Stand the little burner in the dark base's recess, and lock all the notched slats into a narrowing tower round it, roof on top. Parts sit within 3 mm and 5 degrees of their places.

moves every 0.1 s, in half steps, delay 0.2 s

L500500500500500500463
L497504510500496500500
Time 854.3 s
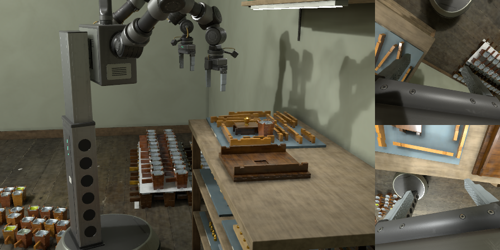C515 R530582704500600500545500411110e486488668 L501575820500600500455500589110e450475851

L496510525500490500500
L496514537500480500500
L496514542500474500500
L495514540500468500500
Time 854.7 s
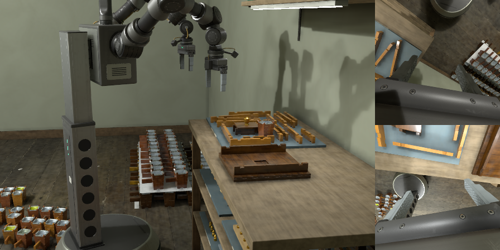C515 R530582704500600500545500411110e486488668 L501577824500600500447500585073e450475854

L495514535500464500500
L496512531500462500500
L495512534500460500500e507518544
L495514535500460500500e508522548
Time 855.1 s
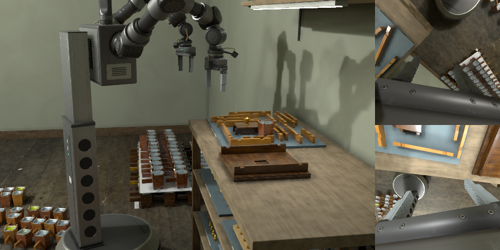C515 R530582704500600500545500411110e486488668 L500580831500600500430500571073e451477861

L495516535500460500500e507520544
L497514533500462500500
L495514534500462500500
L495516534500460500500
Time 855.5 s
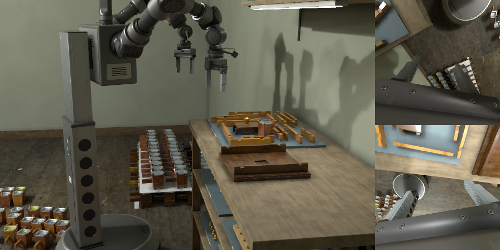C515 R530582704500600500545500411110e486488668 L499583839500600500411500546073e452481870

L495516534500460500500
L495516535500462500500
L495516535502462499500
L495518534502462499500
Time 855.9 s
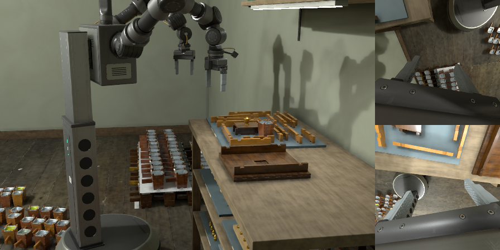C515 R530582704500600500545500411110e486488668 L498586845500600500403500524073e452483877

L496516531500462500500
L497518533500462500500
L497518535500460500500
L495520535500460500500
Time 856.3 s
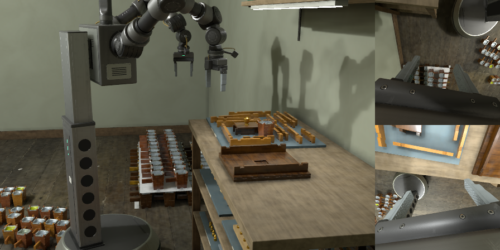C515 R530582704500600500545500411110e486488668 L497590852500600500400500493073e452487883

L495520534500462500500
L495522534500462500500
L495520534500462500500
L495522534500460500500
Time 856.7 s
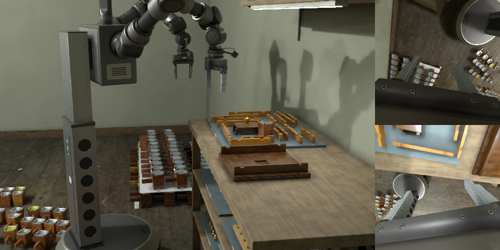C515 R530582704500600500545500411110e486488668 L496594858500600500405500469073e451491889

L495522534500460500500e497530535
L495522534500460500500e498534537
L497522535500462500500
L497522535500462500500
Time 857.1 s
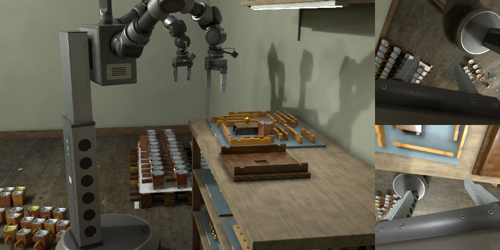C515 R530582704500600500545500411110e486488668 L495598865500600500417500444073e451496896

L495524535502462499500
L495524534502460499500
L495524534500462500500
L497524533500464500500
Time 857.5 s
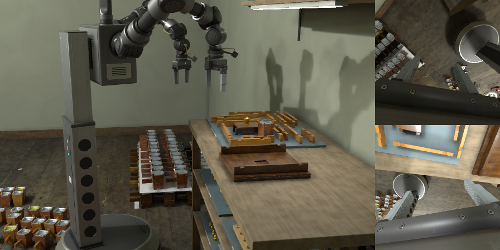C515 R530582704500600500545500411110e486488668 L494603872500600500435500424073e450501901

L495524534500464500500
L495526535500470500500
L495530540500474500500
L496528537500482500500e490532527
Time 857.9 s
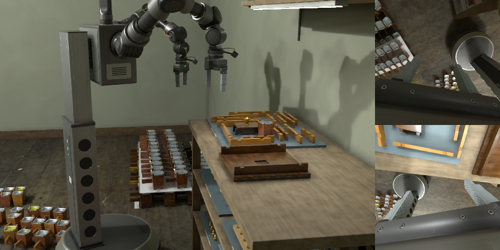C515 R530582704500600500545500411110e486488668 L494608879500600500456500410073e448506906

L496524531500488500500e488532527
L496514520e492526520
Le496508508
L500500500
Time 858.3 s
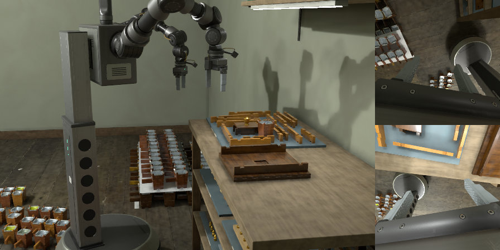C515 R530582704500600500545500411110e486488668 L493613885500600500465500406073e446512911

hold
hold
hold
B500500496
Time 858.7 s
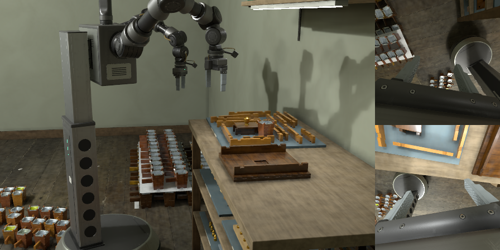C515 R530582704500600500545500411110e486488668 L493613885500600500464500407073e446512911

B500500491
B500500483
R499500498 B500500477
R499500496 L501498497 B500500470
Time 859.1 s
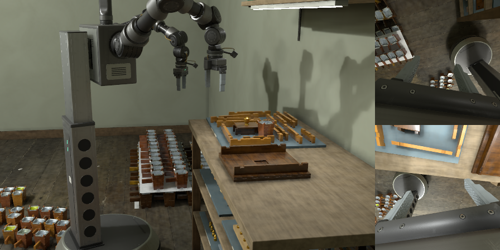C515 R528582701500600500543500410110e483488666 L495613883500600500462500407073e449512910

B500500464
B500500457
L499500498 B500500451
B500500446
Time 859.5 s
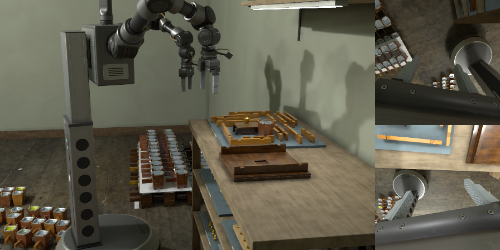C515 R519582688500600500533500406110e471488657 L505613872500600500453500412073e461512904

R497500499 L501500497 B500500442
B500500436
B500500432
B500500428
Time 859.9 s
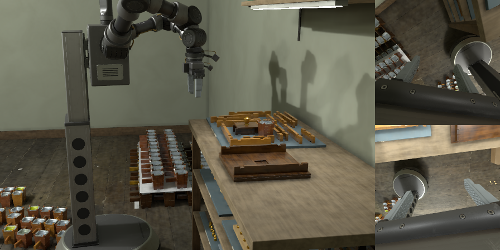C515 R502582668500600500517500402110e448488646 L518613852500600500439500421073e481512890

B500500423
R499500498 B500500421
B500500416
R497500499 B500500416
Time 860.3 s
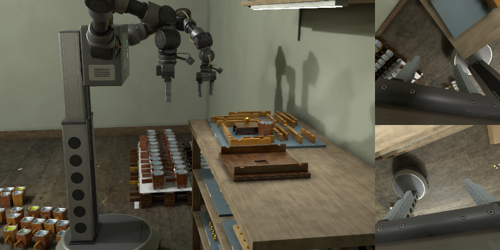C515 R474582647500600500496500400110e417488637 L530613823500600500423500436073e502512869

B500500414
B500500411
B500500409
B500500411
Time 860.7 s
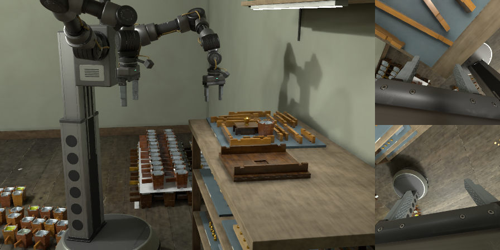C515 R438582631500600500471500404110e381488636 L536613788500600500410500457073e520512839

B500500410
B500500411
B500500413
L500500500 B500500412
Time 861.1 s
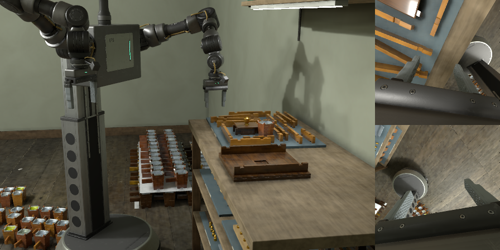C515 R398582624500600500448500415110e344488643 L533613752500600500402500481073e530512805

B500500416
B500500417
B500500421
B500500425
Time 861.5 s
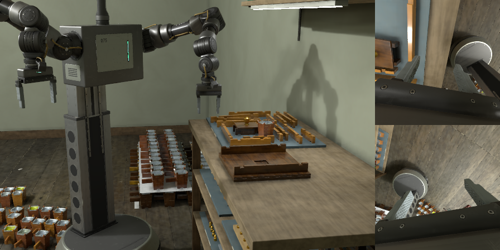C515 R359582628500600500429500430110e311488660 L521613718500600500400500505073e531512771

B500500430
L501500504 B500500434
B500500437
B500500442
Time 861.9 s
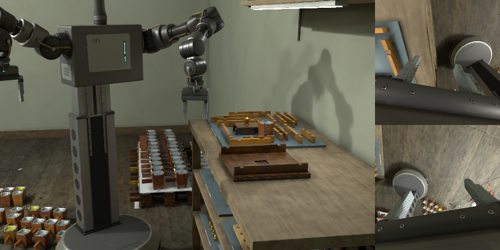C515 R328582638500600500416500446110e288488679 L505613694500600500403500526073e526512743

B500500449
R502498499 B500500455
L503500501 B500500460
B500500466
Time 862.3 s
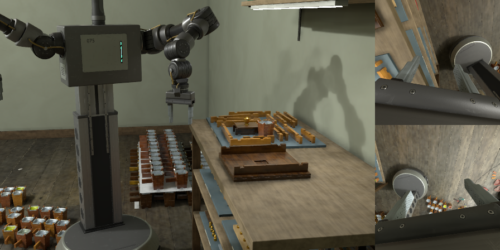C515 R305582651500600500408500461110e273488696 L488613676500600500409500542073e518512723

R503500501 B500500473
B500500479
R502500499 B500500486
L503500501 B500500493
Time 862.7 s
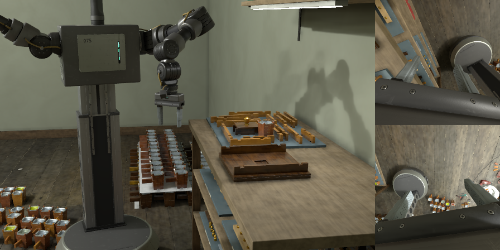C515 R296582657500600500405500467110e267488706 L481613670500600500412500548073e513512713

B503500498
B510500500
L502500499 B520500500
R502502495 B530500500
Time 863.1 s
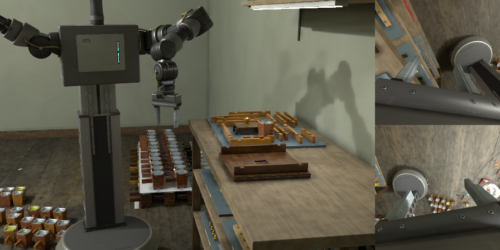C515 R296581657500600500405500469110e266488707 L480612667500600500413500549073e513512710

B541500500
B549500500
B556500500
R501500497 B562500500
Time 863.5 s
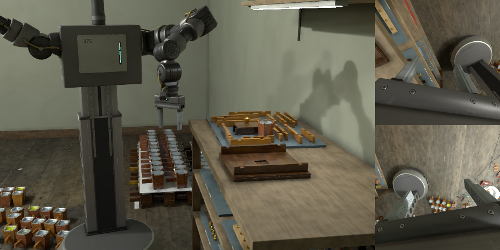C515 R301582640500600500405500469110e271488692 L486613650500600500413500549073e518512695

B567500500
B570500500
B573500500
B572500499
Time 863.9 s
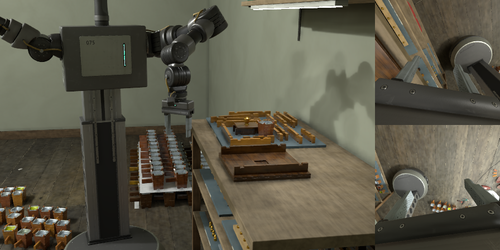C515 R310581613500600500405500469110e279488666 L495613624500600500413500549073e526512669

B571500499
B568500499
B563500500
B556500500
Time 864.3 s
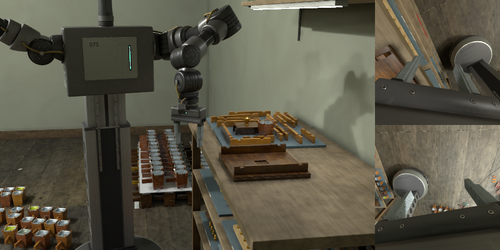C515 R318582589500600500405500469110e288488638 L502613599500600500413500549073e535512642

B549500500
B541500500
B532500500
B521500500
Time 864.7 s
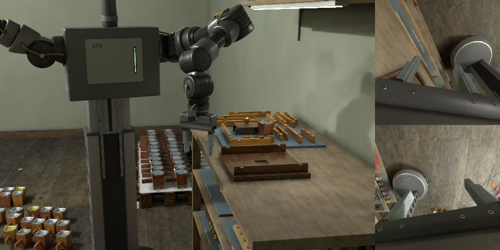C515 R324582569500600500405500469110e295488619 L509613579500600501413500549073e542512622

B510500500
B503500503
B500500511
B499500522
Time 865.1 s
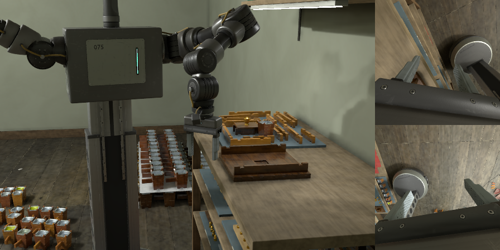C515 R326582563500600500405500469110e297488613 L511613574500600501413500549073e543512616

R504500499 L504502499500498500500 B500500534
R507500495 L506504498 B500500545
L504502501 B500500554
L503500503 B500500562
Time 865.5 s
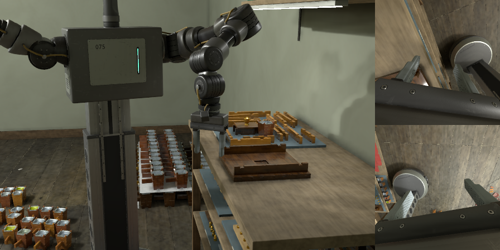C515 R337582555500600500408500461110e304488602 L520613582500600500409500540073e549512627

R501498502 B500500568
B500500574
R502500499 B500500580
L503500501 B500500583
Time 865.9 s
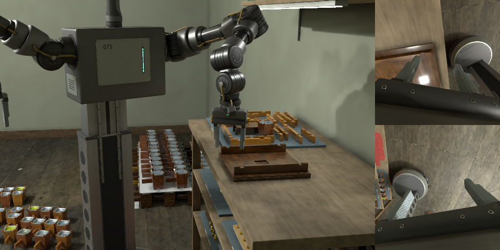C515 R364582541500600500417500444110e323488581 L539613603500600500403500522073e559512652

B500500584
B500500584
B500500583
B500500580
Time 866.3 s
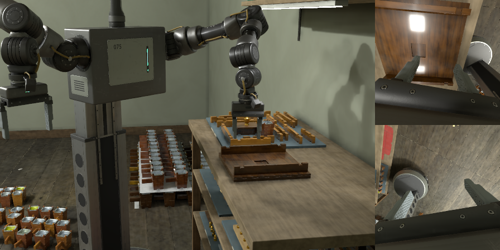C515 R406582531500600500435500424110e351488559 L558613637500600500400500495073e563512685

B500500575
B500500570
B500500562
L497500499 B500500554
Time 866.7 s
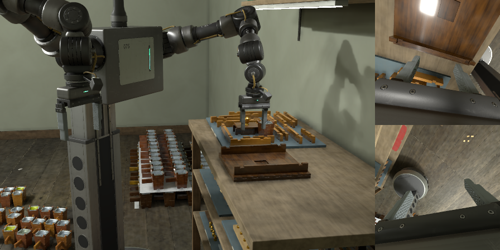C515 R436582530500600500451500413110e381488547 L565613663500600500403500477073e561512716

B500500544
R496500499 B500500535
L499498498 B500500525
L499498498 B500500513
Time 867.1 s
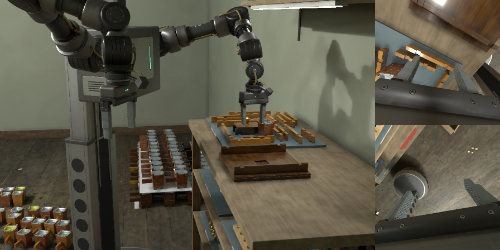C515 R457582533500600500463500407110e400488542 L567613682500600500407500464073e555512734

R497500499 L499498496
hold
L499500498
hold
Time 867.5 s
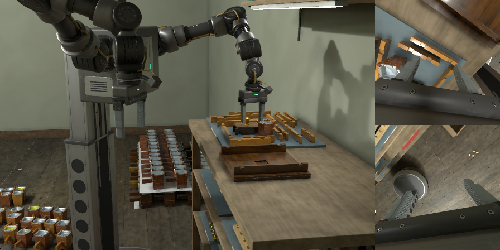C515 R460582534500600500465500406110e404488542 L567613685500600500408500462073e554512737

hold
hold
L509498514
L518496528
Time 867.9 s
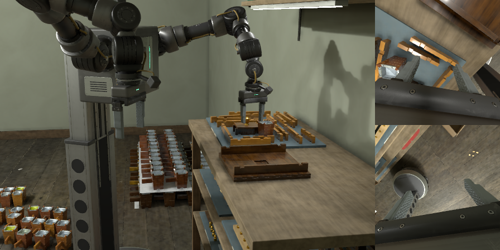C515 R460582534500600500465500406110e403488542 L567613685500600500408500462073e554512737

L531494546
L539494558500502500500e503506550
L547496568e503514558
L549502574500502500500
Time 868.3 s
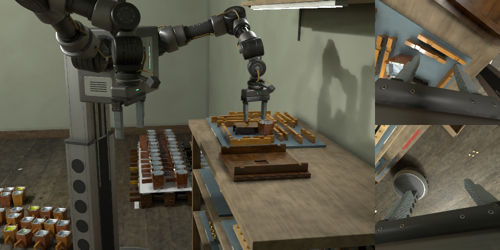C515 R460582534500600500465500406110e403488542 L573612693500600500407500462073e555512744

L548506572500502500500
L546510565e501524551
L538510555500502500500e501526540
L531512546
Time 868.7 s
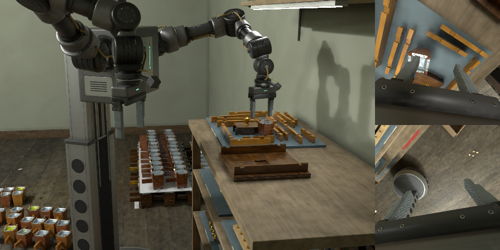C515 R460582534500600500465500406110e403488542 L583613708500600500407500464073e555516755

L523508534
L516506522
L508502512
hold
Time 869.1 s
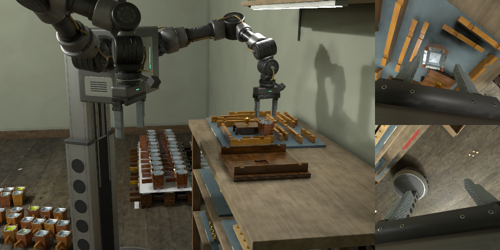C515 R460581534500600500465500406110e403488542 L587615714499600500407499464073e555518759

hold
hold
L500522500499500498500
L499540498
L498550501
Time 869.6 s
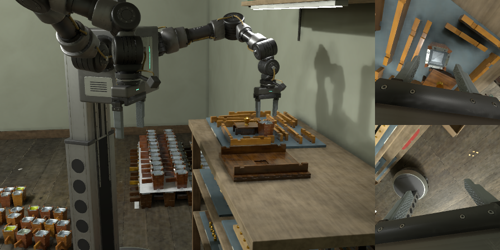C515 R460582534500600500465500406110e403488542 L588615715500600500407500464073e555519759

L502542499
L500534500
L500522500
L500512500
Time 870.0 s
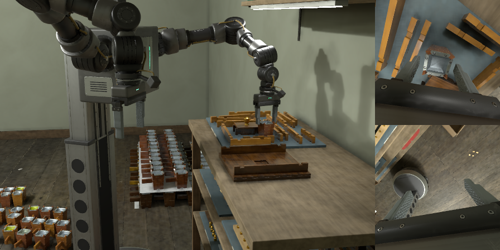C515 R460582534500600500465500406110e403488542 L588624715500600500407500464073e556525758

L500506500
hold
hold
L500500500500498500476
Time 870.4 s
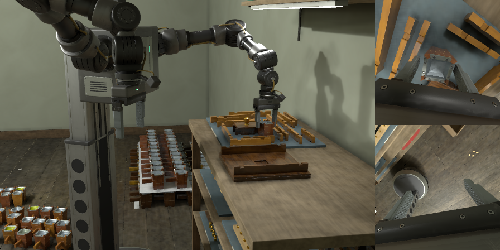C515 R460582534500600500465500406110e403488542 L588627715500600500407500464073e556526758

hold
hold
hold
hold
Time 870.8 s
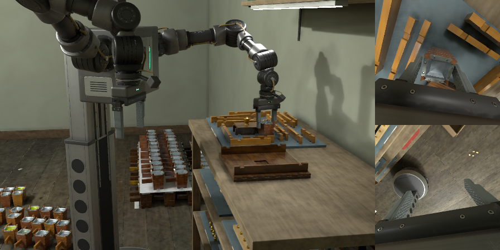C515 R460582534500600500465500406110e403488542 L588627715500600500407500463054e556526758

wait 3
L499480498
L497460492
L493440475500502500500
L486436454
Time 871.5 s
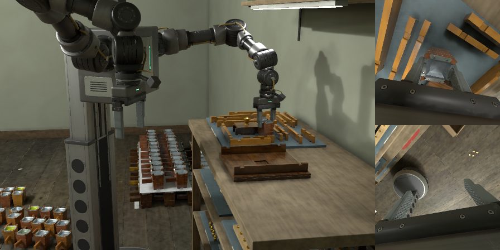C515 R460582534500600500465500406110e403488542 L588623714500600500407500463053e556524758

L482446424500506500500
L477466404502508499500
L475482392500510500500
L473492393500510500500
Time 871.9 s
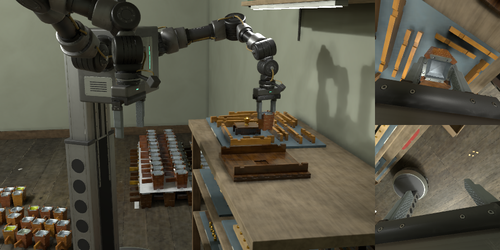C515 R460581534500600500465500406110e403488542 L584613701501600500406501467053e556518749

L473494393500512500500e494494405
L473494393500512500500
L473494391500512500500
L473498391500512500500
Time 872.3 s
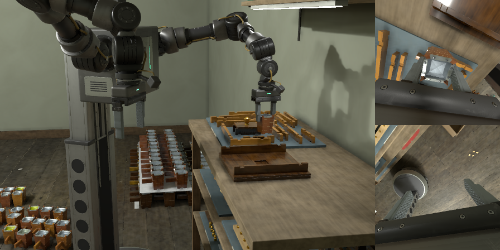C515 R460581534500600500465500406110e403487542 L579611679500600500403500474053e555517730

L473498393500512500500
L473500393498510501500
L473506393497510499500
L474514395499510498500
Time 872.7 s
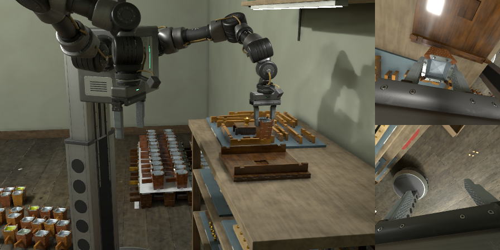C515 R460582534500600500465500406110e403488542 L574611657500600500402500482053e550519709

L476526400500510500500
L480532412500508500500
L484536429
L488536447499502498500
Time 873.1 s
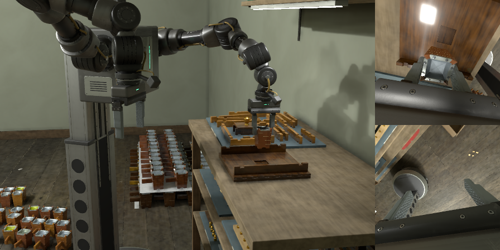C515 R460582534500600500465500406110e403488542 L569615636500600500401500488053e540526688

L492532471
L495526485
L501514496
hold
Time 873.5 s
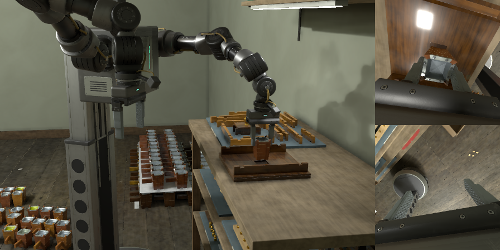C515 R460582534500600500465500406110e403488542 L567622628500600500401500489053e533534679

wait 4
L501500502
hold
hold
hold
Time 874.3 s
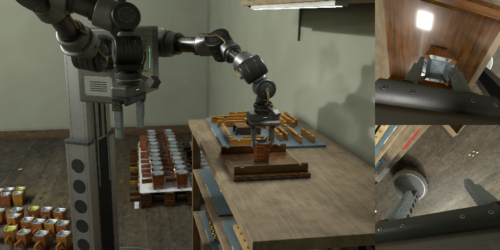C515 R460582534500600500465500406110e403488542 L568623629500600500401500489053e533534679

L501502502
L501506502498500501500
L502510499
L500512500
L500512500
L500512500
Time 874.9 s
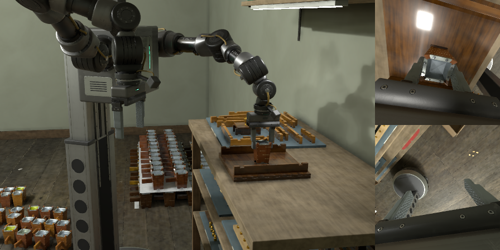C515 R460582534500600500465500406110e403488542 L568624629500600499401500489053e534536679

L500510500
L498506501
hold
hold
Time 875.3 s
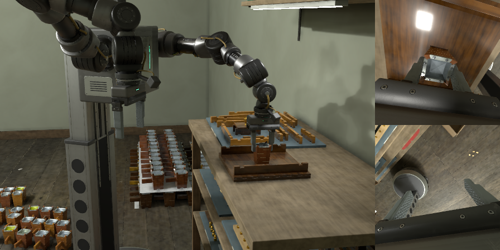C515 R460582534500600500465500406110e403488542 L568626629500600499401500489053e533537679

L500500500500500500500
hold
hold
hold
L501500502500500500518
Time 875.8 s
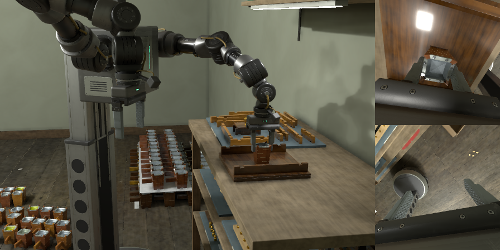C515 R460582534500600500465500406110e403488542 L568626629500600499401500489053e533537679

hold
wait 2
L500500500
hold
hold
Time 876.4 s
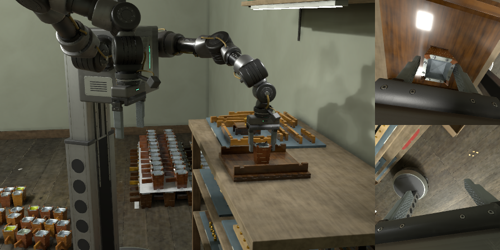C515 R460582534500600500465500406110e403488542 L568626629500600499401500489071e534537679

L500484500
L501464502
L502444518
L501438538500496500460
L504452573500488500460
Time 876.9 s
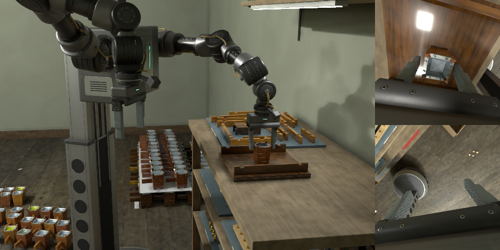C515 R460582533500600500465500406110e403488542 L568620629500600499401500489071e535532681

L504476602501482502460
L504492619499474503473
L504496621499466503500
L502498622501460502500
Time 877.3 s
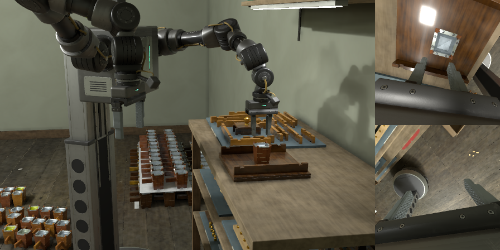C515 R460582534500600500465500406110e403488542 L568614644501600499402500480031e548523702

L502498620503460501500
L502498620503460501500
L504500619500460500500
L504502619500460500500
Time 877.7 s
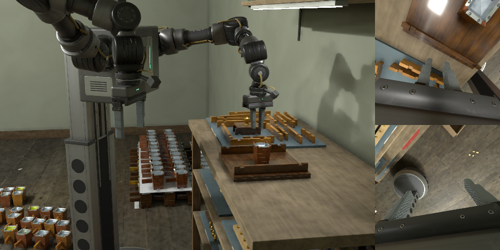C515 R460582534500600500465500406110e403488542 L569613669501600499411500455024e556522728

L504504621501460502500e503498611
L502504622501460502500e493482608
L504504619501460502500e487482602
L501504618501460502500e482494601
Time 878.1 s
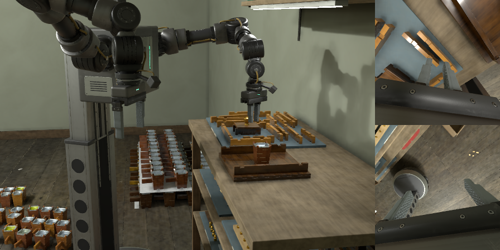C515 R460581534500600500465500406110e403488542 L569614696500600499430500429024e556521751

L503504618501460502500
L504506619502460499500
L504506621502460499500
L502506620500460500500
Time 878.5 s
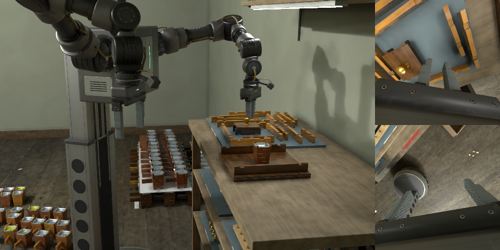C515 R460582534500600500465500406110e403488542 L570614717500600499449499414024e552521773

L503504618501460502500
L502506620501460502500
L504508619502460499500e449514584
L503516618502460499500e447514578
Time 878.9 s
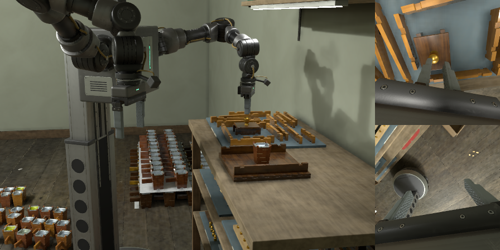C515 R460582534500600500465500406110e403488542 L570616744500600499479499402024e542525793

L503522618500460500500e445518572
L502528616500462500500
L502528614502462499500
L502528609502470499500
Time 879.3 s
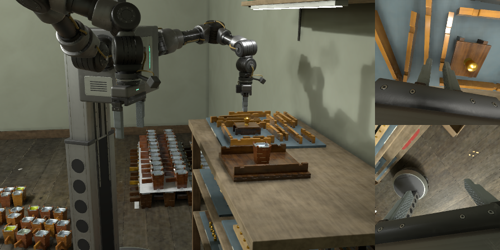C515 R460582534500600500465500406110e403488542 L570619765500600499503499400024e531529809

L502526603500478500500
L503522588500486500500
L502518573502490499500
L502512554
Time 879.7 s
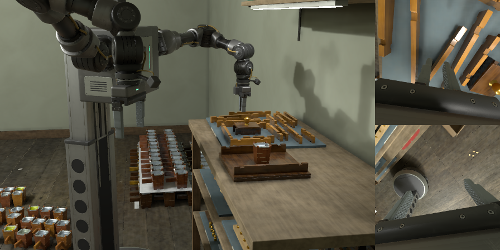C515 R460581534500600500465500406110e403488542 L571625789500600499524499403024e522533817

L501508538502498499500
L501504521500498500500
hold
hold
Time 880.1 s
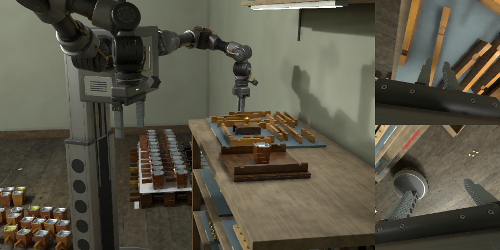C515 R460582534500600500465500406110e403488542 L571627797500600500526500403024e519535819

hold
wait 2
L501500497
L501500496
hold
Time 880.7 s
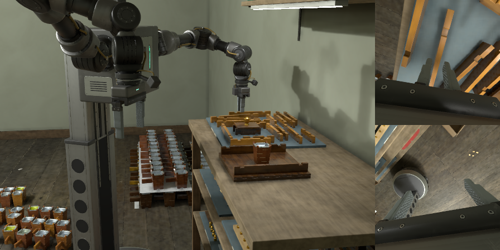C515 R460582534500600500465500406110e403488542 L571627798500600500526500404024e519535819

hold
hold
L496508501
L494520502
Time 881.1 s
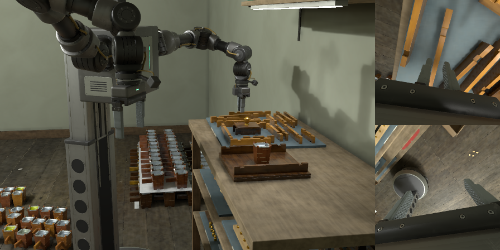C515 R460582534500600500465500406110e403488542 L571627797500600500526500404024e520535819

L496532501
L498536501
L500532500
L500524500
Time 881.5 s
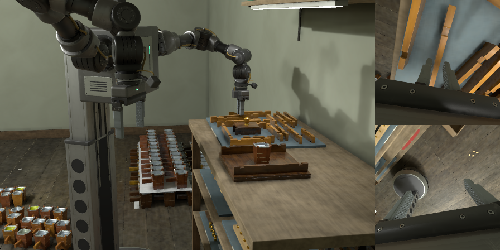C515 R460582534500600500465500406110e403488542 L570633797500600500526500404024e520536818

L500512500
hold
L500500500
L502500499499500498476
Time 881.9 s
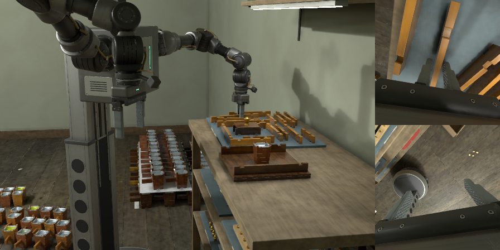C515 R460582534500600500465500406110e403488542 L570636797500600500526500404024e521537818

hold
L500500500500500500500
hold
hold
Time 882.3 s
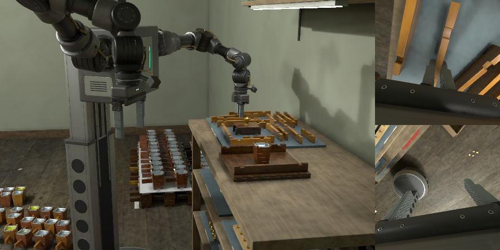C515 R460582534500600500465500406110e403488542 L570636797500600500526500404011e521537818

hold
L499478498
L498456494
L496434482500498500500
L492426465500496500500
L486438431501490502500
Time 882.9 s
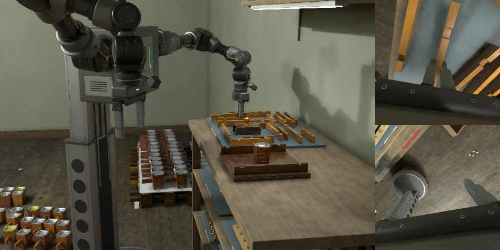C515 R460582534500600500465500406110e403488542 L570631796500600500527500404011e519536819

L482458400501486502500
L479474385501478502500
L479478380500472500500
L478478383498468501500e552468448
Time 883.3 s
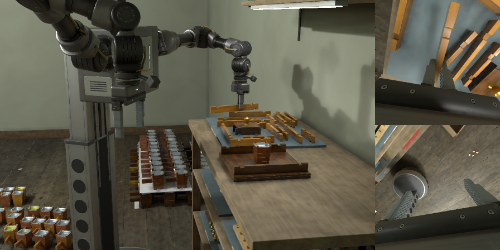C515 R460581534500600500465500406110e403488542 L567619781501600500534500406011e523532816

L478478383498468501500
L478476383499466503500e559462431
L478478381501466502500e561460419
L478480383501468502500e558462412
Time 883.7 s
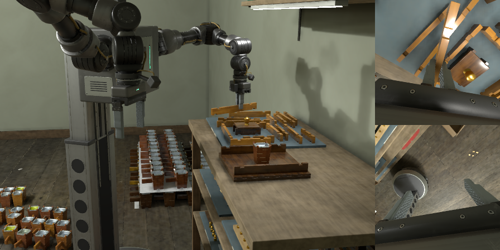C515 R460581534500600500465500406110e403488542 L563614755501600500556500417011e534526804

L478484381498468501500e553472409
L478490381498466501500
L476496383498466501500
L478500383500466500500
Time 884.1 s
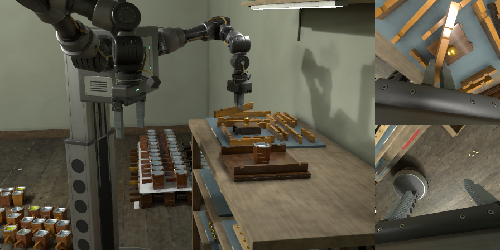C515 R460582534500600500465500406110e403488542 L559611734500600500572500430011e546520786

L478502383500466500500
L478506383500466500500e531498383
L478510381498466501500e524504379
L478512383498466501500e516508382
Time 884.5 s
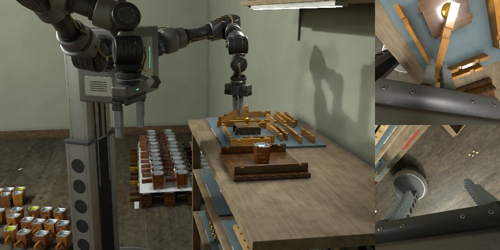C515 R460582534500600500465500406110e403488542 L555611710500600501586500449011e554520763

L478514383498466501500e508506383
L479512385499468498500e498494380
L478512383499468498500e491496376
L478512383500468500500e487510384
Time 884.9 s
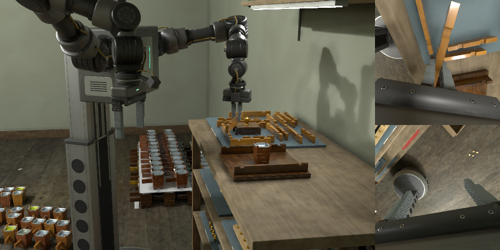C515 R460582534500600500465500406110e403488542 L551614686500600500596500471011e556520738

L478514383498468501500e480518388
L478512383497468499500
L479512385497470499500
L479512391500476500500
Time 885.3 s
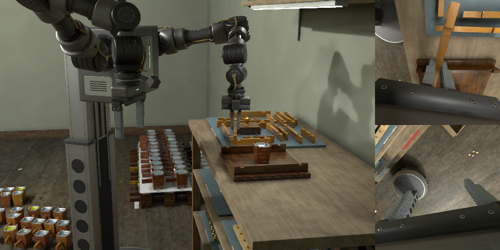C515 R460582534500600500465500406110e403488542 L547617662500600501600500493011e553523715

L482512400500484500500
L484514417499490498500
L488518434497494499500
L493522460
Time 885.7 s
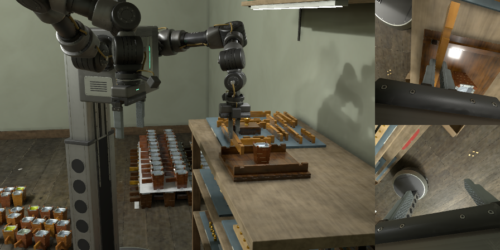C515 R460582534500600500465500406110e403488542 L543620641499600501600501509011e545528695

L497524480
L502514493
L501506497
hold
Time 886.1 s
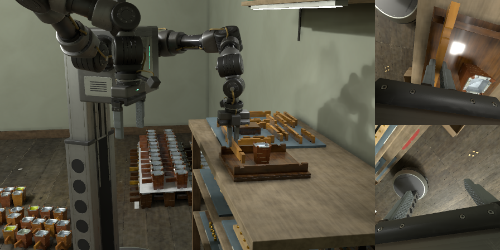C515 R460582534500600500465500406110e403488542 L541624633500600500599500511011e542532690

hold
hold
hold
L501500502
L499500504
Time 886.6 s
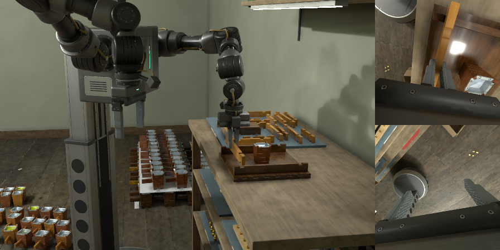C515 R460582534500600500465500406110e403488542 L542624633500600500599500511011e542532689

hold
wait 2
L500502500
L500506500
L500510500
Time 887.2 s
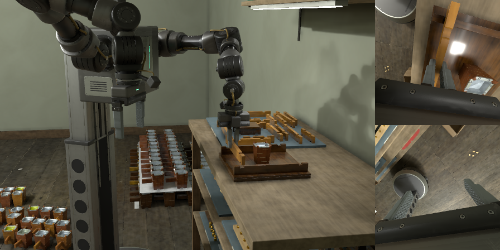C515 R460582534500600500465500406110e403488542 L542624633500600500599500511011e542532690

L500512500
L500512500
L500512500
L498512501
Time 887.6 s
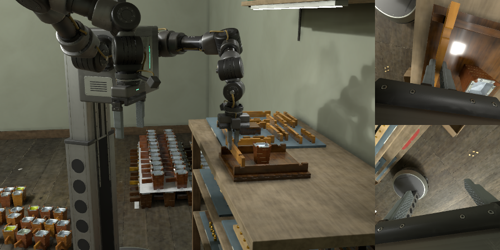C515 R460582534500600500465500406110e403488542 L542626633500600500599500511011e542534689

L498512501e497502497
L500510500
L500506500
hold
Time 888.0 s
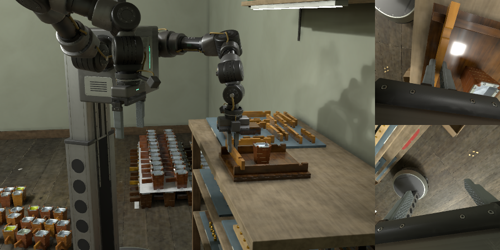C515 R460582534500600500465500406110e403488542 L541629633500600500599500511011e541535689

hold
L500500500
hold
hold
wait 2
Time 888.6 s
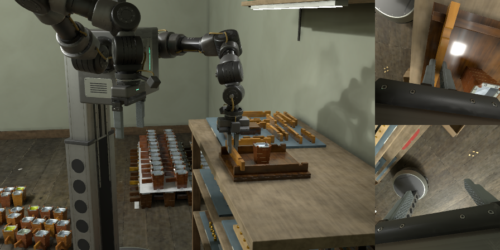C515 R460582534500600500465500406110e403488542 L541629633500600500599500511011e541535689

L500500500500500500511
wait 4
L501500502
L501490502
L501470504
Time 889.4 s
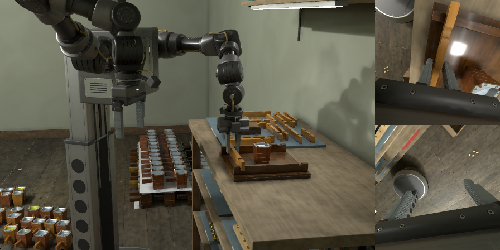C515 R460582534500600500465500406110e403488542 L541629633500600500599500511022e541535689

L505456515
L512452540500504500500
L517462568500512500503
L525476591502522499500
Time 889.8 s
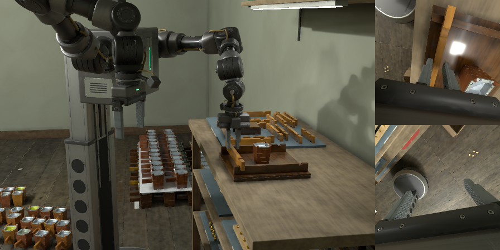C515 R460582533500600500465500406110e403488542 L542623635500600500599500510022e544529693

L530486604500530500500e541472594
L528490605501536502500e535472594
L527492603501538502500e528474594
L525494597501540502500
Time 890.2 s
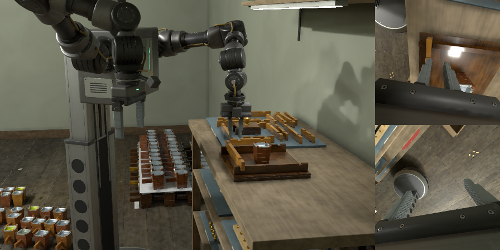C515 R460581534500600500465500406110e403488542 L548618656501600500600499490025e551523711

L526494599502540499500
L526496599500538500500
L527498601500538500500
L529498600501538502500e504486592
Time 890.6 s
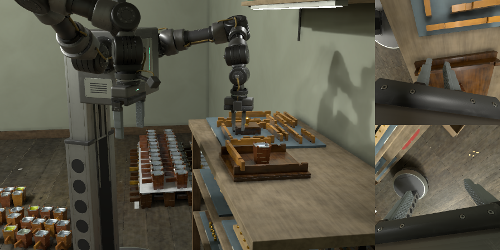C515 R460582534500600500465500406110e403488542 L552617673500600500594500466025e555520730

L529498600503540501500e499484589
L527498601502540499500e495488589
L525496597500538500500e491492590
L527496601500538500500e486492594
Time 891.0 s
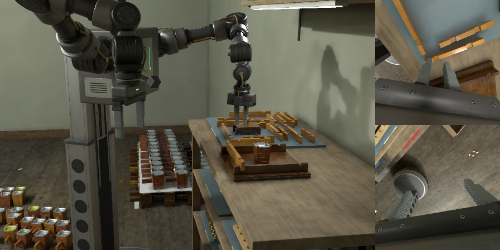C515 R460582534500600500465500406110e403488542 L558617694500600500582500442025e555518749

L529496600500538500500e482496589
L526500599500540500500e480510594
L528498598500540500500e477516591
L527498601502538499500e472514590
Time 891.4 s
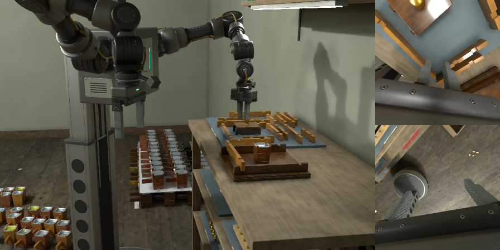C515 R460582534500600500465500406110e403488542 L563616714500600500563500423025e552517768

L528498598502538499500e470508578
L526500599500540500500e466504573
L526504599500540500500e466512571
L528510598500538500500e467530569
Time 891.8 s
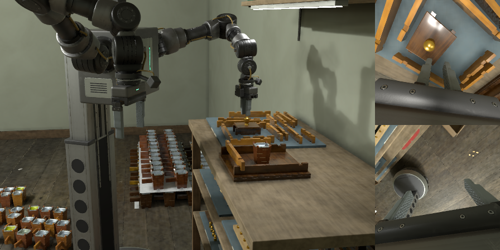C515 R460582534500600500465500406110e403488542 L568616734500600500540500408025e545519786

L527522596502534499500
L525536591502526499500
L521540578500518500500
L516536564500510500500e481534532
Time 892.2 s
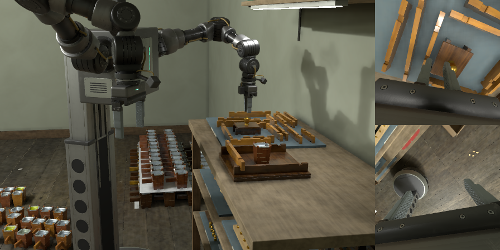C515 R460582534500600500465500406110e403488542 L573619754500600500516500401025e539525798

L513528550
L510518535502502499500
L507510521
L503506509500502500500
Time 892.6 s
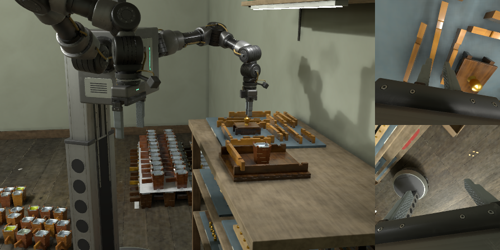C515 R460582534500600500465500406110e403488542 L577626766500600500509500400025e536530803

L501502502
hold
hold
hold
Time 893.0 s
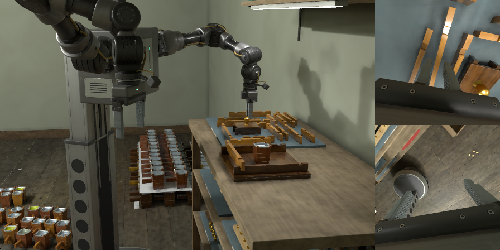C515 R460582534500600500465500406110e403488542 L577627768500600500508500400025e536531803

hold
hold
L499498498
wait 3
L502512499499500498500
L504526499
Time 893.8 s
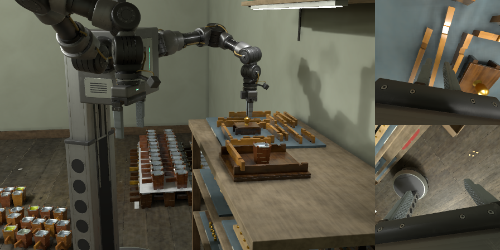C515 R460582534500600500465500406110e403488542 L577627768500600500508500400025e536530803

L502536499
L500538500e504530499
L500532500
L500524500
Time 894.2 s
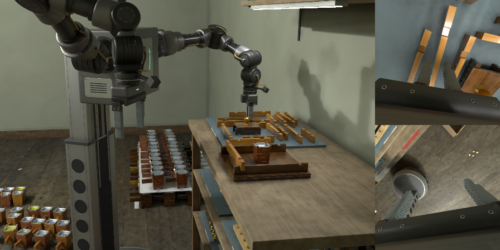C515 R460582534500600500465500406110e403488542 L578633767500600500508500400025e537534802

L500512500
L500506500
hold
hold
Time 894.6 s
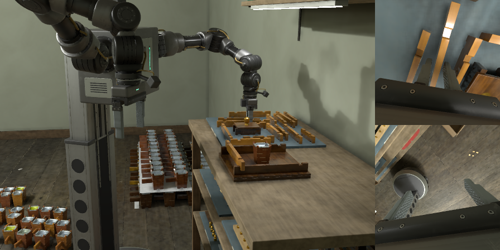C515 R460582534500600500465500406110e403488542 L578636767500600500508500400025e537537802

hold
L498500501500502500475
hold
L500500500500500500500
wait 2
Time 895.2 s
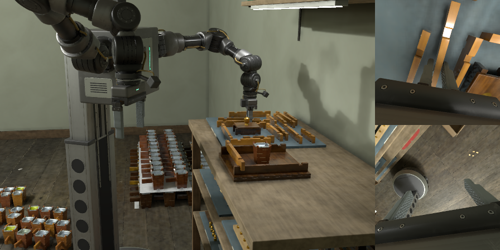C515 R460582534500600500465500406110e403488542 L577636767500600500507500400012e537537802

hold
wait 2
L499478498
L501456491500498500500
L509434476500490500500
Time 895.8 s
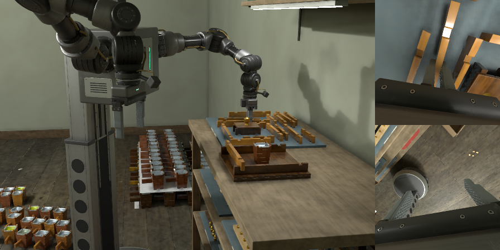C515 R460582534500600500465500406110e403488542 L578634767501600500508500400011e537536802

L512426462500482500500
L515428452500472500500
L515438450501464502500
L516448454501460502500e521466463
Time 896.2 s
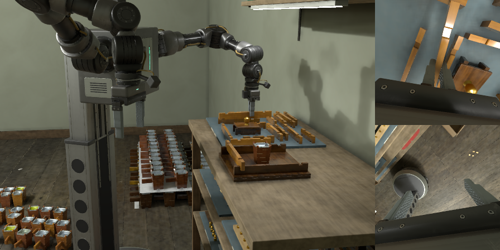C515 R460582534500600500465500406110e403488542 L580620760501600500522500403011e538530800

L516454456500458500500e520462461
L515466457500458500500e518466462
L515478457500458500500
L515490457500460500500
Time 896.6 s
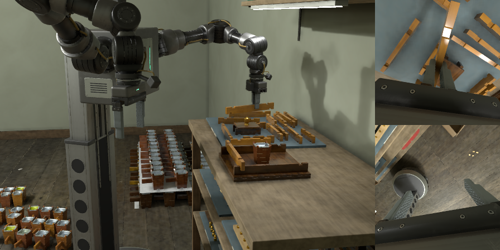C515 R460581534500600500465500406110e403488542 L583612752501600500546500411011e542524793

L515494457500460500500e519494464
L515496457500458500500e519486457
L515496457500458500500e517484458
L515494457500460500500
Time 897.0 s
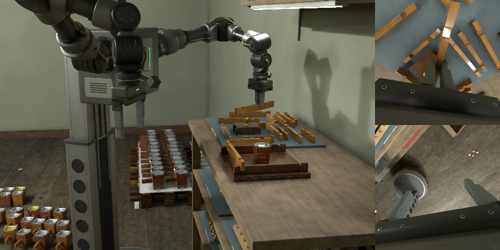C515 R460581534500600500465500406110e403488542 L586611743500600500570500429011e546522785

L515494457500460500500
L515496457498458501500
L513498457498460501500
L513496457499460498500
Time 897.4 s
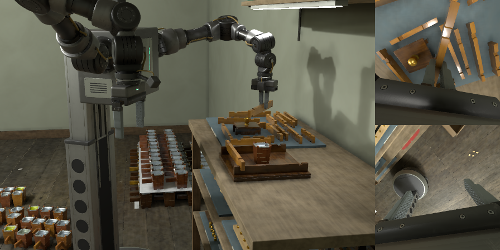C515 R460582534500600500465500406110e403488542 L589610734500600500588500452011e550521777

L513496457500460500500e512488456
L515494457500458500500e511488454
L516494456500458500500e511494454
L515496457500458500500e511504458
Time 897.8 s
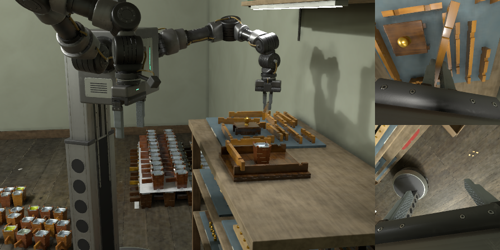C515 R460582534500600500465500406110e403488542 L592609724500600500599500483011e553520768

L513496457500460500500e509502459
L513496457499460498500e508494455
L515494457499460498500e506492456
L513494459500462500500e505494454
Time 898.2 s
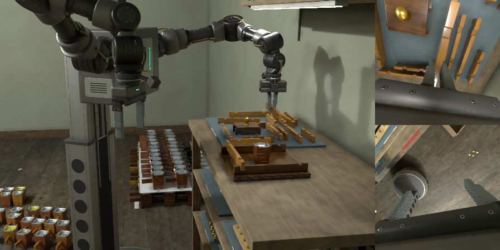C515 R460582534500600500465500406110e403488542 L595608717500600500600500508011e555520759

L513496459500464500500e506504456
L515496457500470500500
L516496456499476498500
L511496460500484500500
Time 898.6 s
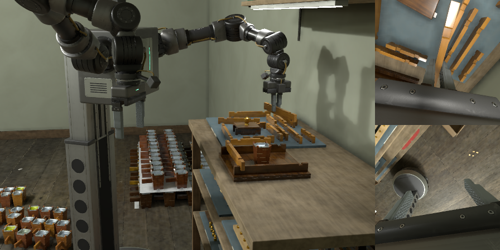C515 R460582534500600500465500406110e403488542 L598607708500600500594500533011e556520749

L508496470500490500500
L506496481
hold
hold
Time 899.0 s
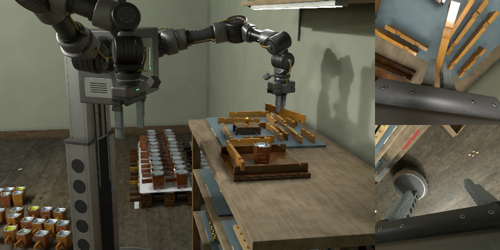C515 R460582534500600500465500406110e403488542 L600607702500600500591500541011e556521742

hold
hold
B500500499
B499500490
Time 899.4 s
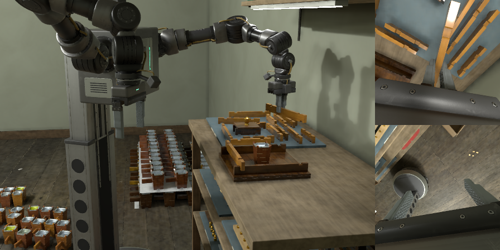C515 R460582534500600500465500406110e403488542 L600607702500600500591500541011e556521742

B497500474
R496500499 L497498497 B495500456
B493500442
L495496493 B492500434
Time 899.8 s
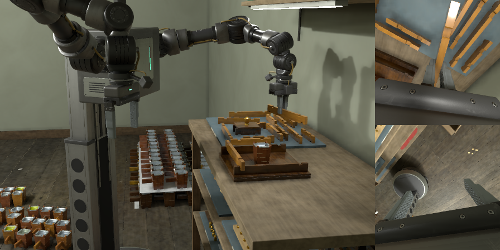C515 R450581532500600500459500409110e393488544 L600607691500600500594500535011e559521733

R496500499 B492500432
R498498501 B493500438
B494500451
B496500467
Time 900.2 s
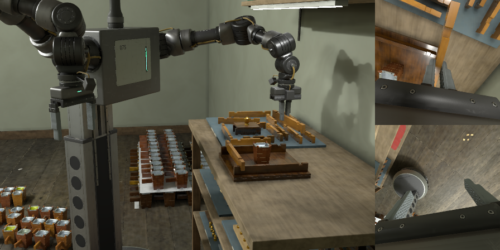C515 R416582531500600500443500418110e363488554 L594606658500600500599499517011e562522708

R505498502 L504502505 B498500484
R507500502 L504502505498498501500
L504502505
hold
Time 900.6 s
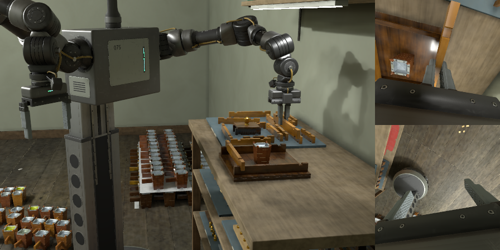C515 R406582533500600500438500422110e354488558 L591607649501600500599499511011e562522701

L498498501
hold
R497500499
hold
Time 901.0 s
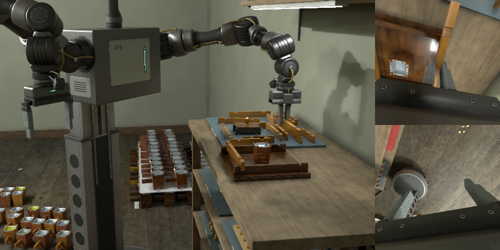C515 R406582533500600500438500422110e355488558 L591607650500600500599500511011e562522702

hold
hold
hold
L500512489
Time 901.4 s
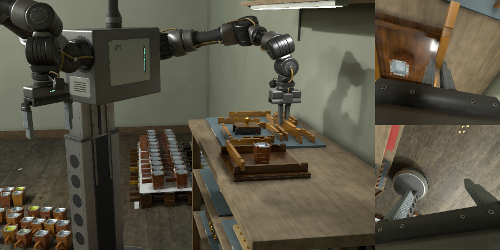C515 R407582533500600500438500422110e355488558 L591607650500600500599500512011e562522702

L502528476
L503548461
L506556456502500499500
L503558461
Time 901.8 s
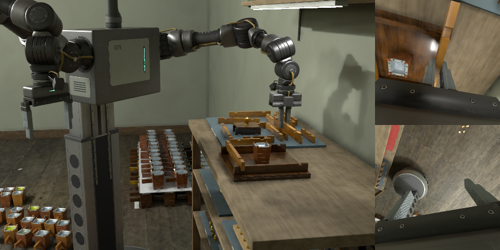C515 R407582533500600500438500422110e355488558 L592613644500600500599500512011e561525696

L503550471
L503540484
L502530495
hold
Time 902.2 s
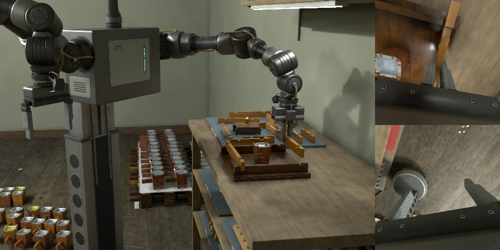C515 R407582532500600500438500422110e355488558 L592622639500600501599500511011e557534686

L500504500
hold
hold
L500502500500502500500
L500508500
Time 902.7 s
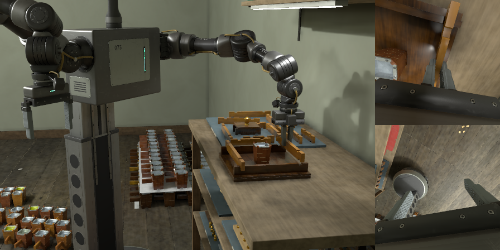C515 R407582533500600500438500422110e355488558 L593624639500600500599500511011e557536686

L499512498
L499512498
L500512500
L501512502
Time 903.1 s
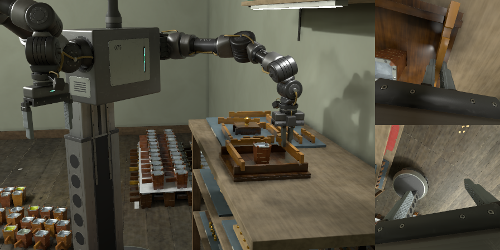C515 R407582533500600500438500422110e355488558 L593626639500600500599500511011e557537685

L500512500
L500510500
L500510500
L500508500
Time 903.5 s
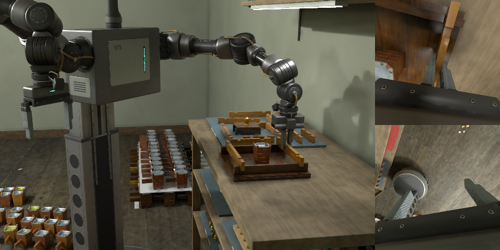C515 R407582533500600500438500422110e355488558 L593628639500600501599500511011e557539685

hold
hold
L500504500501500502511
hold
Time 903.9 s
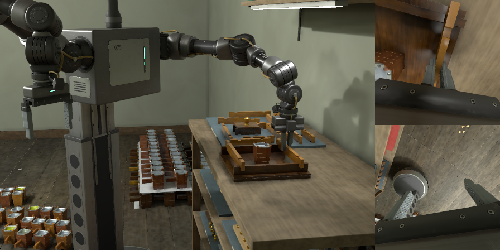C515 R406582533500600500438500422110e355488558 L593629639500600500599500511011e556539684

hold
hold
hold
L499486503
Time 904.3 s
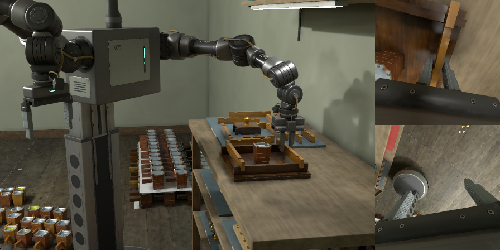C515 R407582532500600500438500422110e355488558 L593630639500600501599500510022e556540684

L501464502
L505450520
L511450545
L518462576e539458588
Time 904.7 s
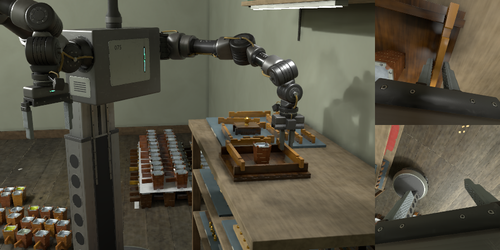C515 R407582532500600500438500422110e355488558 L593624640500600501599500510022e557536686

L523476598499500498500e539464605
L525488614e536474615
L526494616
L525492614499498498500
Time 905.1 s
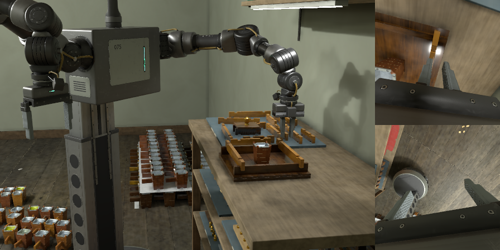C515 R407582533500600500438500422110e355488558 L597619658501600500599499511022e565529706

L525494614501498497500
L525494614501500497500
L527496613501500497500
L527498613e496490592
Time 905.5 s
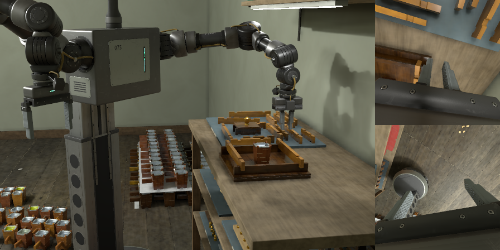C515 R407582533500600500438500422110e355488558 L601618678502600500599498511022e568527728

L526498616501498497500
L526500616
L525502614501500497500
L527504613501500496500
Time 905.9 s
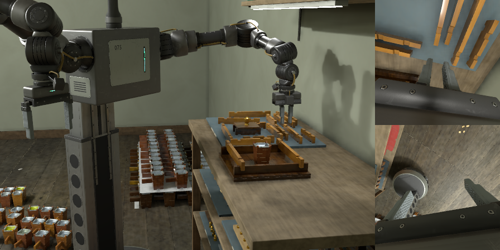C515 R407582533500600500438500422110e355488558 L607617704504600501599496512022e566526747

L527506613
L525508614501498497500
L525508614501498497500
L525510614
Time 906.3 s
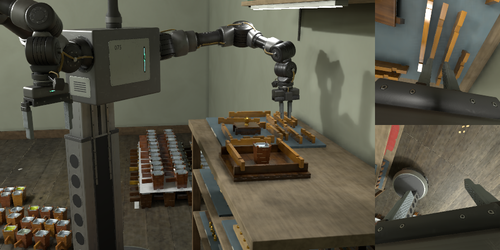C515 R407582533500600500438500422110e355488558 L611618724506600501599494512022e562528762

L526512612501500496500
L527514613
L525514614501498496500
L524516612
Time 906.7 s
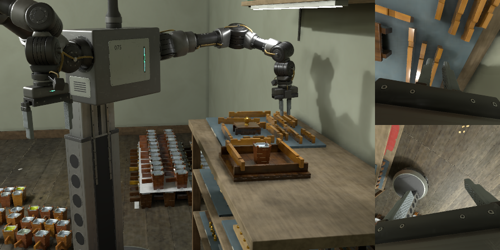C515 R407582533500600500438500422110e355488558 L616620748508600501599492512022e558531773

L526516612e493530522
Re500500500 L525516608501500497500
L523516602
L522512588501500497500e511526482
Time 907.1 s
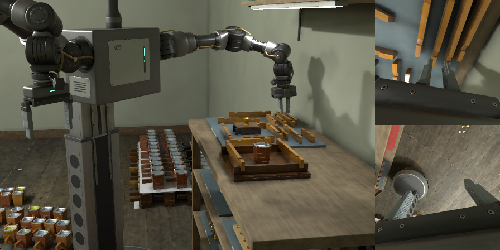C515 R406582533500600500438500422110e355489559 L621624771510600501599490513022e557536776

L517514573e513536470
L513512555e514532468
L509508539e513524470
L504504524e507520478
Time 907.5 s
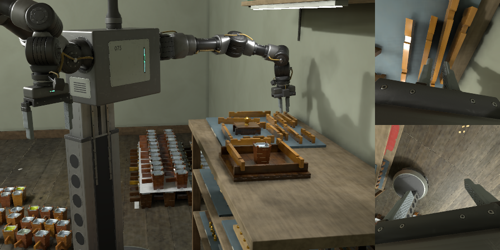C515 R407581533500600500438500422110e355488558 L625626788511599501599489513022e559542771

L503500509
hold
hold
hold
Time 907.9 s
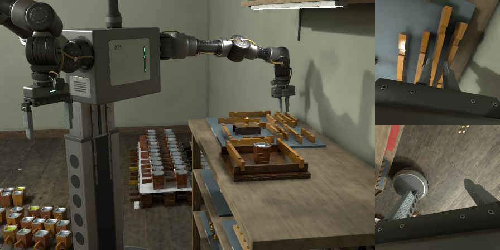C515 R407582533500600500438500422110e355488558 L626627792511599501599489513022e561545768

L499510498501498497500
L499518498501498496500
L497528499
L500534500
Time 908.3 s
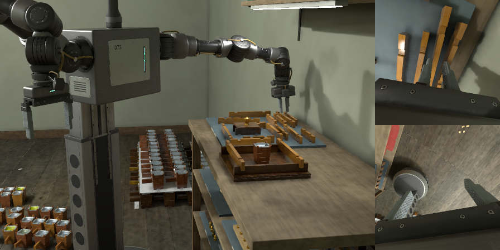C515 R407582532500600500438500422110e355488558 L626629792512599502598488514022e559545771

L500534500
L500524500
L501512497
L500504500
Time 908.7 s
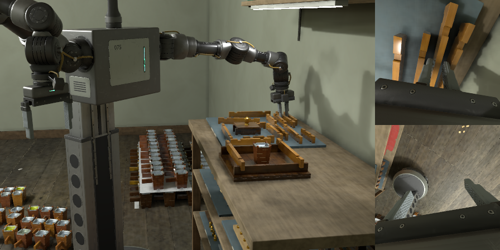C515 R407582533500600500438500422110e355488558 L626635792513599502598487514022e559548770

hold
hold
L500500500500500500478
hold
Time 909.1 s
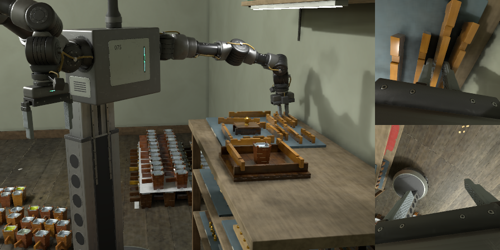C515 R407582533500600500438500422110e355488558 L626636792513599502598487514022e559549770

hold
hold
hold
hold
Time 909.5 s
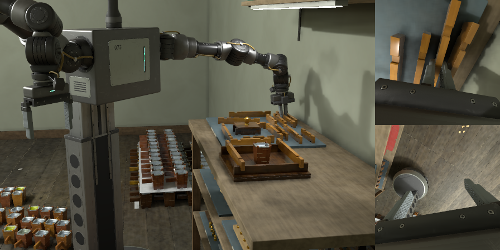C515 R407582533500600500438500422110e355488558 L626636792513599502598487514011e559549770

L500480500
L499458496
L492440477500502500500
L483436451500506500500
L477448421499510503500
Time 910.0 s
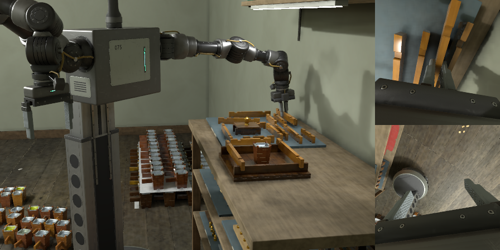C515 R407582533500600500438500422110e355488558 L626629790513599502598487514011e558544773

L471464400499516503500
L468480384499522503500
L467486382499528503500
L467488382499532504500
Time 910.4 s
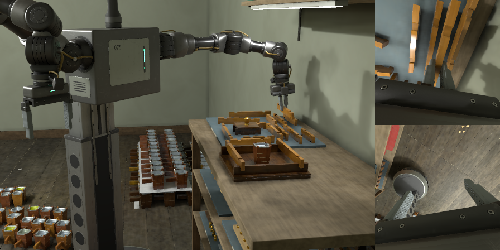C515 R407582533500600500438500422110e355488558 L620621769512599500599488501011e554537781

L466488383499534504500e512486479
L466490383499534504500e517482469
L465490381499532504500
L466488383499532503500
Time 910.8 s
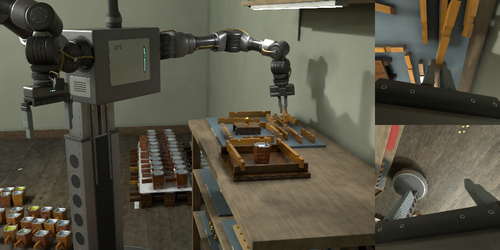C515 R407582533500600500438500422110e355488558 L614619748510599498598490481011e556535778

L466488383501532502500
L466490385501534504500e526478436
L467490382501534504500e526474429
L468488384501532502500e524478428
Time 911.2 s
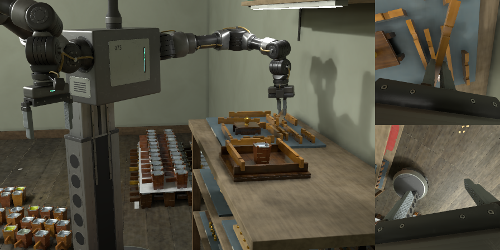C515 R407581533500600500438500422110e355488558 L607616724508600497591492459011e561532767

L466488383501532502500e521484427
L467488387501532504500
L467488387501534504500e515476410
L468488384501534502500e511470403
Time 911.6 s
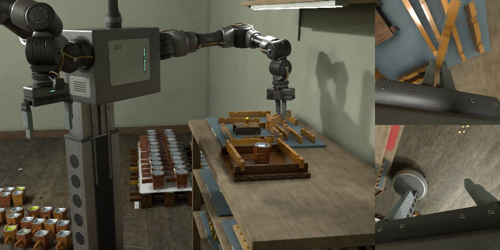C515 R407582533500600500438500422110e355488558 L601614701505600497579494439011e565528752

L466488385501532502500e506476403
L466488385501532502500e502486397
L467488387501532502500e497490395
L467488387501532502500e491490395
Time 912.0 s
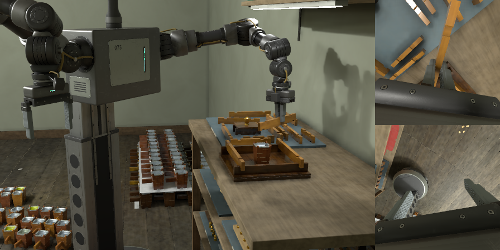C515 R407582533500600500438500422110e355488558 L594612674503600497561496421011e567523732

L467490387501532502500
L467490387503534501500
L466490385502534499500
L469494386502532499500
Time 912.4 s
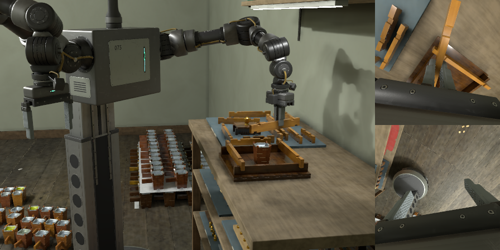C515 R407582533500600500438500422110e355488558 L588610654501600498543497410011e564522709

L469498386502532499500
L468502384502530499500
L467506388502526499500
L469514394500520500500
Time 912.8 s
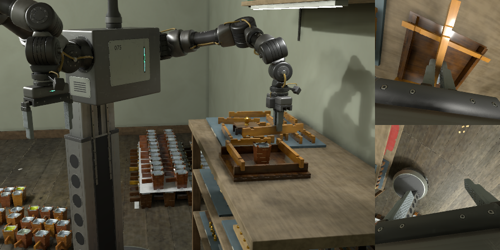C515 R407582533500600500438500422110e355488558 L582609631500600499522499403011e555523685

L473524404500512500500e409548384
L479532422500506500500e410562400
L485532438499504498500e424562423
L493530462
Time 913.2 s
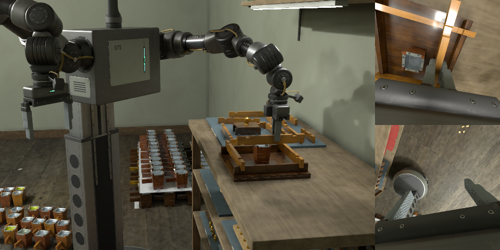C515 R407582532500600500438500422110e355488558 L576614611499600500512500401011e537533661

L498526482499502498500
L501516496
hold
hold
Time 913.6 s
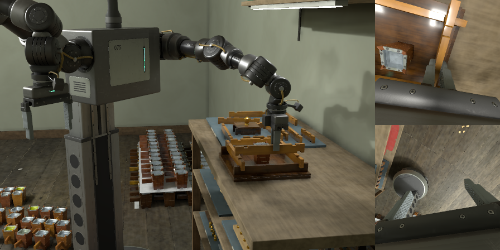C515 R407582532500600500438500422110e355488558 L575619606501600500510500401011e531540655

L500500500
hold
hold
L501502502
L501506502499500503500
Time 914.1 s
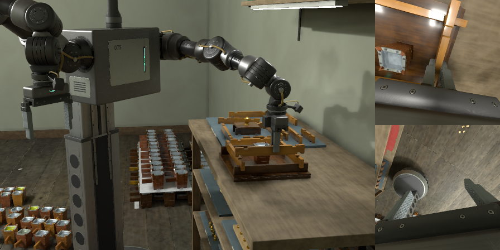C515 R407582532500600500438500422110e355488558 L575619606501600500511500401011e531540655

L501510502
L500516500
L500516500
L498512501
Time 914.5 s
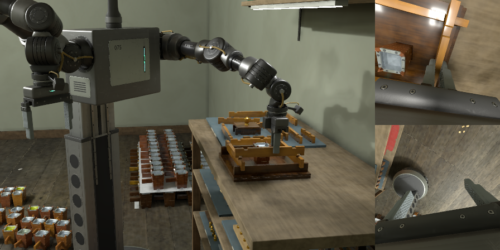C515 R407582533500600500438500422110e355488558 L575621606499600499511499401011e531542655

hold
hold
L501498502
L499498503
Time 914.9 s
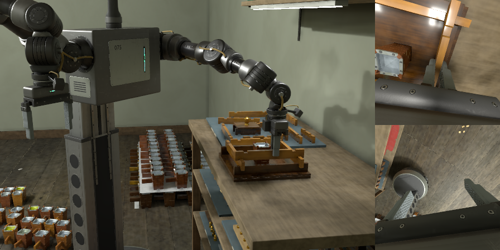C515 R407582533500600500438500422110e355488558 L575623606500600499511499401011e531543655

L496498506 B503500500
L490500508e514484510 B506500500
L492500507e517482511 B507500500
L495502504e512488509
hold
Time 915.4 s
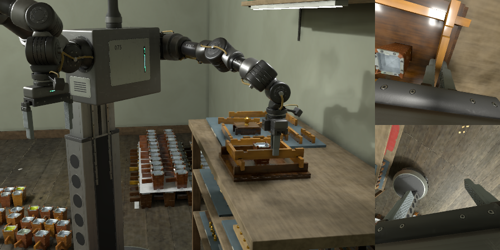C515 R408582531500600500438500422110e356488557 L575623606500600499511499401011e535540656

hold
hold
hold
hold
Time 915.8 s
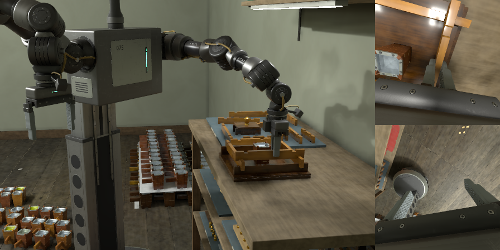C515 R408582531500600500438500422110e356488557 L575622606500600499511499401011e536540656

hold
hold
hold
hold
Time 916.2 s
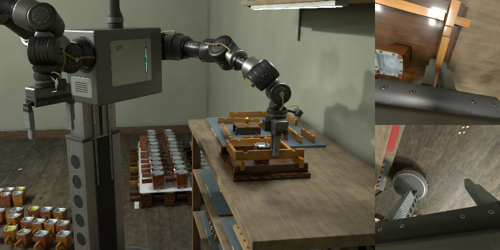C515 R408582531500600500438500422110e356488557 L575623606500600499511500401011e536540656

L503498501501500497500
L504498501
L503502501501500497500
L501508502
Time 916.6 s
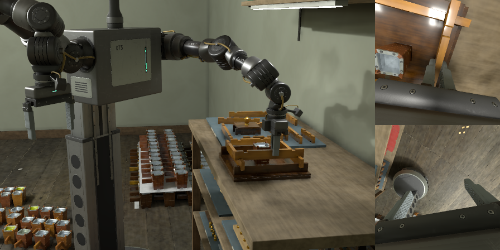C515 R408582531500600500438500422110e356488557 L575622606501600500511500401011e535539656

L501512502
hold
L500504500
L500502500
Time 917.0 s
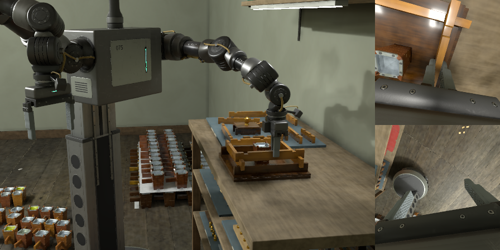C515 R408582531500600500438500422110e356488557 L575624606501600500511500401011e535541656

hold
hold
L500502500501500497511
hold
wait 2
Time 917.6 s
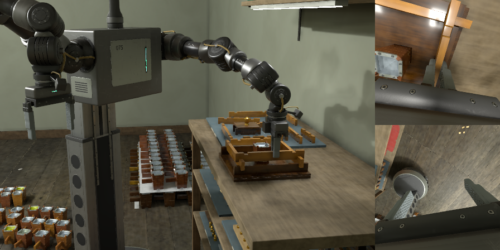C515 R408582531500600500438500422110e356488557 L575624606501600501511500401019e535541655

L502494499500500500500
L500474500
L500458511500498500500
L493452534500494500500
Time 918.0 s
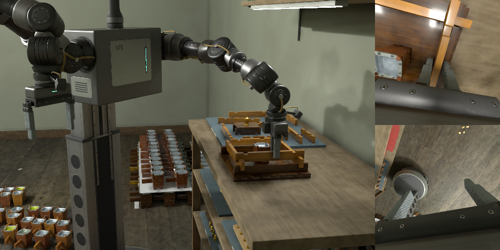C515 R408582531500600500438500422110e356488557 L575624606501600501511501401022e535540655

L486460562500488500503
L481470585500480500500
L479484598498470501500e586454618
L476492602498464501500e572468615
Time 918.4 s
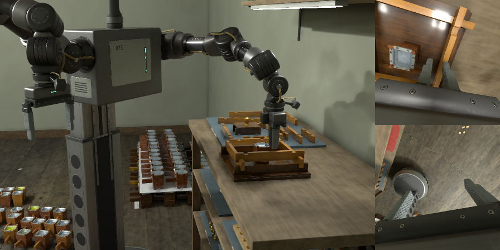C515 R408582531500600500438500422110e356488557 L572615616502600501519500402025e549528671

L474498600501462502500e556478606
L474498596501460502500e544482595
L477502597501460502500e535484589
L477502599501460502500e531490589
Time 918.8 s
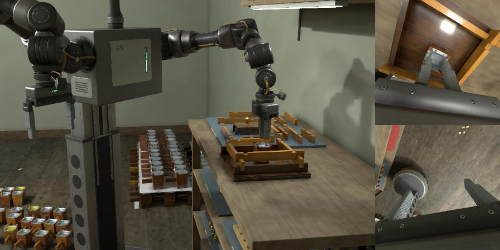C515 R408582531500600500438500422110e356488557 L568613633502600500540499408025e561523693

L477506599501460502500e527500588
L477504597501460502500
L476506595501460502500
L477508593501460502500
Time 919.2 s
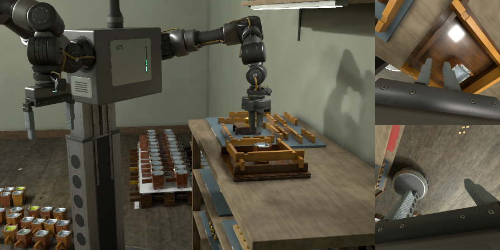C515 R408582531500600500438500422110e356488557 L564614653502600500564499423025e567522711

L476510595501460502500
L478512595501462502500
L477514597501462502500e502510584
L478516595501462502500
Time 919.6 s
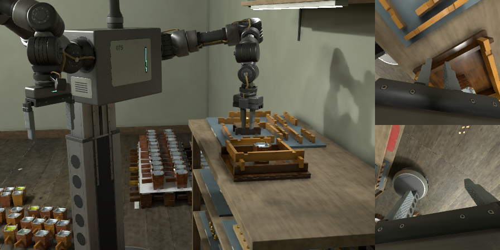C515 R408582531500600500438500422110e356488557 L559615671501600500583499443025e569524729

L477516593500462500500
L477518593500462500500
L478518595500462500500
L478520595501462502500
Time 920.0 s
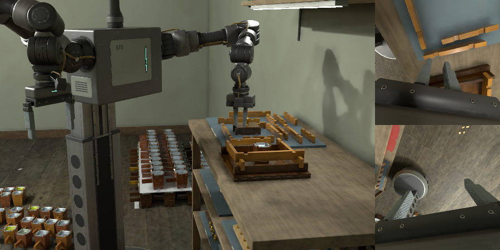C515 R408582531500600500438500422110e356488557 L554619691501600500595499468025e568528747

L477522593501462502500
L477522593500466500500
L480522588500474500500
L483518574500484500500
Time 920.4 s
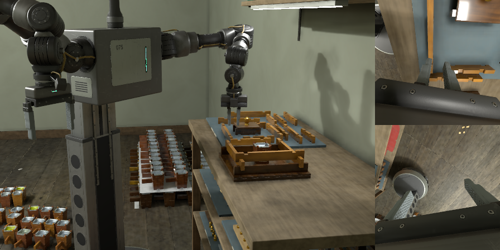C515 R408582531500600500438500422110e356488557 L549623709501600500600499494025e562533766

L485516560502490499500
L488512544
L493508528501498502500
L498502513
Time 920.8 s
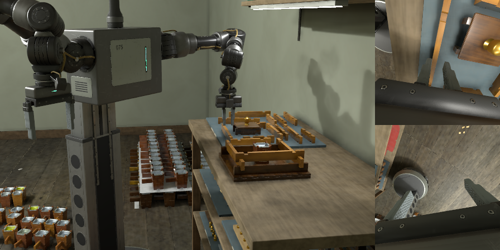C515 R408581531500600500438500422110e356488557 L546626724501600500600499505025e556537780

L499500504500498500500
hold
hold
L500510500
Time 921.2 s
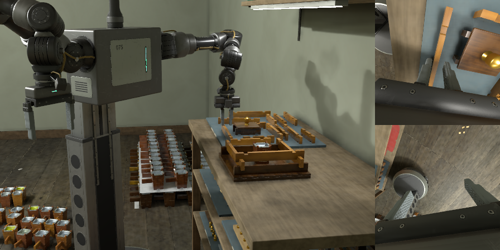C515 R408582531500600500438500422110e356488557 L545627727501600500600499506025e554537782

L498522501
L498534501501502502500e508506487
L498538501
L501532497500500500500
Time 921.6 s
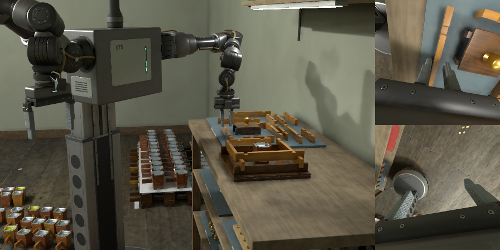C515 R408582531500600500438500422110e356488557 L545631727500600500600500506025e555538781

L500522500
L500512500
hold
hold
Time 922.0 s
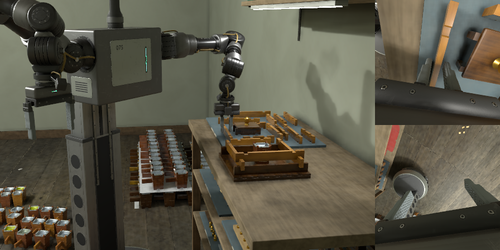C515 R408582531500600500438500422110e356488557 L545636726500600501600500506025e556540779

hold
L500500500500500500475
hold
hold
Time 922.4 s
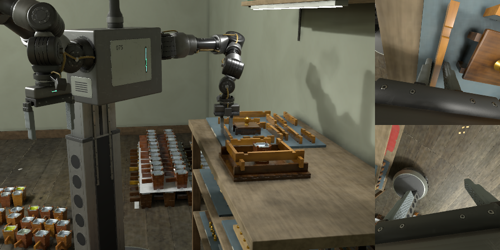C515 R408582531500600500438500422110e356488557 L545636726500600500600500506020e556540779

hold
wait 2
L499480498
L502456493500502500500
L506434481500506500500
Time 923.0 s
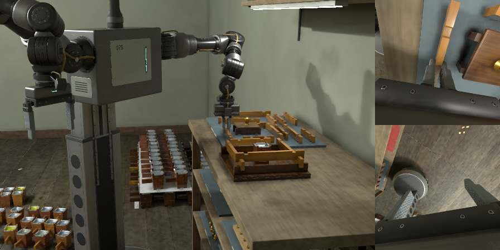C515 R408582531500600500438500422110e356488557 L545636727500600501600500506011e556540779

L510430467500510500500
L518444447500522500500
L522468435500534500500e532466434
L523484433500540500500
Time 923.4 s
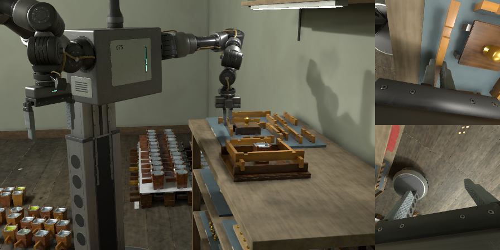C515 R408582531500600500438500422110e356488557 L546623722500600500600500501011e558534776

L522488435500540500500
L521488438500540500500
L519490440500540500500
L519490440499540498500
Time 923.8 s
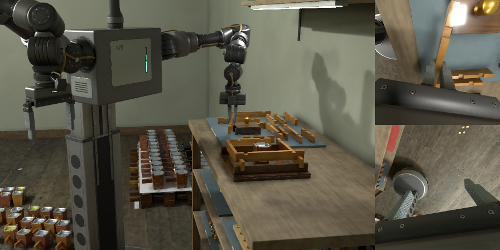C515 R408582531500600500438500422110e356488557 L551620708500600500596500473011e564529761

L519490438499540498500
L521490438500540500500
L521492440500540500500
L519492440498542501500
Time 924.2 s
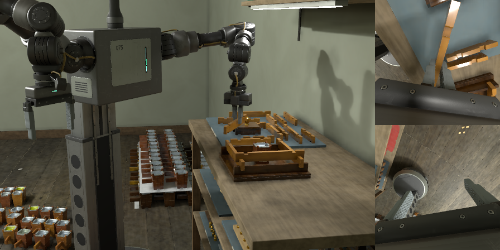C515 R408582531500600500438500422110e356488557 L556617695501600501583500445011e567527749

L520490442497540499500
L519490440499540498500e504482444
L521490438499540498500
L521494438500540500500
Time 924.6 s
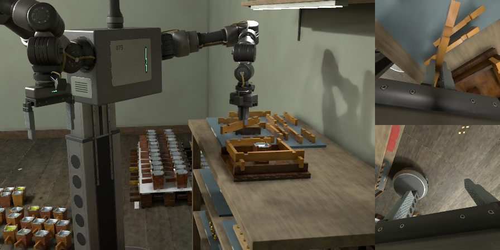C515 R408582531500600500438500422110e356488557 L560616683501600500564499423011e569525738

L519498440500540500500
L519500440500542500500
L520498442499540498500
L521498440499538498500
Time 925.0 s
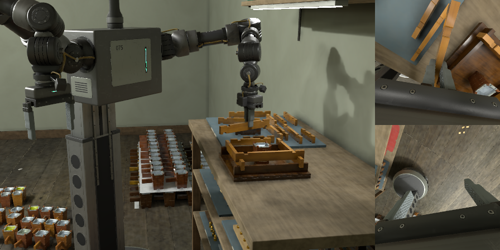C515 R408582531500600500438500422110e356488557 L563615672501600500543500410011e569523726

L519500440500534500500
L519504440500526500500
L519510445500518500500
L514518461499510498500
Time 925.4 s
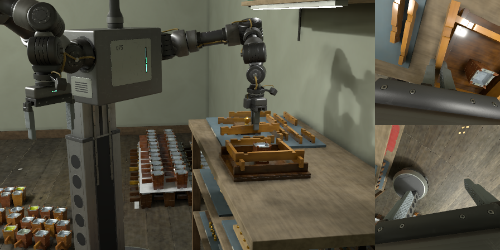C515 R408582531500600500438500422110e356488557 L568615660501600500518500402011e568523714

L507522478
L504516492497502499500
hold
hold
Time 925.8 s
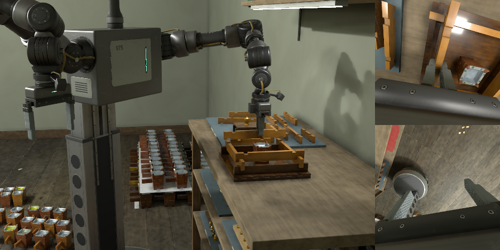C515 R408582531500600500438500422110e356488557 L570619652501600500512500401011e567526709

L498498501
hold
L500502500503500501500
L500506500
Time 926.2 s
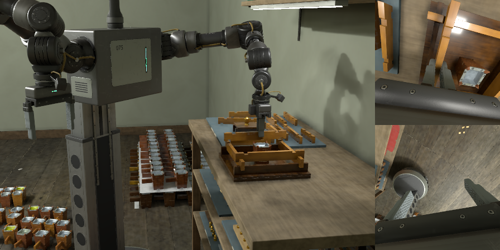C515 R408582531500600500438500422110e356488557 L570619652501600499511499401011e567526709

L500510500503500501500
L500512500e499498496
L500512500
L500510500
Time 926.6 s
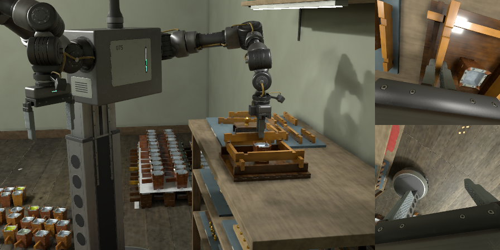C515 R408582531500600500438500422110e356488557 L570620652500600501511501401011e567527707

L498512501
L500512500
L500512500
L500510500
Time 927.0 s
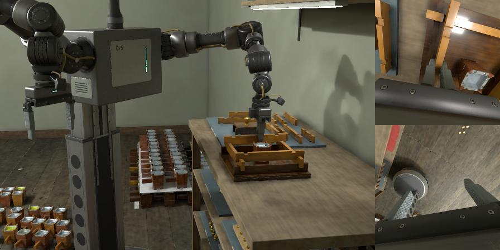C515 R408582531500600500438500422110e356488557 L570623652500600501511501401011e567528707

hold
hold
L500500500
hold
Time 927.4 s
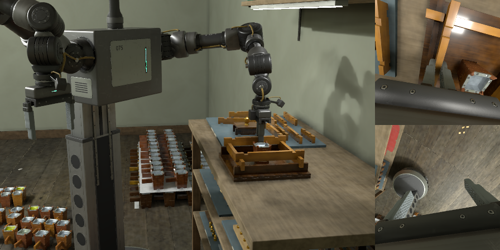C515 R408582531500600500438500422110e356488557 L570624652500600501511501401011e567528707

hold
hold
L500500500500500500511
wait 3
L501492502
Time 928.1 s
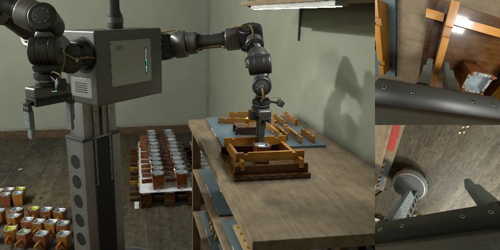C515 R408582531500600500438500422110e356488557 L570624652500600501511501401022e567528707

L501472502
L508456510500496500500
L521452531500490500500
L535464551501480502503
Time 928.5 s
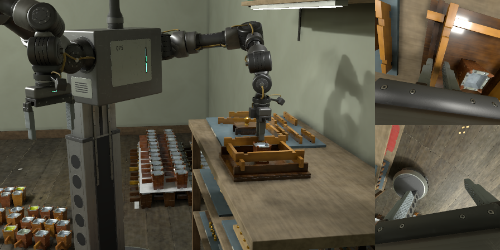C515 R408582531500600500438500422110e356488557 L571619653501600501512501401022e567525708

L543478561500470500500
L543494561500464500500
L541498558500460500500
L540500554500460500500
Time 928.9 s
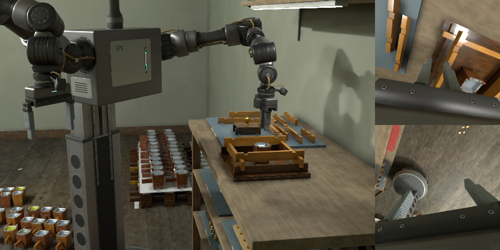C515 R408582531500600500438500422110e356488557 L578614664500600501530501405025e568523719

L538500555500460500500e503504545
L539502556500460500500e502502548
L539504556500458500500e501502544
L539506556500460500500
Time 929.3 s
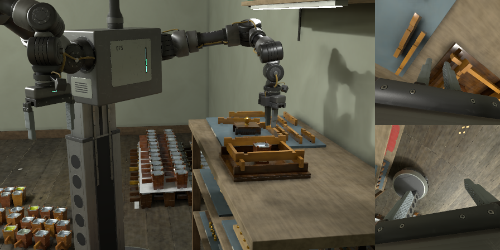C515 R408582531500600500438500422110e356488557 L586614675500600500555500417025e569524729

L538508555500460500500
L540508554500460500500
L540508554500460500500
L538510555500460500500
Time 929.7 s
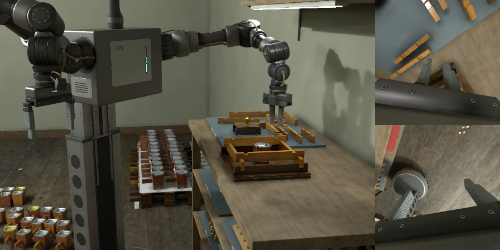C515 R408582531500600500438500422110e356488557 L594616686499600500577500436025e569526738

L539512556500460500500
L539514556502460499500
L538516555502460499500
L538518555500460500500
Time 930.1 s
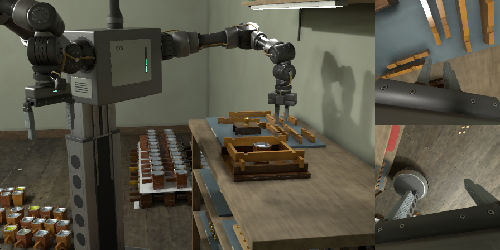C515 R408582531500600500438500422110e356488557 L602618698499600500592501460025e568529744

L538518555499460498500
L538518555499460498500
L537518553500464500500
L537520551500468500500e499510504
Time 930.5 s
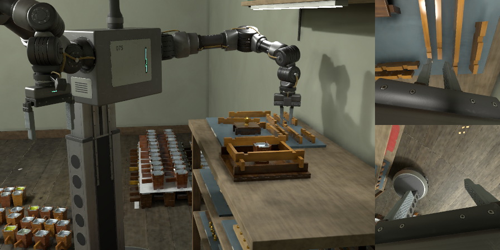C515 R408582531500600500438500422110e356488557 L609622709500600500599500487025e568533748

L537520551502476499500
L533518546502484499500
L525514536500490500500
L517510524
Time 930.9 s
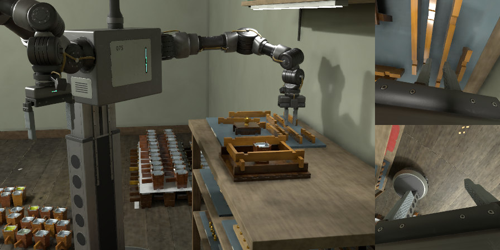C515 R408582531500600500438500422110e356488557 L617626720499600500600501506025e568535749

L508504512499498498500
hold
hold
L497508497502500499500
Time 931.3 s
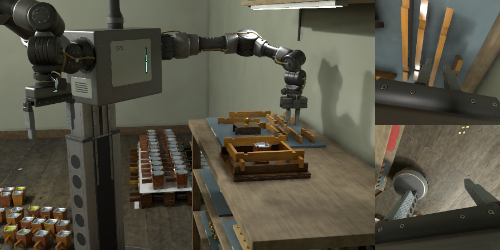C515 R408582531500600500438500422110e356488557 L619627722500600500600500508025e568537749

L497518497
L499532498
L500536500
L500532500
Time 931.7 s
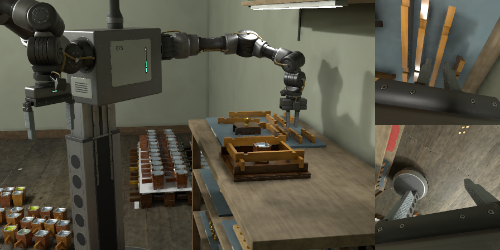C515 R408582531500600500438500422110e356488557 L618630722500600500600500508025e568538748

L500524500
L500512500
L500506500
hold
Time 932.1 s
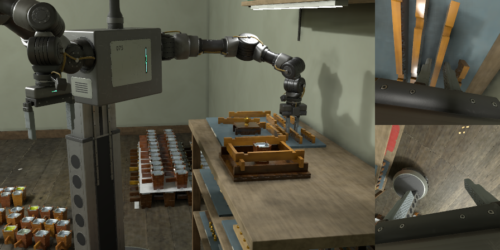C515 R408582531500600500438500422110e356488557 L618636722500600500600500508025e568541747

hold
hold
L498500501500500500475
hold
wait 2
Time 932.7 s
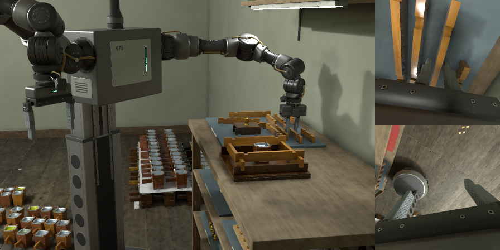C515 R408582531500600500438500422110e356488557 L618636722500600500600500508014e568542747

hold
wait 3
L499480498
L497460491
L489446468
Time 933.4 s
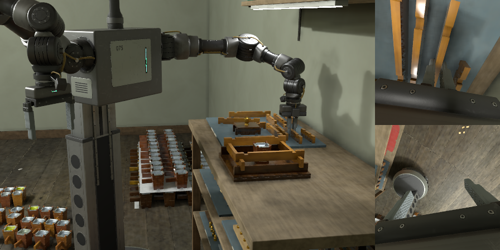C515 R408582531500600500438500422110e356488557 L618636722500600500600500508011e568541747

L480444443e503462484
L472446419
L467452406500498500500
L464464398
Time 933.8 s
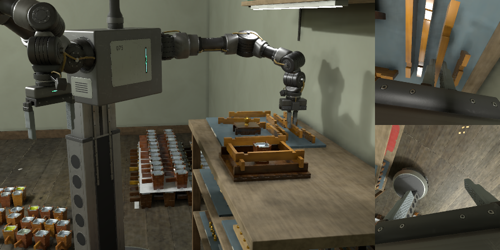C515 R408581531500600500438500422110e356488557 L616625714500600500600500508011e569534745

L464468396e504474439
L464472396e502470434
L464472396e500472426
L461474395500498500500e496472421
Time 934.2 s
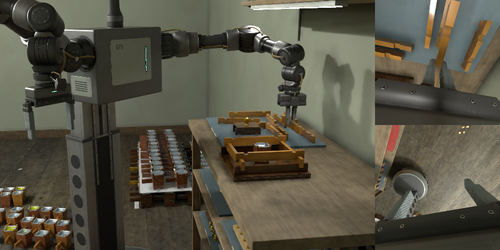C515 R408581531500600500438500422110e356488556 L609618693500600500600500509011e570529734

L463472394e491470420
L464474396
L464478396
L462486392e480492405
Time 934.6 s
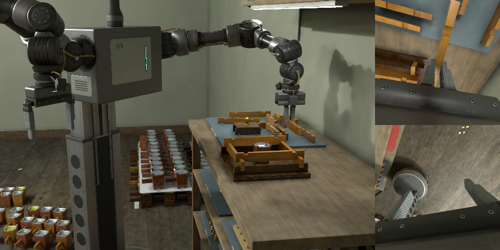C515 R408582531500600500438500422110e356488556 L602613672501600501600499510011e568524717

L462494392e473488404
L464496396500498500500
L467500406
L473506423
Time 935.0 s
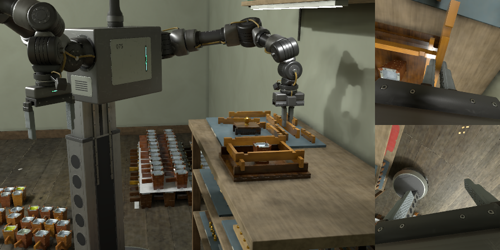C515 R408582531500600500438500422110e356488556 L594610650500600501599500510011e563522698

L479512440
L487518462
L493522479
L497514492
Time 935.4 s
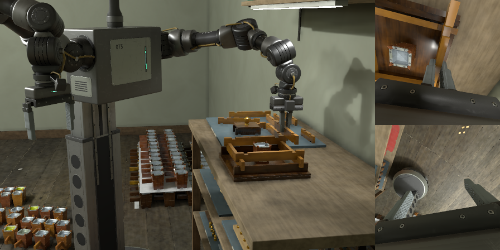C515 R408582531500600500438500422110e356488556 L589612634500600501599500511011e558526685

hold
hold
hold
hold
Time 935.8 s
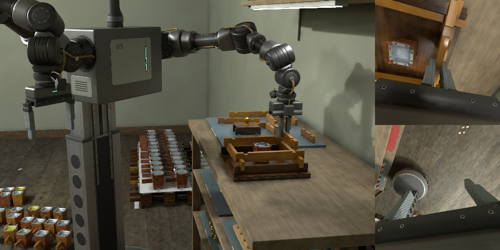C515 R408582531500600500438500422110e356488556 L589614633500600501599500511011e558527684

hold
L503504501
L503510501
L500512500
L500512500
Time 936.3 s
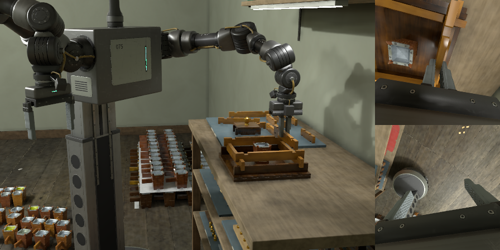C515 R408582531500600500438500422110e356488556 L589615634500600501599500511011e558528684

L500512500
L500512500
L500512500
L501512502
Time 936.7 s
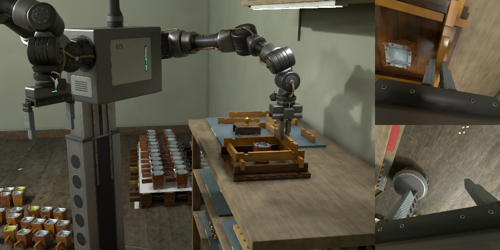C515 R408582531500600500438500422110e356488556 L589617633500600501599500511011e558530683

L501512502
hold
L500504500
hold
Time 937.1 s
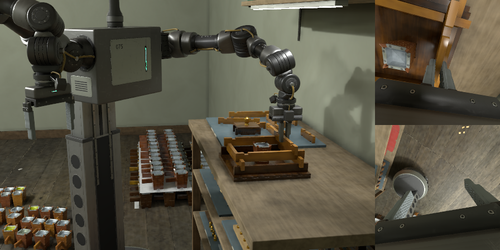C515 R408582531500600500438500422110e356488556 L589619634500600501599500511011e558531683

hold
L500500500
hold
hold
hold
L502500499500500500511
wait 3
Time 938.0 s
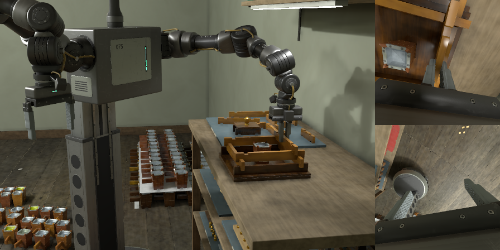C515 R408582531500600500438500422110e356488556 L589619633500600501599500511011e558531683

L498498501
L499482503
L499460504
L504448524500496500500
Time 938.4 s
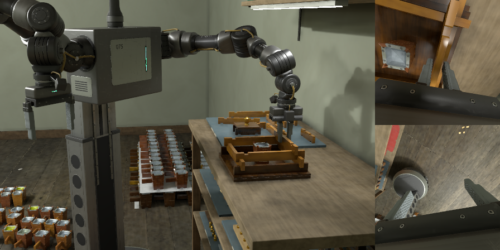C515 R408582531500600500438500422110e356488556 L589619633500600501599500511022e558530683

L507448551500494500503
L514464582500486500500e533456588
L517482604498476501500e536464608
L518496619501468502500
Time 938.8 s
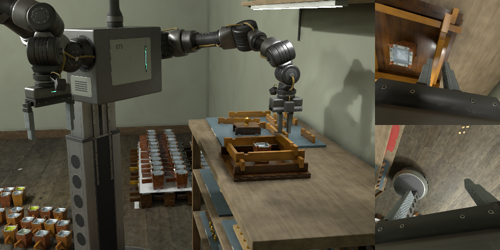C515 R408582531500600500438500422110e356488556 L590609640501600501599499514025e562522694

L519498621501462502500
L517500617501462502500
L517500617500462500500
L517502617500462500500
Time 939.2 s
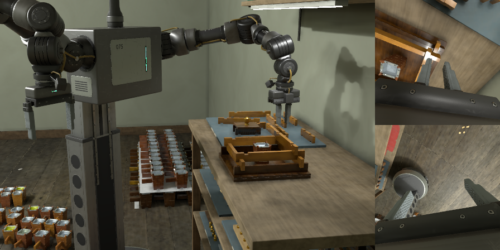C515 R408582531500600500438500422110e356488556 L594608666500600500592500539025e568520718

L517504617500462500500e501506606
L518508619501462502500e495506601
L518510619501462502500e490508599
L518512619500460500500
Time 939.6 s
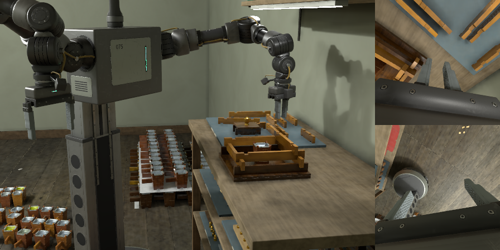C515 R408582531500600500438500422110e356488556 L597608687500600500580500560025e568522740

L517514617500460500500
L517516615500462500500
L517518617500462500500
L517520617502462499500
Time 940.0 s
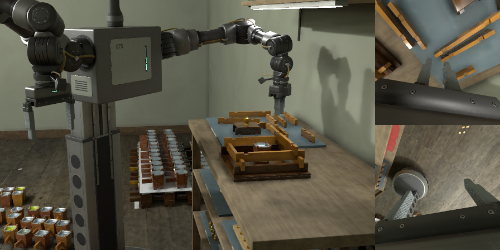C515 R408582531500600500438500422110e356488556 L600611714500600499558501581025e564525759

L517522617500462500500
L519524614500462500500e474516558
L519526614500462500500
L518524606502470499500
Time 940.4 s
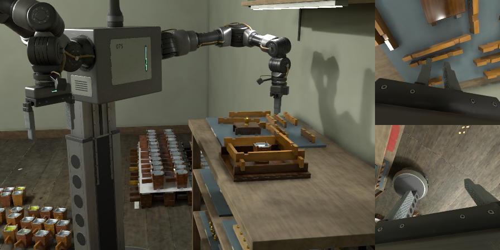C515 R408582531500600500438500422110e356488556 L603615735500600499538501593025e559530774

L514524601502476499500
L513522586502484499500
L510518571500490500500
L507512551500494500500
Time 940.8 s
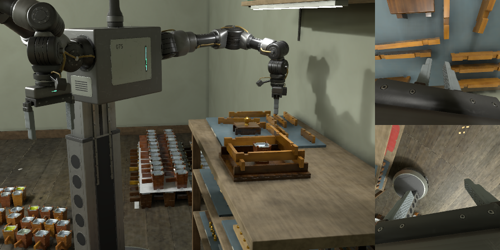C515 R408582531500600500438500422110e356488556 L607620756500600500518500598025e554533781

L506508534
L504504518
hold
hold
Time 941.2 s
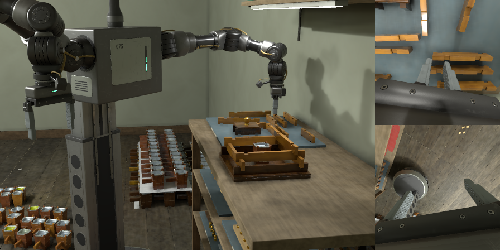C515 R408582531500600500438500422110e356488556 L608623766499600499514501599025e553535783

B500500501
B500500510
B499500526
R503500501 L499500504500498500500 B497500545
L498502507 B497500557
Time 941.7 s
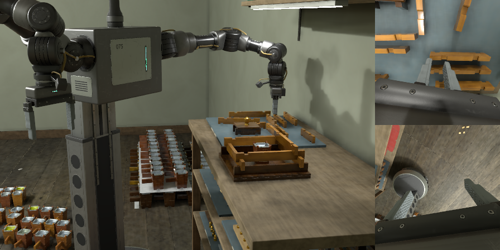C515 R411582531500600500439500421110e360488555 L607623769500600500513500599025e551535787

R503496503 B497500560
L499500503 B497500552
B498500537
R497502497 L501496496 B499500517
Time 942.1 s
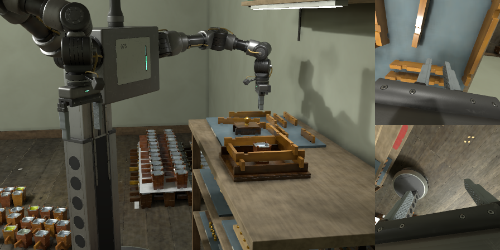C515 R435581532500600500452500412110e382488547 L591623799500600500496500600025e531535808

hold
R497502497 L502498495
L501500497
hold
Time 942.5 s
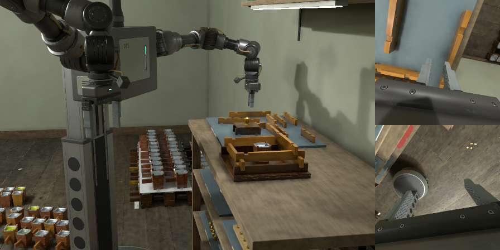C515 R442582533500600500457500410110e386488546 L585623806500600499491501600025e528535811

hold
hold
hold
L496504512
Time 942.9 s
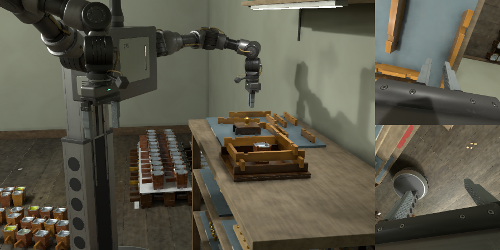C515 R442581533500600500457500410110e386488546 L585623806500600500491500600025e528535811

L491508529
L487514541
L489516540500502500500
L490516531
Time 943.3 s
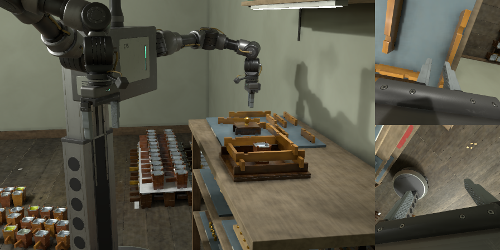C515 R442582533500600500457500410110e386488546 L584624809500600500491500600025e527536812

L493512522
L495506510
hold
hold
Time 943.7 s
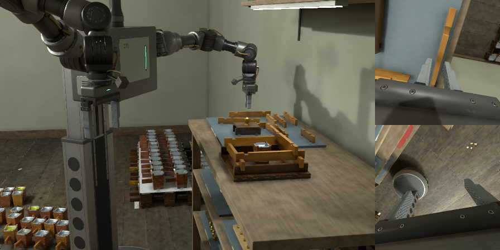C515 R442582533500600500457500410110e386488546 L582627815500600500492500600025e525537813

hold
L503510501501500497500
L503522501
L501532502
L500536500
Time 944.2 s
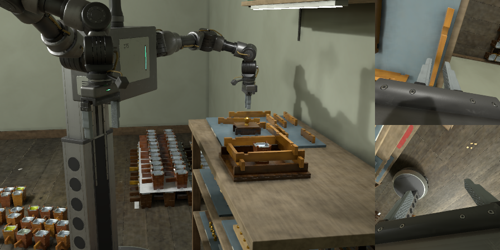C515 R442582533500600500457500410110e386488546 L582628816501600500492500600025e525538813

L500532500
L500524500
L500512500
L500506500
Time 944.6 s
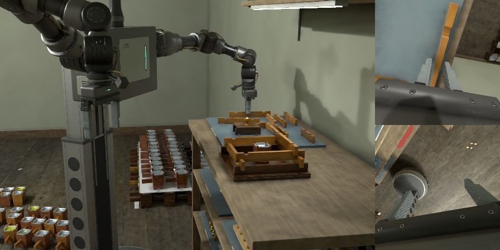C515 R442581533500600500457500410110e386488546 L583635816501600500492500600025e527539812

hold
hold
hold
L500500500500500500475
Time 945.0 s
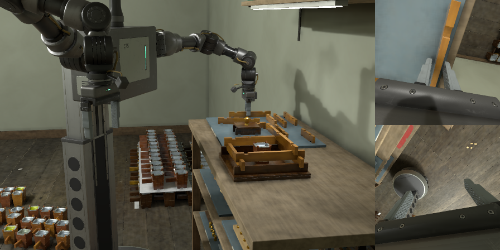C515 R442582533500600500457500410110e386488546 L583636816501600500492500600025e527540812

hold
hold
hold
hold
hold
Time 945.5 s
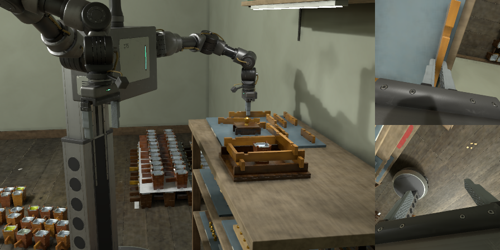C515 R442582533500600500457500410110e386488546 L583636816501600500492500600011e527540812

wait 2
L499478496
L496458489
L493444467500502500500
L488444441500506500500
L483450415500512500500
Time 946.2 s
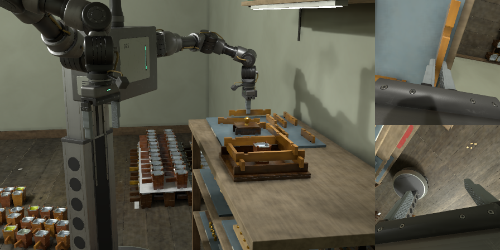C515 R442581533500600500457500410110e386488546 L582631814501600500492500600011e525538814

L480456401501516502500
L479466391501522502500
L479474386498528501500
L478478387498530501500
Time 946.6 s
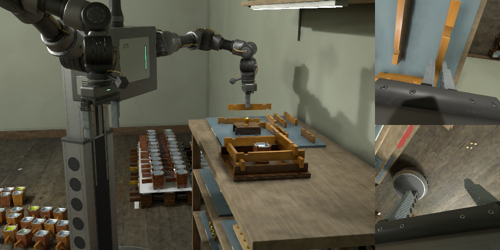C515 R442581533500600500457500410110e386488546 L579621797501600501501499600011e524536814

L475478386499530503500
L477480385499530503500e539474461
L477480385498530501500e541466454
L477478385498532501500e543458447
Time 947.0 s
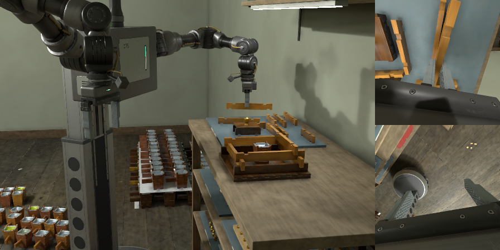C515 R442581533500600500457500410110e386488546 L575616774501600501522499598011e530533809

L475478386498532501500e545462440
L478482387499530503500e548468432
L477488385501530502500e550474425
L477492385500532500500e549476415
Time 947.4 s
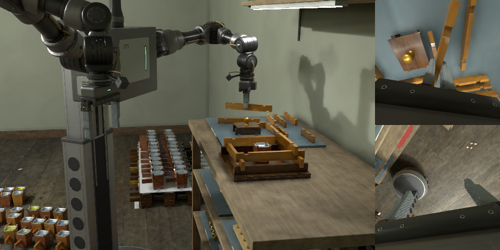C515 R442581533500600500457500410110e386488546 L570612751501600500542499591011e539525797

L479494385500532500500
L477496385498530501500
L477498385498530501500
L477498385498532501500
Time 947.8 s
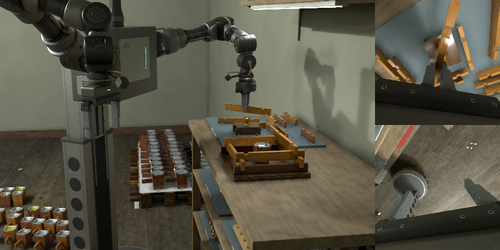C515 R442582533500600500457500410110e386488546 L566611725501600500563499578011e549521779

L476498383500532500500e529486395
L477496385500530500500e522486393
L477496385500530500500e515486391
L477496385498532501500
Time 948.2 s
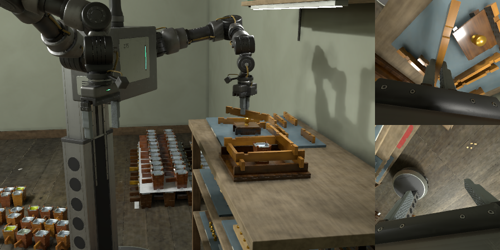C515 R442582533500600500457500410110e386488546 L562610704501600500577499564011e555519758

L477498385498532501500
L478496387500530500500
L478496387500530500500
L477498385500532500500e482494388
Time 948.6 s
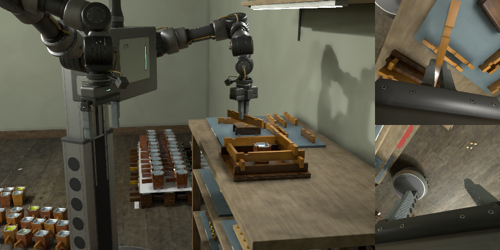C515 R442582533500600500457500410110e386488546 L557610681500600500589500546011e556518735

L477500385497530499500e474494390
L477500385497528499500
L478500387499526498500
L480502393500520500500
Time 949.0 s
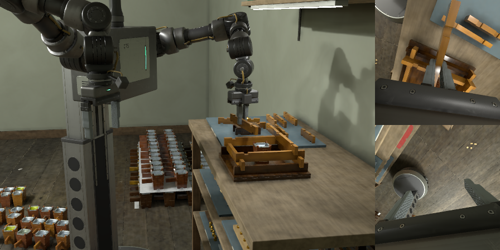C515 R442582533500600500457500410110e386488546 L553610658500600500597500526011e552517712

L481504403500512500500
L484508417498508501500
L488512436497506499500
L493518460
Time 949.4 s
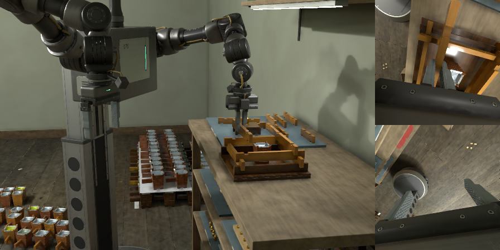C515 R442582533500600500457500410110e386488546 L549610636500600500599500514011e543520692

L497520480
L499514492
L499506498
hold
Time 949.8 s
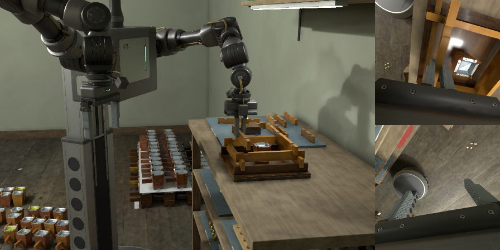C515 R442582533500600500457500410110e386488546 L547614629500600499599500512011e540524687

hold
hold
L498502501
L496506501502502499500
L494508502
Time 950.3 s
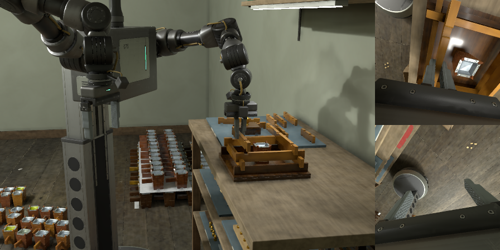C515 R442582533500600500457500410110e386488546 L547614629500600499599500512011e540524687

L496510501
L498512501
L500512500
L500512500
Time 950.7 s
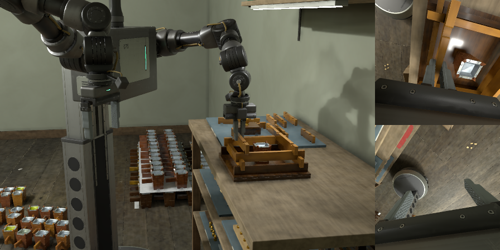C515 R442582533500600500457500410110e386488546 L546617629500600500599500511011e540525686

L500512500
L500512500
L501510502
hold
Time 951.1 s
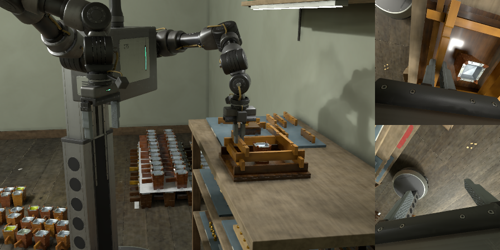C515 R442582533500600500457500410110e386488546 L546619629500600500599500511011e540527686

hold
L501504502500500500511
hold
hold
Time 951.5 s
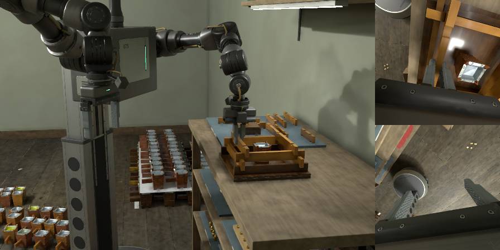C515 R442582533500600500457500410110e386488546 L546619629500600499599500511012e540527686

hold
L498498501
L498484501e494480496
L501462502e496466501
L503450522500502500500
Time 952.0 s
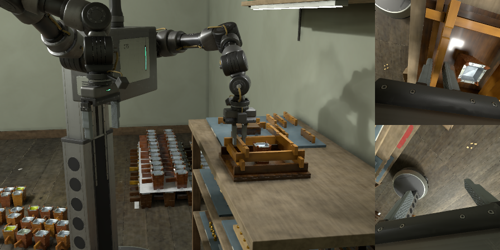C515 R442582533500600500457500410110e386488546 L546620629500600499599500511022e540526686

L506454549500506500503
L511470581501516502500
L516484600501524502500
L517496609501532502500
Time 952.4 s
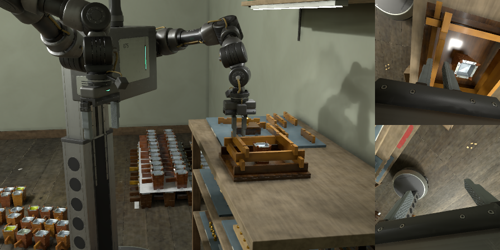C515 R442582533500600500457500410110e386488546 L547611635501600500600499508025e544519695

L515498605500538500500e533476594
L515500603500540500500
L514500601502540499500
L512502602503540501500
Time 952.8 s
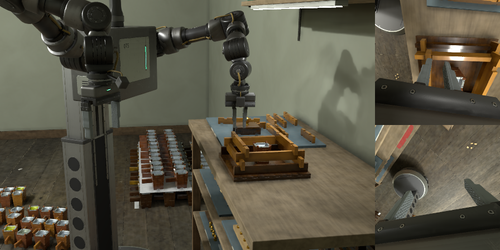C515 R442582533500600500457500410110e386488546 L551610659500600499598499481025e552514715

L514502601503540501500
L515504603501538502500
L515504603501538502500e505490594
L514506601500540500500e500492591
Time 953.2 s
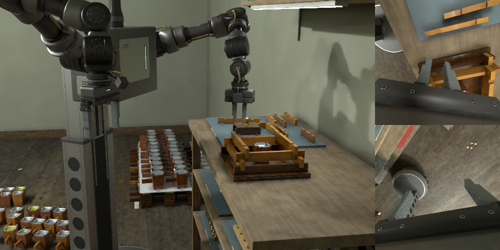C515 R442582533500600500457500410110e386488546 L553610677500600500590500457025e555513734

L513506599500540500500e496496592
L515508603500540500500e492506594
L516508600500540500500e491518601
L514508601502540499500e487526602
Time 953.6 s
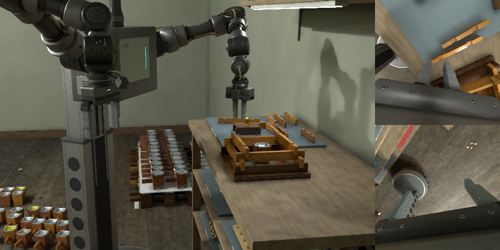C515 R442582533500600500457500410110e386488546 L555611697500600500575500434025e554512754

L515510603502540499500e481526602
L514508601502538499500e473514594
L514508601500538500500e466508592
L514508601500540500500e462512592
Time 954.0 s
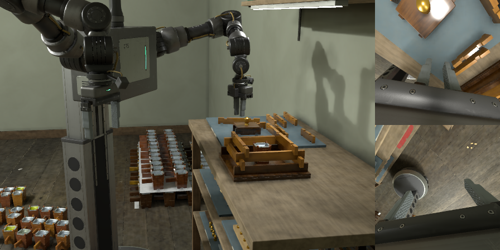C515 R442582533500600500457500410110e386488546 L558613718500600500554500416025e550517774

L514508601501540502500
L514512601502540499500
L515516603502540499500e454538582
L514522601500540500500e452542576
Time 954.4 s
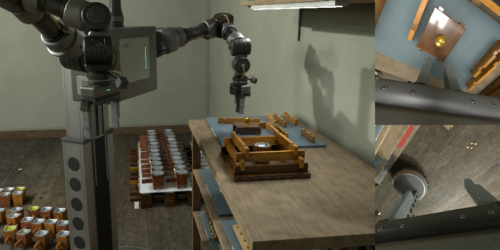C515 R442581533500600500457500410110e386488546 L561615738499600500529500404025e542520792

L514528601500540500500
L514532601502534499500
L515532597502526499500
L512528583500518500500e460536544
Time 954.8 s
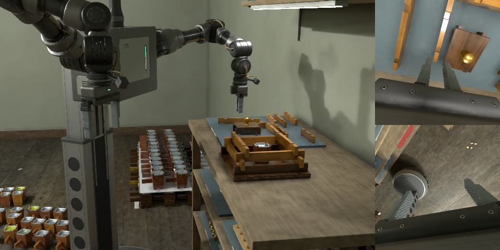C515 R442582533500600500457500410110e386488546 L564620759500600500501500400025e532528807

L510524571500512500500
L508516552
L507512538502504499500
L503506520
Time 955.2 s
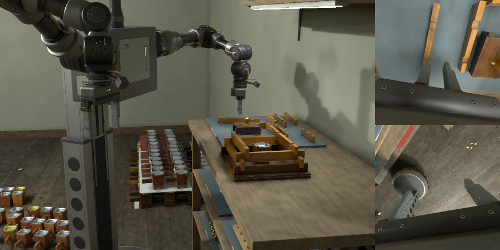C515 R442581533500600500457500410110e386488547 L566625775499600500490500401025e525534814

hold
hold
L499512498499500498500
L499526496
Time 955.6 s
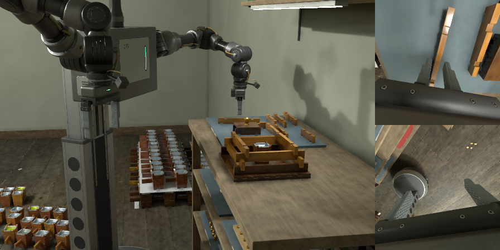C515 R442582533500600500457500410110e386488546 L567626779500600501489501401025e524535814

L499538498
Re499500498 L502538499e505516496
L500532500e505518496
L500522500e502512499
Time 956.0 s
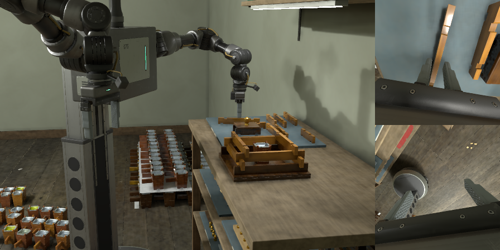C515 R442581533500600500457500410110e386488546 L566632779500600500489500401025e525536813

L502512499
L500506500
hold
hold
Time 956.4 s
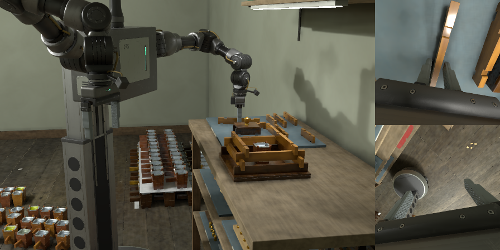C515 R442581533500600500457500410110e386488546 L567636779500600500489500401025e526538813

L500500500500500500475
hold
hold
hold
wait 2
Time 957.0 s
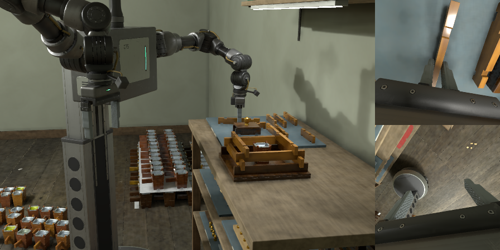C515 R442582533500600500457500410110e386488546 L567636779500600500489500401011e526538813

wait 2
L499478496
L499458485
L499446462500498500500
L499446437
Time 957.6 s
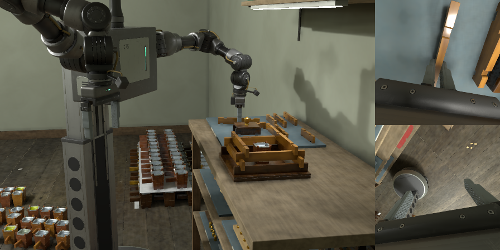C515 R442582533500600500457500410110e386488546 L567634778501600500489500401011e525537814

L499446413500496500500
L499446401500496500500
L499444394500494500500
L499446394e553452433
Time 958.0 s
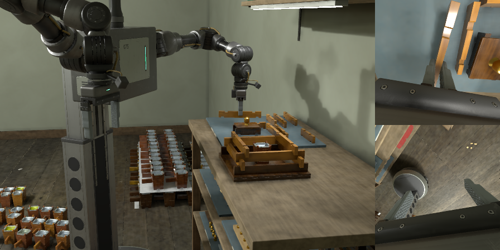C515 R442582533500600500457500410110e386488546 L567623765501600500491500400011e531533807

L499452392499494503500e553448422
L500460390498494501500e550456419
L498474384500492500500e551464408
L498486384500494500500e547460397
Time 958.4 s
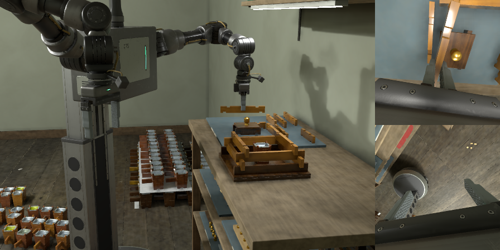C515 R442581533500600500457500410110e386488546 L567612743501600500495500400011e542524792

L499492382500494500500e543468392
L501490381498494501500e536478392
L500490384498494501500
L499490382498494501500
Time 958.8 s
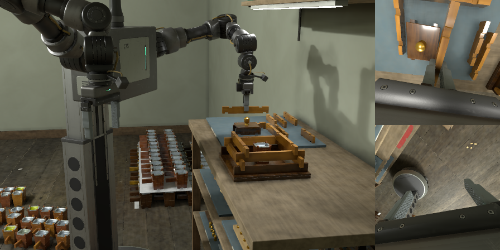C515 R442582533500600500457500410110e386488546 L567609719501600500499500400011e551518771

L499490382500494500500
L499490382500494500500
L498492384499494498500
L499490382497492499500e497494389
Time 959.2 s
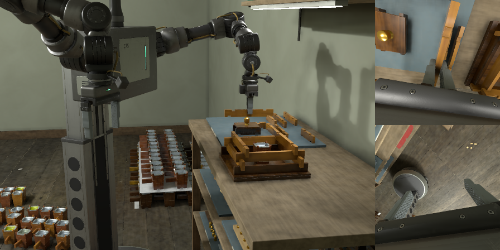C515 R442581533500600500457500410110e386488546 L567607695500600500504500400011e556516748

L499490382498492501500
L500490384500494500500
L497494389499496498500
L500496396499496498500
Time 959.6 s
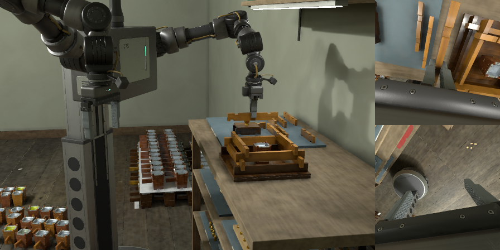C515 R442582533500600500457500410110e386488546 L567606672500600500509500400011e554516725

L500502415
L500508434
L499518460
L501522478
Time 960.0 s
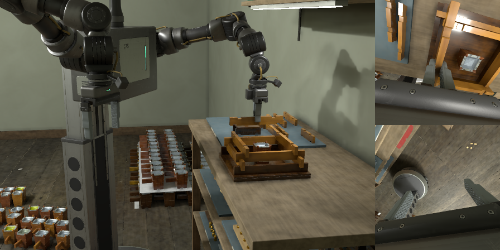C515 R442582533500600500457500410110e386488546 L567605652500600500511500401011e550518707

L501516491
hold
hold
hold
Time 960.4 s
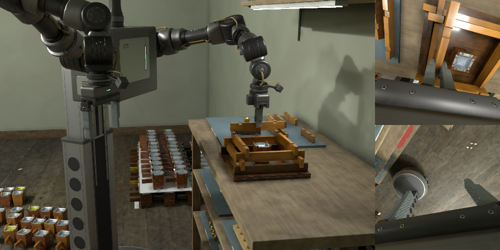C515 R442582533500600500457500410110e386488546 L567609647500600500511500401011e549521703

hold
hold
L501500502
hold
L501498502
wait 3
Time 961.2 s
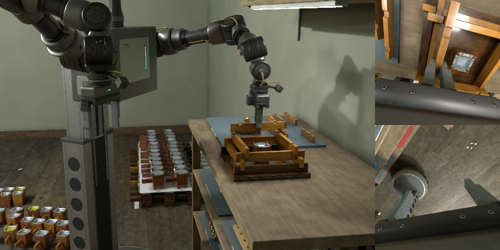C515 R442582533500600500457500410110e386488546 L567609647501600500511500401011e549521703

L498502501
L498508501
L496510501
L498512501
L498512501
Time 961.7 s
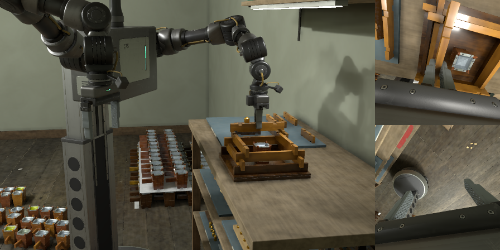C515 R442582533500600500457500410110e386488546 L567610648501600500511500401011e549521703

L500512500
L500510500
L500512500
L498512501
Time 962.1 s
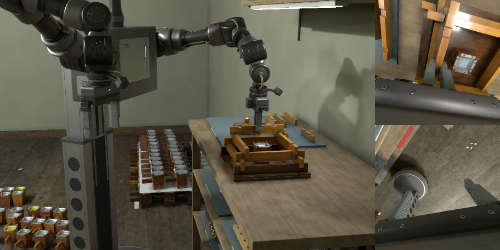C515 R442582533500600500457500410110e386488546 L567612647500600500511500401011e549523703

L500512500
L500508500
hold
hold
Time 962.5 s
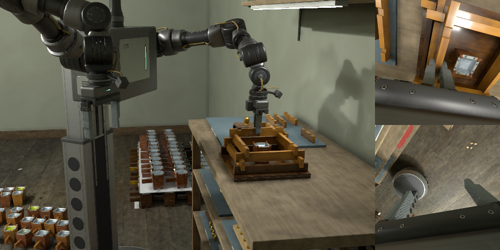C515 R442581533500600500457500410110e386488546 L566614647500600500511500401011e549524703

L500500500
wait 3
L502500499500500500511
hold
hold
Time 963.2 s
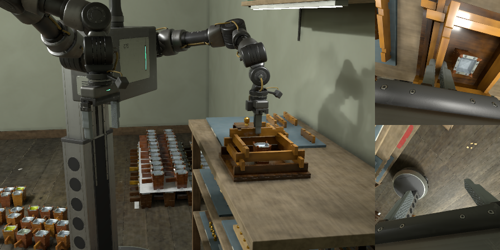C515 R442582533500600500457500410110e386488546 L566614647500600500511500401011e549524703

hold
hold
L499488503
L499468503
L503450516500502500500
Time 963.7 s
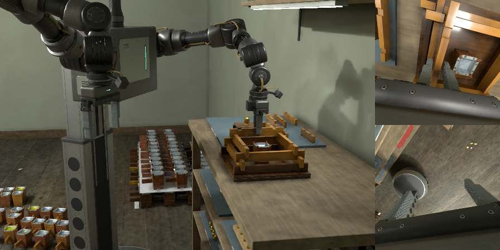C515 R442582533500600500457500410110e386488546 L566614647500600500511500401022e549524703

L508444535500506500497e504448537
L515456561500516500500e510446560
L517476579500528500500e515460573
L518494587501536502500e518476581
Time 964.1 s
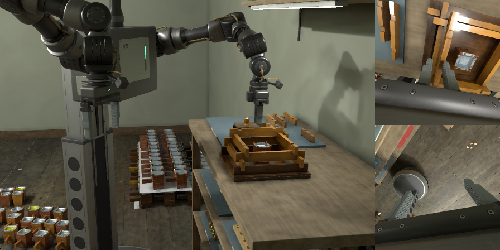C515 R442582533500600500457500410110e386488546 L568604654501600500506500400019e550515710

L519500584501538502500
L519500580500540500500
L519502578500540500500
L517502579500540500500
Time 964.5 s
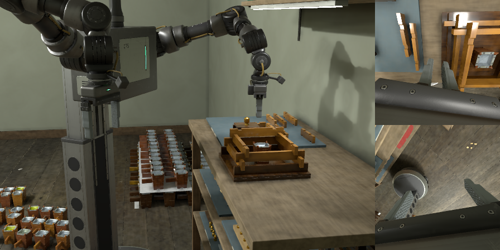C515 R442582533500600500457500410110e386488546 L572603673501600500476500403019e553511725

L517504579500538500500
L517506579500538500500
L519508578500540500500
L518510576501540502500e502510565
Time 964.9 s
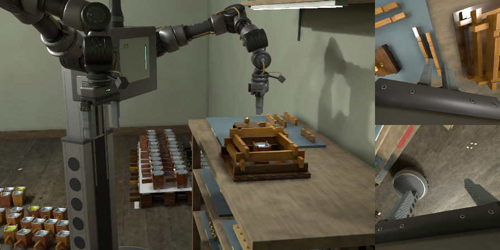C515 R442582533500600500457500410110e386488546 L575604689501600499451500413019e554510740

L518512576500540500500
L517514579500538500500
L517514579502538499500e497520565
L517516579502540499500e495524565
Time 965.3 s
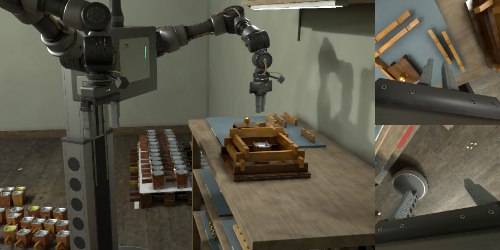C515 R442582533500600500457500410110e386488546 L578606702500600499431499428019e554511753

L518520576500540500500
L519522578500540500500
L518522576500538500500e491526558
L516522577500538500500
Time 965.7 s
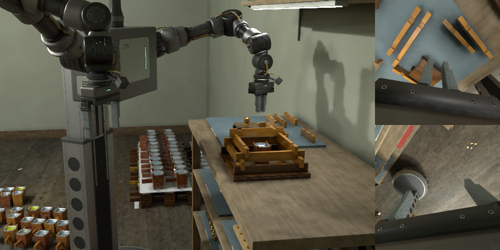C515 R442582533500600500457500410110e386488546 L582610718500600499414500449019e552515766

L516524577500536500500
L517524573502528499500e487524547
L516522564502518499500e489526540
L510518554500510500500e489524536
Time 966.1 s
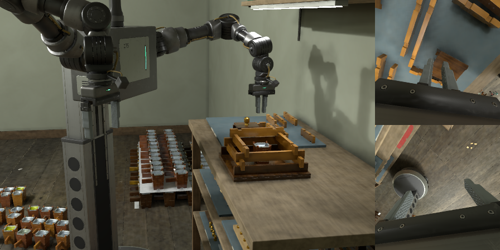C515 R442582533500600500457500410110e386488546 L585615733500600499404500472019e550520777

L509512537500506500500
L503508522
L501504510
hold
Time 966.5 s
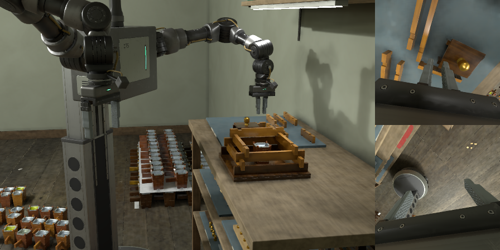C515 R442581533500600500457500410110e386488546 L587618742500600500403500477019e548524782

hold
hold
B500500498
B503500487
B507500471
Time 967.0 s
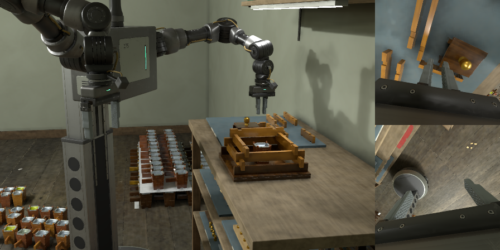C515 R442582533500600500457500410110e386488546 L587618742500600500403500477019e548524782

L502498495 B511500458
R498504494 B510500459
B507500471
hold
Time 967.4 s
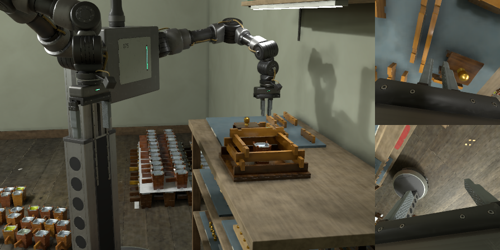C515 R431581531500600500449500414110e375488549 L594618726500600500401500485019e559524767

R500494506 L497500510
R503494508
hold
hold
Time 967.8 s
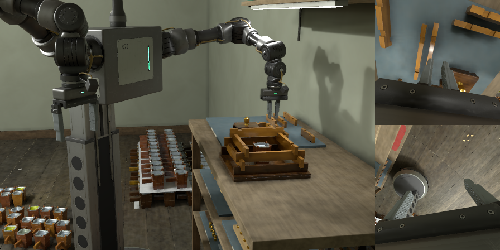C515 R426581530500600500446500416110e372488549 L595618720500600500401500488019e562524764

hold
L497498499
hold
hold
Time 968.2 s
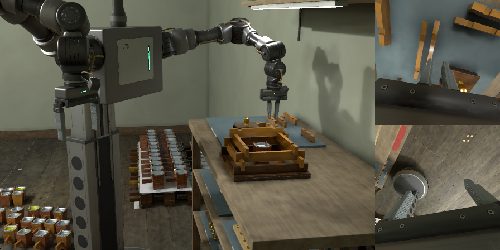C515 R427582529500600500446500416110e373488549 L596618720500600500401500488019e562524764

hold
L507512508
L512524517
L516536526
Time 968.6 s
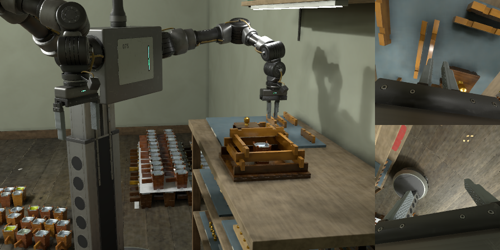C515 R427581530500600500446500416110e373488549 L596618720500600500401500488019e562524765

L517538526
L514534523e501530508
L512522515e500524506
L505510507e499512504
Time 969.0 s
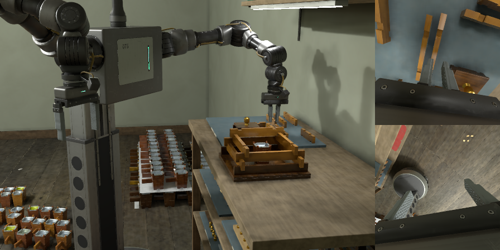C515 R427581530500600500446500416110e373488549 L599625725500600500401500488019e562529765

Le500502500
L499500498500502500500
L500500500
hold
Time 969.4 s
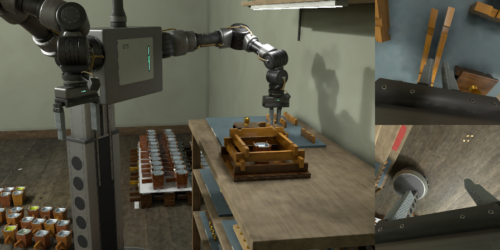C515 R427582530500600500446500416110e373488549 L600627726500600500401500488019e562531766

hold
L498510501
L498522501
L498532501
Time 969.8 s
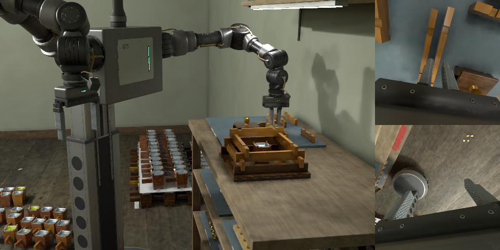C515 R427581530500600500446500416110e373488549 L600628726500600500401500489019e562531766

L500536500
L501532502
L501524502
L500512500
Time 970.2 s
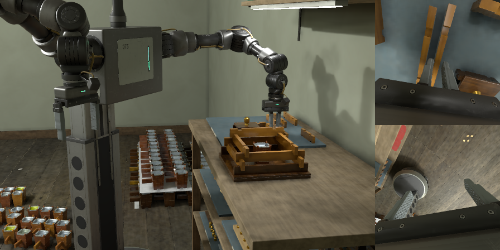C515 R427582530500600500446500416110e373488549 L600634726500600500401500489019e563535764

L500506500
L500502500
hold
L500500500500500500481
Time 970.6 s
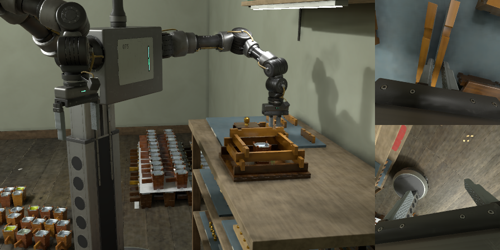C515 R427582530500600500446500416110e373488549 L600636726500600500401500489019e563536764

hold
hold
hold
hold
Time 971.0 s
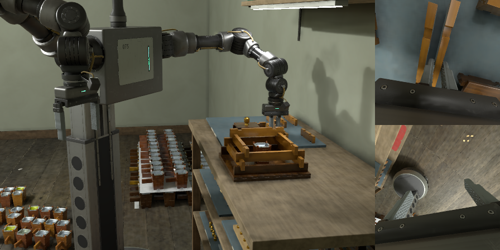C515 R427582530500600500446500416110e373488549 L600636726500600500401500489011e563536764

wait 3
L500478500
L499456496
L495436480500496500500
L488434460502492499500
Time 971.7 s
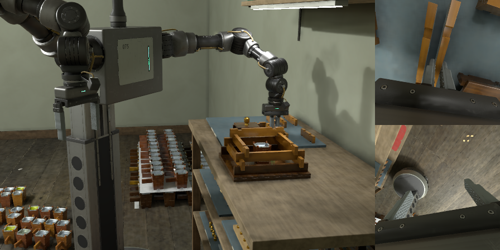C515 R427582530500600500446500416110e373488549 L600634726500600500401500489011e562533765

L481440428502482499500
L476452407500472500500
L475462399500464500500
L475466405500462500500
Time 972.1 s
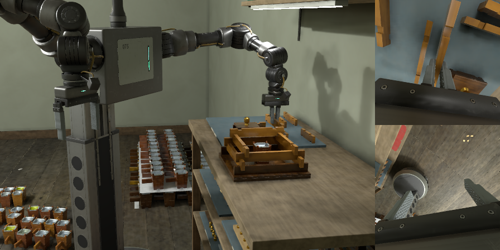C515 R427581530500600500446500416110e373488549 L597621716501600500402501480011e564528759

L474466407500460500500e510474431
L475464409500460500500e506464426
L476464407500460500500e503468425
L476464407498458501500e500470420
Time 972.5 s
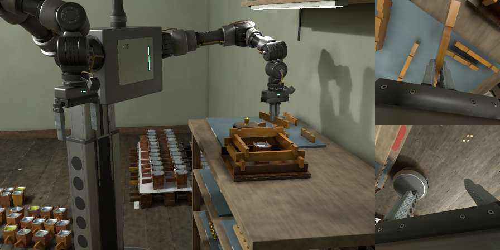C515 R427581530500600500446500416110e373488549 L592614697501600500411501455011e566523745

L476466407498458501500e495468419
L477466409500460500500e491470420
L475464409500460500500e487468414
L476466407500458500500e483474415
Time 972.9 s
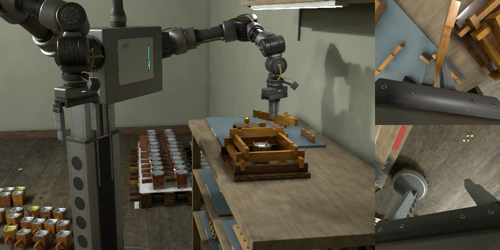C515 R427582530500600500446500416110e373488549 L588607678500600500427500431011e565517729

L476472407500458500500e482486417
L474484407500458500500e479492414
L477492409499460498500e475494411
L477498409499460498500e472500412
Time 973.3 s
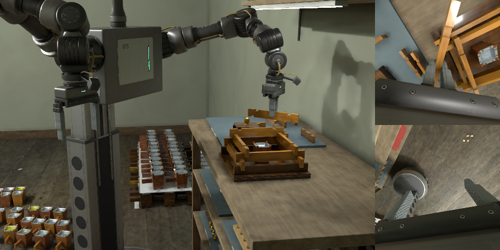C515 R427582530500600500446500416110e373488549 L583601659500600500451500413011e562513711

L477502409500460500500
L477504409500460500500
L477508409497460499500e458514409
L475512409499460498500e449516408
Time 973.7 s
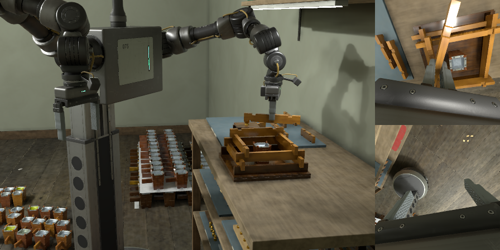C515 R427582530500600500446500416110e373488549 L578601640500600501477501403011e555515693

L476514407499464498500
L477518410500472500500
L479522422500482500500
L484524436499490498500
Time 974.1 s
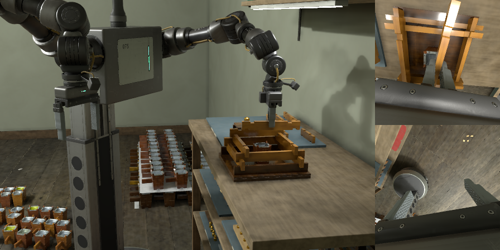C515 R427581530500600500446500416110e373488549 L574603621500600501504501400011e544521672

L491524461497494499500
L495524480
L500514494e492510494
Le499504496
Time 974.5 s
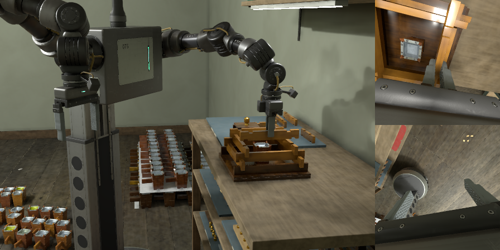C515 R427582529500600500446500416110e373488549 L570608610500600500511500401011e534529661

hold
L500500500
hold
hold
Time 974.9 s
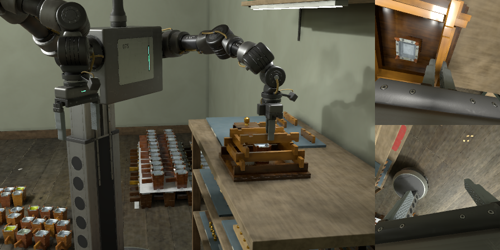C515 R427582530500600500446500416110e373488549 L571610609500600500511500401011e533530661

L501502502
L499506504
L499510503
L499510503
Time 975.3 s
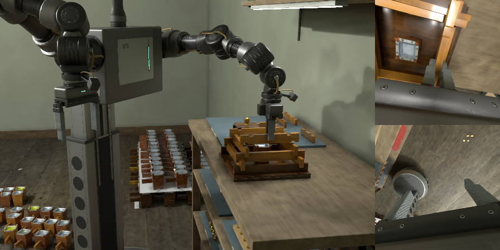C515 R427582530500600500446500416110e373488549 L571610610500600500511500401011e534530661

L500512500
L501512502
L500512500
L500510500
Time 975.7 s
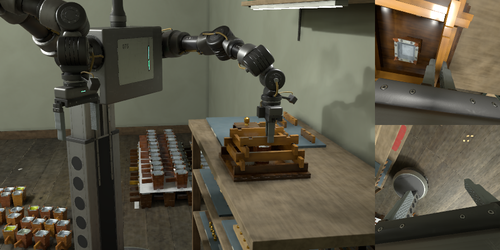C515 R427582530500600500446500416110e373488549 L570613610500600500511500401011e534532661

L500512500502500499500
L500508500
hold
hold
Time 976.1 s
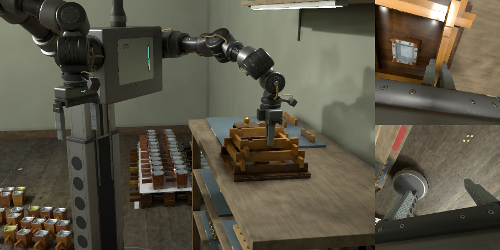C515 R427581530500600500446500416110e373488549 L570614610500600500511500401011e533533660

L500500500500500500500
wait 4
L500500500500500500511
hold
hold
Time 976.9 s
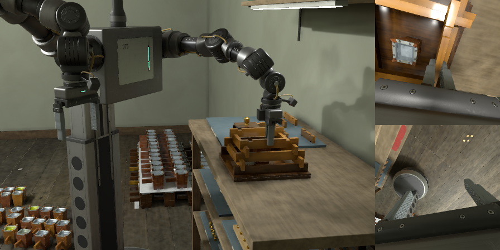C515 R427582530500600500446500416110e373488549 L570614610500600501511501401011e533533660

hold
L501490502
L501470504
L507458519500498500500
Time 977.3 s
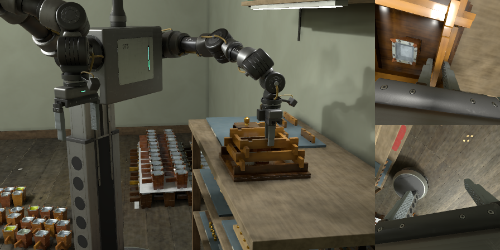C515 R427582530500600500446500416110e373488549 L570613610500600501511501401022e533533660

L513456544500496500500
L521468573500490500503
L529482596500486500500e588448613
L531494608500480500500
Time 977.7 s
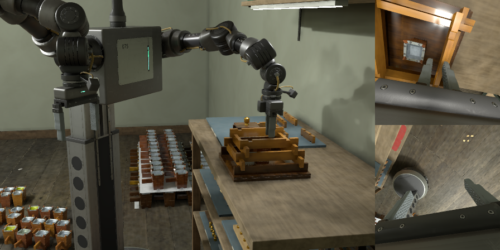C515 R427582529500600500446500416110e373488549 L573606620501600501516500401025e542524670

L531498612500472500500
L530500610498468501500e560486612
L531500614501466502500e548480613
L531502614501468502500e537484606
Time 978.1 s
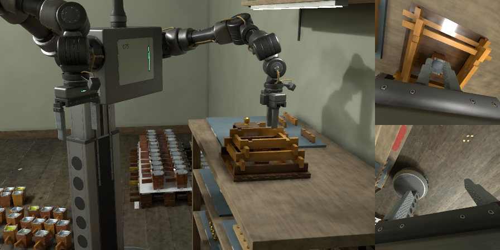C515 R427581530500600500446500416110e373488549 L579605639501600500532500405025e557518694

L531504612501468502500
L533506612500466500500
L533510612500466500500
L530514610501468502500
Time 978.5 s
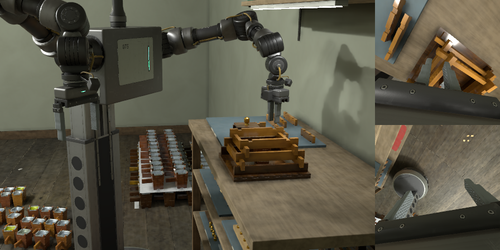C515 R427581530500600500446500416110e373488549 L586606665501600500556500417025e564517716

L529514608501468502500
L533514612500468500500e504508596
L533514612500468500500e498504592
L533514612500466500500
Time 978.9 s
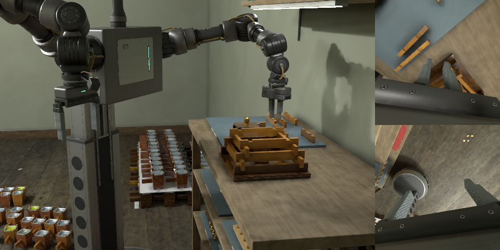C515 R427582530500600500446500416110e373488549 L591609684500600500571500429025e566519736

L532514610500468500500
L532514610502468499500
L533516612502468499500
L531518608500468500500
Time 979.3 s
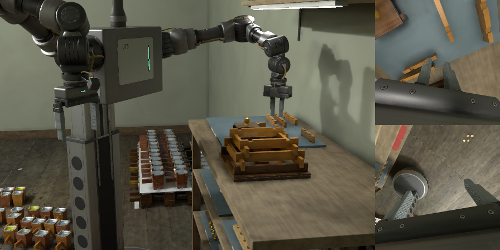C515 R427582530500600500446500416110e373488549 L598612707500600500585500448025e564522754

L530520610500468500500
L531522612500466500500
L532522610500468500500
L531522608500468500500
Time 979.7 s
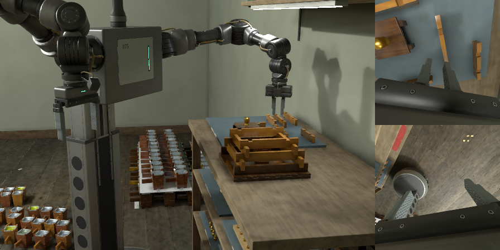C515 R427582530500600500446500416110e373488549 L604616729500600500595500468025e561526768

L531522608502468499500
L531524608502468499500
L531524608502468499500
L530524604499474498500
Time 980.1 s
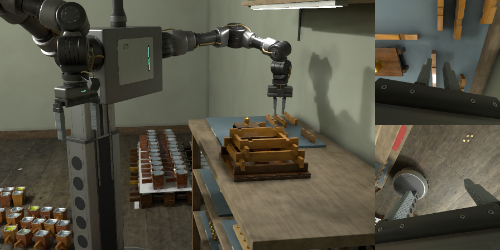C515 R427582530500600500446500416110e373488549 L610620752500600500600500490025e558531775

L528524598499482498500
L525520589502488499500
L523516572502492499500
L518512553
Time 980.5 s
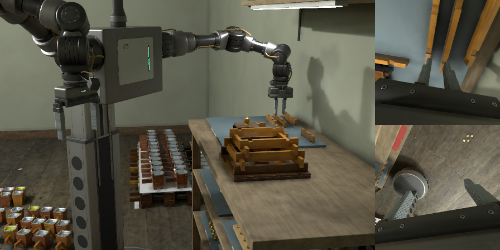C515 R427581530500600500446500416110e373488549 L615625772500600500600500505025e557535777

L511510538500496500500
L507506525
hold
hold
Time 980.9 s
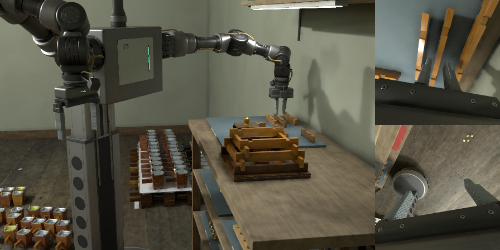C515 R427582530500600500446500416110e373488549 L618627781500600499600500508025e559539773

hold
hold
L500508500
L500518500501500497500
L500530500
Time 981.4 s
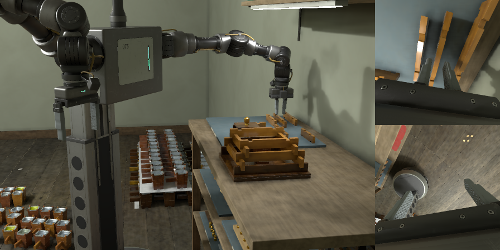C515 R427582530500600500446500416110e373488549 L618628781500600500600500508025e559539773

L498536501
L499532498
L500524500
L502512499
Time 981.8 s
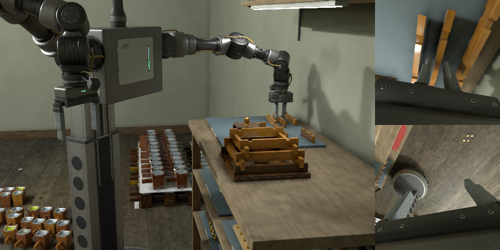C515 R427581530500600500446500416110e373488549 L618634781501600500600499508025e559543773

L500506500
hold
hold
hold
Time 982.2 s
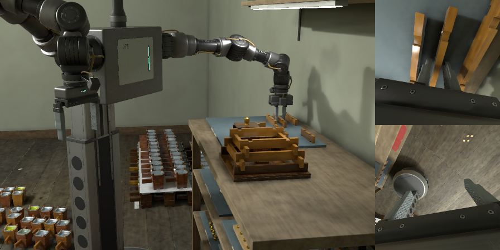C515 R427582530500600500446500416110e373488549 L618636781501600500600499508025e559544772

L500498500500500500475
hold
hold
hold
hold
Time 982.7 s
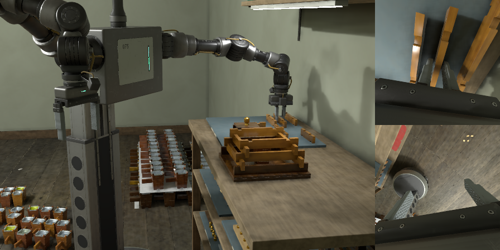C515 R427582530500600500446500416110e373488549 L618636781501600500600499508011e559544772

hold
L500500500
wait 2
L499480496
L494458489
L485442469
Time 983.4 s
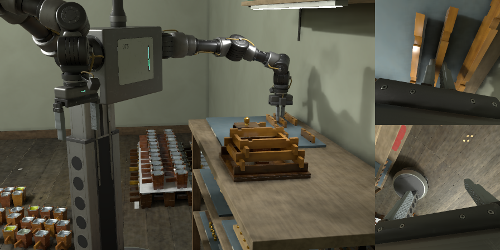C515 R427582530500600500446500416110e373488549 L618635781501600500600499508011e559543773

L475440445
L464446421
L456454405
L454466398
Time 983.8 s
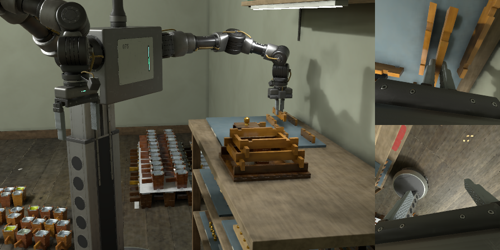C515 R427581530500600500446500416110e373488549 L613622768502600501600498508011e556535780

L452472394499500503500e502478493
L452476394e509476482
L452476392e512470473
L452476392e515474465
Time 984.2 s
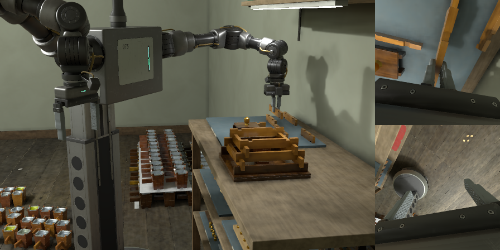C515 R427581530500600500446500416110e373488549 L604617747501600500600499508011e555531780

L449476391e518472455
L452474392499498503500e520470448
L452476392e521474444
L452476394e520470436
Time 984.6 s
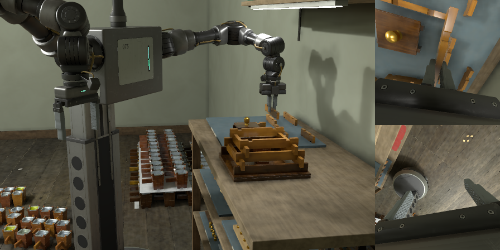C515 R427581530500600500446500416110e373488549 L595612728501600500600499509011e559525772

L452476394e519464426
L452474394e516466425
L453476396e514476425
L452474394e513480415
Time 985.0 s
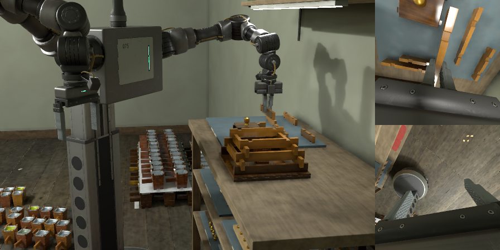C515 R427582530500600500446500416110e373488549 L586608706500600500600500509011e562518759

L452476394e507472411
L452476394500498500500e501462404
L452476394e496466402
L450482393e494480403
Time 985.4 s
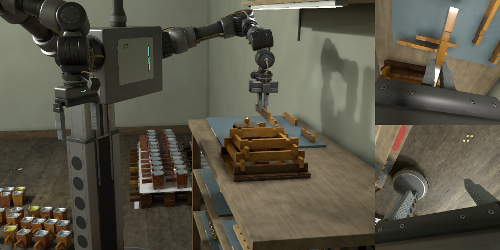C515 R427581530500600500446500416110e373488549 L576602685500600500600500510011e564512740

L452488392e491492401
L452496394e489498400
L452498392e483502398
L452500392e476504396
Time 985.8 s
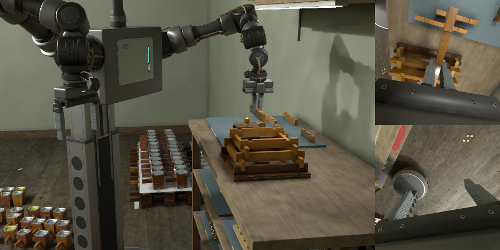C515 R427581530500600500446500416110e373488549 L567600663500600501599500510011e562510720

L452500394e471506400
L454498398498498501500e467506406
L458498404e463504411
L465506423
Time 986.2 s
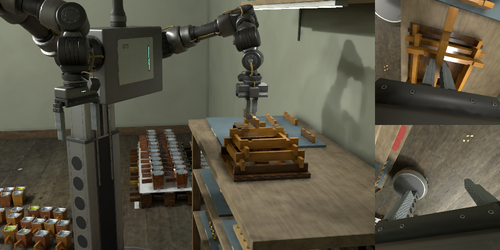C515 R427582529500600500446500416110e373488549 L557600641500600501599500511011e557511699

L473512440
L482518462
L491520480
L497514492
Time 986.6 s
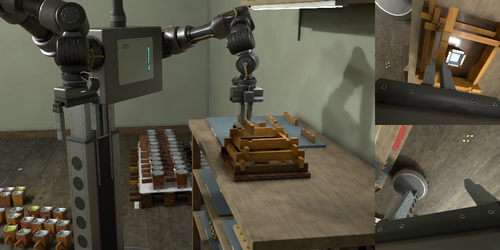C515 R427582529500600500446500416110e373488549 L551602628500600500599500511011e551513686

L500506500
hold
hold
hold
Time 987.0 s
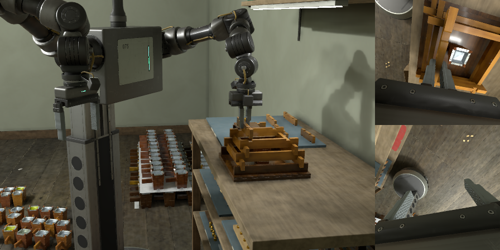C515 R427582530500600500446500416110e373488549 L551604627500600500599500511011e551515685

L502502499
L502506499
L502510499502500499500
L502512499
L502512499
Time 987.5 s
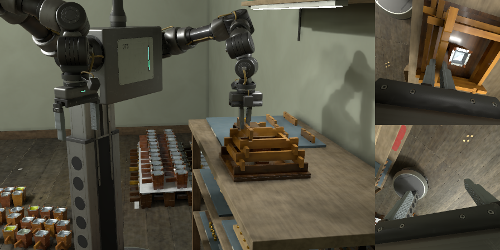C515 R427582530500600500446500416110e373488549 L551605627500600500599500511011e551515684

L500512500
L498512501
L498512501
L500512500
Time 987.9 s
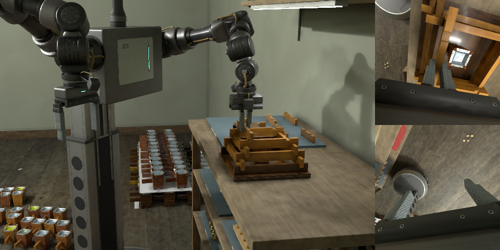C515 R427582530500600500446500416110e373488549 L551607626500600501599500511011e551517684

L500510500
hold
hold
hold
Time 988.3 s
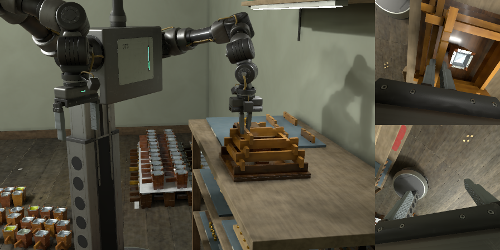C515 R427581530500600500446500416110e373488549 L551609626500600500599500511011e551518684

L500500500500500500500
hold
hold
hold
L500500500500500500511
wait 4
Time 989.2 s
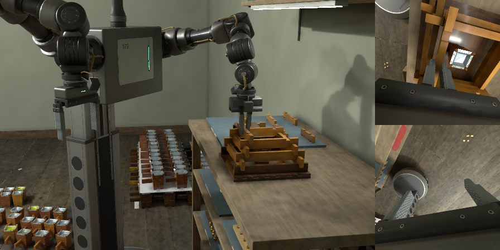C515 R427582530500600500446500416110e373488549 L551609626500600500599500511018e551518684

hold
L501496502
L501478502
L505458509
L516452533
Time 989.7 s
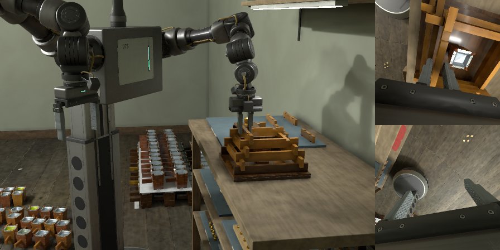C515 R427582530500600500446500416110e373488549 L551606626500600500599500511022e551517684

L530462562502500499507e520460557
L543480587e531470578
L552496600501500497500e536482591
L556506606501500496500e537492599
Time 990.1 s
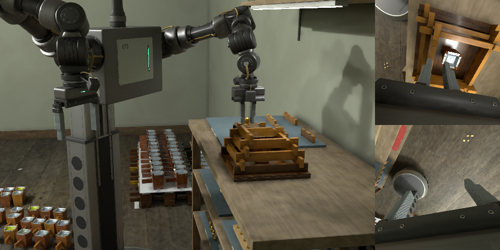C515 R427582529500600500446500416110e373488549 L556600637501600501599499511029e555510694

L556508607500502494500e530492600
L554508606500502494500
L555508608502500495500
L555508608502500495500
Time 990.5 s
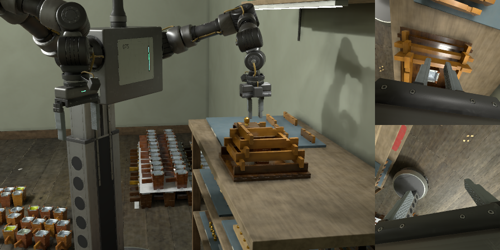C515 R427582530500600500446500416110e373488549 L567601658505600500599495510029e561509715

L556508607502500495500
L556510606500502494500e506504595
L556512607500500494500e501506593
L554512606500500494500e496508592
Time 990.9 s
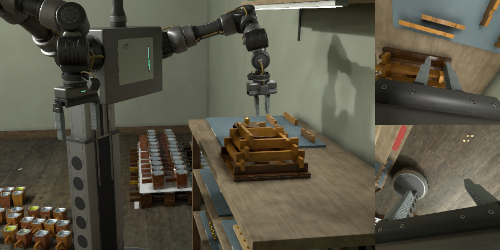C515 R427582530500600500446500416110e373488549 L579603680508600501599492510029e564510735

L554512606502500493500
L554512606502502493500
L556514606
L555516604500500494500
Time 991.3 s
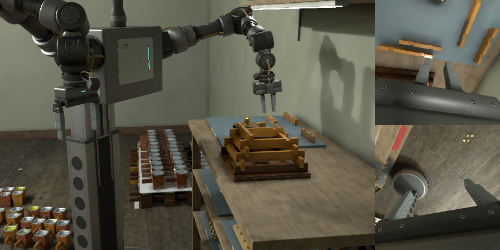C515 R427582530500600500446500416110e373488549 L589606702513599502599487509029e562513754

L553518604502500493500
L554520606502500493500
L555520604500500494500e479538569
L553522604500500494500e479548567
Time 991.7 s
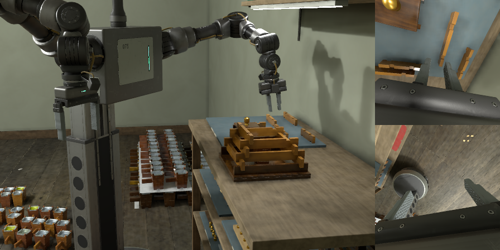C515 R427581530500600500446500416110e373488549 L602610726517599502598483509029e559518769

L554522606502500493500e477544561
L554524606502500493500e479538550
L553524604502500493500
L555524604500500494500
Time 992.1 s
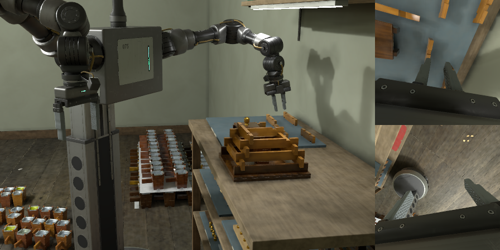C515 R427581530500600500446500416110e373488549 L611614745520598502598480508029e554527781

L555524602500502494500e489530523
L555526602500502494500
L552526600502500493500
L550526595
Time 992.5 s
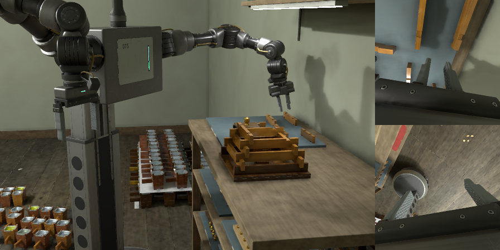C515 R427581530500600500446500416110e373488549 L623620768524597502597476507029e552533786

L547524585501500496500
L540520573
L534516560
L525510540
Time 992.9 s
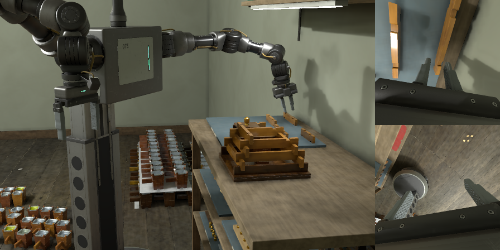C515 R427582530500600500446500416110e373488549 L631624784526597502596474507029e554537783

L516508526501500497500
L506504513
hold
hold
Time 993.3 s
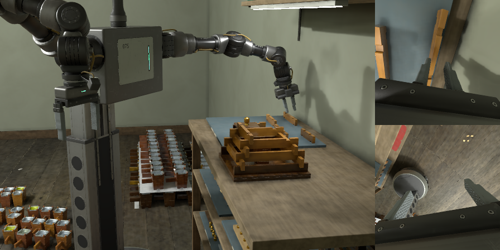C515 R427582530500600500446500416110e373488549 L634626791527596502596473507029e556540779

hold
L502500499
hold
L500502500
L498514501
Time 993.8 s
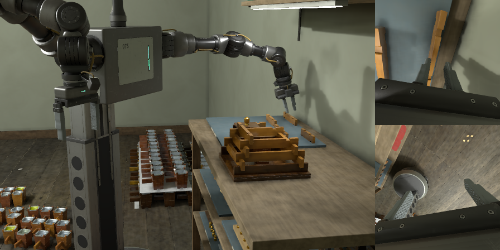C515 R427582530500600500446500416110e373488549 L635626791527596503596473507029e556540779

L497528499497500499500
L499538498
L500538500
L502532499
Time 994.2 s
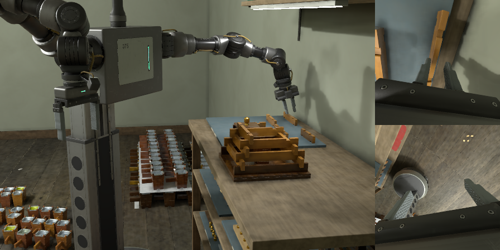C515 R427582530500600500446500416110e373488549 L634630790528596502596472507029e556543778

L500522500
L500512500
hold
hold
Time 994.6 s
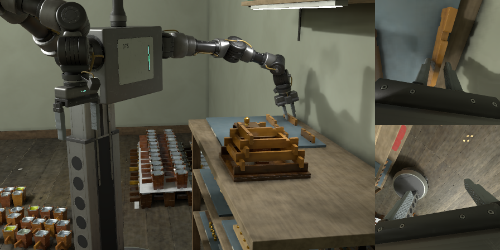C515 R427582530500600500446500416110e373488549 L634636790528596502596472507029e557547777

L500500500500500500471
hold
hold
hold
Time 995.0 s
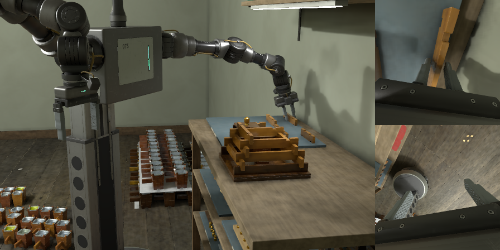C515 R427582530500600500446500416110e373488549 L634636791528596502596472507019e557547777

hold
hold
L498480494
L497462484
L488454460501498502500
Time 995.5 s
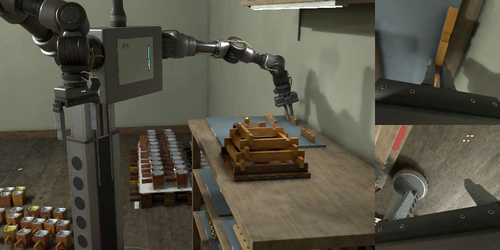C515 R427582530500600500446500416110e373488549 L634636790528596502596472507011e557546777

L477458434
L470462409499500504500
L467464399
L467468393500500506500
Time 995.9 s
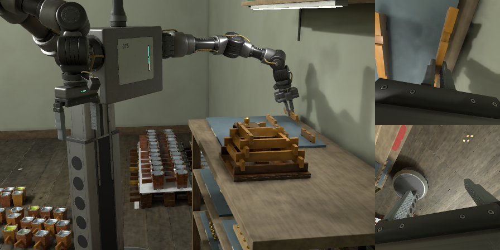C515 R427581530500600500446500416110e373488549 L631626778527596502596473508011e554539782

L465470394500500506500
L466470389499500509500
L466470391
L466472389499500509500e521478457
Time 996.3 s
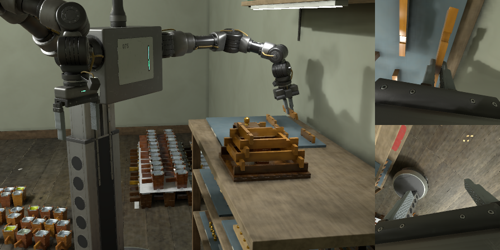C515 R427581530500600500446500416110e373488549 L625621759524597502597476508011e555535780

L464474392499498509500e523478450
L464472390499498509500e523482445
L464474390500500506500e523478439
L464476390500500506500e522468431
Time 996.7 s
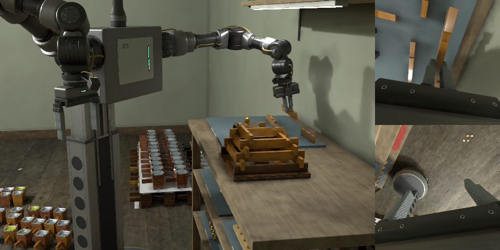C515 R427582530500600500446500416110e373488549 L617614734518598501598482509011e560531771

L466478389498500507500e520460423
L464478390498500507500e517464420
L464478390498500507500e513466417
L464480390500498506500e510468412
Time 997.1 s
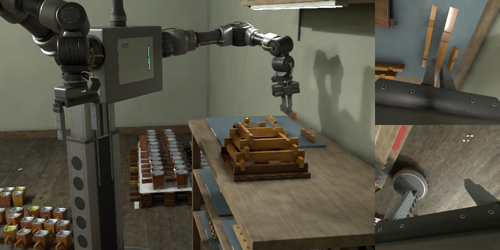C515 R427582530500600500446500416110e373488549 L611610715515599501598485509011e564524756

L466480389498498507500e508476408
L464480392498500507500e506486407
L463480388498500507500e499480405
L464482390500500506500e492476399
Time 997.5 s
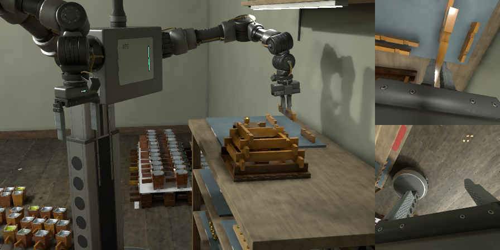C515 R427581530500600500446500416110e373488549 L604606692510599501599490510011e566519738

L466480389500500506500e488484398
L464480390498500507500e484490400
L464484390498500507500
L464490392498500507500
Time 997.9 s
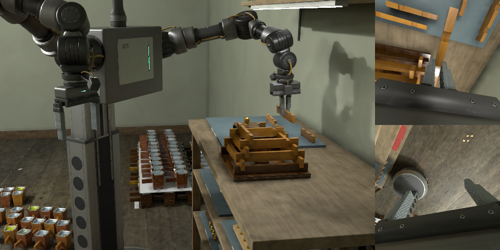C515 R427582530500600500446500416110e373488549 L596602667505600500599495511011e564516718

L464498390e466502389
L468500395499498504500e458502392
L470500400e454506398
L474504418
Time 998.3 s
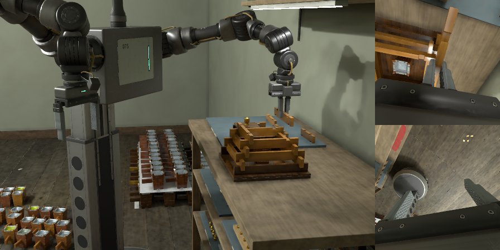C515 R427581530500600500446500416110e373488549 L590601645501600500599499511011e557516696

L480512437
L489518462
L495522480
L499514492
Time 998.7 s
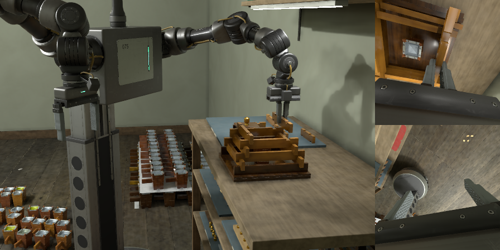C515 R427582529500600500446500416110e373488549 L585602632500600500599500511011e550520681

L499506498
hold
hold
hold
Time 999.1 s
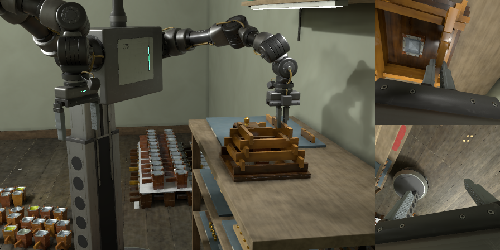C515 R427582530500600500446500416110e373488549 L585605630500600500599500511011e550522680

L499502503
L497504503501502502500
L495508504
L496510501
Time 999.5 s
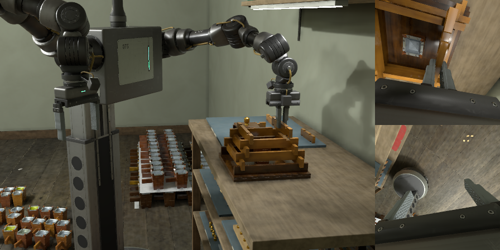C515 R427582530500600500446500416110e373488549 L585605630500600500599500511011e550522681

L498512501
L500510500
L500512500
L500512500
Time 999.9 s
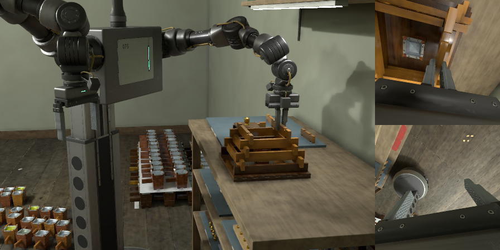C515 R427582530500600500446500416110e373488549 L584607630499600500599501510011e550523681

L500512500
L500508500
hold
hold
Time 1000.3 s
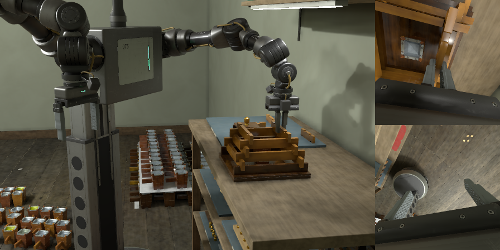C515 R427582530500600500446500416110e373488549 L584609630500600499599500511011e551524681

L499504503500500500511
hold
hold
hold
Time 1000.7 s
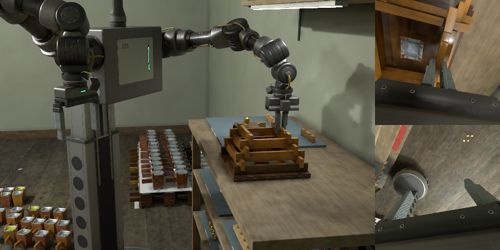C515 R427582530500600500446500416110e373488549 L584610630500600499599500510022e551524681

L500492500
L501474502
L503458509
L509452531
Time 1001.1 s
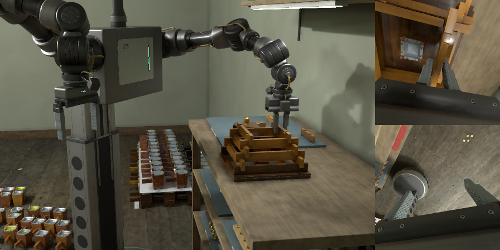C515 R427582530500600500446500416110e373488549 L584609630500600500599500510022e551523681

L513460557500500500503
L520476582
L526494599
L527502607e538482603
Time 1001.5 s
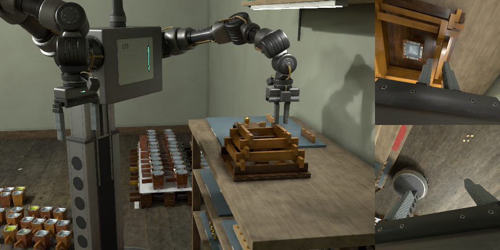C515 R427582529500600500446500416110e373488549 L586600638500600499599500510025e556516693

L527510609501502502500
L524518604
L525528601
L525532601
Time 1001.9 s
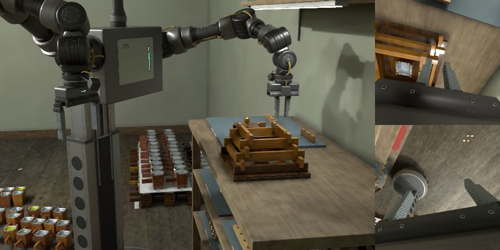C515 R427581530500600500446500416110e373488549 L591601659500600499600500510025e563515713

L527536601
L525536601502502499500
L525536601e505512575
L524534600e501512576
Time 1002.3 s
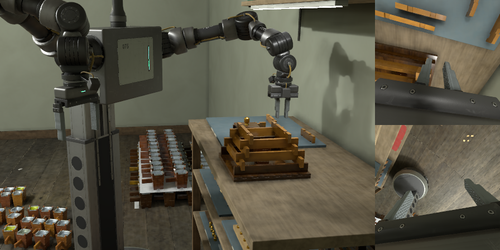C515 R427582530500600500446500416110e373488549 L596608680499600499600501509025e566519731

L525536601e500522578
L524540600e499536577
L525542595
L523540591
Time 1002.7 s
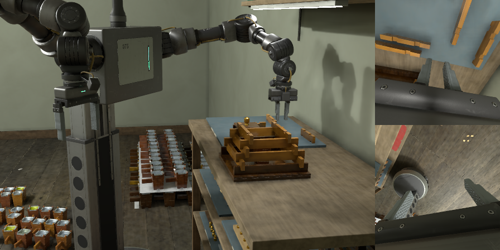C515 R427582530500600500446500416110e373488549 L602617702500600500600500509025e566523746

L520536582500502500500
L517530568
L513524555e495526534
L510518541
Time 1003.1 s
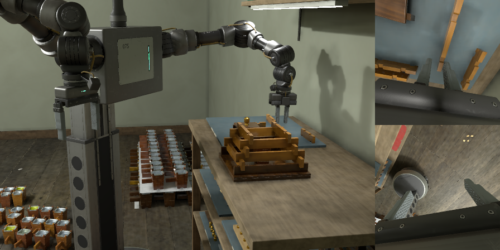C515 R427581530500600500446500416110e373488549 L605623718499600500600501508025e565528756

L507514527
L504506511
hold
hold
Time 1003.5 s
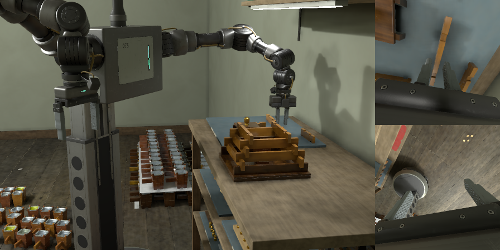C515 R427581530500600500446500416110e373488549 L607627726499600500600501508025e564532760

hold
hold
hold
L500512500499500498500
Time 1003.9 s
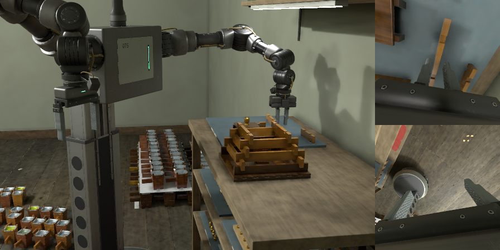C515 R427582530500600500446500416110e373488549 L607627725500600500600500508025e564531760

L501524497
L501534497
L501536497
L500532500
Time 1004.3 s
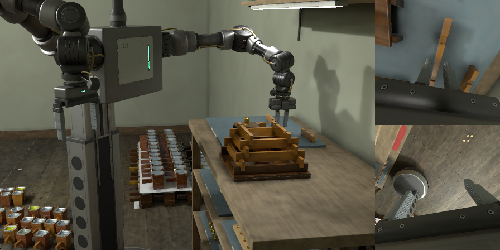C515 R427581530500600500446500416110e373488549 L607631725500600500600500508025e564534759

L501524502
L500512500
L500506500
hold
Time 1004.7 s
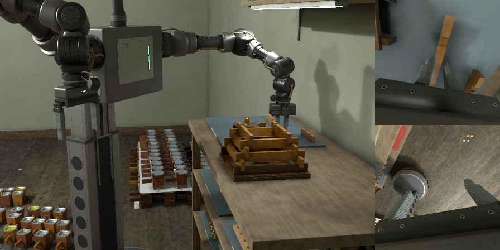C515 R427581530500600500446500416110e373488549 L608636725500600500600500508025e565537758

hold
hold
L498500501500500500475
hold
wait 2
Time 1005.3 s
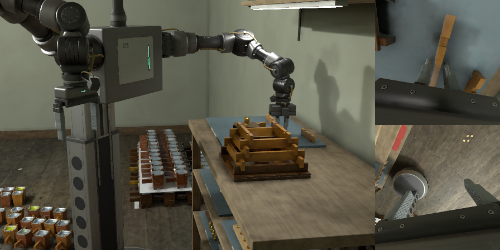C515 R427582530500600500446500416110e373488549 L607636725500600500600500508014e565537758

hold
hold
L499480496
L496460489
L489446468500506500500
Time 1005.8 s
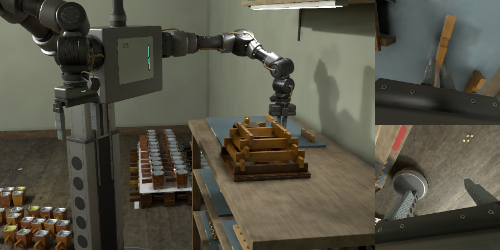C515 R427582530500600500446500416110e373488549 L607635725500600500600500508011e565537758

L479446446500512500500
L473444423500522500500
L472448414500530500500e507464453
L470450409500536500500e506460445
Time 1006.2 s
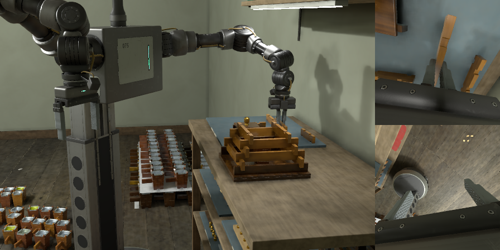C515 R427581530500600500446500416110e373488549 L604625715501600500600499500011e565531756

L470450413500538500500
L468450414501540502500
L468450416501540502500
L470452415500538500500
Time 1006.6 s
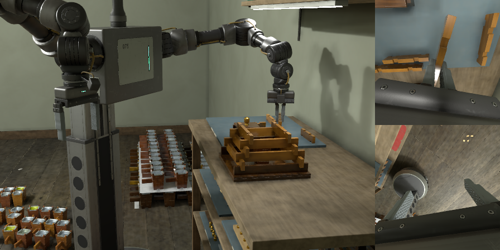C515 R427581530500600500446500416110e373488549 L597613695500600500595500470011e566523745

L471452417500538500500
L470452413500540500500
L470452413500540500500e487460426
L470452413500538500500
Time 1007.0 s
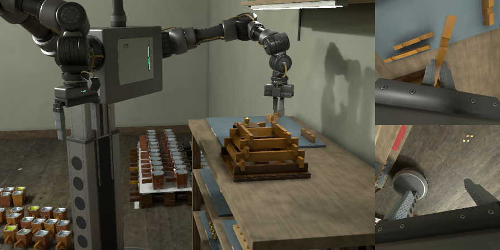C515 R427582530500600500446500416110e373488549 L592605680500600500586500448011e565517732

L470454415500538500500
L470470415500538500500
L471484417500538500500
L470496415500540500500
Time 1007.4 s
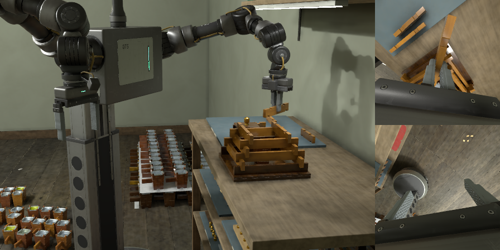C515 R427582530500600500446500416110e373488549 L586596662501600500569500427011e562510717

L470498415500540500500
L470500415500538500500
L470500415500538500500
L470500415500538500500
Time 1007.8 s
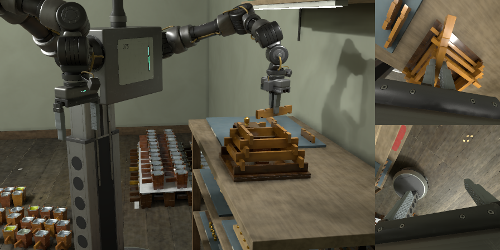C515 R427582530500600500446500416110e373488549 L580595645500600500546500411011e557510700

L470500415500538500500
L470500413498534501500e449504414
L471500417498528501500
L474504426499518498500
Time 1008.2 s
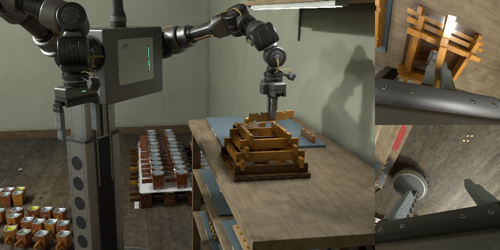C515 R427582530500600500446500416110e373488549 L574596628500600500521501402011e548511682

L479512440499510498500
L487518462
L493522479500504500500
L500514494
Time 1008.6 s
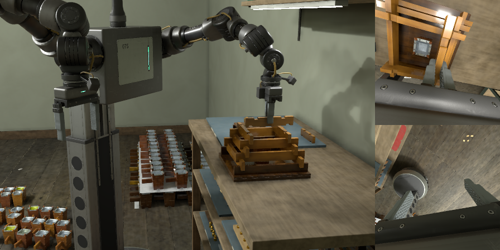C515 R427582529500600500446500416110e373488549 L570598615500600500512500401011e539515669

hold
hold
hold
L498502501
L496506501498500501500
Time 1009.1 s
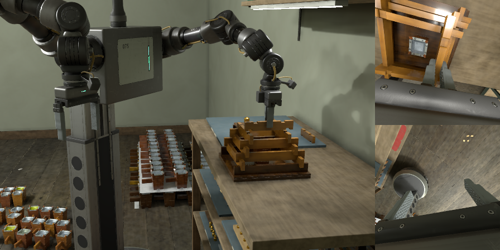C515 R427582530500600500446500416110e373488549 L570599614500600500511500401011e538517668

L494510502
L497510503
L499512503
L500512500
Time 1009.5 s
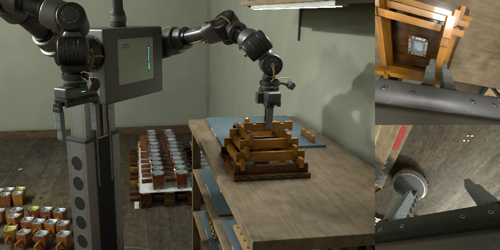C515 R427582530500600500446500416110e373488549 L569601614500600500511500401011e540517669

L500512500
L500512500
L501512502
L501508502
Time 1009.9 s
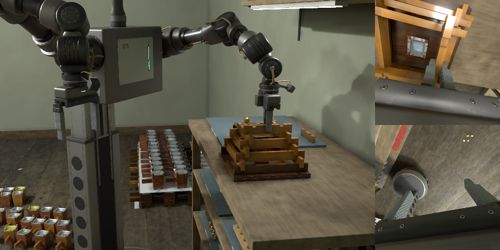C515 R427582530500600500446500416110e373488549 L569603614500600500511500401011e540519669

L501504502
hold
hold
L500500500
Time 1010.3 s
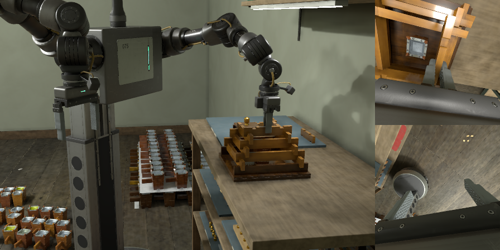C515 R427582530500600500446500416110e373488549 L569604614500600500511500401011e540520669

hold
hold
hold
L500500500500500500511
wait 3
L501492502
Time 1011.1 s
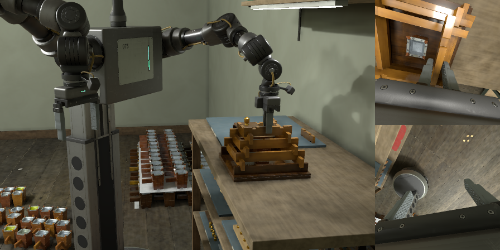C515 R427582530500600500446500416110e373488549 L569604614500600500511500401022e540520669

L501476502
L500460513
L499454534
L498464562
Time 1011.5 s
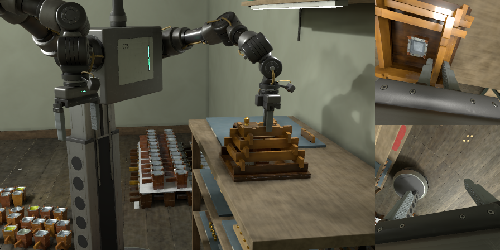C515 R427582529500600500446500416110e373488549 L569600615500600500511500401022e540517670

L499490587
L498516603
L497528607500502500500
L497530607
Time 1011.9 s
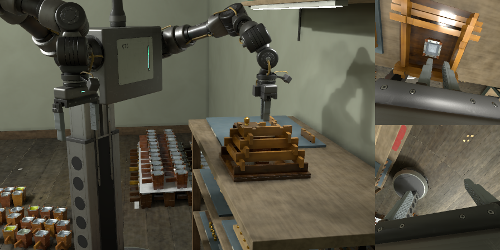C515 R427582530500600500446500416110e373488549 L569598630500600499511499401022e551510688

L496530603501502502500e541500598
L496536603
L495542601503502501500
L496552599
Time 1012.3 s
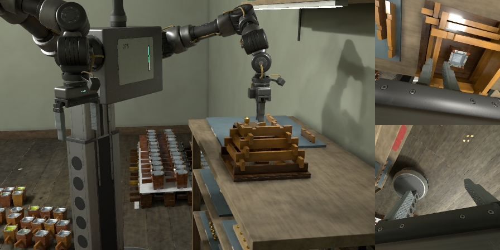C515 R427582530500600500446500416110e373488549 L568604651500600499510499400022e560510708

L497560594
L499562587500502500500
L497560582
L497552575
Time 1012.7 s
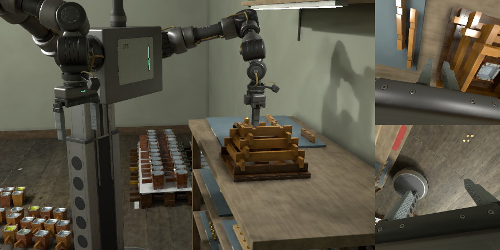C515 R427582530500600500446500416110e373488549 L567617672500600500508500400022e565517724

L496544563
L498534549
L499526534
L499516522
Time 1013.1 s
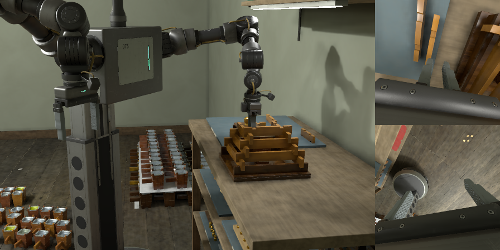C515 R427581530500600500446500416110e373488549 L566625683500600500508500400022e567523735

L500508511
hold
hold
L502510499
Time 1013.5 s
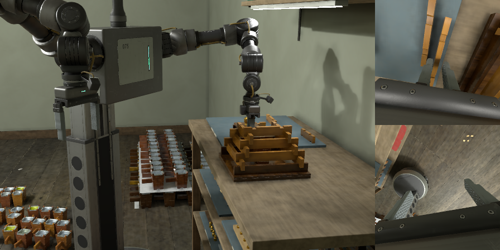C515 R427582530500600500446500416110e373488549 L566627686500600500508500400022e567525738

L502520499501502502500
L502532499e504534501
L500536500e505546507
L500532500
L500524500
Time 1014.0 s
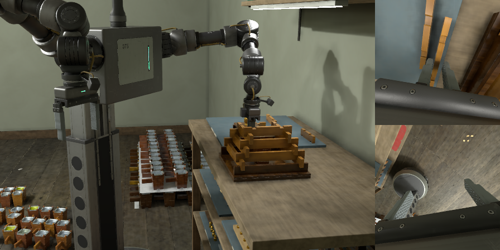C515 R427582530500600500446500416110e373488549 L567632686499600500507500400022e567531738

L500512500
L498506501
hold
L500500500498500501478
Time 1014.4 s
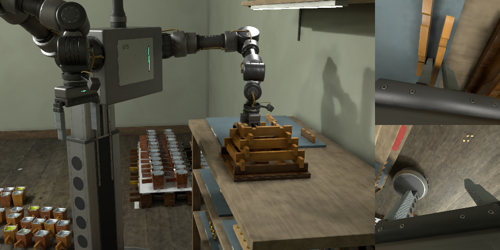C515 R427581530500600500446500416110e373488549 L567636686500600500507500400022e568534737

L501500502
hold
hold
hold
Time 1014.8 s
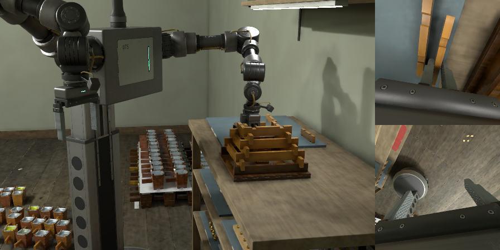C515 R427582530500600500446500416110e373488549 L567636686499600500507500400012e568534738

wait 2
L499480498
L499460492
L500440477
L499432460
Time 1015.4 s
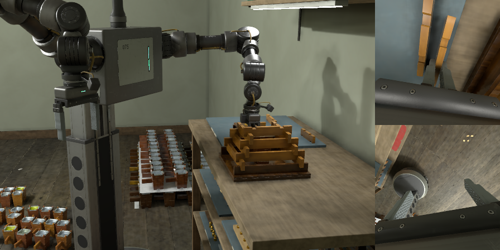C515 R427582530500600500446500416110e373488549 L567634686499600499507499400011e567531738

L497422444502498499500
L497418431
L498416427e487440439
L498416427500498500500
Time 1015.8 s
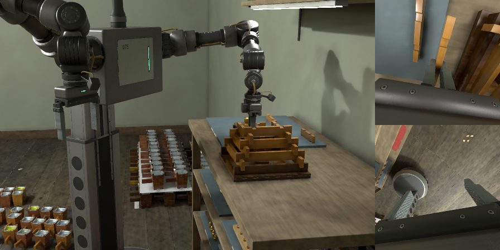C515 R427581530500600500446500416110e373488549 L566620677500600500508500400011e566523731

L500416426
L498422427500498500500e475446435
L498438422500498500500e467442425
L500460420500498500500
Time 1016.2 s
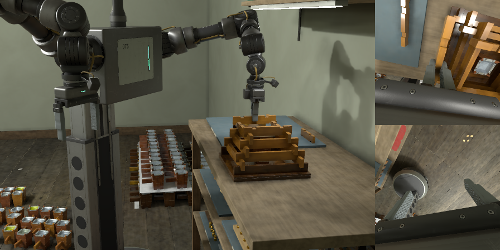C515 R427582530500600500446500416110e373488549 L566603662500600500509500400011e563511718

L499484424500498500500
L500506439
L501520461
L502522480
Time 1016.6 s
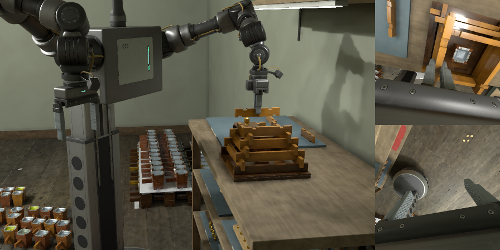C515 R427582529500600500446500416110e373488549 L566596645499600501511501401011e557507703

L500514494
hold
hold
hold
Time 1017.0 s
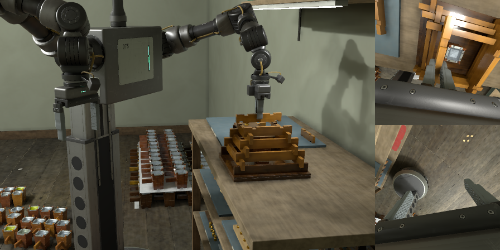C515 R427581530500600500446500416110e373488549 L566599643500600500511500401011e557510700

hold
L501502502
L503504503
L503508501498500501500
L500510500
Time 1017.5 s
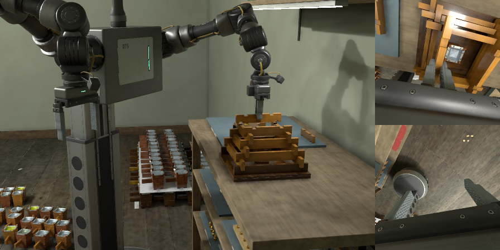C515 R427582530500600500446500416110e373488549 L566600643500600500511500401011e557510700

L500512500
L500512500
L500512500
L500512500
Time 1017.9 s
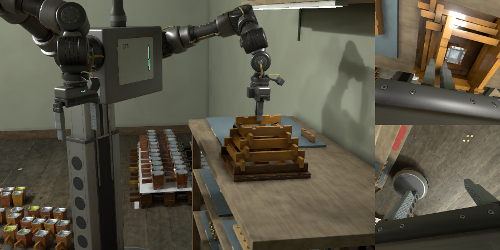C515 R427582530500600500446500416110e373488549 L566602643499600499511499401011e558511701

L500512500
L501510502
hold
hold
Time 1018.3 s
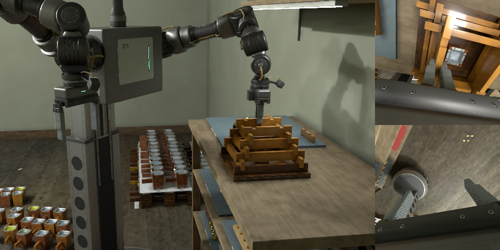C515 R427582530500600500446500416110e373488549 L566604643499600499511499401011e558513700

hold
L500500500
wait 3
L500500500500500500511
hold
hold
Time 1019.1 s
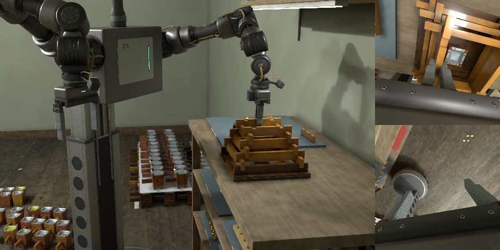C515 R427582530500600500446500416110e373488549 L566604643499600499511499401011e558513700

hold
L501496502
L501480502
L501462508
L502454529
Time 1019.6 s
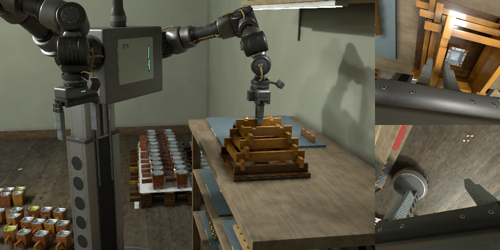C515 R427582530500600500446500416110e373488549 L566604643499600499511499401022e558512701

L505462557
L509482586
L512502606500502500500
L510514615
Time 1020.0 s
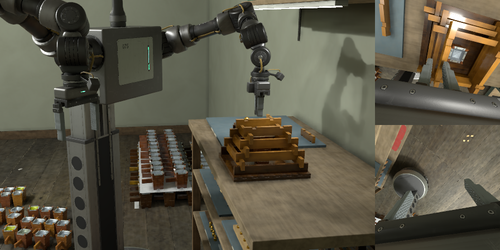C515 R427582529500600500446500416110e373488549 L567596650500600499511499401022e560507712

L510518615e513502604
L512518612
L509518611502502499500
L511520611
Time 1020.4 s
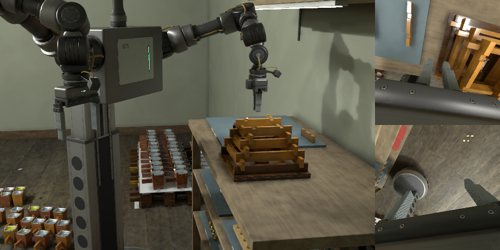C515 R427581530500600500446500416110e373488549 L569598673500600499510499400022e563508734

L511522611
L511526611501502502500
L510526613e482522601
L510528613e477522597
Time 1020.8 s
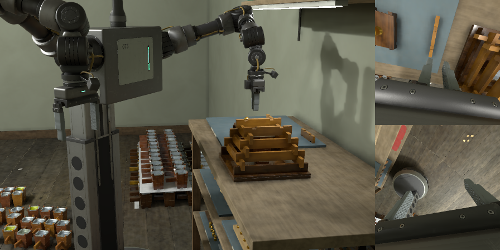C515 R427582530500600500446500416110e373488549 L571603695500600499509499400022e562512755

L510526609
L510528609502502499500
L510526609
L510528609
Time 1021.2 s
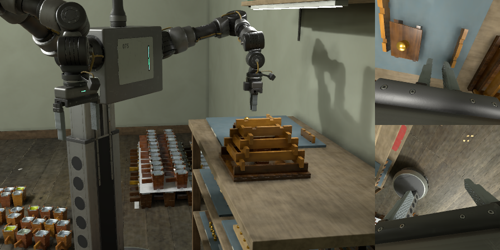C515 R427582530500600500446500416110e373488549 L573608718500600500508500400022e556518775

L510528609
L510532600
L508536590502502499500
L507542569
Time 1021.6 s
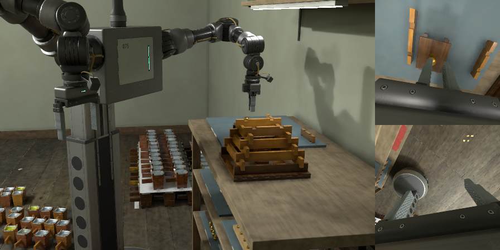C515 R427581530500600500446500416110e373488549 L575614740500600500507500400022e547526792

L505542551
L504536535
L502524523
L500512513
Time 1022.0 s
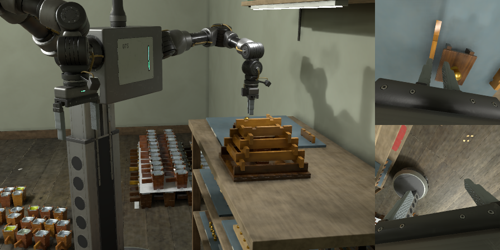C515 R427581530500600500446500416110e373488549 L576622753500600501506501400022e542532798

L501504504
hold
hold
hold
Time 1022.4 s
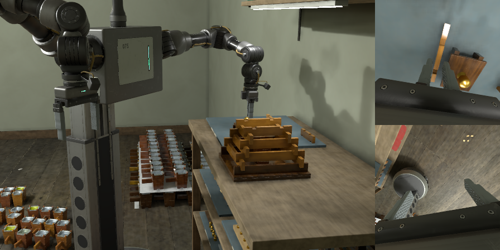C515 R427581530500600500446500416110e373488549 L576625756500600501506501400022e542533799

hold
L499518498497500499500e499516503
L499538496e503524501
L497548499
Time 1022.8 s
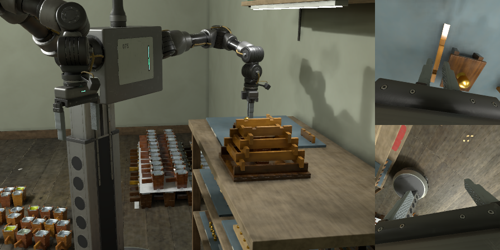C515 R427582530500600500446500416110e373488549 L576626755500600500506500400022e542533799

L500542500
L500534500
L500522500
L500512500
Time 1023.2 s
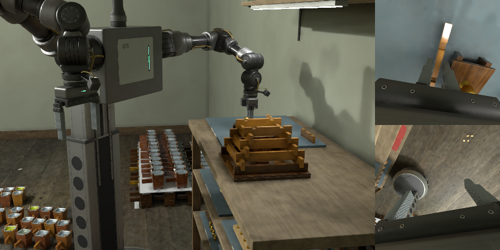C515 R427582530500600500446500416110e373488549 L576634755500600500506500400022e543537798

Le499508503
L500502500
hold
hold
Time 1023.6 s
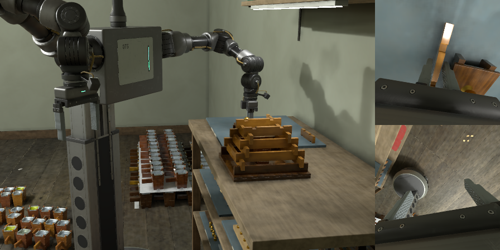C515 R427582530500600500446500416110e373488549 L576636755500600500506500400022e543538797

L499500498500500500478
hold
hold
hold
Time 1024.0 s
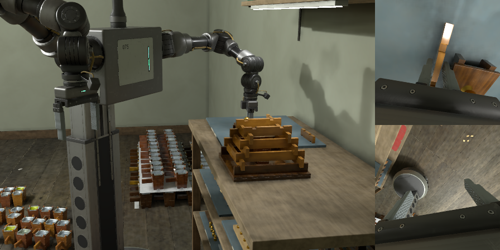C515 R427581530500600500446500416110e373488549 L576636755500600500506500400017e543538797

hold
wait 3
L500480500
L500456500
L499432492
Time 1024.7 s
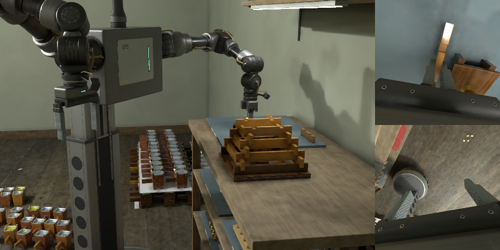C515 R427582530500600500446500416110e373488549 L576636755500600500506500400011e543538798

L496420482500502500500
L493414460500506500500
L489418438501512502500
L487430415501522502500e540452446
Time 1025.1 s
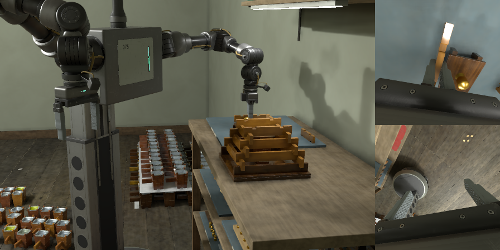C515 R427581530500600500446500416110e373488549 L576622753501600499505499400011e542535799

L485446403501530502500e547444433
L483460398500536500500e547440422
L482470398500538500500e544448419
L482472400500538500500
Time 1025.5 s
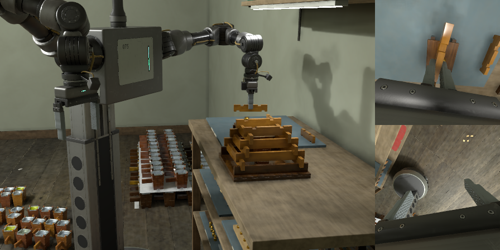C515 R427581530500600500446500416110e373488549 L573609736500600500489500401011e550524787

L482474400498540501500
L482474400498540501500
L482474400500538500500e527462408
L482474400500538500500e519448402
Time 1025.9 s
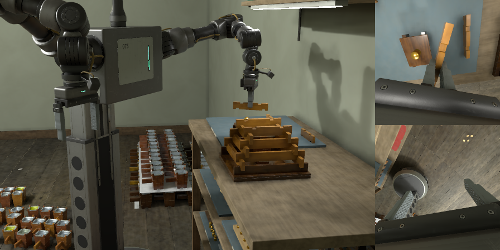C515 R427582530500600500446500416110e373488549 L570604715500600500462500407011e558517770

L484472400500538500500e513450402
L484472400500540500500e509460404
L482472400498540501500e505472405
L483474402498540501500e499474407
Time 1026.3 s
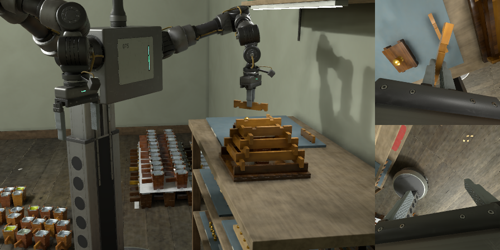C515 R427582530500600500446500416110e373488549 L567598695500600500439500421011e561507750

L483474402500540500500e494474405
L484474400500538500500e490476404
L482476400500538500500
L482484398498540501500
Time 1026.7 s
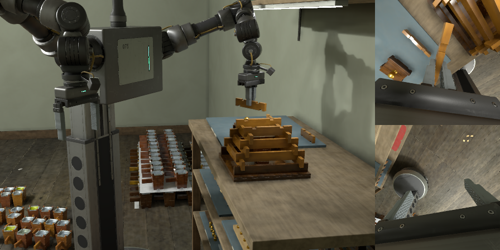C515 R427582530500600500446500416110e373488549 L563593675500600500419500441011e561502730

L483492402498538501500
L485498402500538500500
L484500400499538498500
L483500402499532498500
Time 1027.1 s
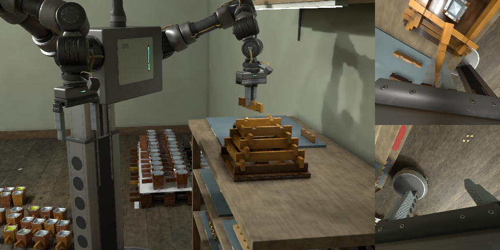C515 R427581530500600500446500416110e373488549 L560590652499600500405499468011e557501710

L484500406497526499500
L487504420498516501500
L489510438500510500500
L494518460
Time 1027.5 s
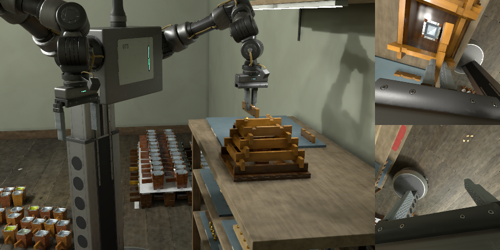C515 R427582529500600500446500416110e373488549 L557590635500600500401500486011e551502693

L497520478
L499514492
hold
L501500502
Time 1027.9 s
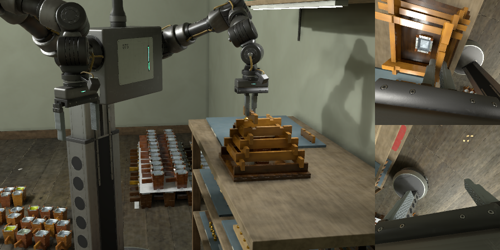C515 R427582529500600500446500416110e373488549 L556594627500600500401500489011e548505686

hold
hold
L498502501
L498506501498502501500
L499510503
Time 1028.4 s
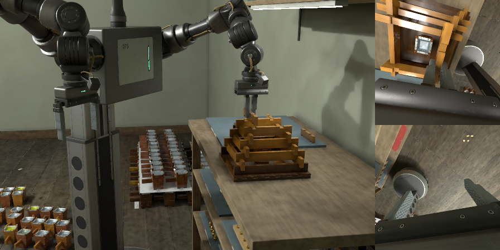C515 R427582530500600500446500416110e373488549 L556594627500600500401500489011e548505686

L501512502
L500514500
L500512500
L500512500
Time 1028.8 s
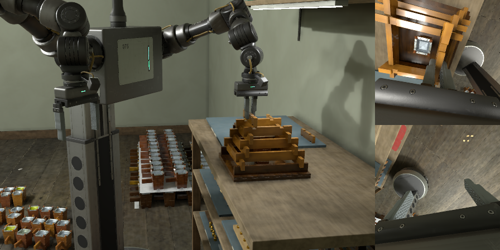C515 R427581530500600500446500416110e373488549 L556596627500600499401500490011e549507687

L500512500
L498512501
L500510500
hold
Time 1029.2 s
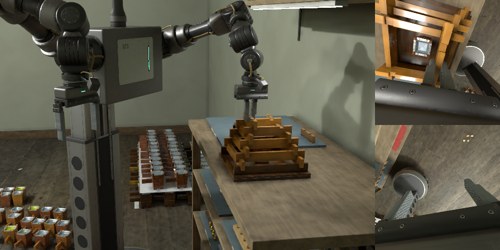C515 R427582530500600500446500416110e373488549 L556599627500600499401500490011e550508686

hold
hold
L502500499500500500500
hold
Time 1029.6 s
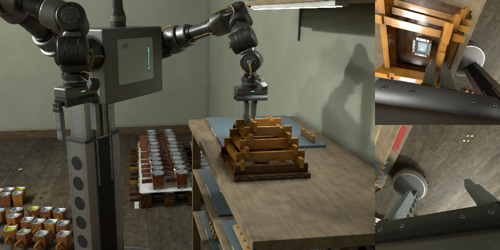C515 R427582530500600500446500416110e373488549 L555599627500600500401500490011e549509686

hold
hold
L501500502500500500511
hold
hold
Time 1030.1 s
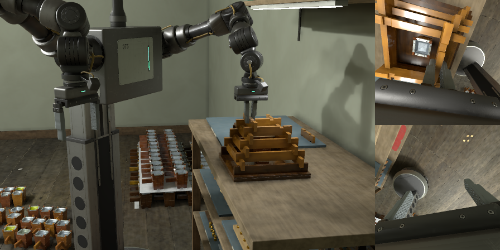C515 R427582530500600500446500416110e373488549 L556599627500600500401500490012e549508686

L500500500
hold
L498488501
L499468503
L507454519
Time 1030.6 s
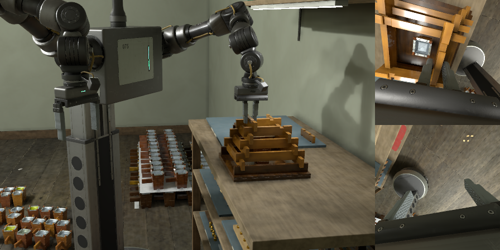C515 R427582530500600500446500416110e373488549 L556598627500600500401500490022e549508686

L516454545498500501503
L524468576
L534486596500500500500
L537502606
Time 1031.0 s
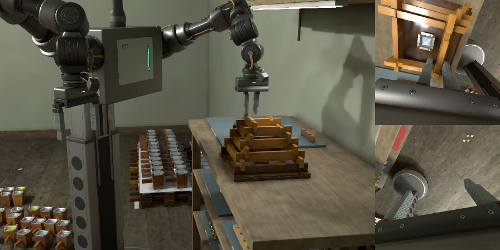C515 R426582529500600500446500416110e373488549 L558590635500600499401500489025e552502695

L538512608
L536518608
L536522608e523506598
L538522608500502500500
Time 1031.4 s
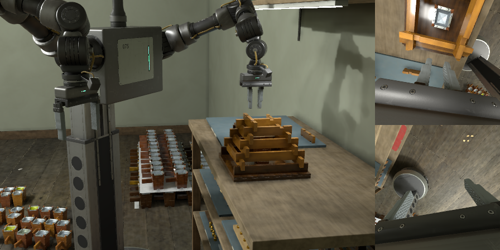C515 R427582530500600500446500416110e373488549 L565592657500600499401500489025e559502715

L538522608
L537522606
L536524608
L535524606
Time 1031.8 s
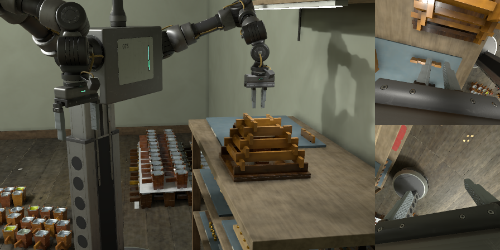C515 R427582530500600500446500416110e373488549 L573597679500600499400500490025e562505736

L536524608e494516585
L537524606502502499500
L536524604e489530584
L536526604e490546586
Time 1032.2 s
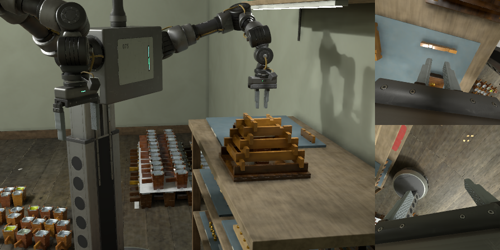C515 R427582530500600500446500416110e373488549 L581602703500600499400500491025e561508754

L537528606e484540582
L537528606
L537530606
L536530604500502500500
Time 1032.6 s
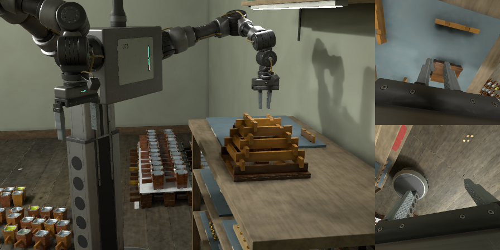C515 R427582530500600500446500416110e373488549 L587607722500600499400500491025e557516771

L534532603e479538556
L536534602
L537536606502500499500
L536536604
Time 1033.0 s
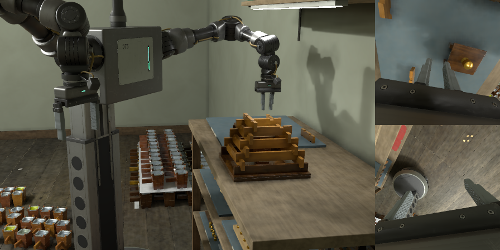C515 R427581530500600500446500416110e373488549 L594614743499600499400499492025e553523782

L536536602e486534528
L534536598e489534523
L530534593e493532515
L528528579e497524510
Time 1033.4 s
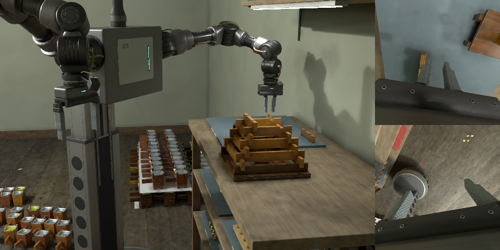C515 R427582530500600500446500416110e373488549 L601621764499600499400499492025e550530788

L524524568
L520518550
L513514536
L507506521
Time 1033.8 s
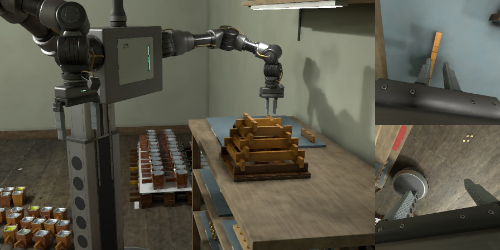C515 R427581530500600500446500416110e373488549 L606627778499600499400499492025e550534788

L503502509
hold
hold
hold
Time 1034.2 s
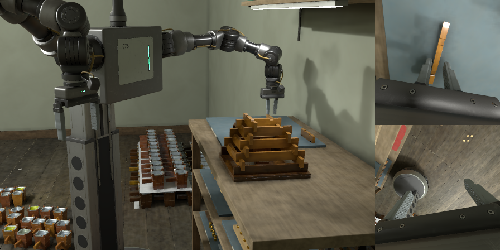C515 R427582530500600500446500416110e373488549 L607627781500600500400500492025e551534788

hold
L499500498
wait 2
L499502498500502500500
L501510497
L504518499
L504528499
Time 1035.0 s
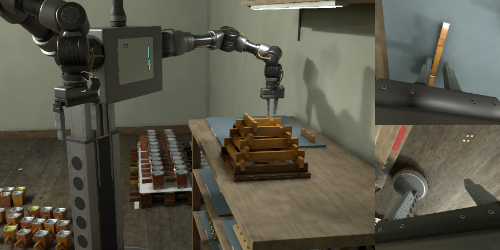C515 R427582530500600500446500416110e373488549 L607628780500600500400500493025e551535788

L502534499
L500532500
L500524500
L500512500
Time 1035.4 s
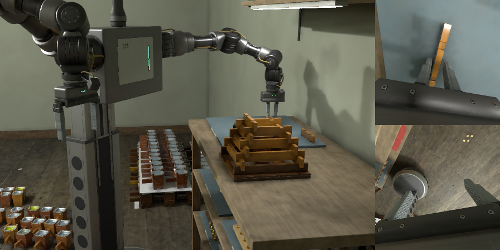C515 R427582530500600500446500416110e373488549 L607634780500600500400500493025e552538786

L500506500
hold
L500500500
hold
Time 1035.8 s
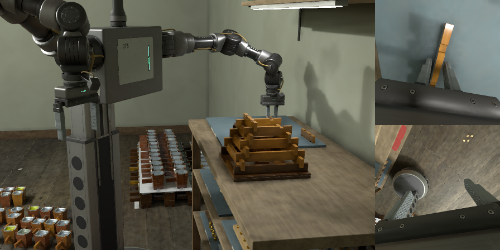C515 R427582530500600500446500416110e373488549 L607636780500600500400500493025e552539785

L498500501502502499475
hold
L500500500500500500500
hold
hold
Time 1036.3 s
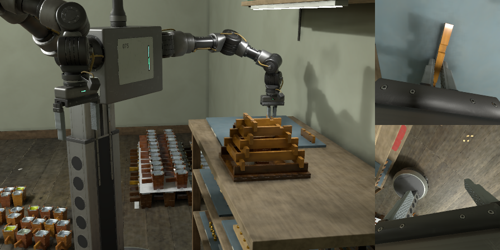C515 R427582530500600500446500416110e373488549 L607636780500600500400500494011e552538786

hold
L499480496
L497460486e492492513
L493448460
L486452435
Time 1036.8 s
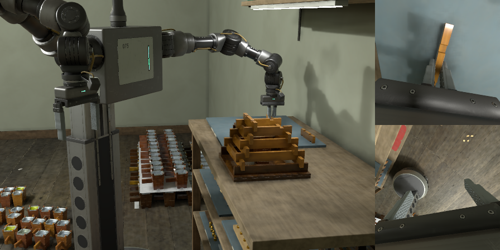C515 R427582530500600500446500416110e373488549 L607634780500600500400500494011e551537787

L483452409500500500500
L479458397
L478458389e516476473
L477460392e520474466
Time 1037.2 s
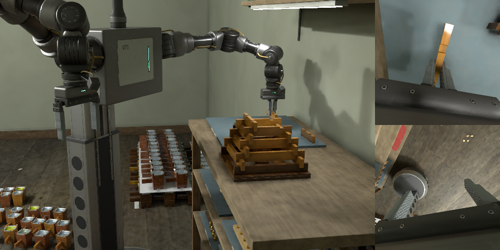C515 R427581530500600500446500416110e373488550 L605624766501600500400501493011e552534786

L479460391500498500500e522476460
L477462392e523472452
L479462391e525464443
L479462391e524456435
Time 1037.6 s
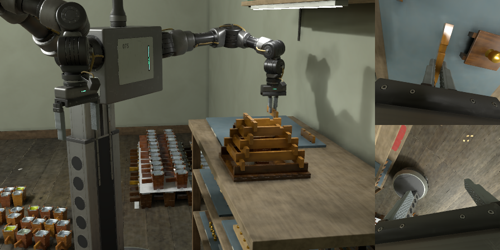C515 R427581530500600500446500416110e373488549 L601616743501600500400501493011e556528778

L479462391498498501500e523464433
L478462389e522468429
L477464392e519466421
L478462389e516458412
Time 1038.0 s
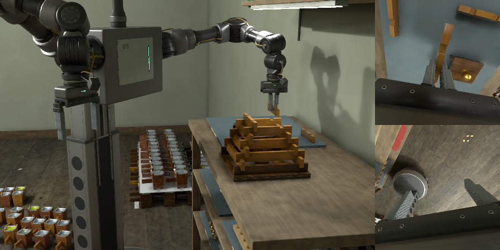C515 R427581530500600500446500416110e373488549 L596608721501600500400501492011e561521765

L479462391e511462416
L478462389500498500500e509468410
L478462389e502462402
L479462391e496460402
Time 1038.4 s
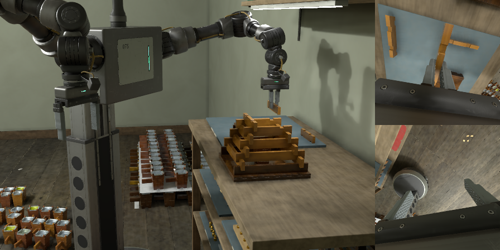C515 R427582530500600500446500416110e373488549 L592600696501600500400501491011e564513747

L479462391e492468403
L479466391e489478402
L478474389498498501500
L477482385
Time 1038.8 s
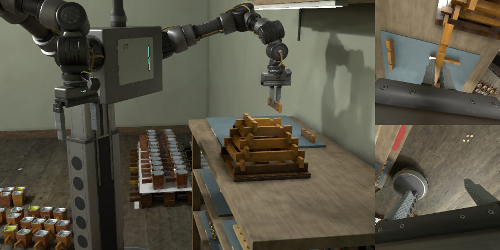C515 R427582530500600500446500416110e373488549 L588593677501600500400501491011e562507727

L477492385e474494388
L477498385500500500500e464492383
L480498393
L480500401
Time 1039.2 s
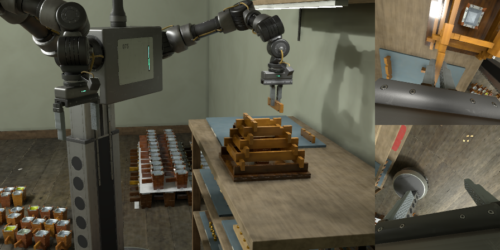C515 R427581530500600500446500416110e373488549 L584591653500600500401500490011e557505705

L484504419
L488512436
L494518460
L497522478
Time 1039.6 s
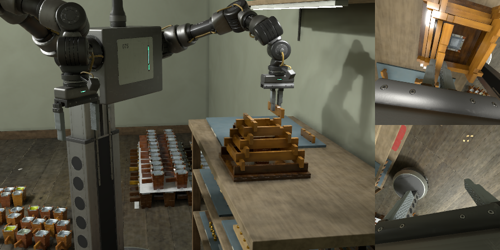C515 R427582529500600500446500416110e373488549 L580591634500600500401500490011e550509687

L497516492
hold
hold
L500498500
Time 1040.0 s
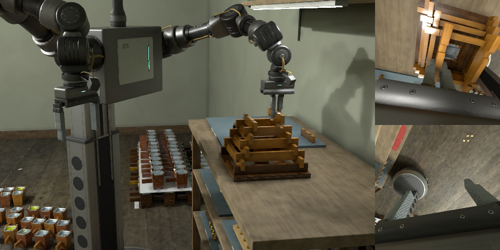C515 R427582530500600500446500416110e373488549 L579595630500600500401500490011e549511683

hold
L502502499
L504506499500498500500
L504510499
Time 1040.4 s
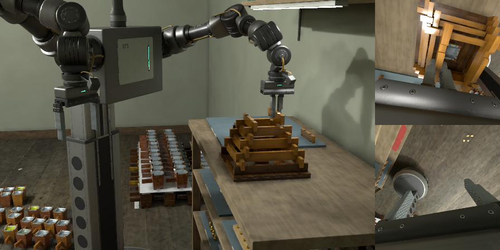C515 R427582530500600500446500416110e373488549 L580594630500600500401500490011e549511683

L502512499
L501512502
L501512502
L501512502
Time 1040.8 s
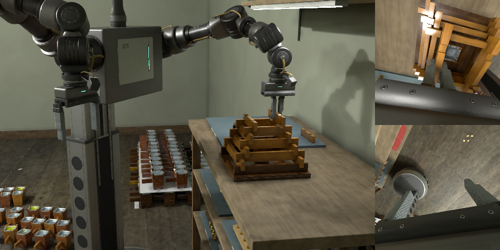C515 R427582530500600500446500416110e373488549 L580596629500600500401500489011e549513683

L500512500
L500510500
L500508500
hold
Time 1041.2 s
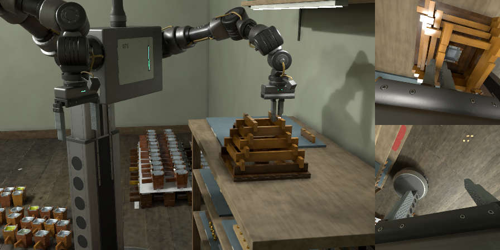C515 R427582530500600500446500416110e373488549 L580599629500600500401500489011e550515683

hold
L500502500500500500511
hold
hold
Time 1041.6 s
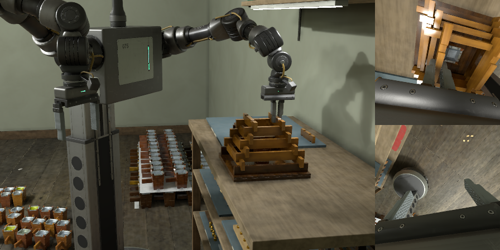C515 R427582530500600500446500416110e373488549 L580599629500600500401500489011e549515682

hold
L501496502
L501478502
L505458507
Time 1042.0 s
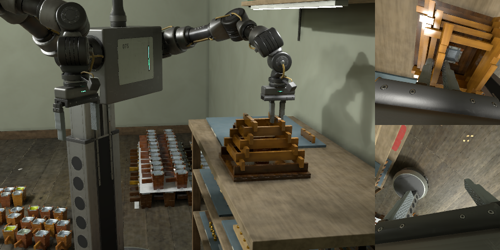C515 R427582530500600500446500416110e373488549 L580600629500600500401500489022e549515682

L517450524
L531458546499500498507
L548478570500500494500
L557502586501500491500
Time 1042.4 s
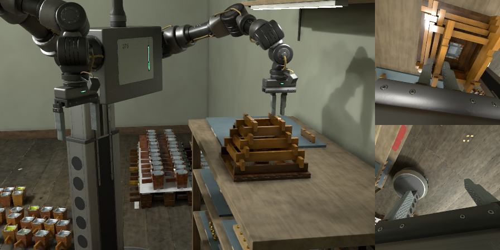C515 R426582529500600500446500416110e373488549 L584590635501600500401501489029e550509687

L561522591501500491500
L561532589501500491500
L559538585501500491500
L559538585500500489500
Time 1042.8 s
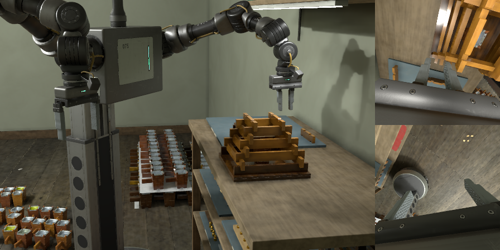C515 R427581530500600500446500416110e373488549 L596595654508600501401508489029e557508702

L557538586500500489500e529528570
L557538586501500491500e526534567
L560542587501500491500e524542564
L559542585500500489500e520538563
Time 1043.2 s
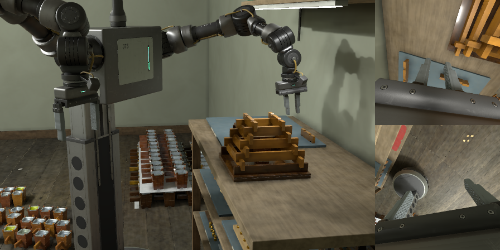C515 R427582530500600500446500416110e373488549 L608603671514599501402514489029e563514716

L557544586500500489500
L556544582500500489500
L557548584500500489500e512544553
L555548580501500491500e509546550
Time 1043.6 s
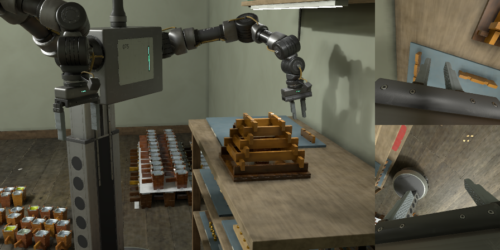C515 R427582530500600500446500416110e373488549 L618611686520598502403520489029e566521728

L552548577501500491500
L548544570502500493500
L539538558501500496500
L531528546501500496500e502534523
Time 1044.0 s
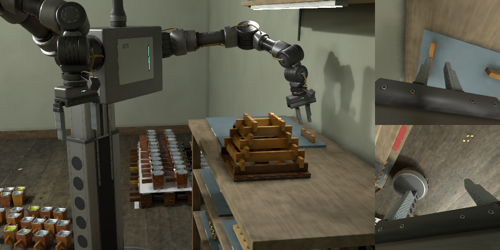C515 R427581530500600500446500416110e373488549 L630621703526597503404526490029e567529736

L522522533
L514516523
L508506510
L501502504
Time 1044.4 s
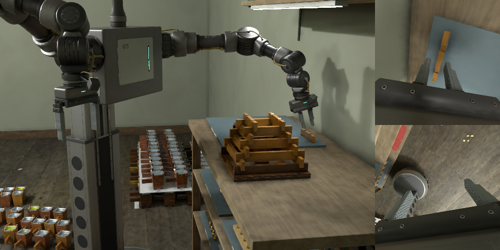C515 R427581530500600500446500416110e373488549 L634625709527596503404527490029e568535739

hold
hold
L500502500
L502514499
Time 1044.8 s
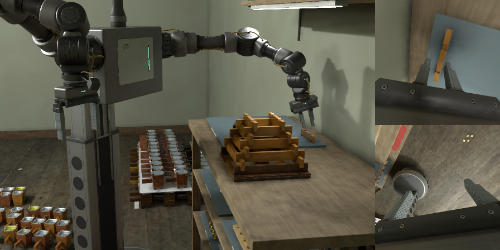C515 R427582530500600500446500416110e373488549 L634626710528596503404528490029e568535739

L502530499
L501538497
L500540500500498500500
L500532500
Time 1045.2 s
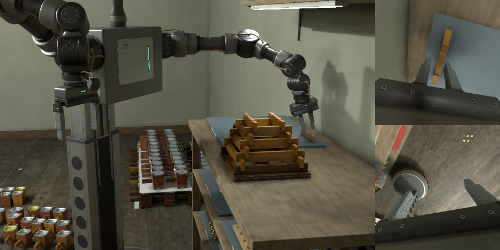C515 R427582530500600500446500416110e373488549 L634631710527596503404528490029e568538738

L498524501
L500512500
hold
hold
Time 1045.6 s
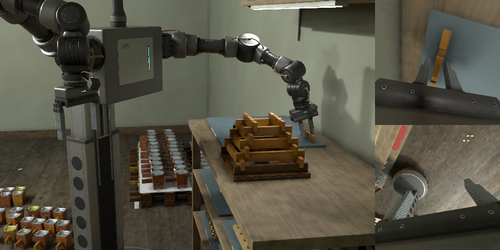C515 R427581530500600500446500416110e373488549 L634636710527596503405528489029e568542736

L500500500500500500471
L500500500
hold
hold
hold
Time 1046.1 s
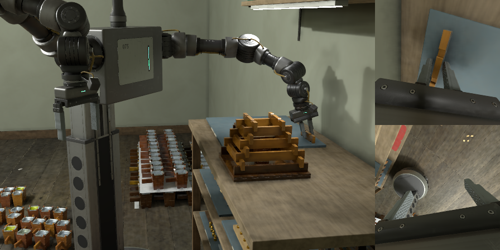C515 R427582530500600500446500416110e373488549 L634636710527596503405528489012e568542736

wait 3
L497480497
L492460490498498501500
L480444473498494501500
L463444456499488503500
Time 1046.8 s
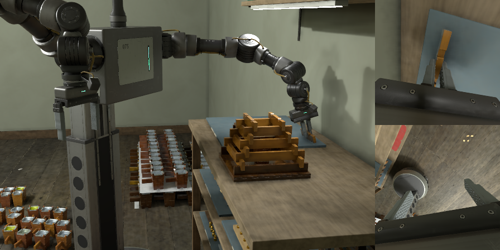C515 R427582530500600500446500416110e373488549 L634632709528596503405528488011e568539737

L453442438499478504500
L448444431500468506500
L448448429501462508500
L446448430499460509500
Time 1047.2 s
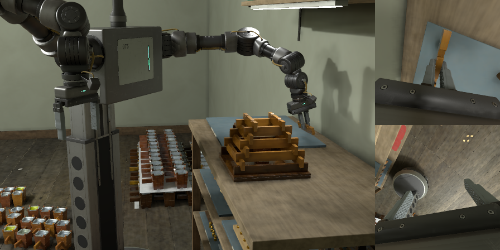C515 R427581530500600500446500416110e373488549 L627622700525597505406526478011e568532734

L447450432496460508500e492466441
L447450434496460508500e488454434
L447450434498460507500e483452434
L447448432496462508500e481454434
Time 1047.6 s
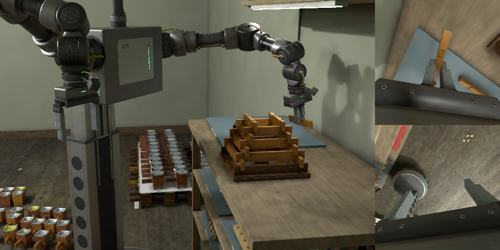C515 R427582530500600500446500416110e373488549 L616612686519598509414521453011e566525722

L448448431496462506500e478454442
L449450433496460506500e475456441
L449450433496460506500e471456442
L448450431494460506500e470458445
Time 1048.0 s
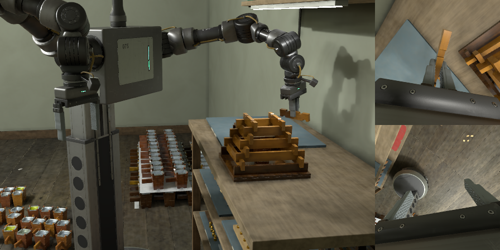C515 R427582530500600500446500416110e373488549 L606602672511599511430516431011e562516710

L448450431493462505500e470460449
L448450431495462504500e467464448
L448454431495462504500e466468452
L450460430492460503500e467470454
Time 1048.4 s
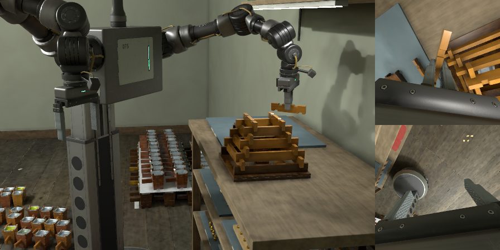C515 R427582530500600500446500416110e373488549 L594591656505599509454510412011e556508699

L451476432492462503500
L451490432492462503500
L451498432492462503500e480502460
L450500429492462503500e477502459
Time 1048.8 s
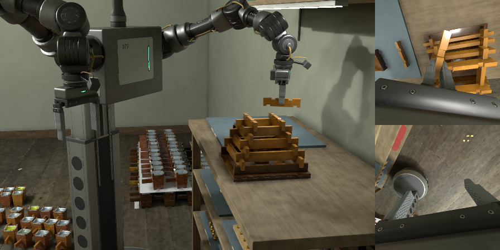C515 R427582530500600500446500416110e373488549 L586585644501600505476506403011e551505690

L450500429494464500500e475504458
L450502429494470500500e472504457
L454504435496480499500
L463510449498488501500
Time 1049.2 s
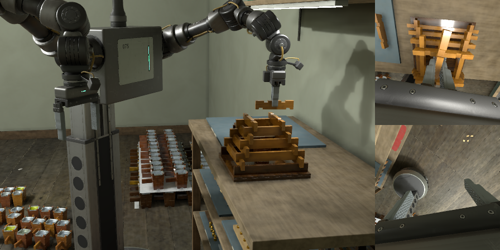C515 R427582530500600500446500416110e373488549 L576585629500600501502501400011e545505682

L476518466498494501500
L487522481
L495516493
hold
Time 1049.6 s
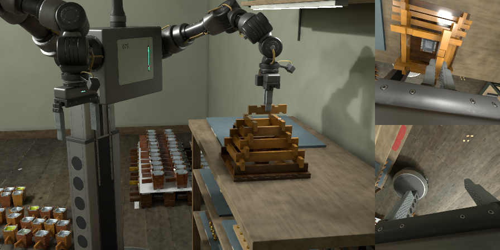C515 R427582529500600500446500416110e373488549 L569588619500600500510500401011e542508676

hold
hold
hold
hold
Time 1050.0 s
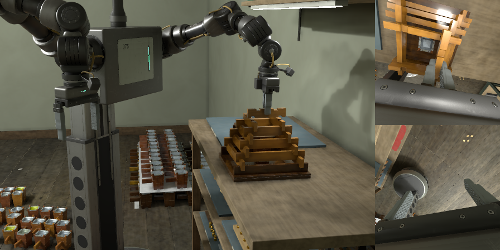C515 R427582530500600500446500416110e373488549 L568589619500600499510499401011e542509675

hold
L501498504
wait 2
L500500500
hold
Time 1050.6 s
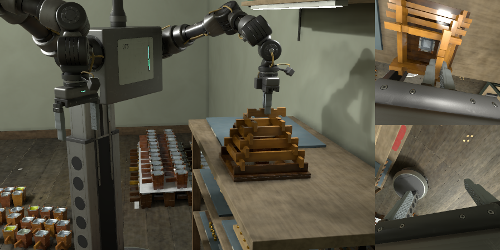C515 R427582530500600500446500416110e373488549 L569589619500600499510499401011e542508676

L499502498500498500500
L501506497
L503510497502498499500
L503512497
L501512497
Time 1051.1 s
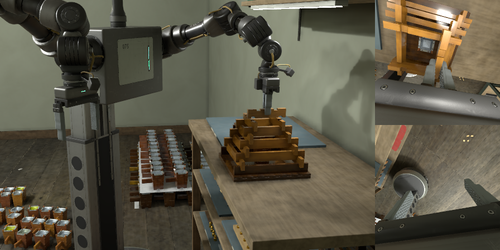C515 R427582530500600500446500416110e373488549 L569590619500600500511500401011e542509675

L500512500
L498512501
L501510502
L501510502
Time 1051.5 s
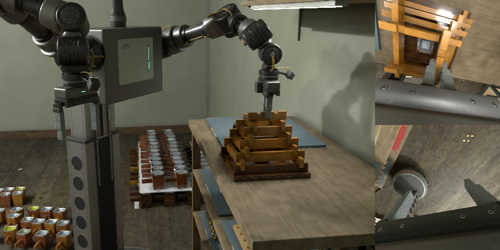C515 R427582530500600500446500416110e373488549 L569593618500600500511500401011e542511674

L501512502
L498510501
hold
hold
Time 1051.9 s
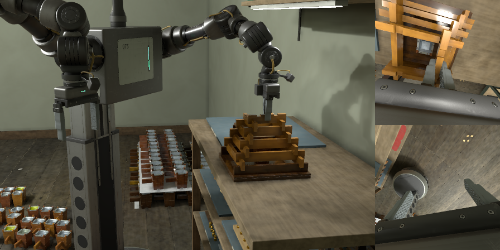C515 R427582530500600500446500416110e373488549 L569594618500600500511500401011e542512674

L500500500
hold
hold
hold
L500500500500500500511
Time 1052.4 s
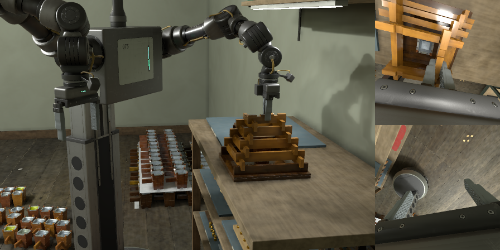C515 R427582530500600500446500416110e373488549 L569594618500600500511500401011e542512674

hold
hold
L501500502
L501498502
L501484502
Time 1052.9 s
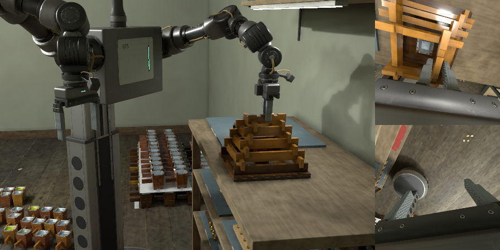C515 R427582530500600500446500416110e373488549 L569594618500600500511500401022e542512674

L499466504
L493456523
L489458548500500500503
L486482575e545460588
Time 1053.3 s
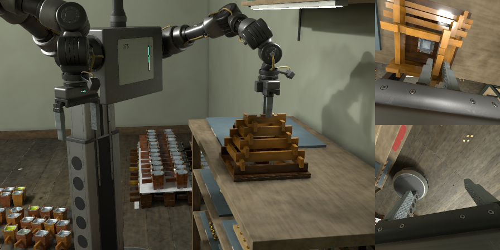C515 R427582529500600500446500416110e373488549 L568588621500600500511500401022e542508676

L486510594500500500500e550468601
L488530604
L489540603
L496544599
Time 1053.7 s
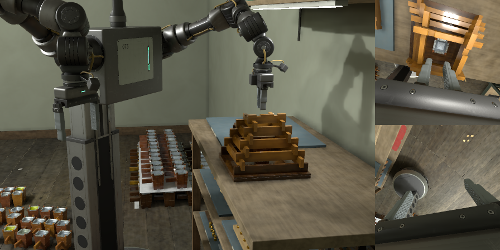C515 R427581530500600500446500416110e373488549 L566589637501600500511500401025e552502695

L499550596
L505556594
L508560590500502500500
L514560588
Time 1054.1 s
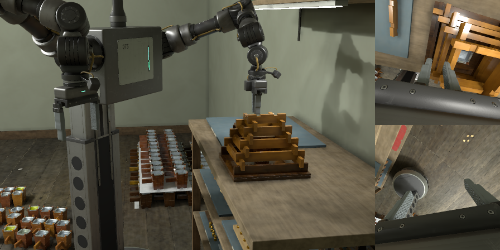C515 R427582530500600500446500416110e373488549 L565599657500600500511500401025e560507714

L518562587
L521562586
L525560584
L526558582
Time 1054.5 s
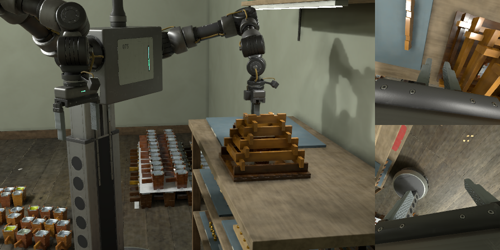C515 R427582530500600500446500416110e373488549 L569613676500600500511500401025e565515729

L528554573
L524546564
L522536550
L517526536
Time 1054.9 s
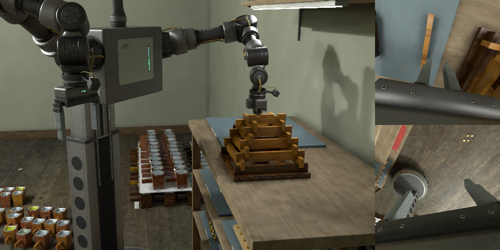C515 R427581530500600500446500416110e373488549 L574623689500600500511500401025e566522742

L511518526
L507510514
hold
hold
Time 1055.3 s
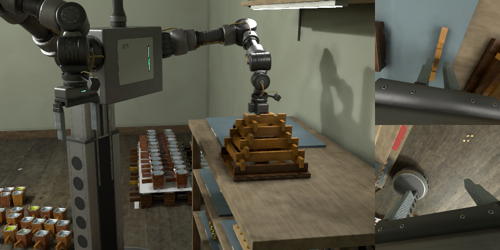C515 R427582530500600500446500416110e373488549 L576627695500600500511500401025e566525746

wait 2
L499510498500502500500
L499520498
L499532498
L500536500
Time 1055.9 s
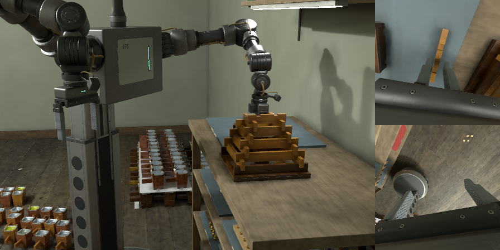C515 R427582530500600500446500416110e373488549 L576628695500600500510500400025e566527746

L500532500
L500524500e502530506
L500514500
hold
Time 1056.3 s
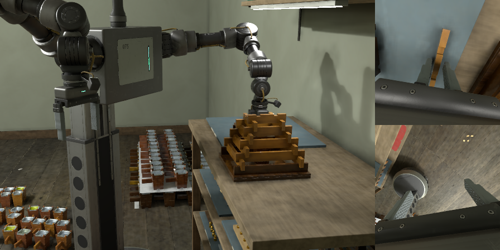C515 R427582530500600500446500416110e373488549 L577635695500600500510500400025e567532745

hold
L498500501501500502475
hold
L500500500
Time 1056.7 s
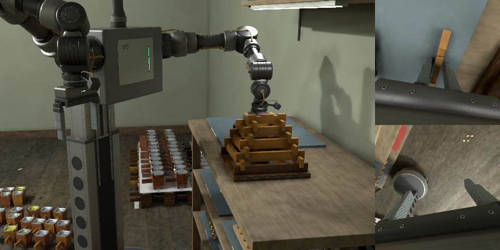C515 R427581530500600500446500416110e373488549 L577636695500600500510500400025e567533745

hold
hold
hold
hold
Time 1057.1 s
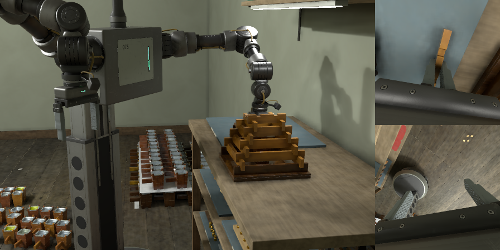C515 R427582530500600500446500416110e373488549 L576636695500600500510500400011e567533745

hold
L499480498
L499458490
L495438472
L490428453
L488420434500500500500
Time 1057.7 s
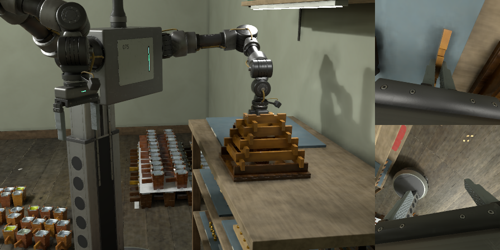C515 R427581530500600500446500416110e373488549 L576631694500600500510500400011e567529745

L486416422
L484416419
L484414417
L482416419e482438430
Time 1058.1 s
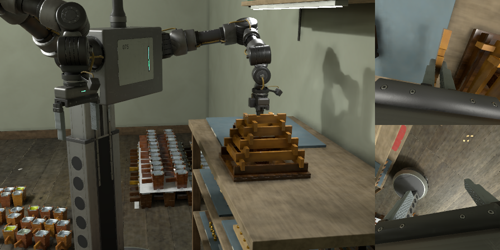C515 R427582530500600500446500416110e373488549 L574615680500600500510500400011e566520734

L482416419e475428428
L484414419e469432430
L484418419e464438428
L485434414e458444423
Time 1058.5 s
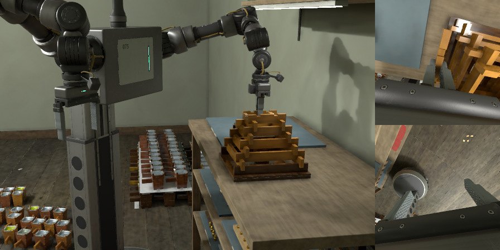C515 R427582530500600500446500416110e373488549 L570595662500600500510500400011e561507719

L485454414e462462420
L486482422499498498500e471490428
L488502434e480506441
L494518458498500501500
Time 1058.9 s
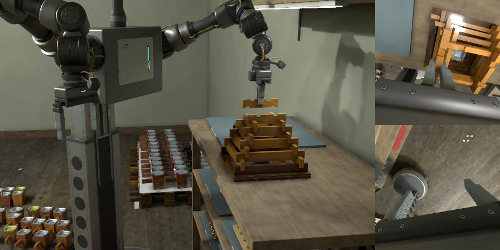C515 R427582530500600500446500416110e373488549 L567585645500600500510500401011e554499703

L497522478
L500516494
L500506500
hold
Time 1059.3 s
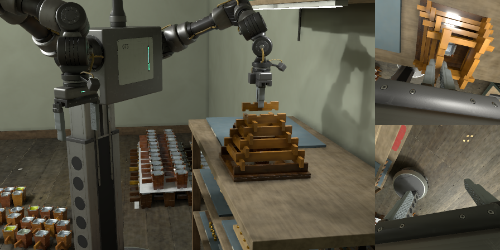C515 R427582529500600500446500416110e373488549 L566589639500600499510499401011e553502698

hold
hold
L500502500
L502506499502498499500
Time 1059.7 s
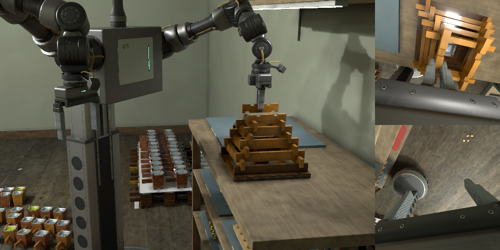C515 R427582530500600500446500416110e373488549 L566589639500600499510499401011e553502698

L502510499
L501512497
L499512498
L500512500
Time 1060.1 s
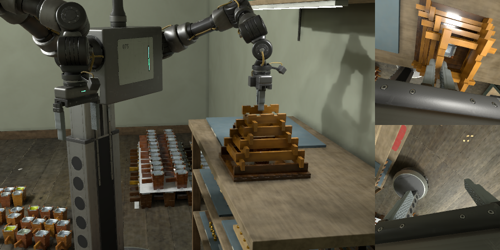C515 R427582530500600500446500416110e373488549 L567591638500600500511500401011e553503697

L501512502
L501512502
L500512500
L500510500
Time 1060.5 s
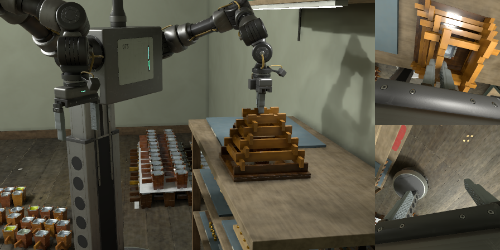C515 R427582530500600500446500416110e373488549 L567593638500600500511500401011e554505696

hold
hold
L500500500
hold
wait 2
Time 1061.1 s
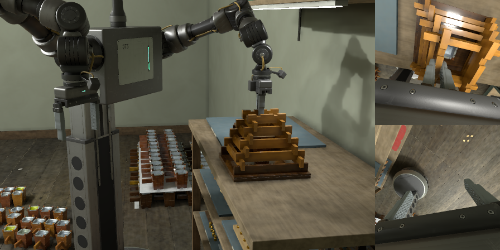C515 R427582530500600500446500416110e373488549 L567594638500600500511500401011e554506696

L500500500500500500511
hold
hold
hold
L501496502
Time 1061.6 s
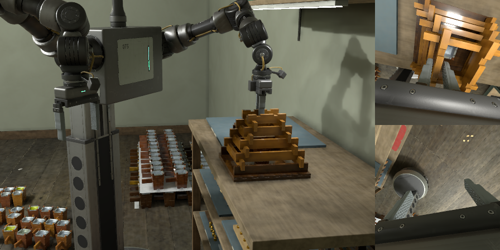C515 R427582530500600500446500416110e373488549 L567594638500600500511500401022e554506696

L501478502
L499460509
L500454530
L501464559502500499520
L505482587
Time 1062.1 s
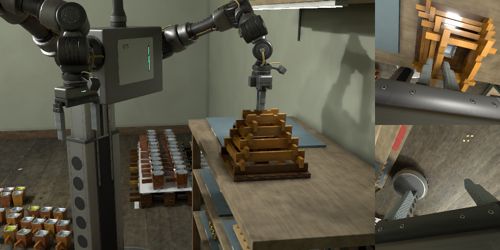C515 R427582529500600500446500416110e373488549 L567587642500600500511500401022e554502699

L505504604
L505518611500502500500
L504524609e521506603
L504524609500502500500e515506603
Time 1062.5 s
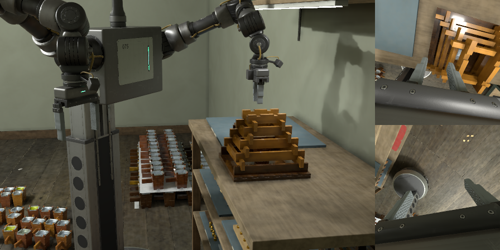C515 R427581530500600500446500416110e373488549 L567587660501600500511500401042e558500718

L504524609501502502500
L503526607
L504532609500502500500
L503534607
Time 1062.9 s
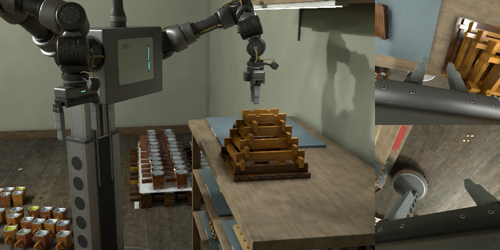C515 R427582530500600500446500416110e373488549 L568592682500600500509500400042e561502739

L503536607502502499500
L505538604503502501500e489530591
L504540602e484530593
L504542602500502500500e478536595
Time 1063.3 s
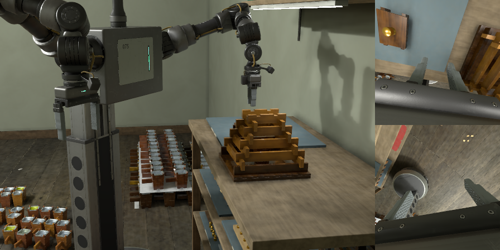C515 R427581530500600500446500416110e373488549 L568600703500600500508500400042e560509759

L504544602e475542591
L504542596500502500500e471542582
L502540586
L502534571
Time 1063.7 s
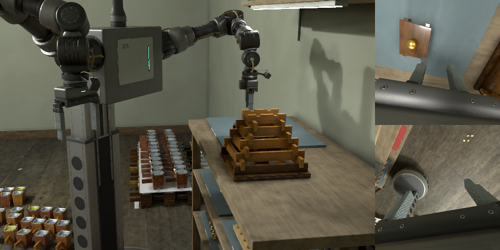C515 R427581530500600500446500416110e373488549 L569608723500600500507500400042e554517777

L503528556
L502520542502500499500
L502514529
L501508515
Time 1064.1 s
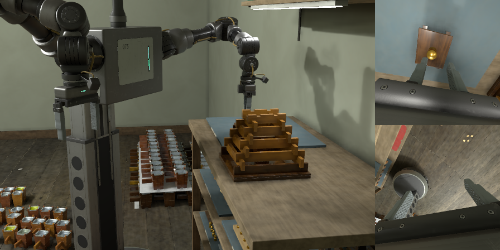C515 R427581530500600500446500416110e373488549 L569614736500600500506500400042e549523788

L499502504
hold
hold
L500504500
L502522499
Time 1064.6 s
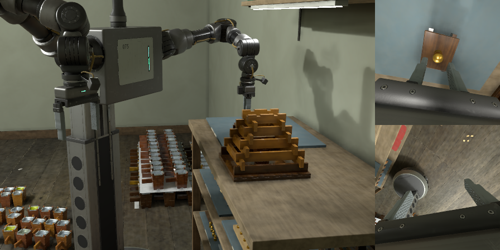C515 R427582530500600500446500416110e373488549 L569615738500600501506501400042e548524789

L502540499498502501500e506524498
L502546499e506534498
L503542501e503534503
L501534502
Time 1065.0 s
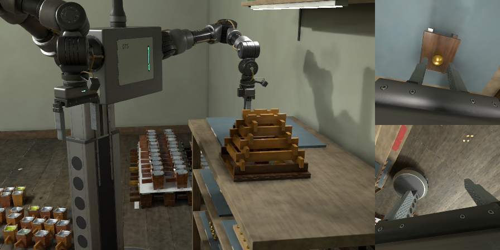C515 R427581530500600500446500416110e373488549 L570620737500600500505500400042e549528789

L500522500
L499512498
hold
L500502500
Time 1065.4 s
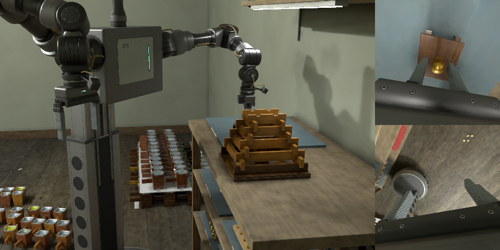C515 R427581530500600500446500416110e373488549 L570627737500600500505500400042e550531788

L500500500500500500460
L500500500500500500460
L500500500500500500460
L500500500
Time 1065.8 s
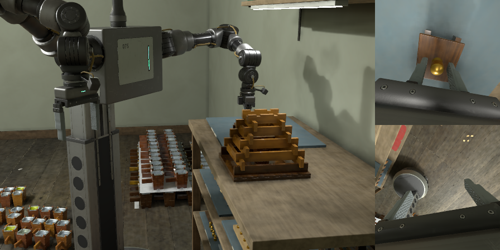C515 R427582530500600500446500416110e373488549 L570627737500600500505500400032e550531788

hold
hold
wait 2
L499480496
L499460490
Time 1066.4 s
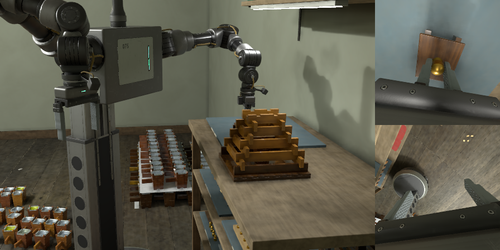C515 R427582530500600500446500416110e373488549 L570627737500600500505500400025e550531788

L500446468500506500500
L498442446500512500500
L497440425502522499500
L499440413500530500500
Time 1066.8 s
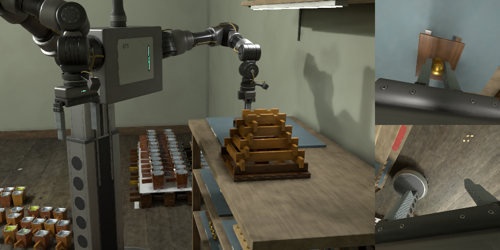C515 R427581530500600500446500416110e373488549 L570618732500600500502500400025e552527785

L498444414500536500500e529452424
L498444414500538500500e524450424
L496444417500538500500e520452423
L496446417500538500500e514446423
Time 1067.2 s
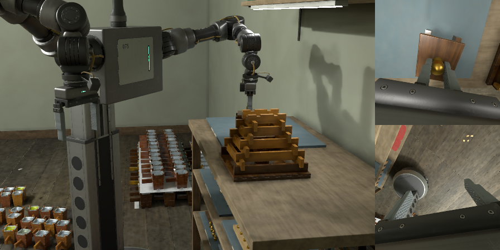C515 R427582530500600500446500416110e373488549 L569606714501600500478500402025e558518770

L498446416500538500500e508440419
L499446418500538500500e502442421
L498446416498538501500e499452424
L498446416498538501500
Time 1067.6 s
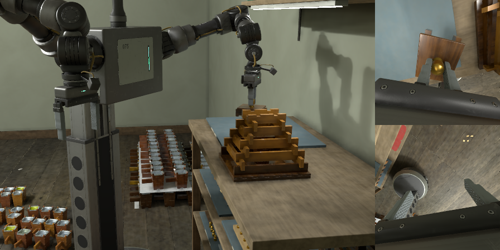C515 R427582530500600500446500416110e373488549 L569596698500600500453501412025e560507754

L499446418500538500500
L499446418500538500500
L498446416500538500500
L496446417500538500500e479458422
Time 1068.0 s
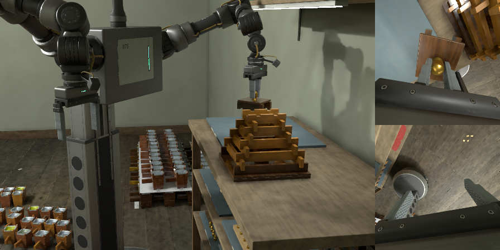C515 R427581530500600500446500416110e373488549 L569585681500600500431500428025e559499739

L496446417500538500500e465444419
L497450418499538498500e462450420
L498462416499538498500e467468418
L497480418500538500500e474486420
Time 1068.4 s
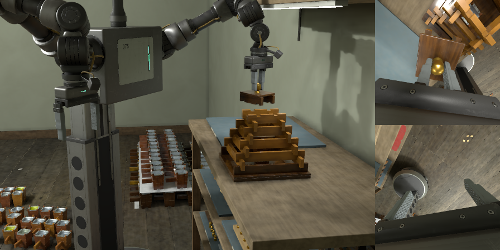C515 R427582530500600500446500416110e373488549 L569574663500600500414500449025e553489722

L499494418500538500500
L501498417500536500500
L499498413498534501500
L496500415498528501500
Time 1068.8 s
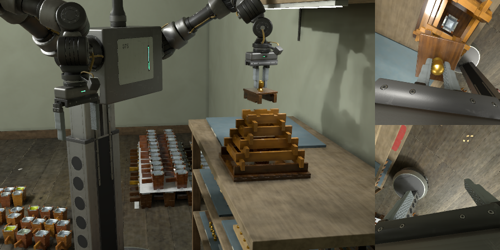C515 R427582530500600500446500416110e373488549 L568571647500600501404500473025e548488705

L495506425499520498500
L498512439499512498500
L501518460
L502520480500502500500
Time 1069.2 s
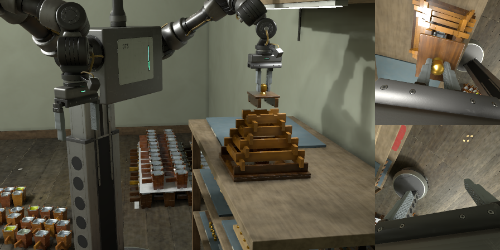C515 R427582529500600500446500416110e373488549 L568573630500600500401500489025e542491689

L502514493
hold
hold
hold
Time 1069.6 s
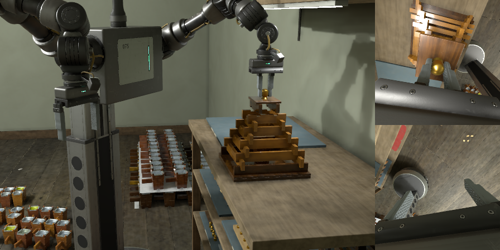C515 R427582530500600500446500416110e373488549 L568576628500600500401500489025e542493685

hold
L499496503496502499500
L499494504492502496500
L499492504492502496500
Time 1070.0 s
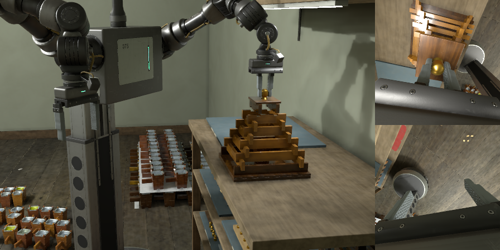C515 R427582529500600500446500416110e373488549 L568575628501600499400501490025e542493686

L499494503495500498500
hold
L500498500
hold
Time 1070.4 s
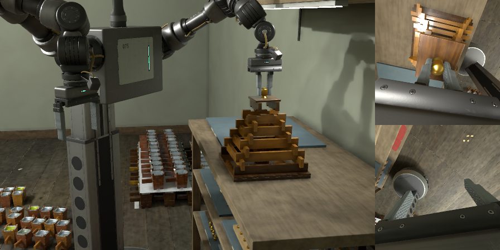C515 R427581530500600500446500416110e373488549 L568574629502600496400502490025e544492690

hold
hold
hold
hold
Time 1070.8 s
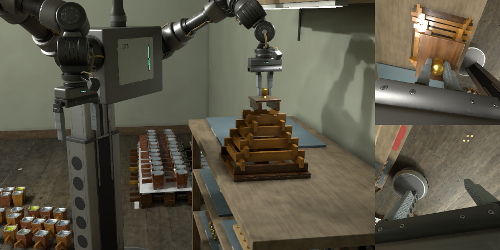C515 R427582530500600500446500416110e373488549 L568574629502600496400502490025e544492690

L499504498497500499500
L499508498496500499500
L500512500
L501510502498500501500
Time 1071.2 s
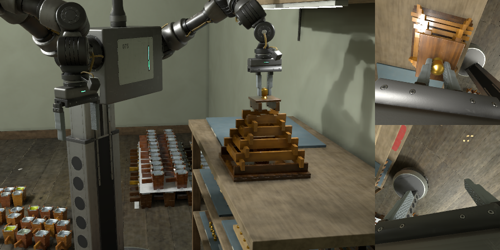C515 R427582529500600500446500416110e373488549 L568575628503600494400502490025e545492691

L500512500
L500512500
L500512500
L500510500
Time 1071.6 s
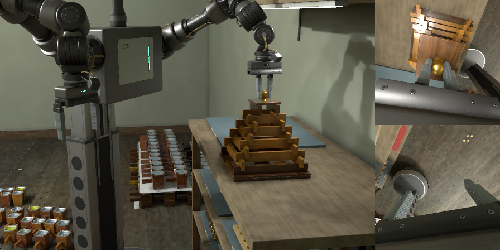C515 R427582530500600500446500416110e373488549 L568578628503600494400502490025e546494692

L500512500
L500510500
hold
hold
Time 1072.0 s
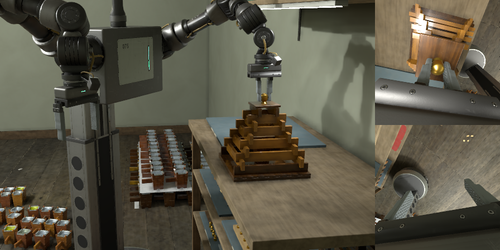C515 R427581530500600500446500416110e373488549 L568580628502600494400502490025e546495691

hold
L501504502500500500516
hold
hold
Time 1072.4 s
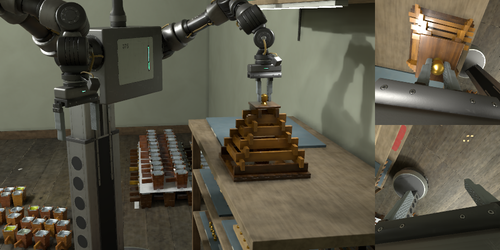C515 R427582530500600500446500416110e373488549 L568580628502600494400502490025e546495691

hold
L500496500
L498480501
L499460503
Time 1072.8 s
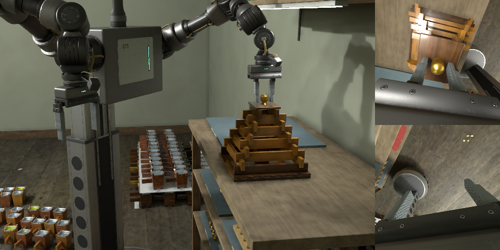C515 R427582530500600500446500416110e373488549 L568580628502600494400502490041e547495691

L496444514
L491440529
L484452557
L478470582
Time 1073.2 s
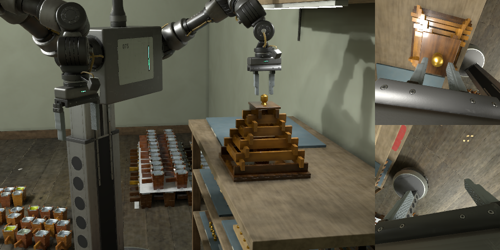C515 R427582529500600500446500416110e373488549 L567569632503600493400502490041e545489695

L474488596500500500500
L475494598
L475502591
L476506583
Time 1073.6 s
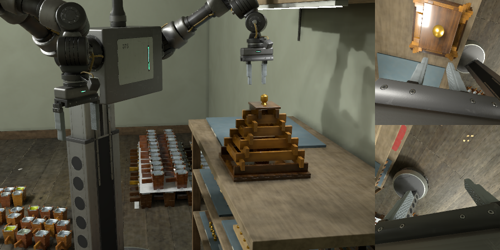C515 R427581530500600500446500416110e373488549 L562567648503600493400502490041e549484713

L478510569
L484508557
L487508543
L492506530
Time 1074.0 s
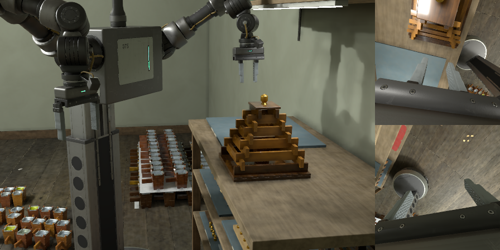C515 R427582530500600500446500416110e373488549 L558568663503600493400502490041e551484728

hold
L498500505
hold
hold
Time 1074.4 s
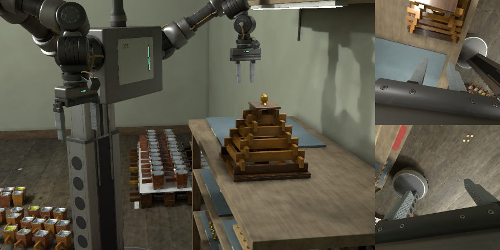C515 R427581530500600500446500416110e373488549 L556569667503600493400502490041e552485732

hold
hold
hold
hold
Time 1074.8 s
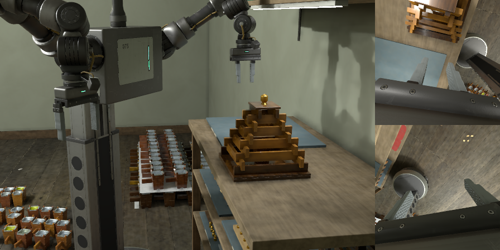C515 R427582530500600500446500416110e373488549 L556569667503600493400502490041e551485732

hold
hold
hold
hold
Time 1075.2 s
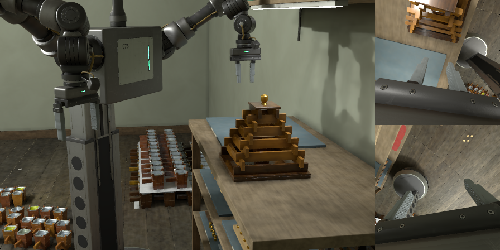C515 R427582530500600500446500416110e373488549 L556569667503600493400502490041e551485732

done
